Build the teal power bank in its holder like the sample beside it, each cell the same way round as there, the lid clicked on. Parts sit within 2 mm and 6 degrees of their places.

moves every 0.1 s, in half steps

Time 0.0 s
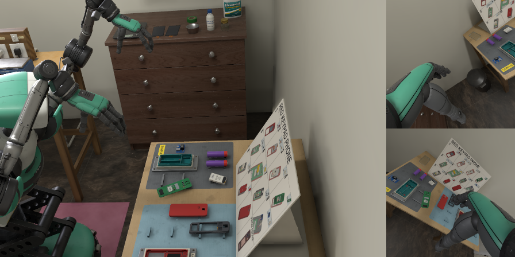C535 R420674503500600500600500493096t515488623i521606624m504606625r487607622l472604602e365678450 L429668621500600500400500506096t515512623i521394624m504394625r487393622l472396602e367687663

R503502503 L503504503
R501494502 L499494502e510486488
R497478503e494500484 L495478503501500498500e521482483
R493458504499500498500e497488487 L493458502e524468480
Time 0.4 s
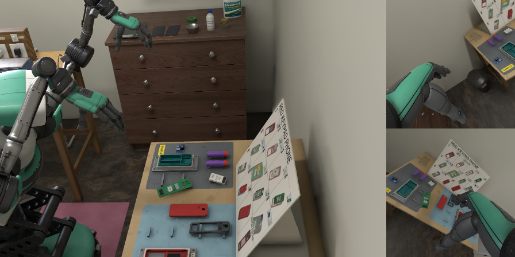C535 R419672503501600500600499493096t515488623i521606624m504606625r487607622l472604602e365677451 L429666621500600500400500506096t515512623i521394624m504394625r487393622l472396602e369686662

R495446503e494474490 L495446503499500498500e521452477
R499438502e486462492 L499442504e513440475
R503452503e482466489 L503454503e506442479
R507464504e480470484 L508466502e503446482
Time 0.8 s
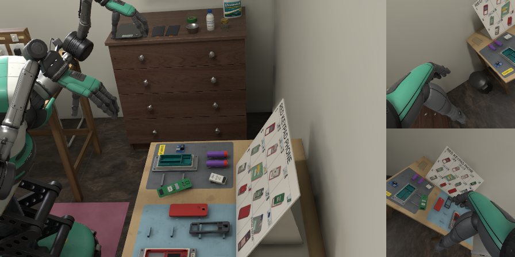C535 R418659503502600500600498493096t515488623i521606624m504606625r487607622l472604602e366668453 L427654622502600500400502506096t515512623i521394624m504394625r487393622l472396602e370678659

R510470503e479472479 L508470502e501448484
R508464502e478470481 L508466502e503446482
R508468502e479470481 L508468502499500502500e501448482
R510480503501500502500e480478477 L510480501e500456485
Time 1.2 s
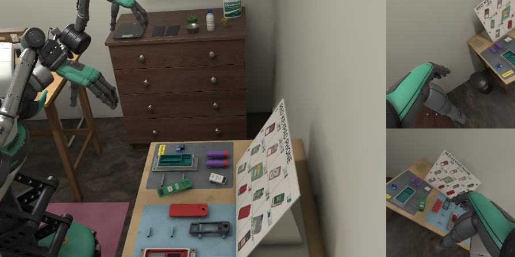C535 R419651503502600500600498493096t515488623i521606624m504606625r487607622l472604602e365660454 L428645622501600500400501506096t515512623i521394624m504394625r487393622l472396602e370670658

R514498502 L514500502501500502500e500474492
R512506502 L512508502
R508508500499500502500
hold
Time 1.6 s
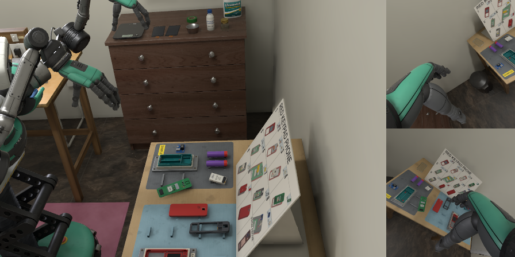C535 R420652502500600500600500493096t515488623i521606624m504606625r487607622l472604602e364659454 L430646621500600500400500506096t515512623i521394624m504394625r487393622l472396602e369668658

hold
hold
B504499492
B511498476
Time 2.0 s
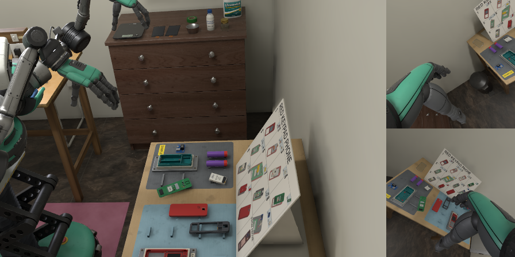C535 R419651501501600500600499491096t515488623i521606624m504606625r487607622l472604602e364658453 L430645620500600500400500508096t515512623i521394624m504394625r487393622l472396602e370668658

B520496458
B526494444
B531492434
B533493428
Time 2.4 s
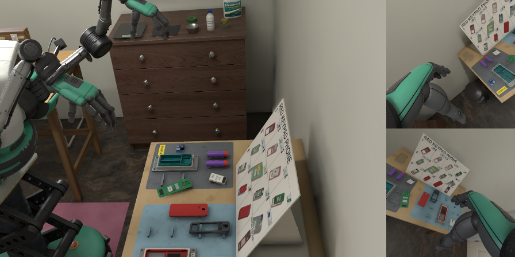C535 R422652477500600500597500475096t515488623i521606624m504606625r487607622l472604602e359658441 L452646592500600500403500523096t515512623i521394624m504394625r487393622l472396602e393668642

B531495430
B527495440
B520496454
B512497472
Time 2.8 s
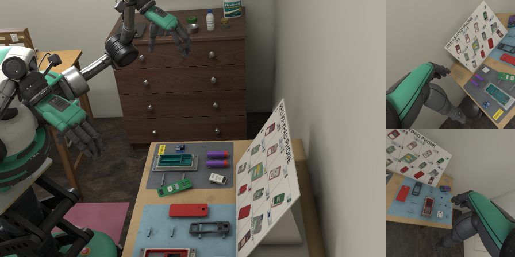C535 R419652454500600500592500460096t515488623i521606624m504606625r487607622l472604602e348658428 L467646563500600501408499539096t515512623i521394624m504394625r487393622l472396602e418668622

hold
L492500510498500500500
hold
hold
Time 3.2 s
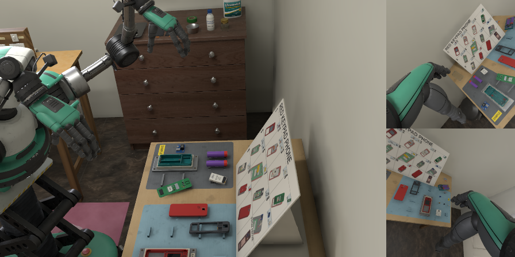C535 R417651454500600500592500460096t515488623i521606624m504606625r487607622l472604602e346658426 L466645563500600500408500539096t515512623i521394624m504394625r487393622l472396602e420668620

hold
hold
hold
hold
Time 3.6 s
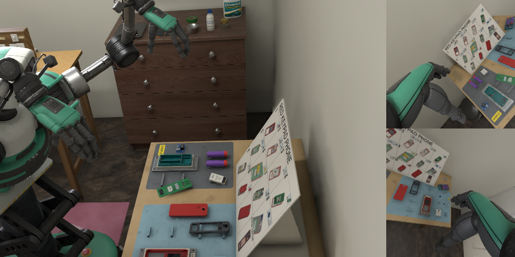C535 R417652454500600500592500460096t515488623i521606624m504606625r487607622l472604602e347658426 L466646562500600500408500539096t515512623i521394624m504394625r487393622l472396602e420668619

hold
hold
E500501
E504514
R498500504 E512541
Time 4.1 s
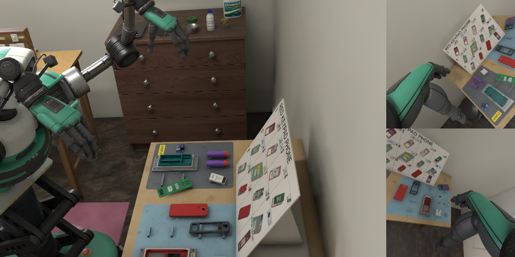C535 R417652454500600500592500460096t515488623i521606624m504606625r487607622l472604602e347658426 L466646562500600500408500539096t515512623i521394624m504394625r487393622l472396602e420668619

E522573
L498502504 E529594
E529595
E522572
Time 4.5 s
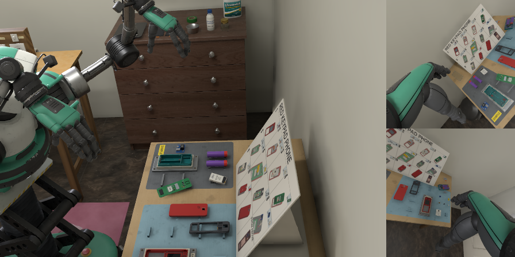C535 R417652454500600500592500460096t515488623i521606624m504606625r487607622l472604602e347658426 L466646563500600500408500539096t515512623i521394624m504394625r487393622l472396602e420668619

hold
hold
hold
hold
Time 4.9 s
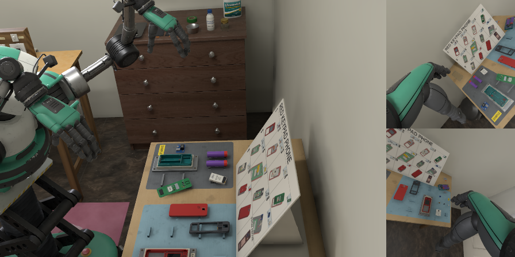C535 R417652454500600500592500460096t515488623i521606624m504606625r487607622l472604602e347658426 L466646563500600500408500539096t515512623i521394624m504394625r487393622l472396602e420668619

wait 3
Lm500502500
Li498500500m500519499r500511501l500502501
Li496500500m500544485r500542494l502524507
Li495500500m501556462r502564467l506554496
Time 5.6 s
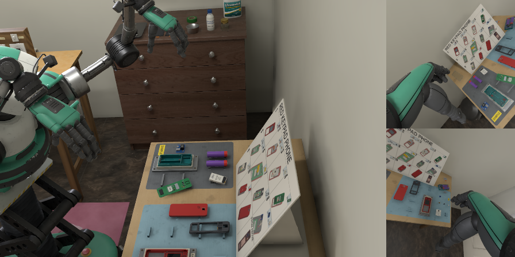C535 R417652454500600500592500460096t515488623i521606624m504606625r487607622l472604602e347658426 L466646563500600500408500539087t515512623i518395624m504426618r487421621l473409608e420668619

Lm502543456r503552448l507562468
Li498500500m502519468r502525453l504539454
Lr501504475l501512464
Lm501501494l500500483
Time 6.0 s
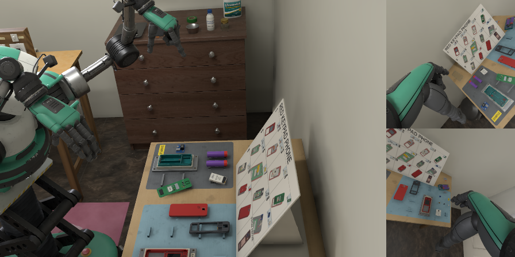C535 R417652454500600500592500460096t515488623i521606624m504606625r487607622l472604602e347658426 L466646563500600500408500539072t515512623i516395624m506456579r490460568l478461564e420668619

Li500501500m500500495r500500497l501500495
L498512504500504500500t500494501i499506501l501500497
L500526504500510500500t500489501i499511501e505502492
L501544506500520500500t500488501i500514501e501516506
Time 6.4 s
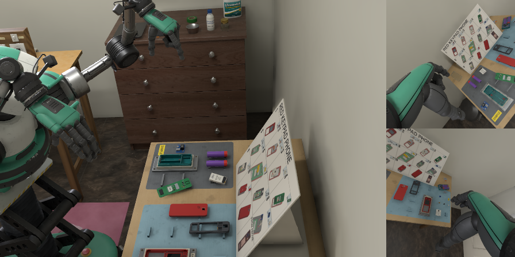C535 R417652454500600500592500460096t515488623i521606624m504606625r487607622l472604602e347658426 L466648562500600500409500542063t515507624i515401625m506456574r490460566l479461560e420669621

L501558508500526500500t500487500i500514500e501524512
L501572508498534500500t500487500i500513500
L501586508498540500500t500487500i500513500
L503598510500546502500t500486500i500513500
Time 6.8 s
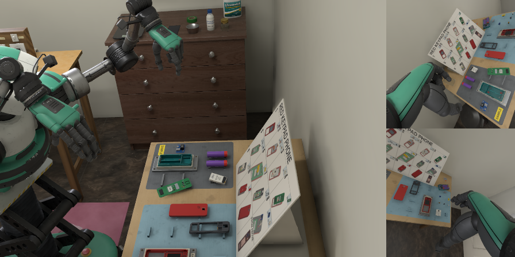C535 R417652454500600500592500460096t515488623i521606624m504606625r487607622l472604602e346658426 L467664563500600500424500565036t515489624i515420625m506456574r490460566l479461560e417678629

L503604510500548502500t500488500i500512500
L503606510500550500500t500490500i500510500
L503606510498550500500t500492500i500505500
L503606510498550500500t500499500i500501500
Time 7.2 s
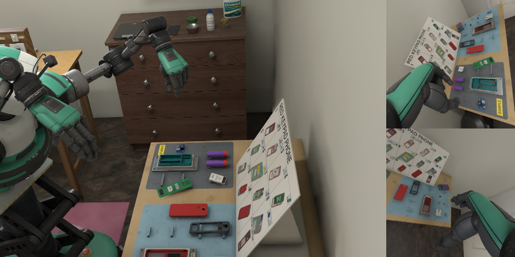C535 R417652454500600500592500460096t515488623i521606624m504606625r487607622l472604602e346658426 L467682564500600500447500585019t515478624i515431625m506456574r490460566l479461560e410687638

L503606510500550502500t500492499i501511498m500500499r500499499l500500498e493520507
L503606510500548500500t500499500i500502500m500500501r500499500l500500499
L505604511500548500500t500494499i500505499m500500499
L503602508500544500500t501482495i502515495m500500498r500500498l500500498
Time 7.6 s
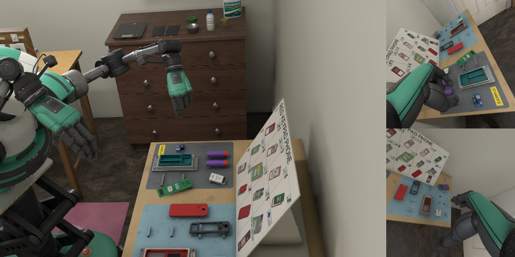C535 R417652454500600500592500460096t515488623i521606624m504606625r487607622l472604602e347658426 L469706566500600500483500599011t515473624i516436625m506456574r490459566l478461559e406690642

L503596508500538500500t500497499i500503499m500500499r500501500l501500500
L501590508500528500500t500504501i499494501m500500501
L501582508500520500500r500500501
L501576508500514500500i499493502l500500501
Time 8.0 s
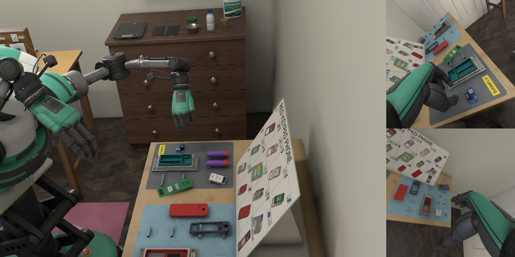C535 R417652454500600500592500460096t515488623i521606624m504606625r487607622l472604602e347658426 L469723567500600500502500600012t515472624i515434625m506456574r490460566l479461559e406694641

L501572506498510500500
L499564506500506500500
L499552506500504500500
L499532506
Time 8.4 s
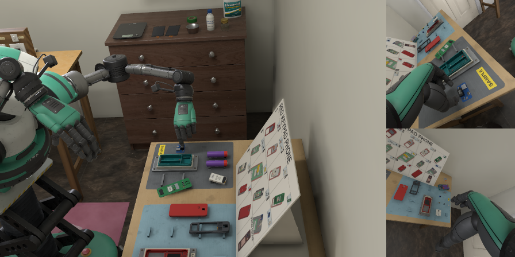C535 R417652454500600500592500460096t515488623i521606624m504606625r487607622l472604602e347658426 L470735567500600500506500600014t515474624i515433625m506456574r490460566l479461560e406696642

L500516504
hold
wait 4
L497504506
hold
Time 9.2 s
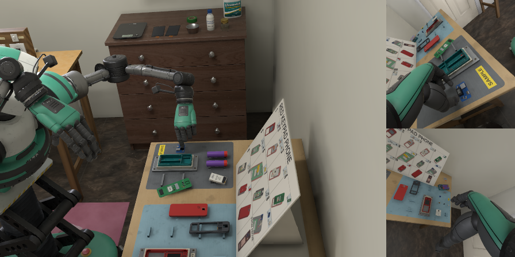C535 R417652454500600500592500460096t515488623i521606624m504606625r487607622l472604602e347658426 L470736567500600500506500600014t515474624i515433625m506456574r490460566l479461560e406697642

hold
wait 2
L496506504500502500500
L493510505
L491512507500502500500
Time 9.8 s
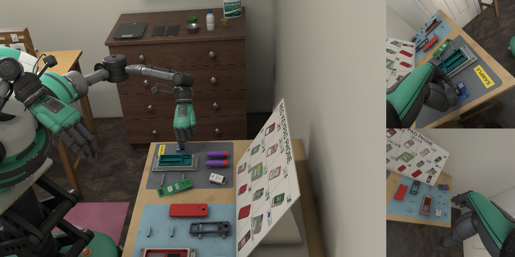C535 R417652454500600500592500460096t515488623i521606624m504606625r487607622l472604602e347658426 L469737568500600500507500600014t515474624i515433625m506456574r490460566l479461560e405696642

L491512505500502500500
L494514503
L496516504
L498516504
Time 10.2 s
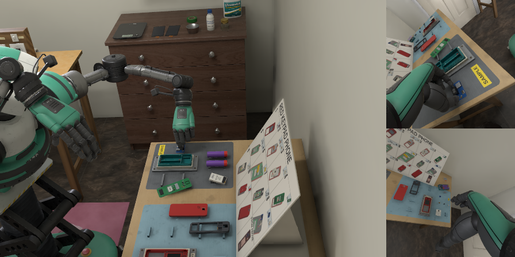C535 R417652454500600500592500460096t515488623i521606624m504606625r487607622l472604602e347658426 L468739568500600500507500600014t515474624i515433625m506456574r490460566l479461560e404696643

L498514504
L500514504498502500500
L500514504
L498514502
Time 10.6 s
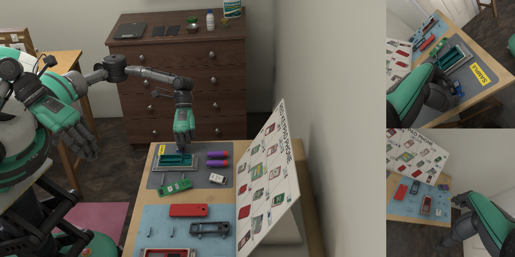C535 R417652454500600500592500460096t515488623i521606624m504606625r487607622l472604602e347658426 L468741568500600499508500600013t515474624i515434625m506456574r490460566l479461560e404697643

L498502504
Li500499500
L500502504i500498500
R498500504 Li500499500
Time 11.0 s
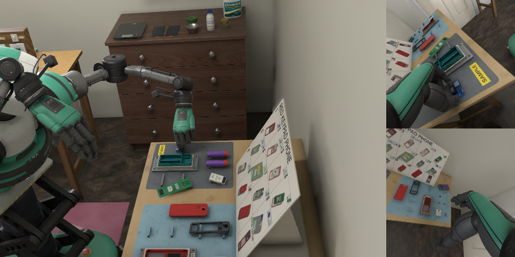C535 R417652454500600500592500460096t515488623i521606624m504606625r487607622l472604602e347658426 L468741568500600500508500600014t515474624i515433625m506456574r490460566l479461560e404697643

hold
hold
Lt500499500i500501500
L498502502t500493500i500506500
Lt500494500i500507500
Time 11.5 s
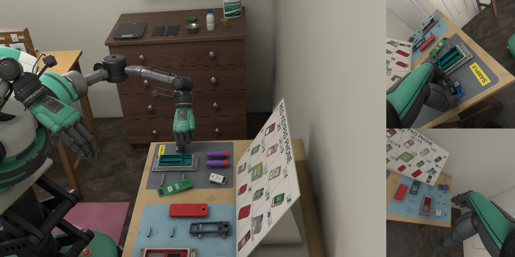C535 R417652454500600500592500460096t515488623i521606624m504606625r487607622l472604602e346658426 L468741568500600500508500600012t515472624i515434625m506456574r490460566l479461560e404697643

Lt500495499i500505499m500500499l500500499
Lt500500499i500501500m499500500l501500500
Lt500495498i501505498m500500499r500500499l500500499
Lt501490497i502510497m500500497r500500497l500500498
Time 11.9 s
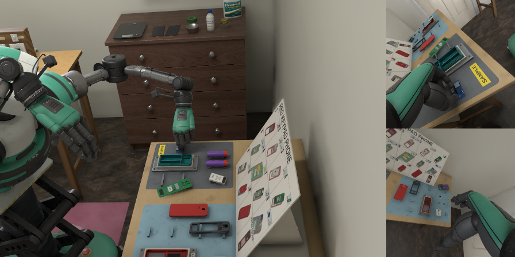C535 R417652454500600500592500460096t515488623i521606624m504606625r487607622l472604602e346658426 L468741568500600500508500600008t515470624i515437625m506456574r490460566l479461559e404697643

Lt501488497i502512496l501500497
Lm500500497r500500497
Lm500500497r500500497l501499497
Lm500500497
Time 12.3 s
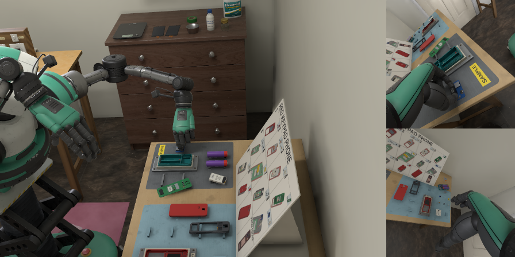C535 R417652454500600500592500460096t515488623i521606624m504606625r487607622l472604602e346658426 L468741568500600500508500600006t515468624i516438625m506456570r490460562l479461556e404697643

Lm500500497r500500497l500500498
Lm500500497r500500497l500500498
hold
L500480502m500500497r500499498l500499498
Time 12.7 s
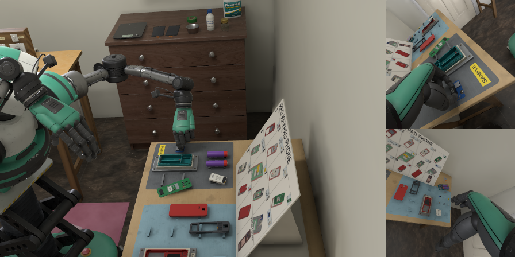C535 R417652454500600500592500460096t515488623i521606624m504606625r487607622l472604602e346658426 L468741568500600500508500600006t515468624i516438625m506456566r490460559l479460553e404697643

L500454502500498500500
L498446500500482500500
L498460496500460500500m500499498r500499499l500499499
L499478492500444500500
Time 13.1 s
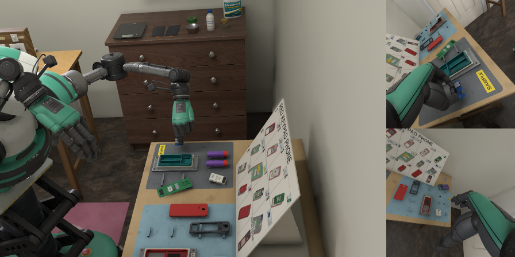C535 R417652453500600500592500460096t515488623i521606624m504606625r487607622l472604602e346658426 L468732567500600500495500600006t515468624i516438625m506456564r490459558l479459552e403694644

L499488490498438500500
L497496490498438500500r499499499
L497498490498438500500
L497498490498436500500
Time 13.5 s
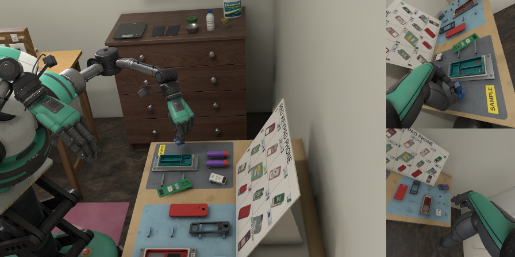C535 R417652454500600500592500460096t515488623i521606624m504606625r487607622l472604602e346658426 L468730565500600500453500588007t515468624i516438625m506455563r490458556l478458551e397691648

L497498488498436500500
L497498490500436500500
L499498490500436500500
L499498490498436500500
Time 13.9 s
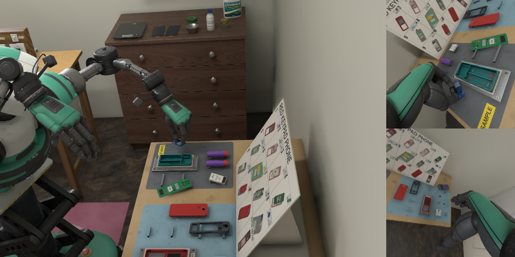C535 R417652454500600500592500460096t515488623i521606624m504606625r487607622l472604602e346658426 L468729562500600501419500559007t515468624i516438625m506455563r490458556l478458551e397691648

L499498490498436500500
L499498490498436500500
L501498490500434502500e570532442
L501498490500436502500
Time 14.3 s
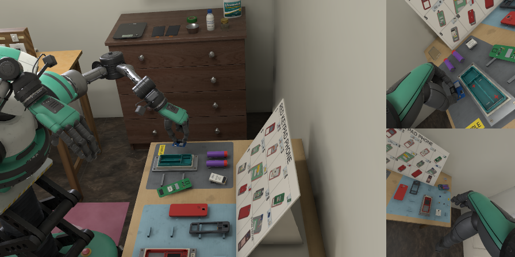C535 R417652454500600500592500460096t515488623i521606624m504606625r487607622l472604602e346658426 L468728559500600500401500517007t515468624i516438625m506455563r490458556l478458551e404695643

L501498490500436500500
L499502490500436500500
L499500490500436500500
L499500490500438502500
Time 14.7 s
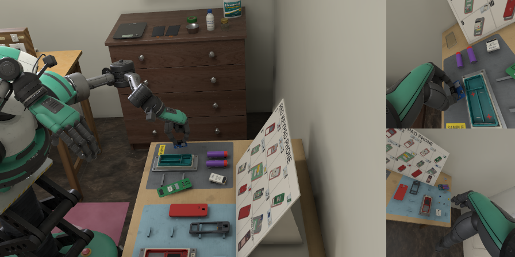C535 R417652454500600500592500460096t515488623i521606624m504606625r487607622l472604602e346658426 L468727557501600499403500478007t515468624i516438625m506455563r490458556l478458551e414699632

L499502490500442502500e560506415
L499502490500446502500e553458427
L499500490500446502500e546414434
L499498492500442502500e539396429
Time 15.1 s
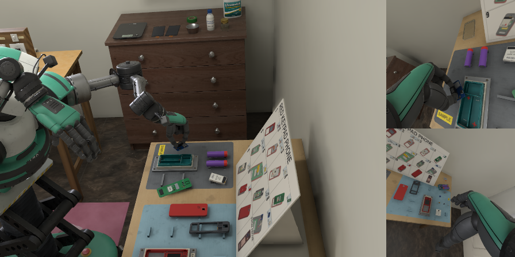C535 R417652454500600500592500460096t515488623i521606624m504606625r487607622l472604602e347658426 L468727553500600499422500437007t515468624i516438625m506455563r490458556l478458551e422693622

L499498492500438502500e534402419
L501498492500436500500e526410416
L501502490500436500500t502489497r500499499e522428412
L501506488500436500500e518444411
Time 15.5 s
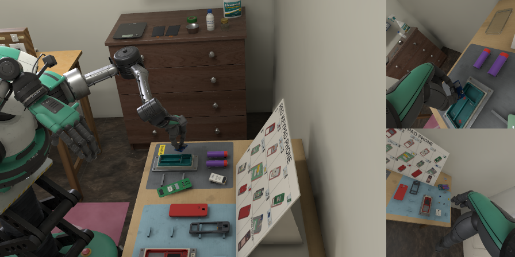C535 R417652454500600500592500460096t515488623i521606624m504606625r487607622l472604602e346658426 L468726551500600500452500412007t515468624i516438625m506455563r490458556l478458551e426675611

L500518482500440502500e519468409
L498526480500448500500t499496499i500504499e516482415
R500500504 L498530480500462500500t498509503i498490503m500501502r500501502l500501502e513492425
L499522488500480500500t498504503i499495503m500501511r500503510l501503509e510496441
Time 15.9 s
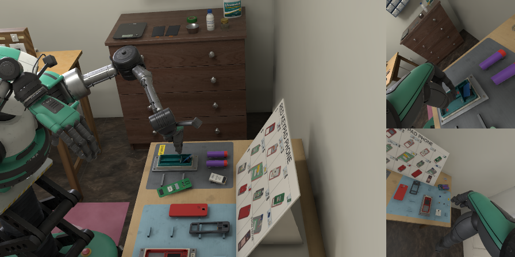C535 R417652453500600500592500460096t515488623i521606624m504606625r487607622l472604602e347658426 L468730546501600500492500400000t516461622i517446623m506455563r490457556l478459551e429671599

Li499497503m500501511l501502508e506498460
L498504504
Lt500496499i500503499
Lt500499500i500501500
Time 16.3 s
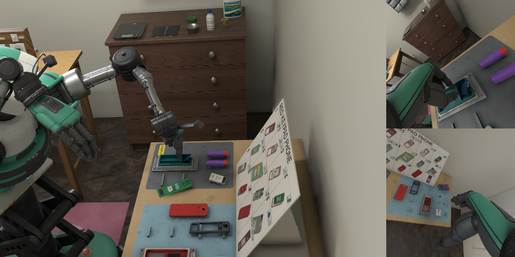C535 R417652454500600500592500460096t515488623i521606624m504606625r487607622l472604602e347658426 L468731546500600500495500400000t515463624i516443626m506456574r490460566l479461559e429671598

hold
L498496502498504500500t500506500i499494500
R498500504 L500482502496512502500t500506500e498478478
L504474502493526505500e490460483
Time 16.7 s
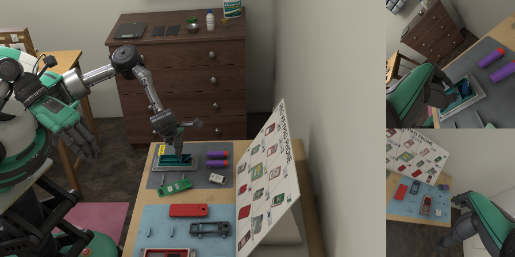C535 R417652453500600500592500460096t515488623i521606624m504606625r487607622l472604602e346658426 L468730545500600499492499400003t515466624i516440625m506456574r490460566l479461559e428669598

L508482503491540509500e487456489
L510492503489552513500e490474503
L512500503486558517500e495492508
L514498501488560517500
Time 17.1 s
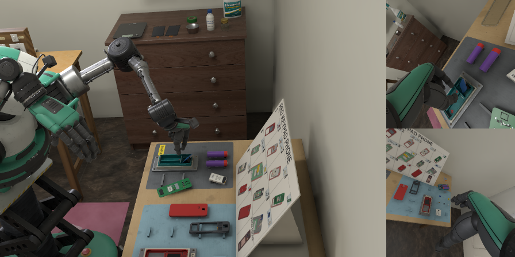C535 R417652453500600500592500460096t515488623i521606624m504606625r487607622l472604602e346658426 L470727545487599492455488411006t515468624i515438625m507456574r490460566l479461559e425664603

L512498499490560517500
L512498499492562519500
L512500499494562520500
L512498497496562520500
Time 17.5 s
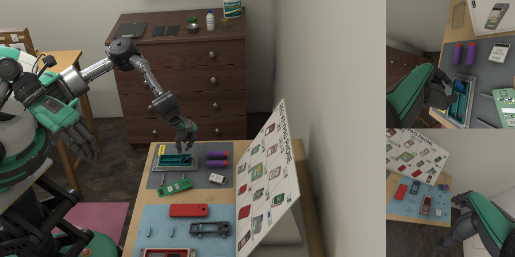C535 R417652453500600500592500460096t515488623i521606624m504606625r487607622l472604602e346658426 L472726544471596497425475439006t515468624i515438625m507456574r490460566l479461559e425666608

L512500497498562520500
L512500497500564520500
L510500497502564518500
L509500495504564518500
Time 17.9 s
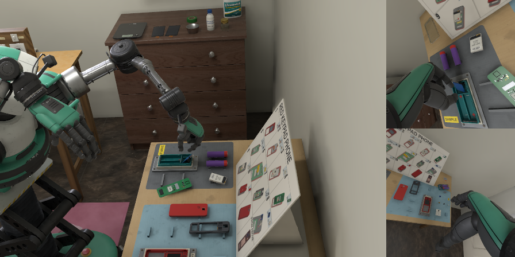C535 R417652453500600500592500460096t515488623i521606624m504606625r487607622l472604602e346658426 L474726543460591513410463476006t515468624i515438625m507456574r490460566l479461559e425668608

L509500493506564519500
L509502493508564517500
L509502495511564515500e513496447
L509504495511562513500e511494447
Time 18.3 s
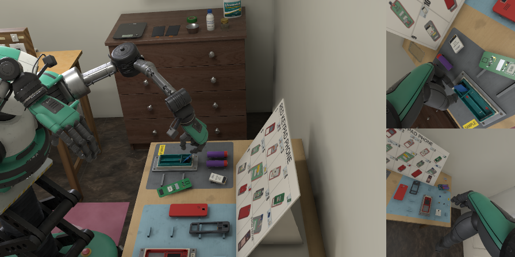C535 R417652453500600500592500460096t515488623i521606624m504606625r487607622l472604602e346658426 L477725542460584538413452514006t515468624i515438625m507456574r490460566l479461559e427669604

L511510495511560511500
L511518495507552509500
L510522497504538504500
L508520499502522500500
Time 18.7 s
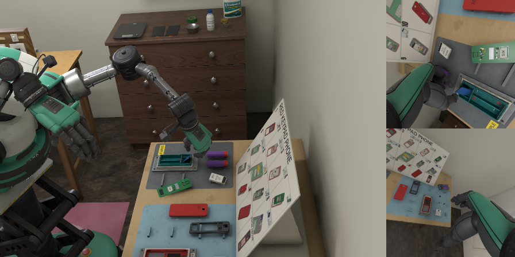C535 R417652453500600500592500460096t515488623i521606624m504606625r487607622l472604602e346658426 L479728541471580553425447539006t515468624i515438625m507456574r490460566l479461559e428671600

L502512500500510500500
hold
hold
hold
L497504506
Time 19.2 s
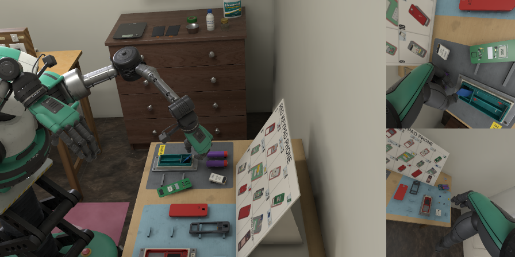C535 R417652453500600500592500460096t515488623i521606624m504606625r487607622l472604602e346658426 L480729541472580554426447540006t515468624i515438625m507456574r490460566l479461559e429671600

L497506510500500498500
L495508512
L495508512
L493510509
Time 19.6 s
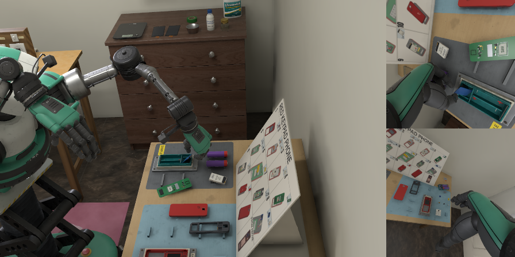C535 R417652453500600500592500460096t515488623i521606624m504606625r487607622l472604602e346658426 L479730542473580554425447540006t515468624i515438625m507456574r490460566l479461559e428672601

L495512510
L495512512
L495510512
L495510512
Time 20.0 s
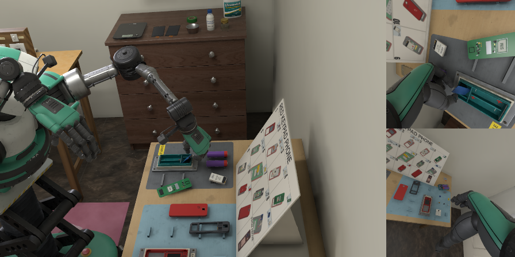C535 R417652453500600500592500460096t515488623i521606624m504606625r487607622l472604602e346658426 L478732544473580554425447540006t515468624i515438625m507456574r490460566l479461559e428672603

L495512510
L495512510
L495510508
hold
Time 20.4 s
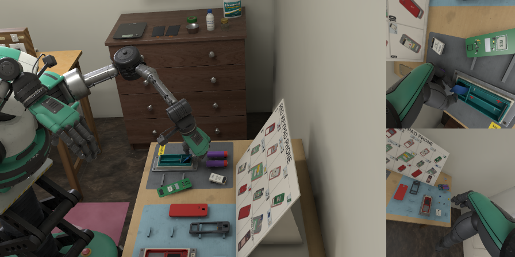C535 R417652453500600500592500460096t515488623i521606624m504606625r487607622l472604602e346658426 L478734545473580554425447540006t515468624i515438625m507456574r490460566l479461559e428673604

hold
hold
Lt500495500i500504500
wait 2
Lt500496500i500504500
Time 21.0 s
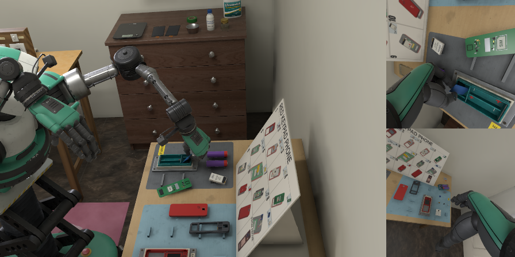C535 R417652453500600500592500460096t515488623i521606624m504606625r487607622l472604602e346658426 L478734545473580554425447540000t515464624i516442625m507456574r490460566l479461559e428673604

Lt500496500i500504500
hold
Lt500498499
Lt501492497i501509497m500500498r500499498l500500498
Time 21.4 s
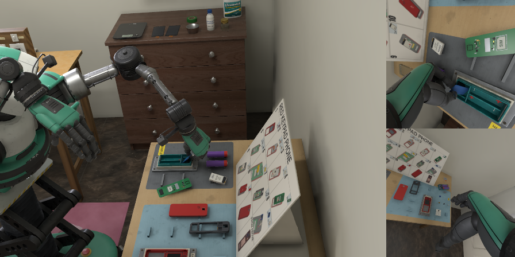C535 R417652453500600500592500460096t515488623i521606624m504606625r487607622l472604602e346658426 L478734545473580554425447540000t515463625i516443626m506456574r490460566l479461559e428673604

Lt502486495i503514494m500500497r500500497
Lt502485495i503515494m500500497l501500497
Lt502484494m500500497r500500497
Lm500500497r500500497l501499498
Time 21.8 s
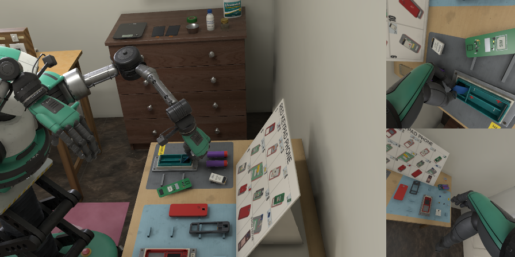C535 R417652453500600500592500460096t515488623i521606624m504606625r487607622l472604602e346658426 L478734545473580554425447540000t515461624i517445625m507456571r490460563l479461557e428673604

Lm500500497l500500498
Li502515494m500500497r500500497l500500498
hold
L500496504t502486495m500500497r500499497l500499498
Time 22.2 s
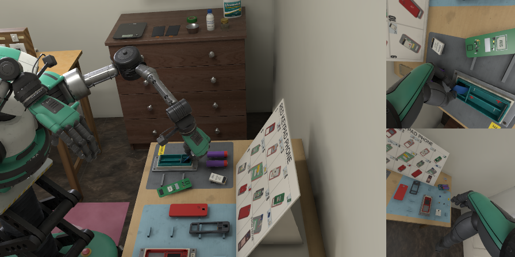C535 R417652453500600500592500460096t515488623i521606624m504606625r487607622l472604602e346658426 L478734545473580554425447540000t515461624i517444625m507456567r490460559l479460554e428673604

L502484504
L502468504m500500497r500499498l500499498e500482476
L499452506498502496500e498474482
L499452514491508487500e491476507
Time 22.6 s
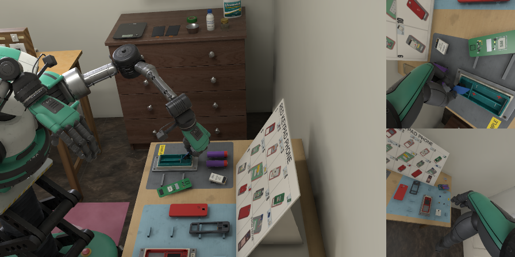C535 R417652453500600500592500460096t515488623i521606624m504606625r487607622l472604602e346658426 L478728545474580554425448541000t515461624i518445625m507456564r490459557l478459552e427671605

L496468524482516476500m500499499r500499499l500499499
L493484531475522467500
L491498535471526465500
L491500535467528465500r499498499
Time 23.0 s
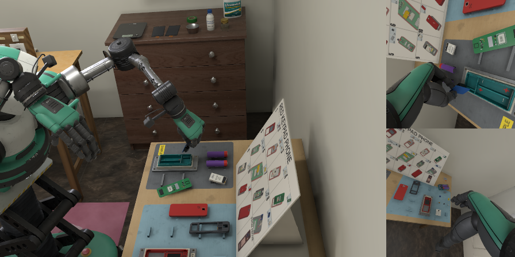C535 R417652454500600500592500460096t515488623i521606624m504606625r487607622l472604602e346658426 L478724549498590543424471558000t515461624i518445625m507455563r490458556l478458551e420672622

L490502537465528467500
L490502537465528469500
L492504537462528472500
L494504538462528474500
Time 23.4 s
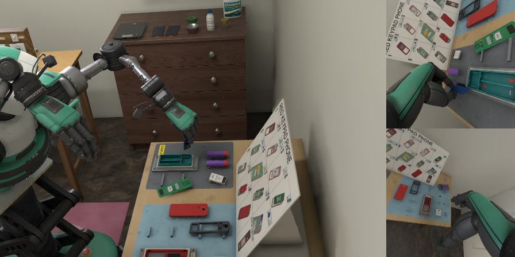C535 R417652453500600500592500460096t515488623i521606624m504606625r487607622l472604602e346658426 L478724554523595521433500574000t515461624i518445625m507455563r490457556l478458551e405683642

L494506540460528474500
L494506540458528476500t503485495
L494506542458530480500
L498506542460526482500e454530516
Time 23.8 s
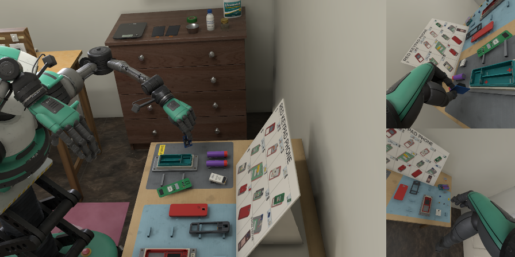C535 R417652453500600500592500460096t515488623i521606624m504606625r487607622l472604602e346658426 L477725561542589483454536581000t516461624i518445625m507455563r490457556l478458551e387693653

L504506539465522485500e473530507
L505508533469520487500
L503510530471520489500
L503522532469520491500
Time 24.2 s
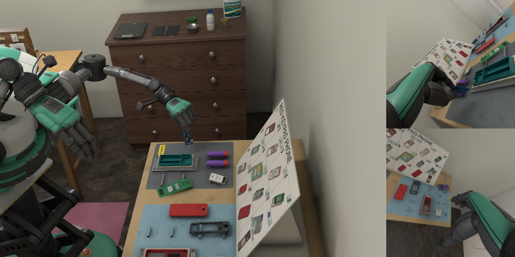C535 R417652453500600500592500460096t515488623i521606624m504606625r487607622l472604602e346658426 L477726566545578457471559575000t516461624i518444625m507455563r490457556l478458551e379702655

L504532526469520491500
L500542516480512494500e517514492
L497540508492506497500e520482498
L496526504
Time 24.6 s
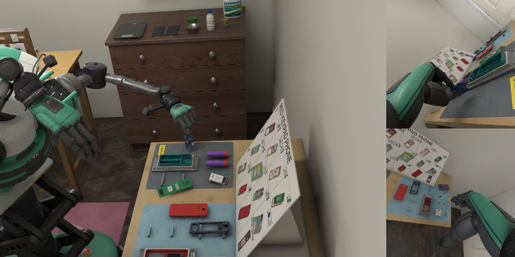C535 R417652454500600500592500460096t515488623i521606624m504606625r487607622l472604602e346658426 L477731569544569442480570568000t516461624i518444625m507455563r490457556l478458551e379708654

hold
hold
hold
hold
hold
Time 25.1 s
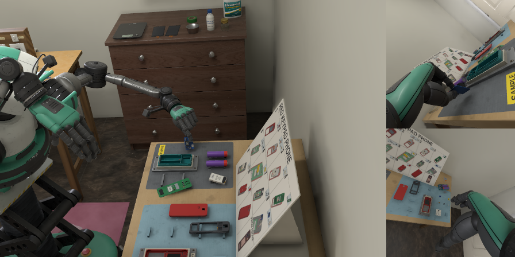C535 R417652453500600500592500460096t515488623i521606624m504606625r487607622l472604602e346658426 L477733569544568442480571568000t516461624i518445625m507455563r490457556l478458551e379708654

hold
Lt504485494
hold
hold
Lt502491497i501509497
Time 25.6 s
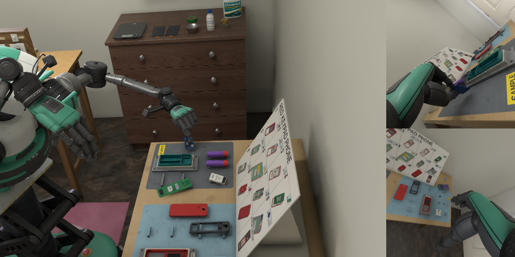C535 R417652453500600500592500460096t515488623i521606624m504606625r487607622l472604602e346658426 L477733569544568442481571568000t517461624i518444625m507455563r490457556l478458551e379707654

Lt500498500i500502500
Lt500501500i500499500
Lt500501500i500499500
Lt500502499i500498499
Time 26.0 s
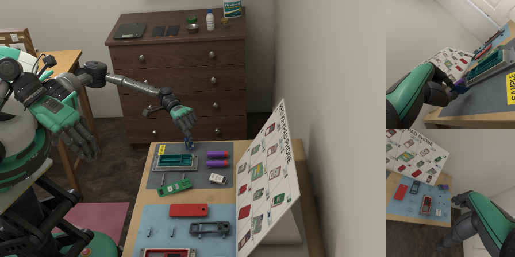C535 R417652453500600500592500460096t515488623i521606624m504606625r487607622l472604602e346658426 L477733569544568442481571568000t516463625i518443626m507455563r490457556l478458551e379707654

Lt500502500i500498500
Lt500506500i499495500m500501503r500502502l500501502
Lt499505500i498495500m500501507r500501504l501502503
Li498497500m500502507r500502507l501502506
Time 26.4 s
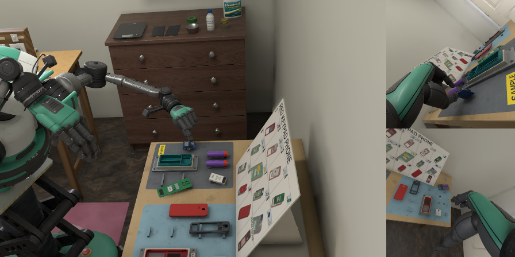C535 R417652453500600500592500460096t515488623i521606624m504606625r487607622l472604602e346658426 L477733569544568442481571568004t516467624i517439626m507456565r490458557l478459552e379707654

Lm500500505l501501503
L500502504m500499503r500500504
L497504510m500500502r500500502l500500502
L497508514m500500502r500500502
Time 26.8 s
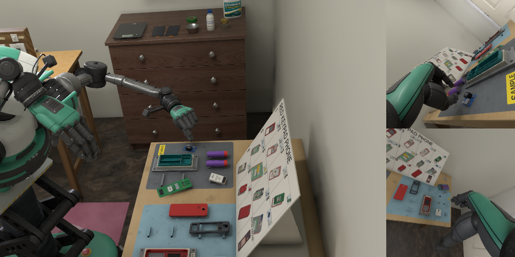C535 R417652453500600500592500460096t515488623i521606624m504606625r487607622l472604602e346658426 L477733569544568442481571568007t515469624i516437626m507456572r490459563l478460556e379708654

L496508516m499500502r500500502
L496508518m499500502r500500502l501500502
L496506520r500501501
L496504520m500500501r500501501
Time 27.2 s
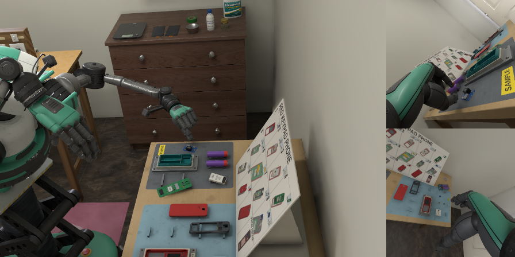C535 R417652453500600500592500460096t515488623i521606624m504606625r487607622l472604602e346658426 L476735572544568442481571568007t515469624i516437626m506457574r490459566l479461559e377709654

L498502520
L496502518
L499502512
L499502506
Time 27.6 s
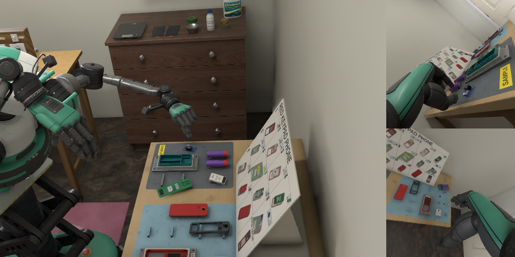C535 R417652453500600500592500460096t515488623i521606624m504606625r487607622l472604602e346658426 L476735575544568441481571568007t515469624i516437626m506456574r490460566l479461559e375709654

hold
hold
L500478502502498500500t500504501i500496500
L500458500506494503500
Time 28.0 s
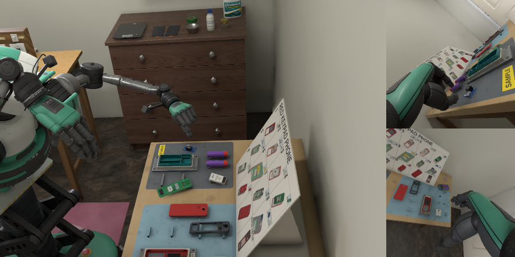C535 R417652454500600500592500460096t515488623i521606624m504606625r487607622l472604602e346658426 L476732575544569443480570569009t515471624i516436626m506456574r490460566l479461559e375709654

L498458496515486509500t500504500
L499474494523478516500i499498500
L501486492526474521500
L501492492524472522500
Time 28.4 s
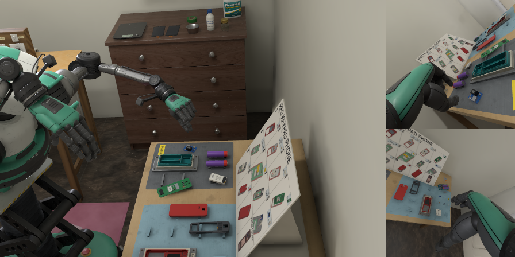C535 R417652453500600500592500460096t515488623i521606624m504606625r487607622l472604602e346658426 L475727574542582462461554574014t515474624i515433626m506456574r490460566l479461559e375698657

L501494492522472524500
L499494490520472524500
L501496492519472528500
L505496494519466532500
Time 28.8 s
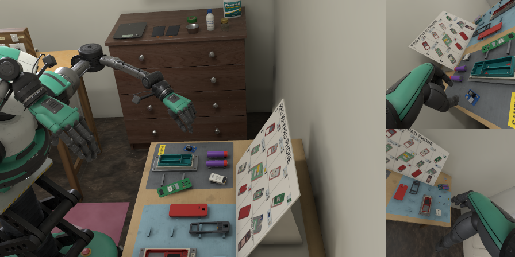C535 R417652453500600500592500460096t515488623i521606624m504606625r487607622l472604602e346658426 L475726571531593482438534571014t515474624i515433626m506456574r490460566l479461559e380690656

L506496497519462536500
L507496495517460536500
L507504495513460535500
L505524492509462533500
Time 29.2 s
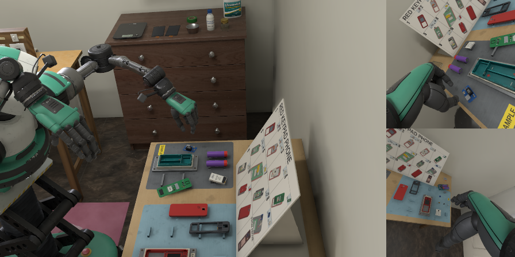C535 R417652453500600500592500460096t515488623i521606624m504606625r487607622l472604602e346658426 L475726570509600498415509552014t515474624i515433626m506456574r490460566l479461559e391689651

L503544492505468527500
L499552494503478514500
L498546498501488506500
L496528500
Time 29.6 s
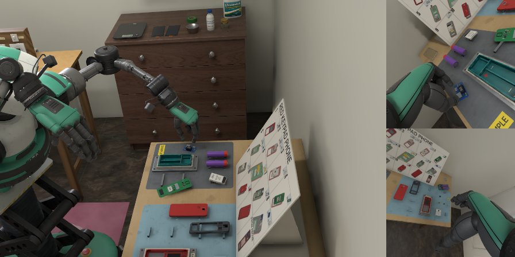C535 R417652453500600500592500460096t515488623i521606624m504606625r487607622l472604602e346658426 L475735569499600501408499540014t515474624i515433626m506456574r490460566l479461559e397690648

L498512502
hold
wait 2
L498504500
L496508496
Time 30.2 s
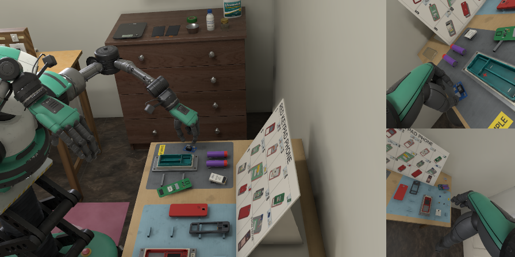C535 R417652453500600500592500460096t515488623i521606624m504606625r487607622l472604602e346658426 L475736568500600501408499540014t515474624i515433626m506456574r490460566l479461559e398690648

L495510491498500500500
L497510494
L497510494
L497510494
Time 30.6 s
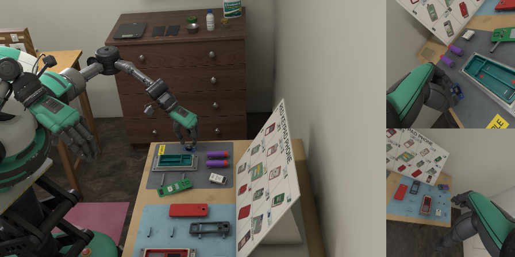C535 R417652453500600500592500460096t515488623i521606624m504606625r487607622l472604602e346658426 L474737566500600500408500540014t515474624i515433626m506456574r490460566l479461559e398690647

L496510496
L498512498
L498514500
L500514502
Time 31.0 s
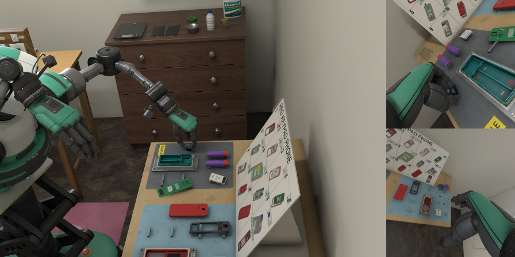C535 R417652453500600500592500460096t515488623i521606624m504606625r487607622l472604602e346658426 L474739565500600500408500540014t515474624i515433626m506456574r490460566l479461559e399690647

L500514504
L500514504
L498514504
L500502504
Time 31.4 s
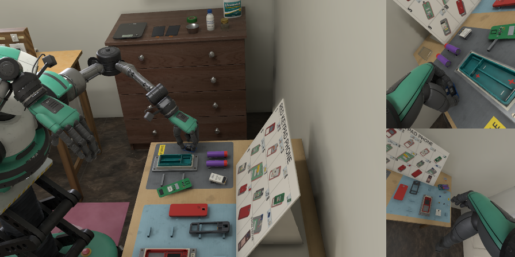C535 R417652453500600500592500460096t515488623i521606624m504606625r487607622l472604602e346658426 L474741565500600500408500540014t515474624i515434625m506456574r490460566l479461559e399691647

L498500504500500500500i500499500
hold
hold
R498500504
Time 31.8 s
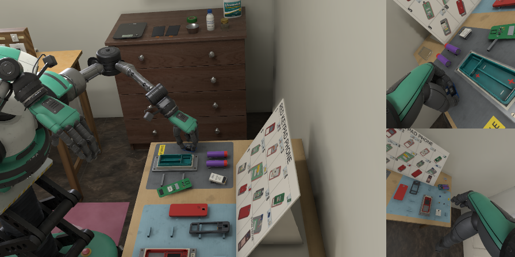C535 R417652453500600500592500460096t515488623i521606624m504606625r487607622l472604602e346658426 L474741565500600500408500540014t515474624i515433625m506456574r490460566l479461559e399691647

hold
Li500501500
Lt500494500i500506500
Lt500492500i501508500
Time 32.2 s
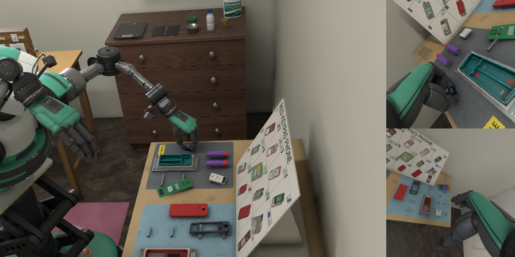C535 R417652453500600500592500460096t515488623i521606624m504606625r487607622l472604602e346658426 L474741565500600500408500540012t515473624i515434626m506456574r490460566l479461559e399691647

Lt500495499i500505499m500500499r500500499
Lt501492498i501509497m500500497r500500497l500500498
Lt501488496i502512495
Li502511496m500500497r500500497l501500497
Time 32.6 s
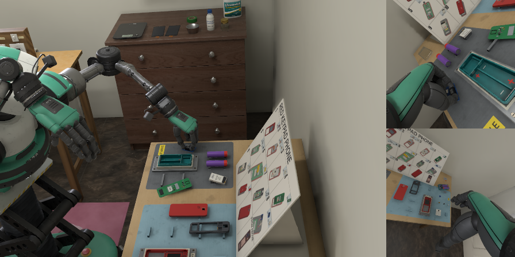C535 R417652453500600500592500460096t515488623i521606624m504606625r487607622l472604602e346658426 L474741565500600500408500540007t515469624i515439625m506456572r490460564l479460558e399691647

Lt501487497m500500497r500500497
Lm500500497l501499498
Lm500500497r500500497l500500498
Lm500500497l500500498
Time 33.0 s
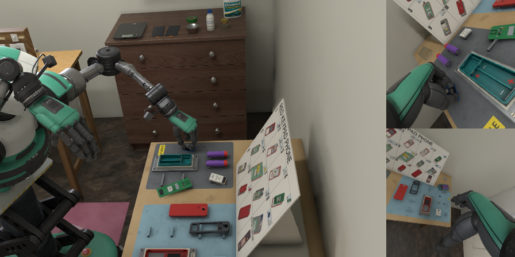C535 R417652453500600500592500460096t515488623i521606624m504606625r487607622l472604602e346658426 L474741565500600500408500540006t515468624i516438625m506456569r490460561l479460555e399691647

Lm500500497r500499497l500500498
L500488504
L500464504m500500497r500499498l500499498
L500448498500512500500
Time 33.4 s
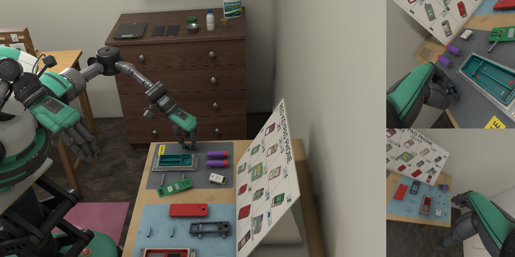C535 R417652453500600500592500460096t515488623i521606624m504606625r487607622l472604602e346658426 L474738565500600500408500540006t515468624i516438625m506456565r490459558l478460553e399690647

L497450490500528500500m500499497r500499498l500499498
L496464482500544500500
L494480477500552500500
L494490475500556500500r500499499
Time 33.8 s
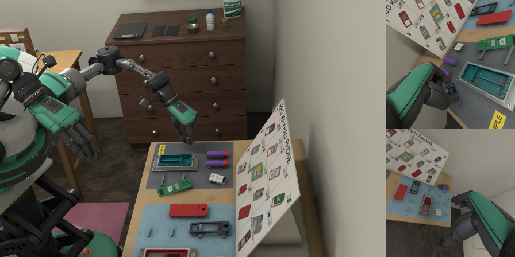C535 R417652453500600500592500460096t515488623i521606624m504606625r487607622l472604602e346658426 L473729561500600500422500563006t515468624i516438625m506455563r490458556l478459551e400689646

L494494475500558500500
L496492476500560500500
L494492475500560500500
L494494475500558500500
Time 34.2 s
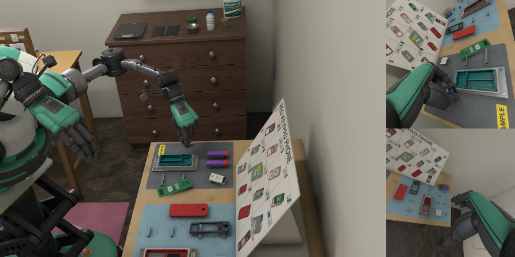C535 R417652453500600500592500460096t515488623i521606624m504606625r487607622l472604602e346658426 L472727555500600500455500589006t515468624i516438625m506455563r490458556l478459551e405690642

L495496473498558500500
L495504471500554500500e551498451
L493514471500550500500
L494522473500538500500
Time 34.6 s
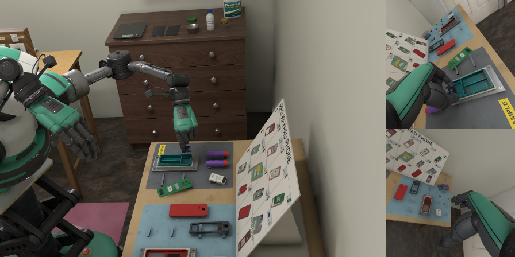C535 R417652453500600500592500460096t515488623i521606624m504606625r487607622l472604602e346658426 L471727549500600500492500600006t515468624i516438625m506455563r490458556l478459551e413690636

L494530477500526500500
L495526487500512500500
L496514496
hold
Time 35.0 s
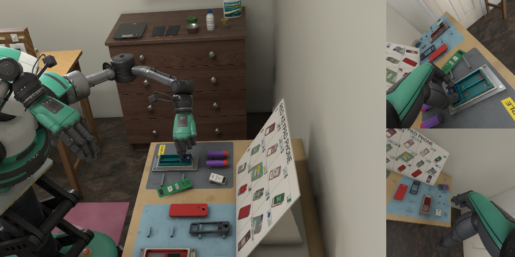C535 R417652453500600500592500460096t515488623i521606624m504606625r487607622l472604602e346658426 L470732545500600500504500600006t515468624i516438625m506455563r490458556l478459551e415692632

hold
hold
L500506504
L500510504
L499512506
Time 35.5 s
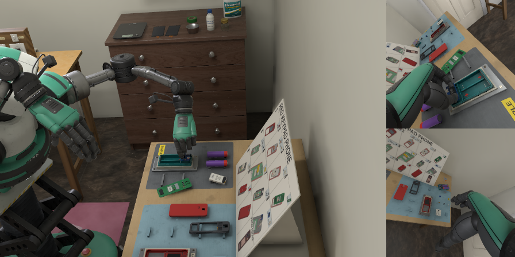C535 R417652453500600500592500460096t515488623i521606624m504606625r487607622l472604602e346658426 L470732545500600500503500600006t515468624i516438625m506455563r490458556l478459551e415692632

L499512506500500498500
L500512504
L500514504
L500514502
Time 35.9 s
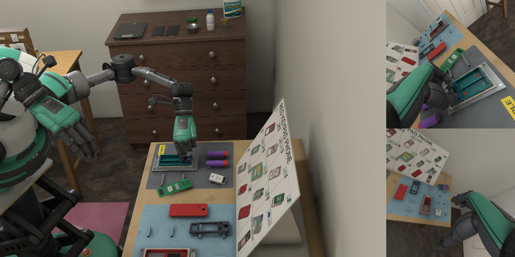C535 R417652453500600500592500460096t515488623i521606624m504606625r487607622l472604602e346658426 L470734546500600500503500600006t515468624i516438625m506455563r490458556l478459551e415693633

L500512504
L498512502
L498512504
L498510504
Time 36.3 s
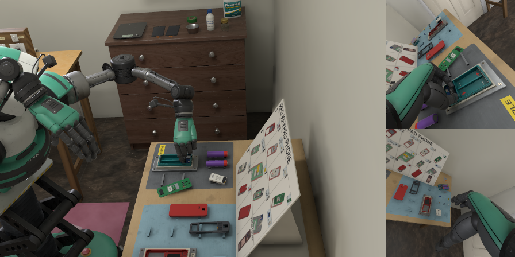C535 R417652453500600500592500460096t515488623i521606624m504606625r487607622l472604602e346658426 L470737546501600500503500600006t515468624i516438625m506455563r490458556l478459551e415693633

L500506504
L500502502
hold
Lt502488496i501511497r499499500
R498500504
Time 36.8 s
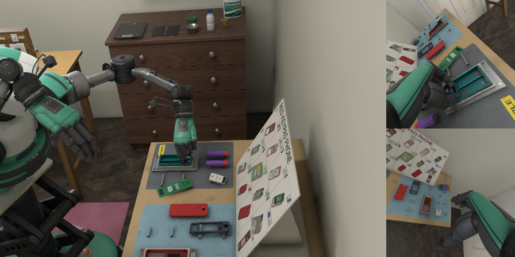C535 R417652453500600500592500460096t515488623i521606624m504606625r487607622l472604602e346658426 L470737546501600500503500600006t515468624i516438625m506455563r490458556l478459551e415693633

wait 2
Lt501492498i501509498
Lt500497499i500503499
Lt500501500i500499500
Lt500501500i500499500
L500502504t500502500i500498500
hold
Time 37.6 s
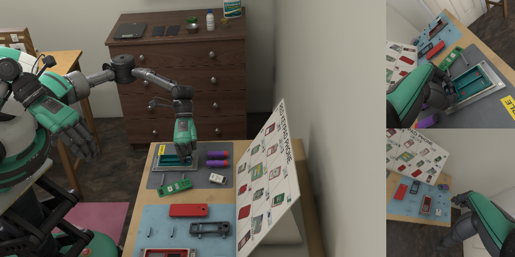C535 R417652453500600500592500460096t515488623i521606624m504606625r487607622l472604602e346658426 L470737545501600500503500600008t515469624i515436625m506455563r490457556l478459551e415693633

L500498504
L500480502
L506460501i500498500
L537454495t500502500i500499500m500500502r500501501l500501501
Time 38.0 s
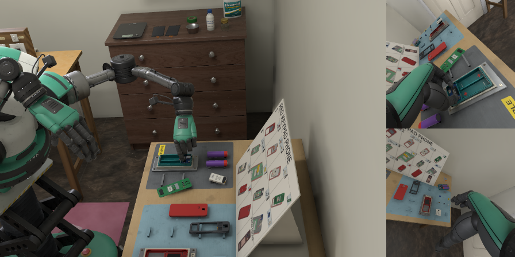C535 R417652453500600500592500460096t515488623i521606624m504606625r487607622l472604602e346658426 L471732545501600500503500600010t515470624i515435625m506455563r490457556l478459551e415692632

L569462491498502500500t500504500i500498500m500501506r500500503l501502503
L594478487t500507500i500495500m500502507r500502506l501502505
L604492486500502502500m500501504r500501503l501501503
L600506485m500500502r501503504l500500502e556488379
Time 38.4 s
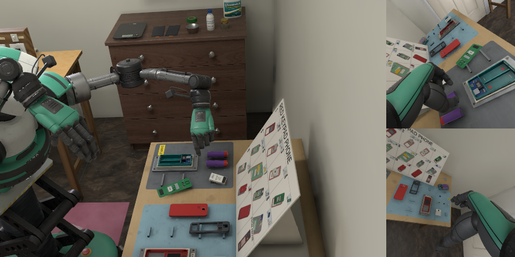C535 R417652453500600500592500460096t515488623i521606624m504606625r487607622l472604602e346658426 L488727543500600499505501600017t515476624i515430625m506457569r490459561l479461555e425692618

L586518486m500500502r500502504l500500502
L563526490500502498500m500500505
L541530496m500500502r500500502
L520522500m500500502r500499501l501500502
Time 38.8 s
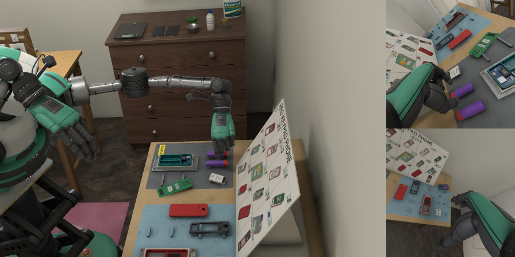C535 R417652453500600500592500460096t515488623i521606624m504606625r487607622l472604602e346658426 L501730540499600499506501600019t515477624i515429625m506457572r490461564l478461557e431691600

Lm500500502r500499501
Lr500499501
Ll500500501
L496504502
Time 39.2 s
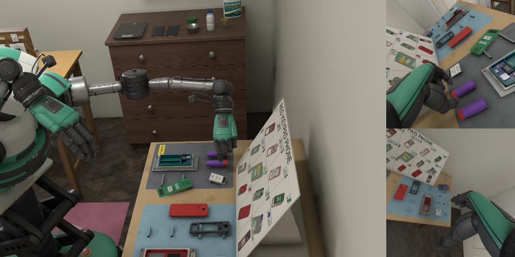C535 R417652453500600500592500460096t515488623i521606624m504606625r487607622l472604602e346658426 L503731540499600499506501600019t515477624i515429625m506457574r490460566l479461559e431692599

L484516500502500498500
L472530501502502498500
L472538501
L482538502
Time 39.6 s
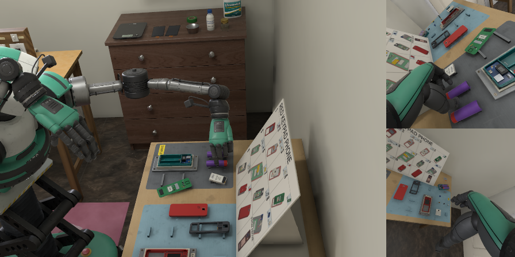C535 R417652453500600500592500460096t515488623i521606624m504606625r487607622l472604602e346658426 L499736540500600501507499600019t515477624i515429625m506457574r490460566l479461559e430694605

L492524501
hold
L500502502
Lt500498500i499502500
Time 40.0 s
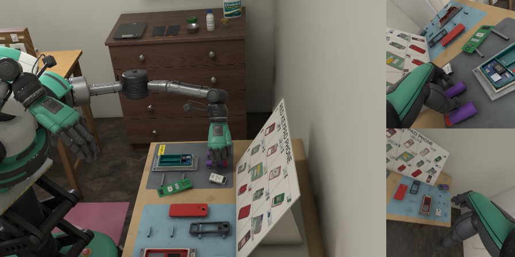C535 R417652453500600500592500460096t515488623i521606624m504606625r487607622l472604602e346658426 L498739539500600500507500600019t515477624i515429625m506457574r490460566l479461559e429696606

Lt500493500i500508500
Lt500489500i500511500
Lt500490500i501512500
Lt500492500i500505500
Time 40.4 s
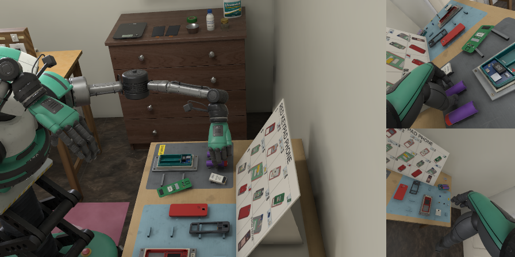C535 R417652453500600500592500460096t515488623i521606624m504606625r487607622l472604602e346658426 L498739539500600500507500600008t515470624i515437626m507457574r490460566l479461559e429696605

Lt501499499i501503499
Lt501493497i502510496m500500498r500500498l500500499
Lt502486495i503516494m500500497r500500497l501500497
Lt501484495i502516494
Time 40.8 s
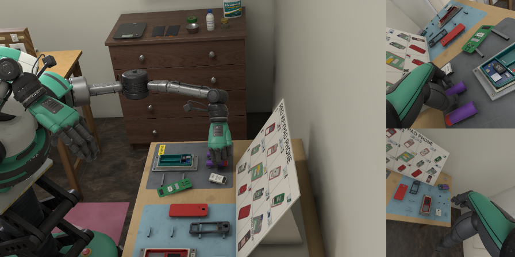C535 R417652453500600500592500460096t515488623i521606624m504606625r487607622l472604602e346658426 L498739539500600500507500600007t515470624i516439625m507457573r490460564l479461558e429696605

Lt501483495i502516495m500500497r500500497
Lm500500497r500500497l501499498
Lt502484495m500500497l501499498
Li503516494m500500497r500500497l500500498
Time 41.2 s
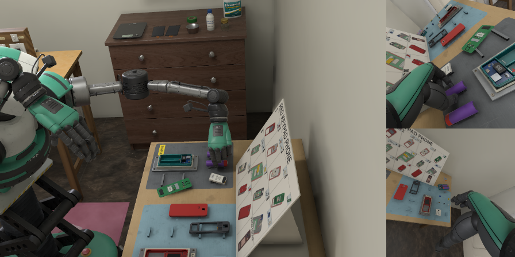C535 R417652453500600500592500460096t515488623i521606624m504606625r487607622l472604602e346658426 L498739539500600500507500600006t515469624i515439625m507457569r490460561l479460555e429696605

L498498504m500500497l500500498
L498474504
L489448505m500500497r500499497l500499498
L455440512e489472535
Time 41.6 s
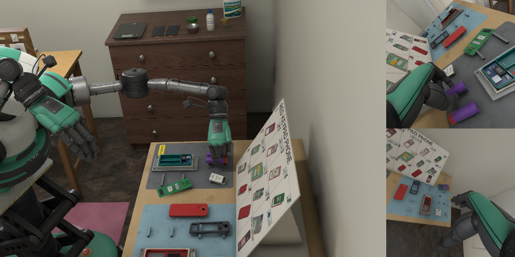C535 R417652453500600500592500460096t515488623i521606624m504606625r487607622l472604602e346658426 L498736540500600500507500600006t515469624i516439625m507456567r490460559l479460553e429694606

L414454522e473480574
L384470533498498500500m500499498r499499499l500499499e459488595
L376482534e449492592
L378500533
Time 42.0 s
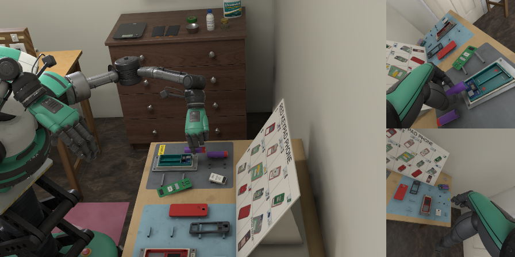C535 R417652454500600500592500460096t515488623i521606624m504606625r487607622l472604602e346658426 L478727545502600500506500600006t515469624i516439625m507456564r490458557l478459551e419691627

L391512528m500499499r500498499
L415524524500500504500
L440530518
L469522511
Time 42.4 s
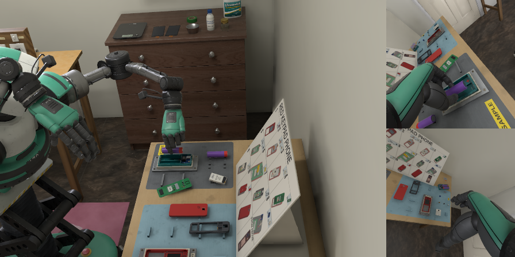C535 R417652453500600500592500460096t515488623i521606624m504606625r487607622l472604602e346658426 L461729549501600500505500600007t515469624i516439625m507455563r490457556l478459551e409691639

L487510505
hold
hold
L500502502500500502500
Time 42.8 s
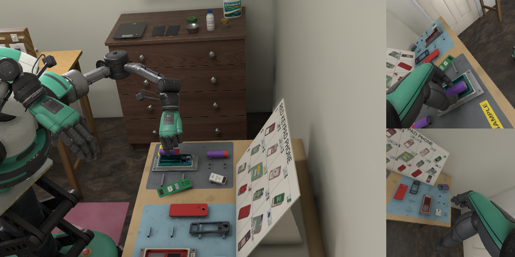C535 R417652453500600500592500460096t515488623i521606624m504606625r487607622l472604602e346658426 L459731549500600500505500600007t515469624i516439625m507455563r490457556l478459551e408692640

L502508502499498508500
L504512502500496516500
L504514504500496516500
L504514504501498512500
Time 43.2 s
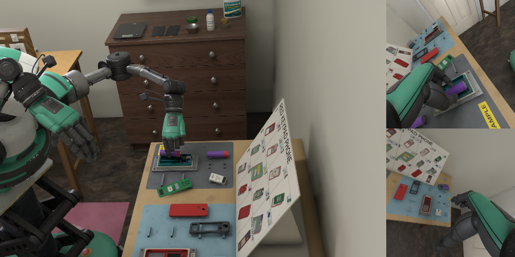C535 R417652453500600500592500460096t515488623i521606624m504606625r487607622l472604602e346658426 L459733549491600501503500600007t515469624i516439625m507455563r490457556l478459551e410692638

L502512504499500506500
L502508502
L502504502
L502504502500500496500
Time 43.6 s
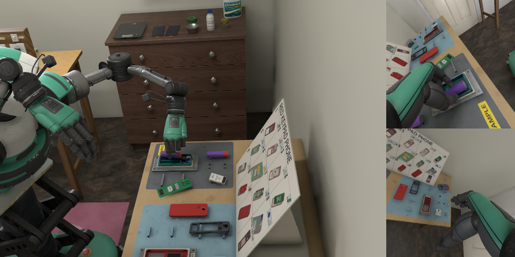C535 R417652453500600500592500460096t515488623i521606624m504606625r487607622l472604602e346658426 L460734549489599500503500600007t515469624i516439625m507455563r490457556l478459551e411693637

L500506504499500490500
L496508504497500486500
L496508504497500486500
L498510504
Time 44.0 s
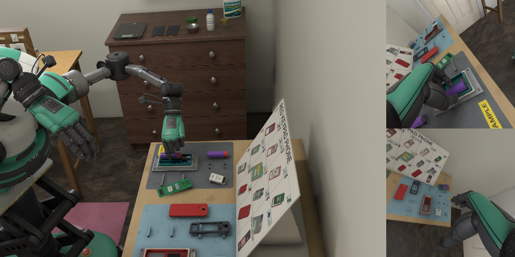C535 R417652453500600500592500460096t515488623i521606624m504606625r487607622l472604602e346658426 L460735549498600500503500600007t515469624i516439625m507455563r490457556l478459551e409693639

L498508504500500496500
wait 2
Lt502487496i501512496
Lt501495499i501505499
Lt500501500i500499500
Lt500501500
Lt500502500i500499500
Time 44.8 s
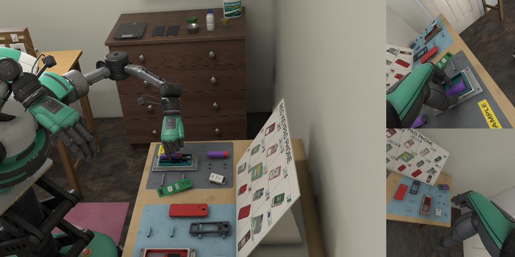C535 R417652453500600500592500460096t515488623i521606624m504606625r487607622l472604602e346658426 L460736549499600500503500600009t515471624i516437626m507455563r490457556l478459551e408693640

L500504502t500502500i500499500
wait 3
L500498504
L500492504
L500490504t500499500i500498500m500501503r500501502l500501502
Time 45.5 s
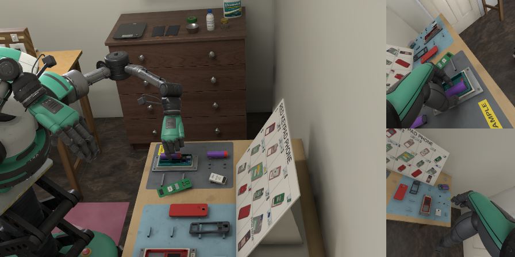C535 R417652453500600500592500460096t515488623i521606624m504606625r487607622l472604602e346658426 L460735549499600500503500600012t515472624i516436626m507455563r490457556l478459551e408693640

L500490502i499498500m500501506r500504503l500501504
L498490502t500495500i500505500m499502511r500503510l501502508
L498490504i500505500
L497490506500500498500t500496500i500506500
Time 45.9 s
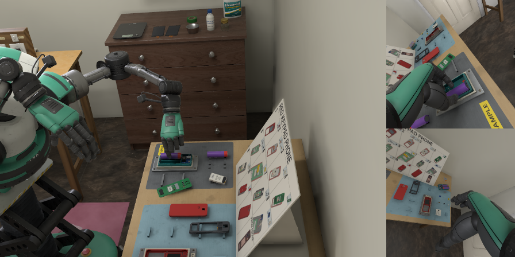C535 R417652453500600500592500460096t515488623i521606624m504606625r487607622l472604602e346658426 L460733549499600500503500600006t515469624i516439626m506457572r490460564l479461558e408692640

L497492506t500496500i500506500
Li500506500
L498504502t500496500i501506500
L500510502t500496500i501506499
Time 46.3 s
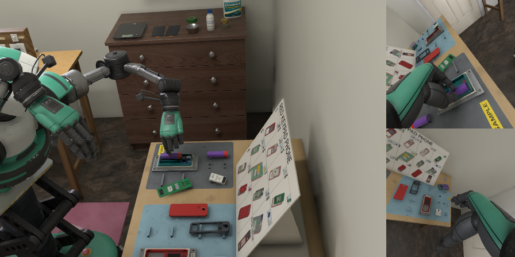C535 R417652453500600500592500460096t515488623i521606624m504606625r487607622l472604602e346658426 L459732549500600500503500600000t515465624i516445626m506457574r490460566l479461559e408692640

L500514502t500496500
L500514504t500496500
L498516504t500498500
L498518504t501495498i501506498r500500499
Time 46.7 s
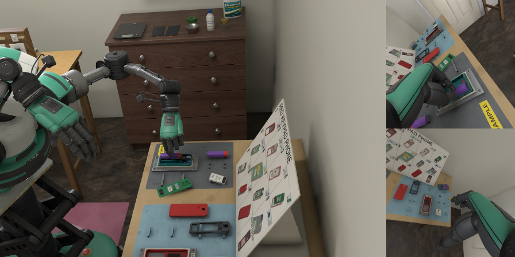C535 R416652453500600500592500460096t515488623i521606624m504606625r487607622l472604602e346658426 L459733549500600500503500600000t515462625i517448625m506457574r490460566l479461559e408692640

L500520504t501494498i501507498m500500498r500499498l500500498
L499522506t500493498i501508498m500500497r500500497
L499522506t500494498r500500497l500500497
L499522506m501500497r500500497
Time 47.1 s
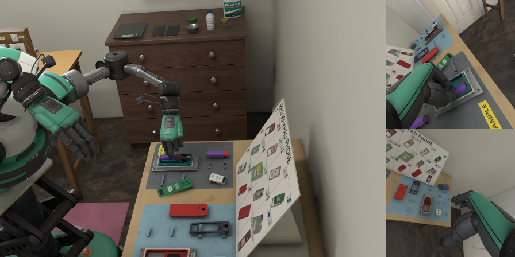C535 R416652453500600500592500460096t515488623i521606624m504606625r487607622l472604602e346658426 L459735549500600500503500600000t515461624i517449626m506457572r490460564l479461558e408693640

L499526506t501492498i502509497r500499498l500499498
L499528506
L499530506
R504502504 L502504504500500500500
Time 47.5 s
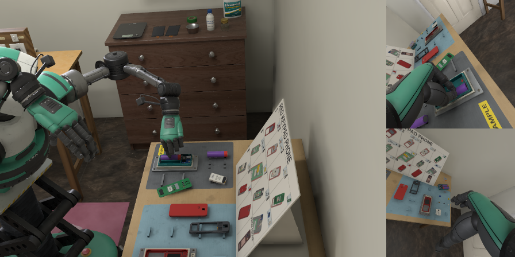C535 R416652453500600500592500460096t515488623i521606624m504606625r487607622l472604602e346658426 L459735549501600499503501600000t515462624i518450625m507457569r490459561l478460555e408693640

L499504506500500502500
hold
Lt500491497i500507497m500499499
L500506504t501490497i501508497r500500499
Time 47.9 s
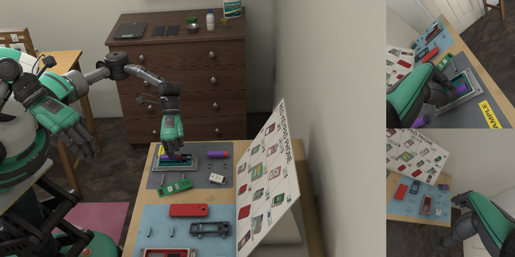C535 R417652453500600500592500460096t515488623i521606624m504606625r487607622l472604602e346658426 L459735549501600499503501600000t515461624i518451625m507457569r490459561l478460555e408693640

Lt501491498i501506498l501500499
Li501505498l501500500
Lt501491498r500500501
Lt500494498i499502499m500501501l500501501
Lt500496499i499499500m499501503r500500503l500501502
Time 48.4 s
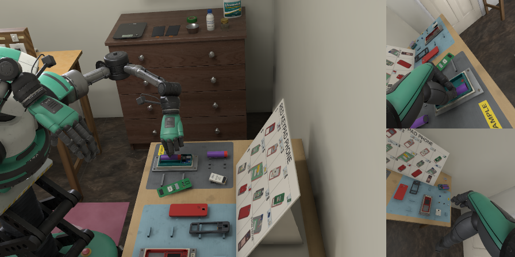C535 R416652453500600500592500460096t515488623i521606624m504606625r487607622l472604602e346658426 L459735549500600499503501600000t515461625i517451625m507456569r490459562l479460556e408693640

Lm499500504r500500503l500501503
Lt500494499i500501500
Lt500495499r500500502
Li500501500m500500501
Lt502484494i503513495m500500498r500500499l500500499
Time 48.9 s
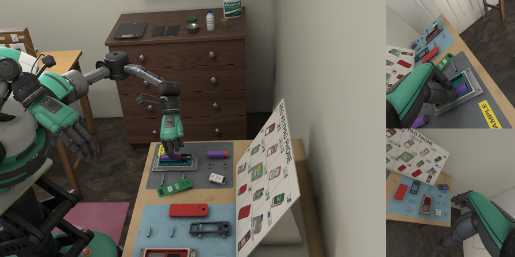C535 R416652453500600500592500460096t515488623i521606624m504606625r487607622l472604602e346658426 L459735549500600499503501600000t515461625i517449625m506456573r490459565l479461558e408693640

Lt502482494i503515494m501500497r500500497l501500497
Lt501488496i501510496
Lt501481493i499517492m500500497r500500497l500499498
L500502504t501484494i497513494m500500498l500499499
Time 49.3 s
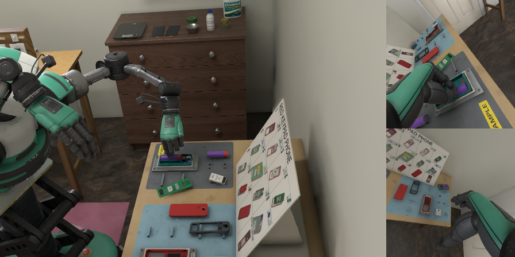C535 R417652453500600500592500460096t515488623i521606624m504606625r487607622l472604602e346658426 L459734549500600499503501600000t515460625i521451625m507456570r490459562l479461556e408693640

L501482506500496500500t502495497i499506497m500501500r499500500l500500501
L506464505500486500500t502510500i498488501m500500504r500500502l500501502
L510466505500468500500t502519500i497479500m500500506r500502503l500502503
L514484505500452502500i497480500r500501503l500501502
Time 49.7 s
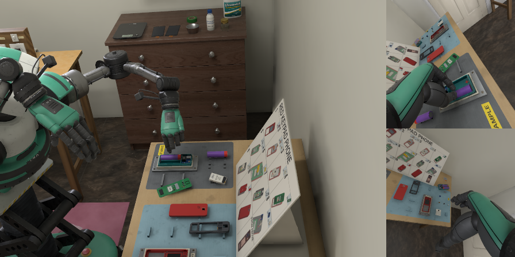C535 R417652453500600500592500460096t515488623i521606624m504606625r487607622l472604602e346658426 L461729549500600500492500600002t515467624i517442625m506456572r490460563l478461557e407692641

L518496506500442500500i498486500r500500502l501500502
L520498504498440500500
L520500504498440500500r500499501l500499501
L520500506500438500500r500500501
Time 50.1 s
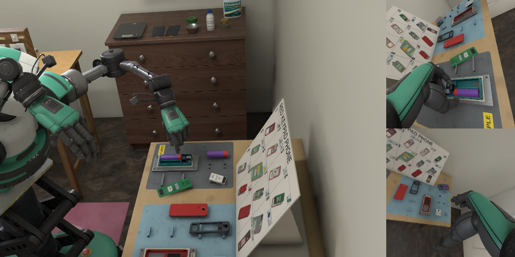C535 R417652453500600500592500460096t515488623i521606624m504606625r487607622l472604602e346658426 L465728550500600500452500588020t515478624i515429625m506456574r490460565l479461559e404691643

L518500506500438500500
L518500504500438500500
L520500504498440500500e535496469
L520500504500438500500e539494468
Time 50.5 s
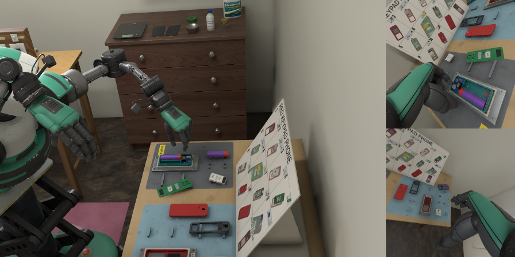C535 R417652453500600500592500460096t515488623i521606624m504606625r487607622l472604602e346658426 L469728550500600500420500559021t515478624i515429625m506456574r490460566l478461559e406691642

L520500506500438500500
L520502506500438500500
L520500506500438500500
L520500504500438500500
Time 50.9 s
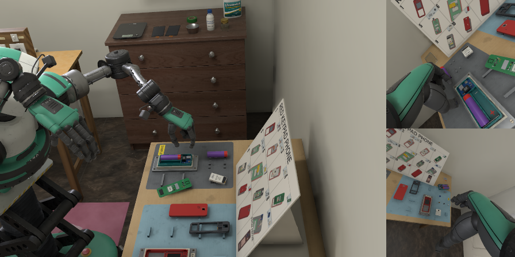C535 R417652453500600500592500460096t515488623i521606624m504606625r487607622l472604602e346658426 L473727551500600500402500519021t515478624i515429625m506456574r490460566l478461559e411690637

L520500504500438500500
L520502504498438500500
L520502506500438502500
L522502506500438502500e549494426
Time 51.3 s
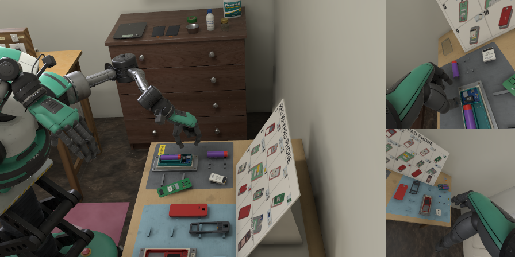C535 R417652453500600500592500460096t515488623i521606624m504606625r487607622l472604602e346658426 L477727551500600499403500476021t515478624i515429625m506456574r490460566l478461559e419691628

L522500504500440500500e548492422
L520500504500440500500e544494420
L520502506500438500500e542498416
L520500506500438500500e536484419
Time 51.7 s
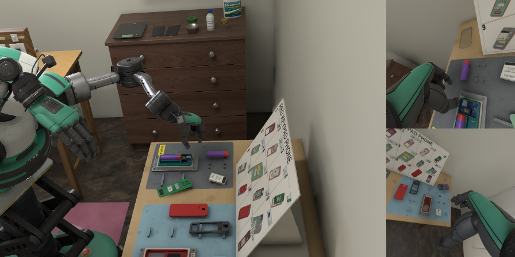C535 R417652453500600500592500460096t515488623i521606624m504606625r487607622l472604602e346658426 L481726552500600499423499437021t515478624i515429625m506456574r490460566l478461559e425690617

L520502506500438500500e532468419
L520502506500440500500e526460420
L522504506500440500500e522458416
L526510506500440500500e518464413
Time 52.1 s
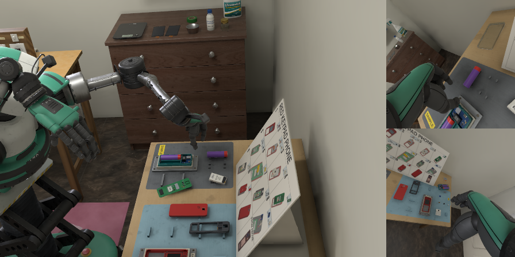C535 R417652453500600500592500460096t515488623i521606624m504606625r487607622l472604602e346658426 L486726552500600499456500410021t515478624i515429625m506456574r490460566l478461559e429683606

L531520507500444500500e516480411
L533528507500454500500e514494415
L529530507500466500500e509498425
L520526506500478500500e506498436
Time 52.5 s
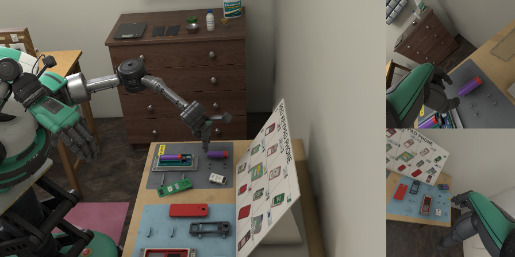C535 R417652453500600500592500460096t515488623i521606624m504606625r487607622l472604602e346658426 L492731553500600500489500401021t515478624i515429625m506456574r490460566l478461559e431681594

L510514505e505498452
R498500504
L498502504500500498500
hold
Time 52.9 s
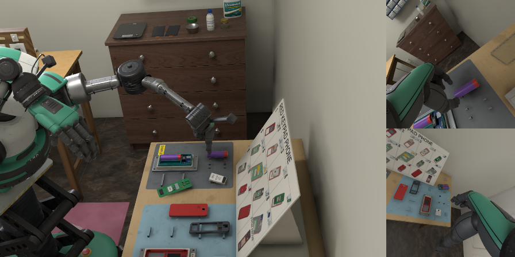C535 R417652453500600500592500460096t515488623i521606624m504606625r487607622l472604602e346658426 L494732553501600500493500400021t515478624i515429625m506456574r490460566l478461559e432681592

hold
L518512500500500502500
L534522497
L530534497500498502500
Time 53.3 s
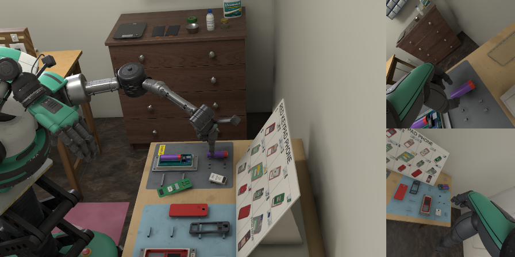C535 R416652453500600500592500460096t515488623i521606624m504606625r487607622l472604602e346658426 L497734553500600500494500400021t515478624i515429625m506456574r490460566l478461559e432682588

L516536500
L506526503
hold
hold
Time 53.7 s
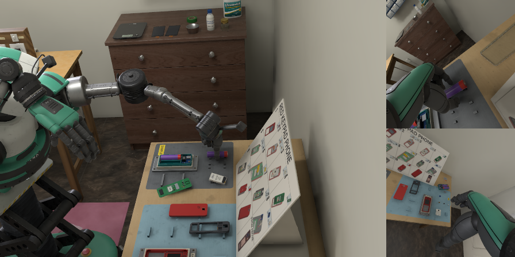C535 R417652453500600500592500460096t515488623i521606624m504606625r487607622l472604602e346658426 L500739552499600500495500400021t515478624i515429625m506456574r490460566l478461559e432685584

Lt500497500i500503500
Lt500491500i500508500
Lt500488500i501512500
Lt500488500i501512500
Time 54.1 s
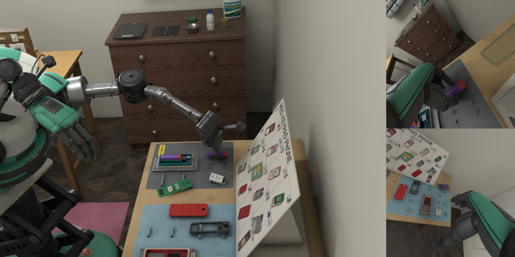C535 R417652453500600500592500460096t515488623i521606624m504606625r487607622l472604602e346658426 L500739552499600500495500400010t515471625i515435626m506456574r490460566l478461559e432685584

Lt500497499i500504499
Lt501493497i501509496m500500498r500499498l501500498
Lt501487495i502515494m500500497r500500497
Lt502484494i503515494l501500497
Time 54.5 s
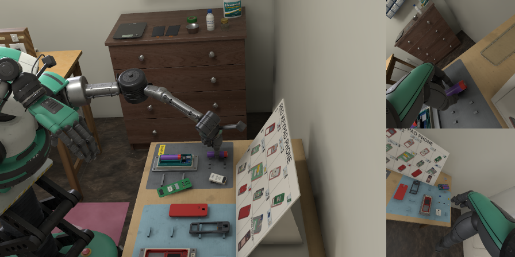C535 R417652453500600500592500460096t515488623i521606624m504606625r487607622l472604602e346658426 L500739552499600500495500400007t515469624i515438625m507456573r490460564l479461558e432685584

Lt502483495i503515495m500500497r500500497
Lm500500497r500500497l501500498
Li502515495m500500497r500500497l500500498
Lt501484495m500500497r500500497l500500498
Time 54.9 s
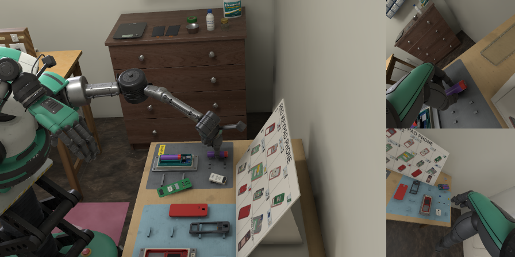C535 R417652453500600500592500460096t515488623i521606624m504606625r487607622l472604602e346658426 L500739552499600500495500400006t515468624i516438625m507456569r491460560l479461555e432685584

hold
L496496504m500500497r500499497l500499498
L496472504
L496450504500504500500m500500497l500499498
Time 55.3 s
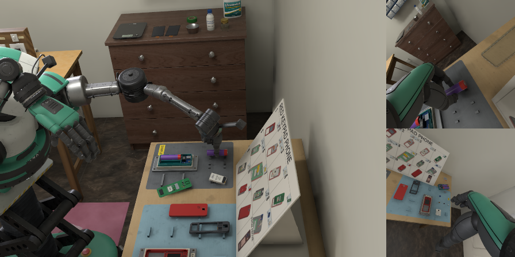C535 R417652453500600500592500460096t515488623i521606624m504606625r487607622l472604602e346658426 L500735552500600500495500400006t515468624i516438625m507456566r491459558l479460553e432684584

L490448501498522500500m500500497r499499499
L480462498498542500500e495468530
L474480500500556500500e494470542
L472492499500562500500m500499499r500499499l500499499e492478545
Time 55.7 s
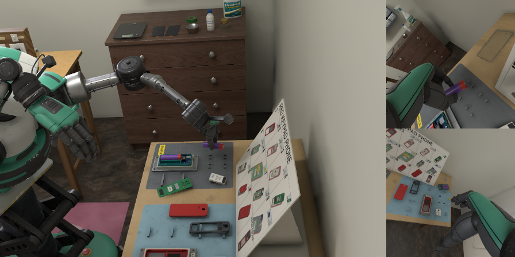C535 R417652453500600500592500460096t515488623i521606624m504606625r487607622l472604602e346658426 L496728551500600500465500406006t515468624i516438625m507456563r490459557l478459552e431678594

L470498497500564500500e489486547
L470498497500562500500e490492541
L472498497500562500500e488494539
L472498497498562500500e486494539
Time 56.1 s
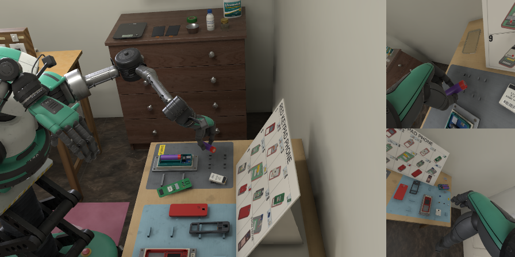C535 R417652453500600500592500460096t515488623i521606624m504606625r487607622l472604602e346658426 L491728550500600500428500431007t515468624i516438625m507455563r490458556l478458551e428677608

L472498497498562500500e487496535
L472498497498562500500e484500537
L472498497500562502500e485502533
L474496498500562500500e483504535
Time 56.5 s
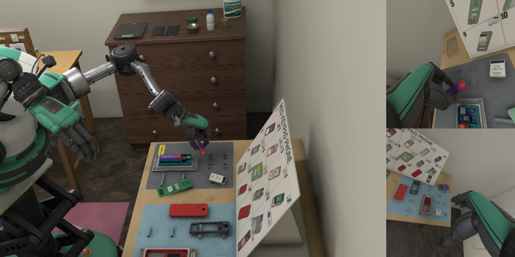C535 R417652453500600500592500460096t515488623i521606624m504606625r487607622l472604602e346658426 L486727549500600500407500464007t515468624i516438625m507455563r490458556l478458551e422677620

L472498497498564500500e483504531
L472498497498564500500
L472498499500562500500
L474498500500562500500
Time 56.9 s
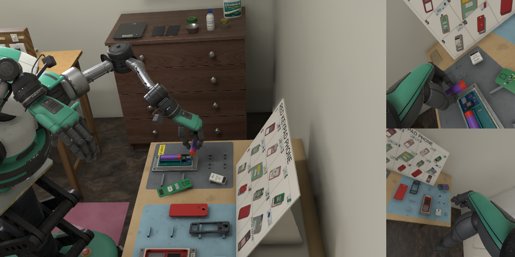C535 R417652453500600500592500460096t515488623i521606624m504606625r487607622l472604602e346658426 L480727548500600501401500513007t515468624i516438625m507455563r490458556l478458551e416680630

L474496498498562500500
L474498498498562500500
L474498500500562500500
L474498500500564500500t503484495r500499500
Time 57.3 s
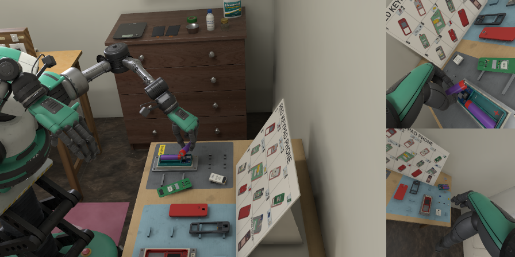C535 R417652453500600500592500460096t515488623i521606624m504606625r487607622l472604602e346658426 L475726546500600500416500555007t515468624i516438625m507455563r490458556l478458551e411683637

L474498498500564500500
L474498498500564500500e509494491
L474498500500562500500e516492483
L474498500500562500500e518492482
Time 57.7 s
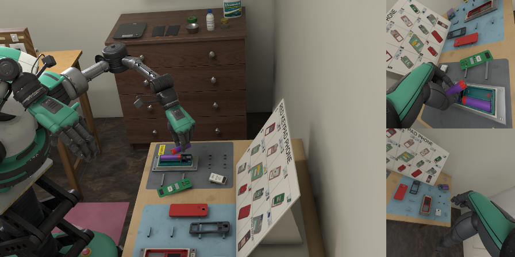C535 R417652453500600500592500460096t515488623i521606624m504606625r487607622l472604602e346658426 L469725545500600501448499585007t516468624i516438625m507455563r490457556l478458551e409684639

L472504497500564502500e522496478
L470506495498564500500
L466518497500558500500
L464526497500550500500
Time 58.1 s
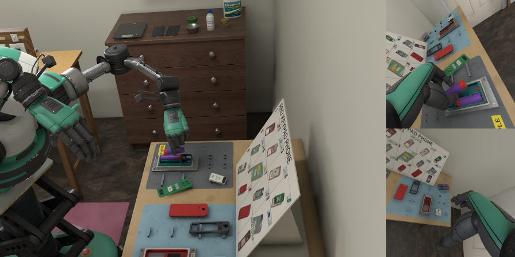C535 R417652453500600500592500460096t515488623i521606624m504606625r487607622l472604602e346658426 L463727544500600501488499599007t516468624i516438625m507455563r490457556l478458551e410685638

L466528497500540502500
L474526498500528500500
L484516500500514500500
hold
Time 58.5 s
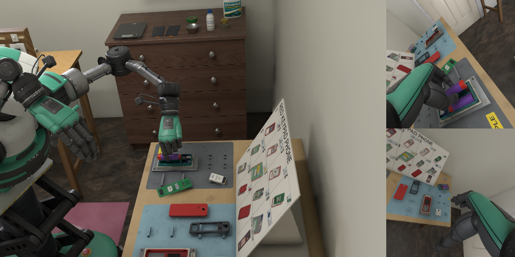C535 R417652453500600500592500460096t515488623i521606624m504606625r487607622l472604602e346658426 L458731543500600500505500600007t516468624i516438625m507455563r490457556l478458551e411686637

hold
hold
L502504504500500504500
L506508505499502510500
L508512505499504514500
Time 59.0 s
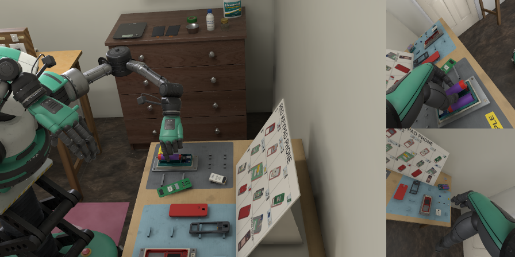C535 R417652453500600500592500460096t515488623i521606624m504606625r487607622l472604602e346658426 L459732543497600500506500600007t516468624i516438625m507455563r490457556l478458551e412686636

L506512505501502512500
L504514504501502508500
L502510504500500504500
L502508502500500502500
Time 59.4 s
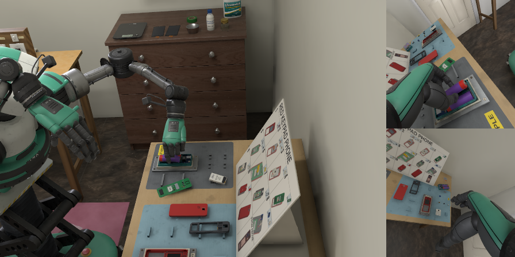C535 R417652453500600500592500460096t515488623i521606624m504606625r487607622l472604602e346658426 L460734543490599500507500600007t516468624i516438625m507455563r490457556l478458551e414687634

hold
L502504502500500498500
L500506504499500492500
L498508504497500486500t501485495
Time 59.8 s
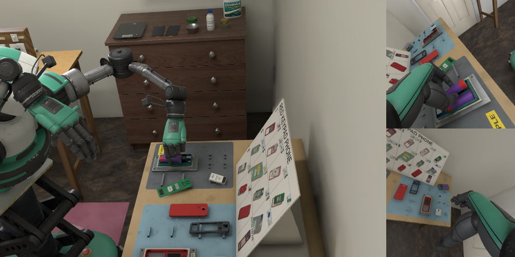C535 R417652453500600500592500460096t515488623i521606624m504606625r487607622l472604602e346658426 L460735543493600500507500600006t516468624i516438625m507455563r490457556l478458551e414687634

L495510506499500486500
L495512506499500490500
L498512504
hold
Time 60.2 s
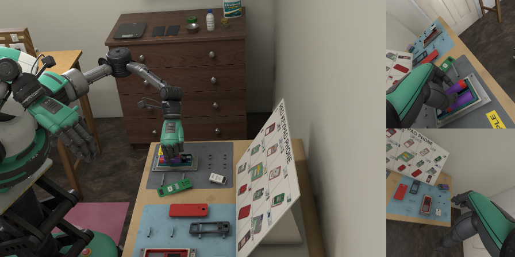C535 R416652453500600500592500460096t515488623i521606624m504606625r487607622l472604602e346658426 L460736543499600500507500600006t516467623i516437625m507455563r490457556l478458551e412687636

L500502504
L499502506500500502500
hold
R498500504
hold
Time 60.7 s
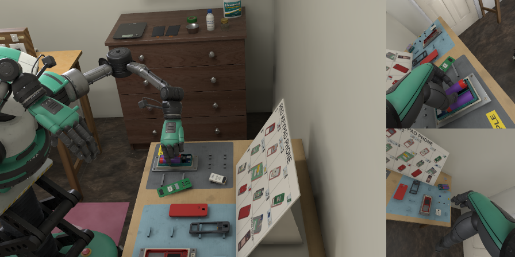C535 R417652453500600500592500460096t515488623i521606624m504606625r487607622l472604602e346658426 L460735543499600500507500600006t516467623i516437625m507455563r490457556l478458551e412687636

Lt500487496i502517494
L501502506500500502500t500491497i502512496
Lt500497499i501504499
Lt500501500i501500500
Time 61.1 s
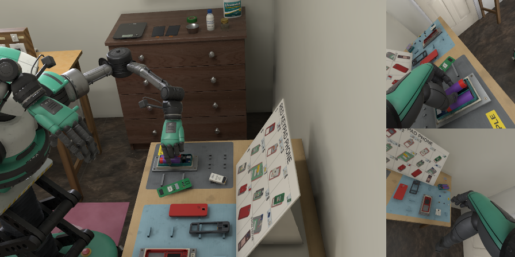C535 R416652453500600500592500460096t515488623i521606624m504606625r487607622l472604602e346658426 L460735543498600500507500600006t516466623i516435626m507455563r490457556l478458551e412687636

Lt500502500i500499500
hold
L500498504t500503501
L500492504t500503501
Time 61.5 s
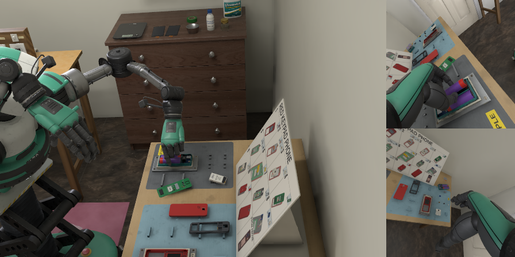C535 R416652453500600500592500460096t515488623i521606624m504606625r487607622l472604602e346658426 L460735543498600500507500600008t516467623i515433626m507455563r490457556l478458551e412687636

L500490504t500503501
L500490504t499501501m499502512r500503510l501503509
L498490504t499498501
L496490504500500498500t499497501
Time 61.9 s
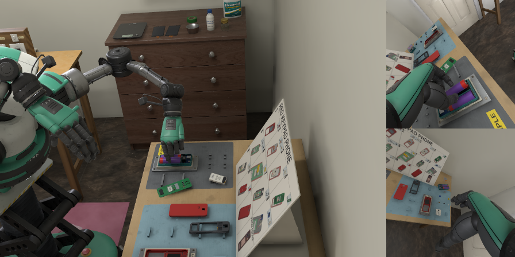C535 R416652453500600500592500460096t515488623i521606624m504606625r487607622l472604602e346658426 L460733543498600500507500600007t515468625i516434626m506457573r490460565l479462559e412687636

L494492503t500496500m500499503
L496496504t500495500
Lt500494500
L500506504
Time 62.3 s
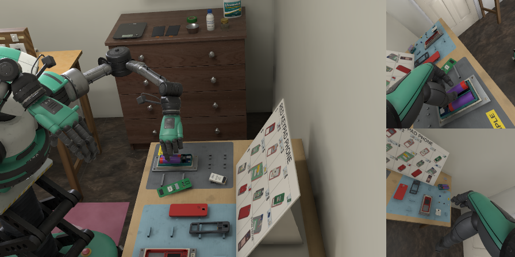C535 R416652453500600500592500460096t515488623i521606624m504606625r487607622l472604602e346658426 L459731544499600500507500600003t515463625i516434626m506457574r490460566l479461560e412687636

L500512502t500495500
L500514502i500501500
L500514504t500494498i500507499m500500499r500500499l500499499
L500516504t500493497i500509498m500500497r500499498l500499498
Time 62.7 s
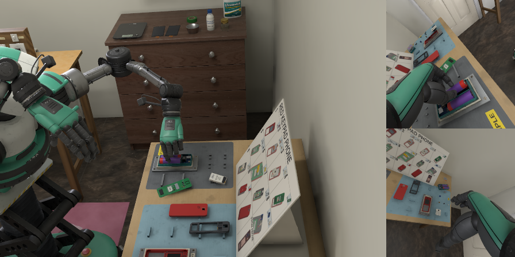C535 R416652453500600500592500460096t515488623i521606624m504606625r487607622l472604602e346658426 L459733544499600500507500600000t515460625i516435626m506456574r490460566l479461560e412687636

L498518502r500500497
L498520502i501506498m500500497r500500497l500500497
L500522504t501492497m500500498r500500497l500500498
L500524504t501491497i500504499m500500498r500499498
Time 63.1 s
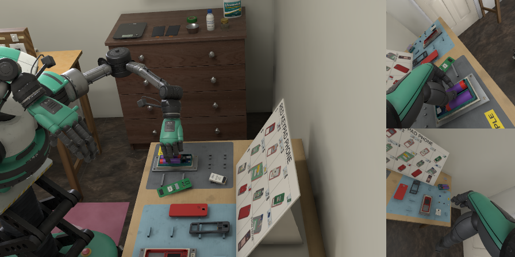C535 R416652453500600500592500460096t515488623i521606624m504606625r487607622l472604602e346658426 L459735544499600500507501600000t515461624i516438625m506456570r490460562l479461556e412688637

L500524502
L500526502
L500528504
hold
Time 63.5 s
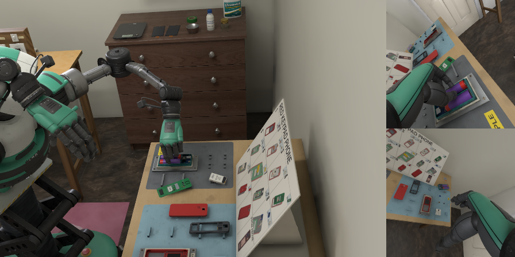C535 R416652453500600500592500460096t515488623i521606624m504606625r487607622l472604602e346658426 L459735543500600499507501600000t515462624i515438625m506456569r490459561l478461556e412688637

L502504502
R504502502
Lt501492498i501506499l500499499
hold
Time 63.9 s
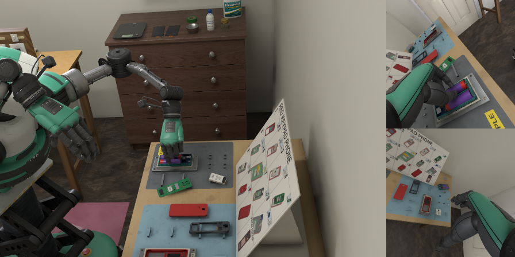C535 R416652453500600500592500460096t515488623i521606624m504606625r487607622l472604602e346658426 L459735543499600500507500600000t516461624i515438625m506456569r490459561l478460556e412688636

Lt500493498
hold
L500498502t500496499i500503499
L500474502t500499500i500501500
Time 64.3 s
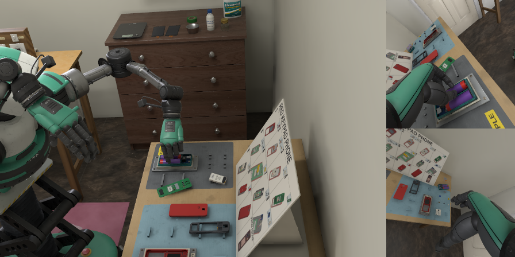C535 R416652453500600500592500460096t515488623i521606624m504606625r487607622l472604602e346658426 L459735543499600500507500600000t515460624i516439625m506456569r490459561l478460555e412688636

L516454504500498500500t500501500i500499500
L554452503500494498500t500509500i500494500m500500501r500500501l500501501
L586466504502490498500t500515500i500489500m500500502r500500502l500501502
L602480504500486498500t499517500i499487500m500500502r500501503l501501503e553480431
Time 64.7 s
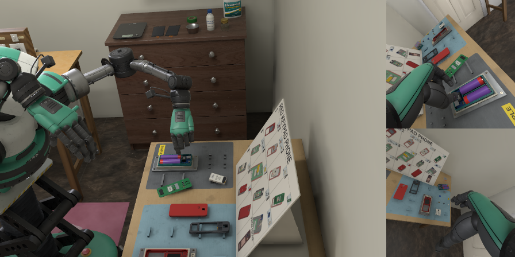C535 R416652453500600500592500460096t515488623i521606624m504606625r487607622l472604602e346658426 L471725544499600501502499600009t515469624i516432625m506456571r490459563l478461557e416686632

L596490503500486500500i499491500m500500502r500501503
L576492505500490498500t500507500i500497500m500500502r500500502
L548498505500494498500i500502500m500500503r500500502l500500501
L524500504l500500501
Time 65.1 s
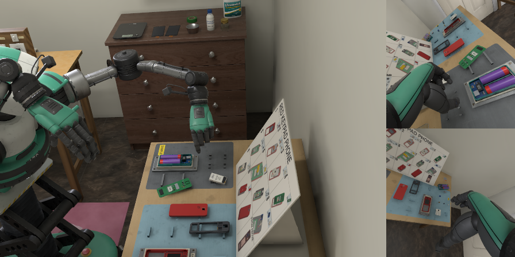C535 R416652453500600500592500460096t515488623i521606624m504606625r487607622l472604602e346658426 L485724544499600500496500600021t515478624i515427625m506457573r490460565l479461559e421684624

L506502503
hold
hold
B501501500
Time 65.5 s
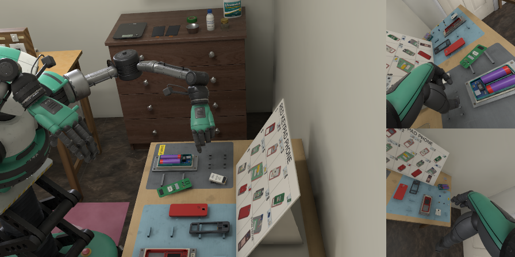C535 R416652453500600500592500460096t515488623i521606624m504606625r487607622l472604602e346658426 L485723544500600500495500600021t515478624i515428625m506457574r490460566l479461559e422684623

B505505500
B511512500
B518519500
B524525500
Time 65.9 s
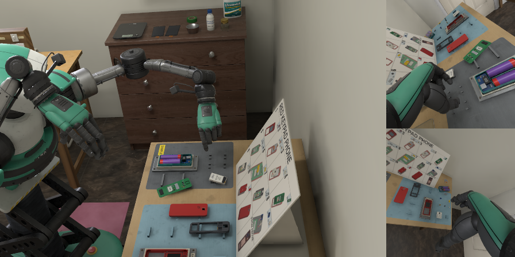C535 R424652457500600500591500459096t515488623i521606624m504606625r487607622l472604602e351658427 L493724547500600500496500600021t515478624i515428625m506457574r490460566l479461559e427684625

B528530501
B531533501
B534535499
B536535499
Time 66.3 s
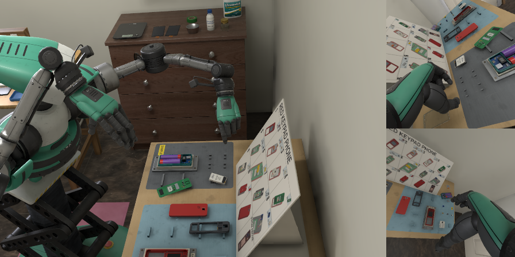C535 R440651463501600500591499459096t515488623i521606624m504606625r487607622l472604602e365659433 L509723554501600500496500600021t515478624i515428625m506457574r490460566l479461559e443683633

B535535500
B533534500
B529531500
B524525500
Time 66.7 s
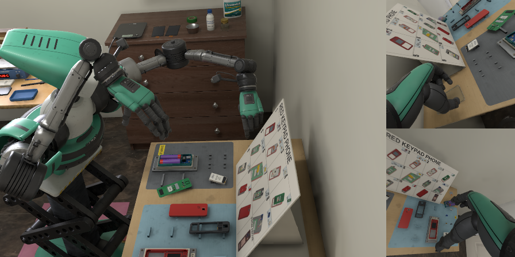C535 R459652471500600500591500460096t515488623i521606624m504606625r487607622l472604602e383659440 L528724562500600500495500600021t515478624i515428625m506457574r490460566l479461559e461683641

B518518500
B511511499
hold
hold
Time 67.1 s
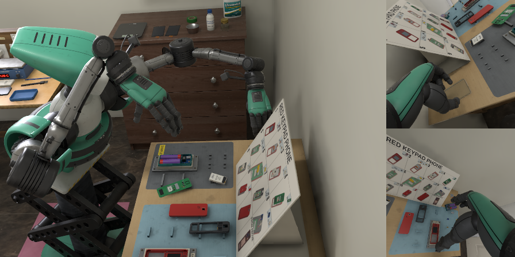C535 R464652473500600500591500459096t515488623i521606624m504606625r487607622l472604602e390659443 L533724563500600500496500600021t515478624i515428625m506457574r490460566l479461559e468683643

hold
hold
hold
hold
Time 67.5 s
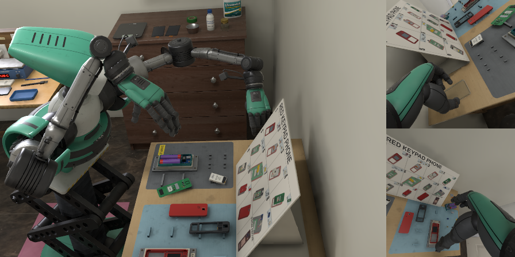C535 R463652473500600500591500459096t515488623i521606624m504606625r487607622l472604602e389659443 L533724563500600500496500600021t515478624i515428625m506457574r490460566l479461559e468683643

hold
hold
R496502502 L521504494t500504500i500496500
L550512484t500510500i500490500
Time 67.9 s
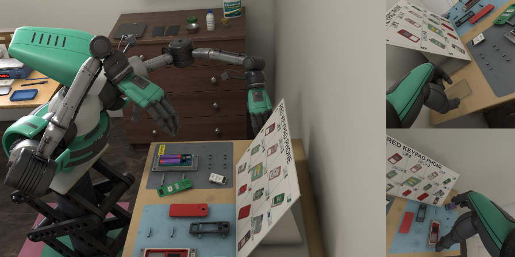C535 R463652473500600500591500459096t515488623i521606624m504606625r487607622l472604602e389659443 L536724562500600500496500600024t515480624i515426625m506457574r490460566l479461559e469683642

L570530478t500515500i500485500
L572546478
L552554485
R496500502 L527552492
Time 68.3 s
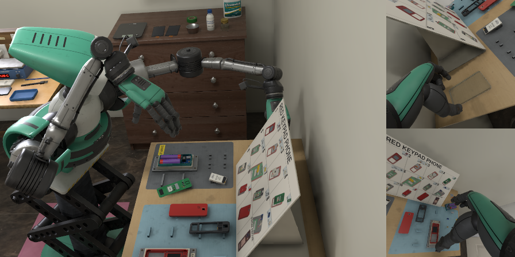C535 R463652472500600500591500459096t515488623i521606624m504606625r487607622l472604602e389659443 L549733558499600500496500600044t515493624i515413625m506456574r490460566l479461559e476686627

L508532499
L498512502
hold
hold
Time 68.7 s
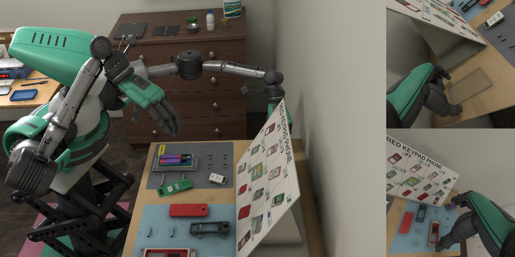C535 R463652473500600500591500459096t515488623i521606624m504606625r487607622l472604602e389659443 L550736558500600500496500600044t515494624i515413625m506456574r490460566l479461559e476688625

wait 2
L494500499
L494498499
L494498499
hold
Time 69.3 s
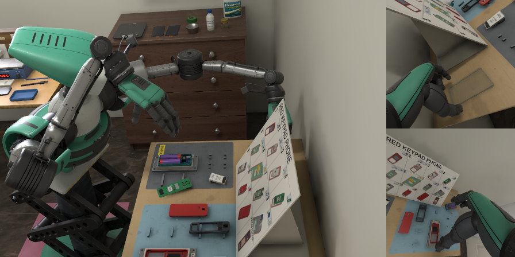C535 R463652473500600500591500459096t515488623i521606624m504606625r487607622l472604602e389659443 L550735558500600500496500600044t515494624i515413625m506456574r490460566l479461559e476688625

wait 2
L492502501
L488502503
L484504503
L482504502
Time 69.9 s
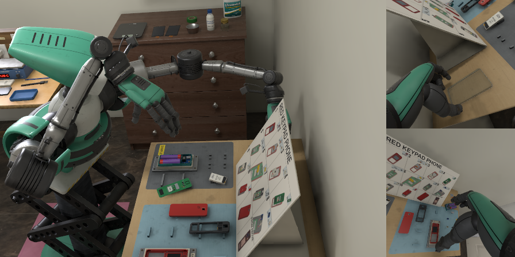C535 R463652473500600500591500459096t515488623i521606624m504606625r487607622l472604602e389659443 L549736558500600500496500600044t515494624i515413625m506456574r490460566l479461559e476688626

L482504502e504502480
L484504503498500500500
L486504503
L484504503
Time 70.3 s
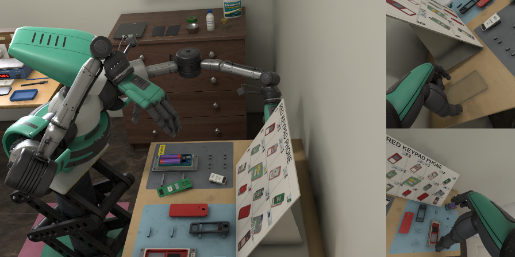C535 R463652473500600500591500459096t515488623i521606624m504606625r487607622l472604602e389659443 L547736558500600499496501600044t515494624i515413625m506456574r490460566l479461559e475688629

L484504501
L484504501
L484506503
L484506503
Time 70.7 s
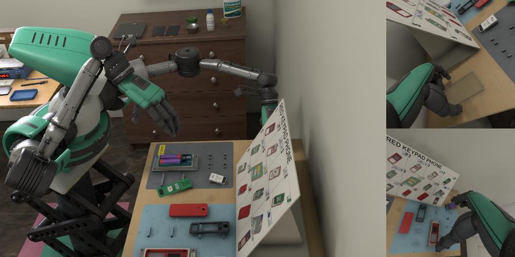C535 R463652472500600500591500459096t515488623i521606624m504606625r487607622l472604602e389659443 L544737558500600499496501600044t515494624i515413625m506456574r490460566l479461559e474688631

L484506503
L486506501498500500500
L488508501
L490510501
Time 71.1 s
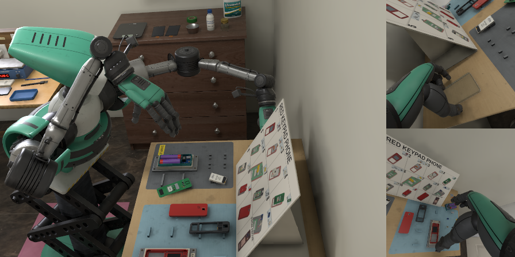C535 R463652473500600500591500459096t515488623i521606624m504606625r487607622l472604602e389659443 L542739558500600498496502600044t515494624i515413625m506456574r490460566l479461559e473689633

L492512501
L496512502
L496512502
L496512502
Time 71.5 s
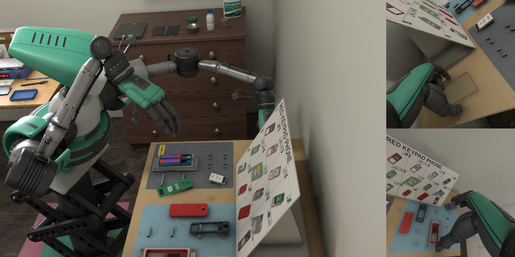C535 R463652473500600500591500459096t515488623i521606624m504606625r487607622l472604602e389659443 L542741558500600498496502600044t515494624i515413625m506456574r490460566l479461559e473690634

R496502502 L494500501
L496500502
hold
hold
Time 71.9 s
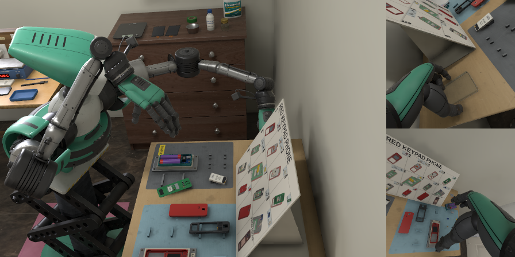C535 R463652472500600500591500459096t515488623i521606624m504606625r487607622l472604602e389659443 L542741558500600499496501600044t515494624i515413625m506456574r490460566l479461559e473690633

hold
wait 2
L496502502t500496500i500504500
Lt500490500i500510500
Lt500487500i500513500
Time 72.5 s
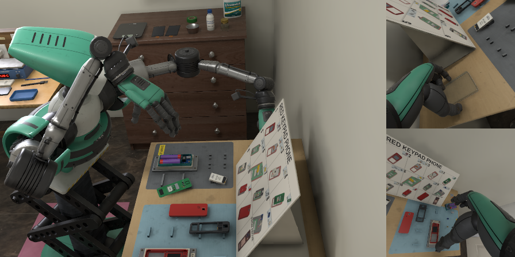C535 R463652473500600500591500459096t515488623i521606624m504606625r487607622l472604602e389659443 L542741558500600499496501600037t515490624i515419625m506456574r490460566l479461559e473690634

L496502502t500488500i500512500
Lt500501500i500500501
Lt500496500i500505500m500500499r500500499
Lt500490499i501511498m500500497r500500497l500500497
Lt500486499i501515498l501500497
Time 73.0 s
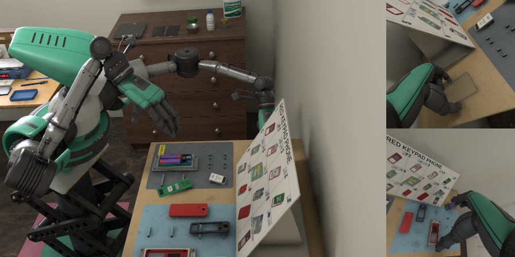C535 R463652472500600500591500459096t515488623i521606624m504606625r487607622l472604602e389659443 L542741558500600499496501600034t515488624i515422626m506456573r490460565l479461559e473690633

Li501513498m500500497r500500497
Lt501483498i502514498m500500497r500500497l501499498
Lm500500497l500500498
Lm500500497r500500497l500500498
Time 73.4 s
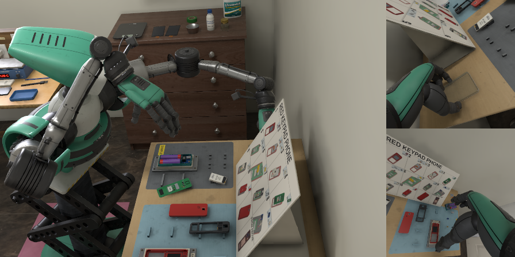C535 R463652473500600500591500459096t515488623i521606624m504606625r487607622l472604602e389659443 L542741558500600499496501600033t515488624i515423625m506456569r491460561l479460555e473690633

Lt500484498m500500497r500500497l500500498
L496500502
L496480502m500500497r499499497l500499498
L492456503
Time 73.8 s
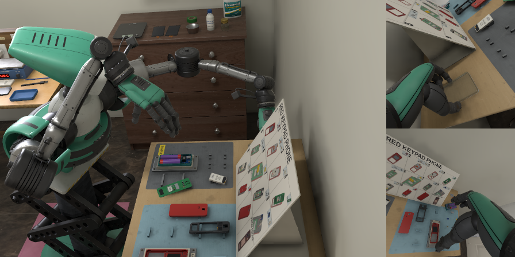C535 R463652472500600500591500459096t515488623i521606624m504606625r487607622l472604602e389659443 L542739558500600499496501600033t515487624i516423625m506456565r490460558l479460553e473690634

L471440511500502498500
R496500502 L444442525500504498500t502484498m500499498r500499499l500499499
L420454537500508500500
L406466542500510502500e469494551
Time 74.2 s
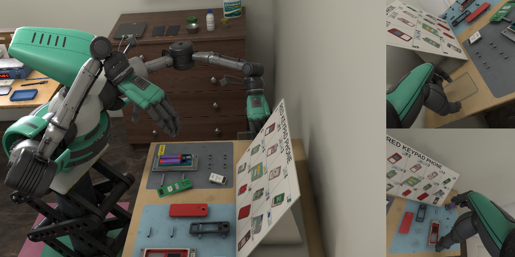C535 R463652472500600500591500459096t515488623i521606624m504606625r487607622l472604602e389659443 L530728563501600499500501600033t515487624i516423625m506455563r490459557l478459552e468687643

L406474542502510502500i501515497r500499499l500499499e468494547
L412478540502508502500e468496541
L429480532502506502500
L448488523500506502500
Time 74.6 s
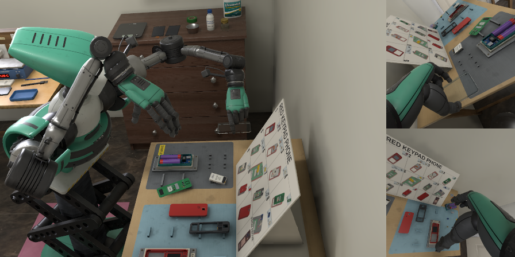C535 R463652473500600500591500459096t515488623i521606624m504606625r487607622l472604602e389659443 L514723570501600500505500600033t515487624i515423625m506455563r490458556l478458551e459686655

L473494512
hold
hold
hold
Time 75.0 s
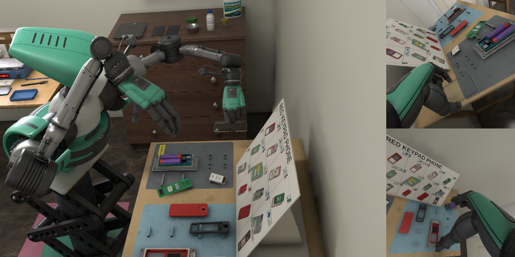C535 R463652472500600500591500459096t515488623i521606624m504606625r487607622l472604602e389659443 L513723571500600499506501600033t515487624i515423625m506455563r490458556l478458551e457686657

L496500502
hold
B498498500
B494491500
B487481500
B480471500
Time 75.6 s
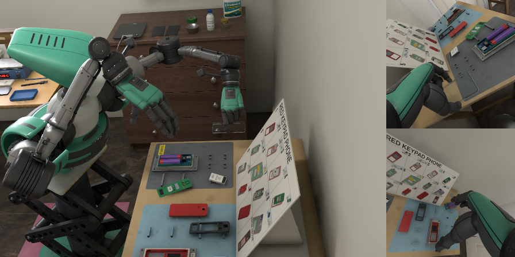C535 R461652471500600499591500460096t515488623i521606624m504606625r487607622l472604602e386659441 L510724569500600499506501600033t515487624i515423625m506455563r490458556l478458551e453686655

B474464500
B470458500
B468454500
B467452500
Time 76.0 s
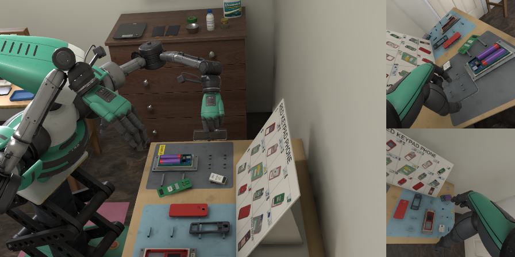C535 R442652460500600500591500459096t515488623i521606624m504606625r487607622l472604602e368659430 L492723558500600499506501600033t515487624i515423625m506455563r490458556l478458551e436686645

B468454500
B470457500
B474463500
B479471500
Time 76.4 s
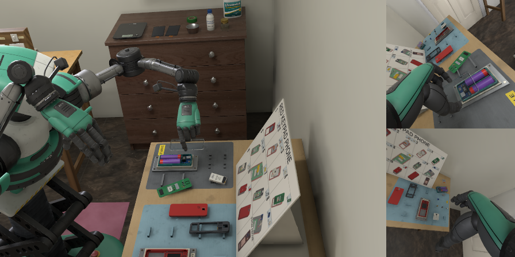C535 R423652448501600500592499460096t515488623i521606624m504606625r487607622l472604602e350659419 L472723547501600499506501600033t515487624i515423625m506455563r490458556l478458551e418686633

B485481499
B489490500
hold
hold
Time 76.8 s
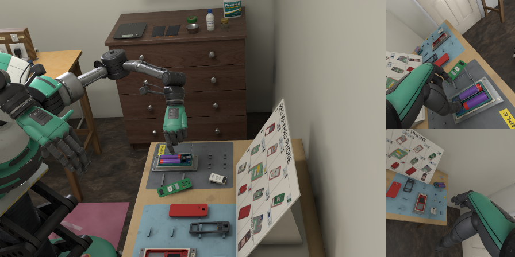C535 R415652443501600501591499459096t515488623i521606624m504606625r487607622l472604602e347659417 L465722542501600500506500600033t515487624i515423625m506455563r490458556l478458551e414686627

hold
L504504500500500500500
Lt500484498r500499500
hold
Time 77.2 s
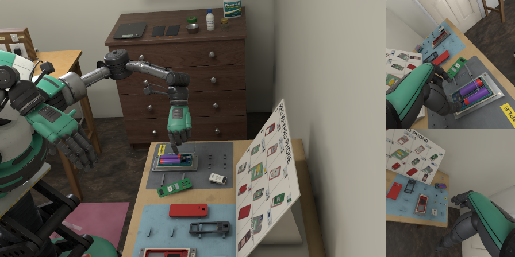C535 R417652445500600500591500459096t515488623i521606624m504606625r487607622l472604602e349659418 L467723543500600500506500600033t515487624i515423625m506455563r490458556l478458551e415686627

hold
hold
hold
hold
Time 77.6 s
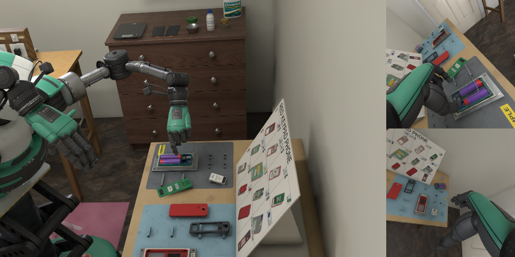C535 R417652445500600500591500459096t515488623i521606624m504606625r487607622l472604602e348659418 L467723544500600499506501600033t515487624i515423625m506455563r490457556l478458551e414686627

L495522506
L487542509
R504502502 L485550511
L487542509
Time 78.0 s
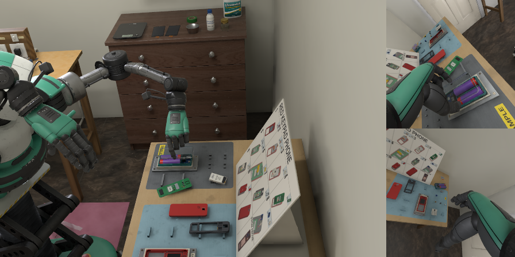C535 R417652445500600500591500459096t515488623i521606624m504606625r487607622l472604602e348659418 L464729545500600500506500600033t515487624i515423625m506455563r490457556l478458551e412688630

L493526505
hold
L502504500
L502504500502500502500
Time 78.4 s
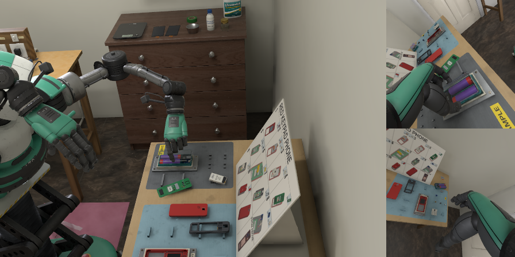C535 R417652445500600500591500459096t515488623i521606624m504606625r487607622l472604602e348659418 L463732545501600499506500600033t515487624i515423625m506455563r490457556l478458551e411689631

hold
hold
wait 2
L506506503
L508508501
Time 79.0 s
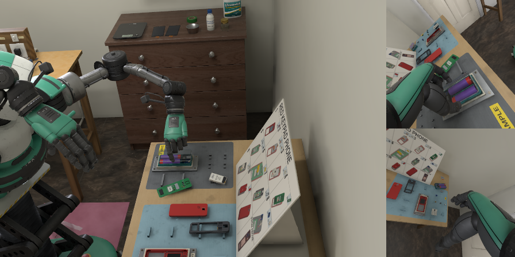C535 R417652445500600500591500459096t515488623i521606624m504606625r487607622l472604602e348659418 L463732545500600500506500600033t515487624i515423625m506455563r490457556l478458551e412689630

L508506501
hold
L504504502
hold
Lt502481497i502518497
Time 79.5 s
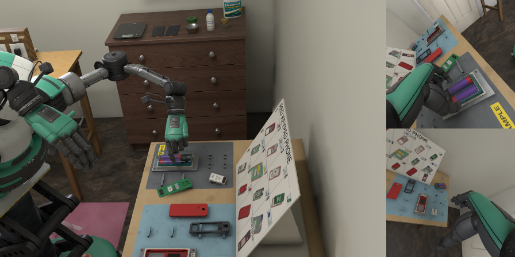C535 R417652445500600500591500459096t515488623i521606624m504606625r487607622l472604602e348659418 L464732545500600500506500600033t515487624i515423625m506455563r490457556l478458551e412689630

L502508500t502476496i502523495
L500512502498500500500t502475496
L500516502i502524495
L500516502
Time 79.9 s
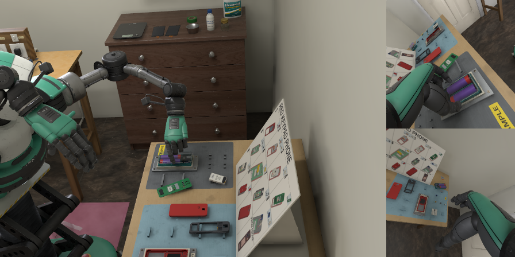C535 R417652445500600500591500459096t515488623i521606624m504606625r487607622l472604602e348659418 L463734545500600500506500600033t515487624i514423625m506455563r490457556l478458551e411689631

L502516500
L504516500
L504516500
L504520500
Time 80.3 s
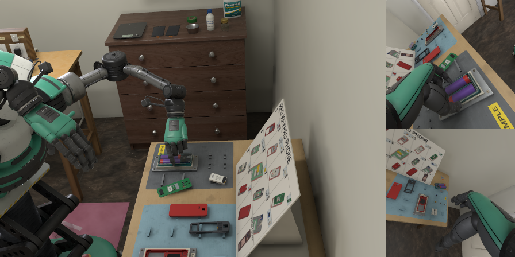C535 R417652445501600500591499460096t515488623i521606624m504606625r487607622l472604602e348659418 L463735545501600499506501600033t515487624i514423625m506455563r490457556l478458551e411690631

L504524500
L504528500
L504530502
L504534502
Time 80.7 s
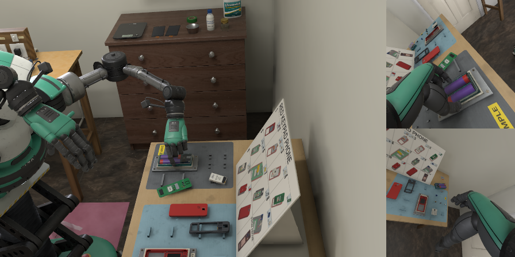C535 R417652445501600500591499460096t515488623i521606624m504606625r487607622l472604602e348659418 L463737545501600499506501600033t515487624i514424625m506455563r490457556l478458551e411690631

L504534502
L504532502
hold
hold
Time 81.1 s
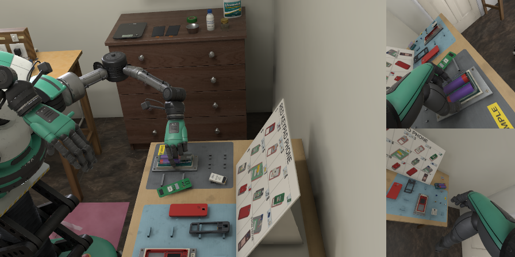C535 R417652445501600500591499459096t515488623i521606624m504606625r487607622l472604602e348659418 L463738545501600499506501600033t515487624i514424625m506455563r490457556l478458551e411690631

hold
L508506501500500500500
hold
hold
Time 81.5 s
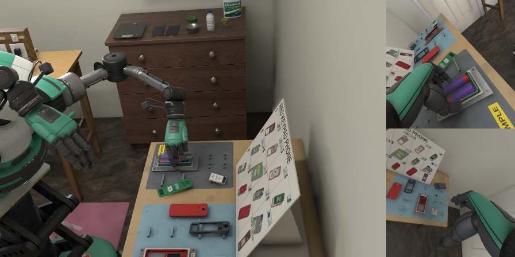C535 R417652445500600500591500459096t515488623i521606624m504606625r487607622l472604602e348659418 L463737545501600499506501600033t516488625i515424625m506455563r490457556l478458551e411690631

hold
hold
L504504500
hold
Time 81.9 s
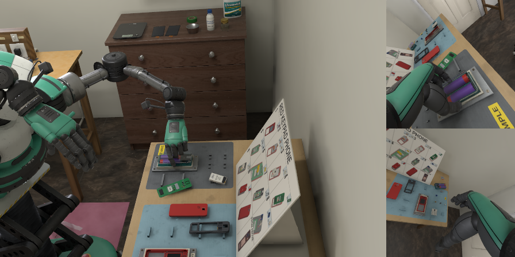C535 R417652445500600500591500459096t515488623i521606624m504606625r487607622l472604602e348659418 L463737545501600499506501600032t515488625i515425625m506455563r490457556l478458551e411690631

hold
hold
L504504500500500500500
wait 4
Lt500486498i501512498
Lt500499500i500501500
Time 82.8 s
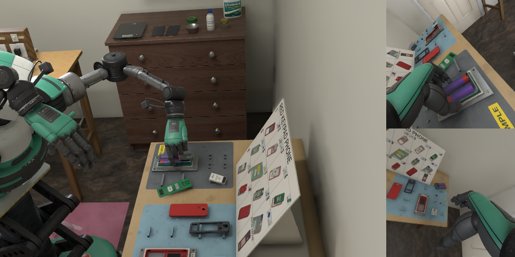C535 R417652445500600500591500459096t515488623i521606624m504606625r487607622l472604602e348659418 L463737545501600498506502600033t515488624i514425625m506455563r490457556l478458551e411690631

Lt500501500i500499500
Lt500501500i500499500
Lt500501500i500498500
Lt500502500i500497500
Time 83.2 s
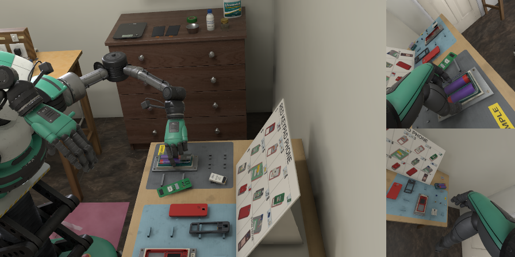C535 R417652445500600500591500459096t515488623i521606624m504606625r487607622l472604602e348659418 L463737545501600499506501600036t515490625i514423625m506455563r490457556l478458551e411690631

Lt500507500i500489500m500501504r500501502l500501501
Lm500500506r500502506l501502505
Lt500504500m500500506r500501505l501503505
Lt500499500i501498500m500500506r500501503l501502505
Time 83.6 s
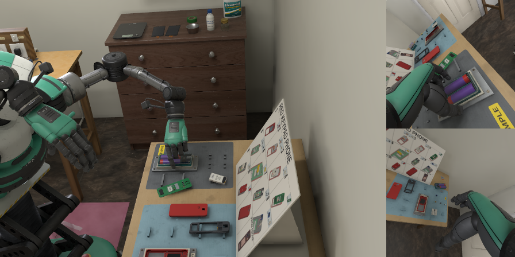C535 R417652445500600500591500459096t515488623i521606624m504606625r487607622l472604602e348659418 L463737545501600499506501600047t515496625i514413625m506456568r490459561l479460555e411690631

L504502502502500502500m500501505r500500502l500500503
L504498502m500501504r500500502l500500503
L504488504502500502500r500500502
L504478504502500502500m500500501r500500502
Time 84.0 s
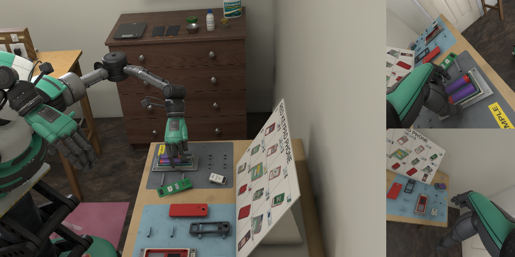C535 R417652445500600500591500459096t515488623i521606624m504606625r487607622l472604602e348659418 L463735546500600500506500600044t515494625i515413625m506457574r490459563l478461559e411690631

L506476505502500502500r500500502l500500501
L504488502502502502500
L504500502r500500502
Lr500501501
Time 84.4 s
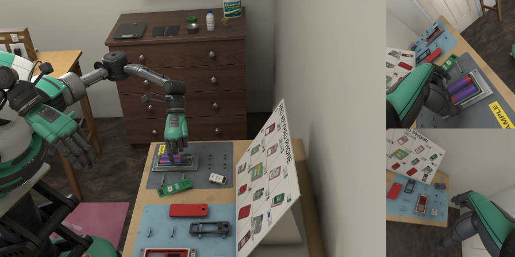C535 R417652445500600500591500459096t515488623i521606624m504606625r487607622l472604602e348659418 L463732546499600501506499600044t515494625i515413625m506457574r490459565l478461559e412689630

Lt500496500i500506500
Lt500491500i500511500
Lt500489500i500512500
Lt500490500i500512500
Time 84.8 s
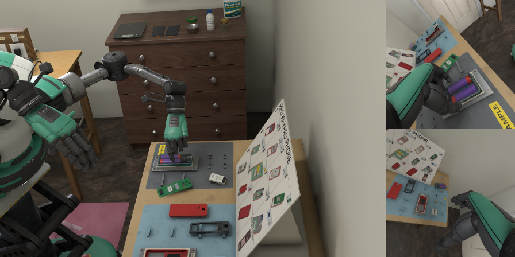C535 R417652445500600500591500459096t515488623i521606624m504606625r487607622l472604602e348659418 L463732546499600501506499600030t515485625i515424625m506457574r490460566l478461559e412689630

Lt500491500i500507500
Lt500491500i500505500
Lt500501500
Lt501494498i501510498m500500499r500500499l501500499
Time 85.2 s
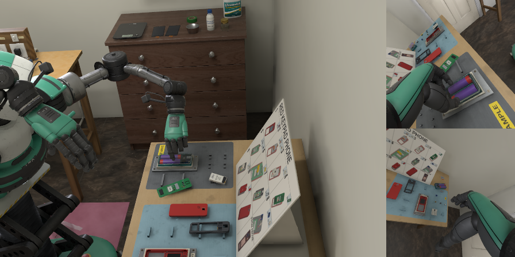C535 R417652445500600500591500459096t515488623i521606624m504606625r487607622l472604602e348659418 L463732546499600501506499600020t515479625i515430625m506457574r490460566l478461559e412689630

Lt500497500i500502500m500500501r500500501l501500500
Lt500492499i500506499m500500499r499500500
Lt499501501i499497501m500500501r500500501
Lt499500500
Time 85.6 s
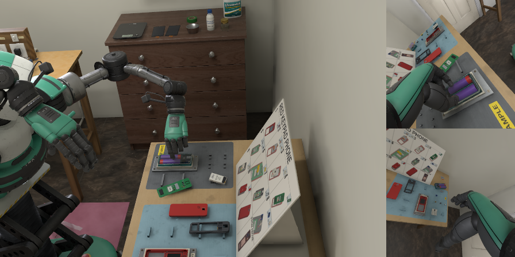C535 R417652445500600500591500459096t515488623i521606624m504606625r487607622l472604602e348659418 L463732546499600501506499600014t515474624i515434625m506457574r490460566l479461559e412689630

hold
hold
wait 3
L504510500
L504514500
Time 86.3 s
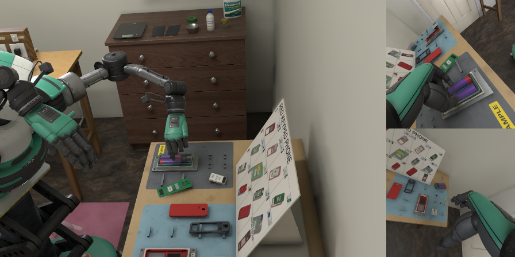C535 R417652445500600500591500459096t515488623i521606624m504606625r487607622l472604602e348659418 L463733546499600501506499600015t515474624i515432625m506457574r490460566l479461559e412689630

L504516500
L502516502
L504520502
L504524502t501500500i500499500
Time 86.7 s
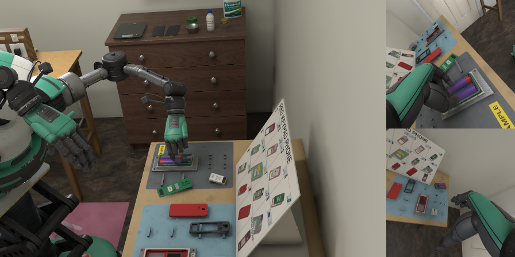C535 R417652445501600500591499459096t515488623i521606624m504606625r487607622l472604602e348659418 L463733546500600500506500600015t515475624i515433625m506457574r490460566l479461559e412689630

L504528502
L504532504
L504536504
L504540504t501494499i500503500m500500499r500500499
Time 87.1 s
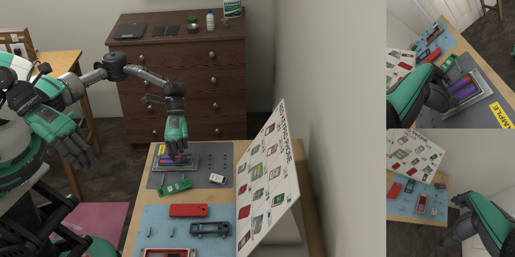C535 R417652445501600500591499460096t515488623i521606624m504606625r487607622l472604602e348659418 L463733546500600500506500600016t515476624i515433625m506457574r490460566l479461559e412690630

L504542504t501489498i501509498m500500497r500500497l500500498
L504546504t502482496i502515496
L504552504t502481496m500500497r500500497l500500497
R512506501 L510508501500500502500t502483496i502511497m500500497r500500497
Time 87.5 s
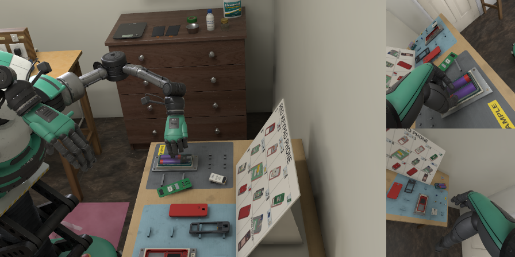C535 R416652445501600500591499460096t515488623i521606624m504606625r487607622l472604602e349659418 L463734546501600501506499600007t514473623i517445622m507457571r491460563l479461557e412690630

L506506499t501502502i498487504m500500502r500500502l500500502
Lt501508503m500500502l500500502
Lm500501503
Lt499511502i498488502m500500502r499500502l500500502
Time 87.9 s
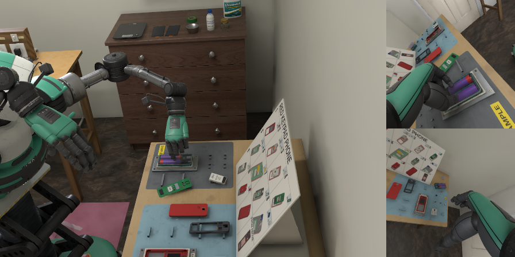C535 R417652445500600500591500459096t515488623i521606624m504606625r487607622l472604602e348659418 L464733546500600500506500600010t515471624i515436625m507457573r491460565l479461558e412690630

Lt499508501i499491501
R508504501 Lt499507501i499492501l500500501
L502490502502500502500
L502464502502498502500
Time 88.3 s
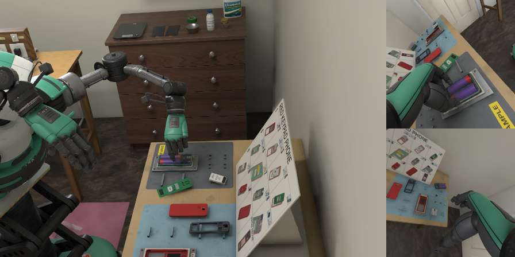C535 R417652445500600500591500459096t515488623i521606624m504606625r487607622l472604602e348659418 L463731546500600501506499600021t514478625i515428626m507457574r490460566l478461560e412690630

L498432500500490502500t500500499i500501500
L492414499500480502500t501497499i501503499
L486410501500470500500t501496499i501504499
L484416500500466500500
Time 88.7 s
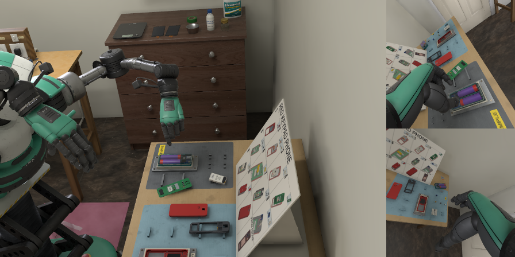C535 R417652445500600500591500459096t515488623i521606624m504606625r487607622l472604602e348659418 L461716546499600501493499600017t515476624i515430625m507457574r490460566l478461560e410687632

L486432501500470500500
L492450499500478502500
L496472500500488502500
hold
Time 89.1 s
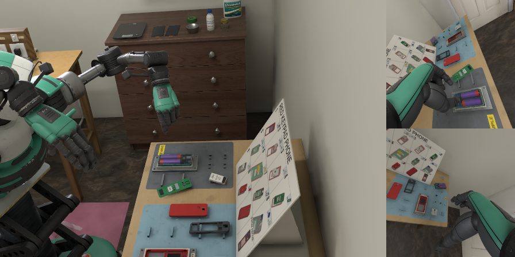C535 R417652445500600500591500459096t515488623i521606624m504606625r487607622l472604602e348659418 L458704546499600500477499597016t515475624i515431625m507457574r490460566l478461560e409685633

hold
L504506502500500500500
hold
L504504500
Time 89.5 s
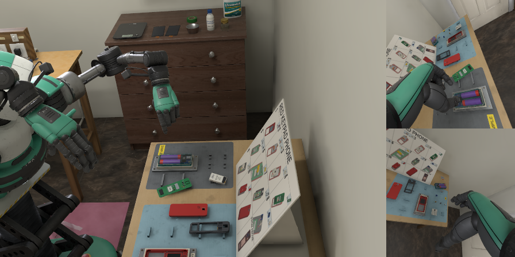C535 R417652445500600500591500459096t515488623i521606624m504606625r487607622l472604602e348659418 L458704546499600500476499597016t515475624i515431625m507457574r490460566l478461560e408685633

hold
hold
hold
hold
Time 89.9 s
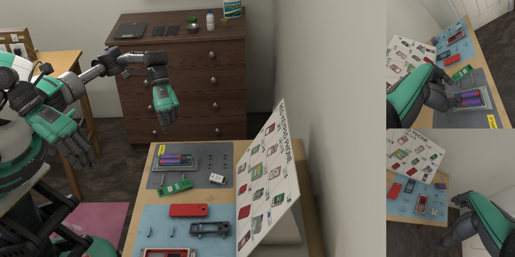C535 R417652445500600500591500459096t515488623i521606624m504606625r487607622l472604602e348659418 L458704546499600500476499597016t515475624i515431625m507457574r490460566l478461560e408685633

done
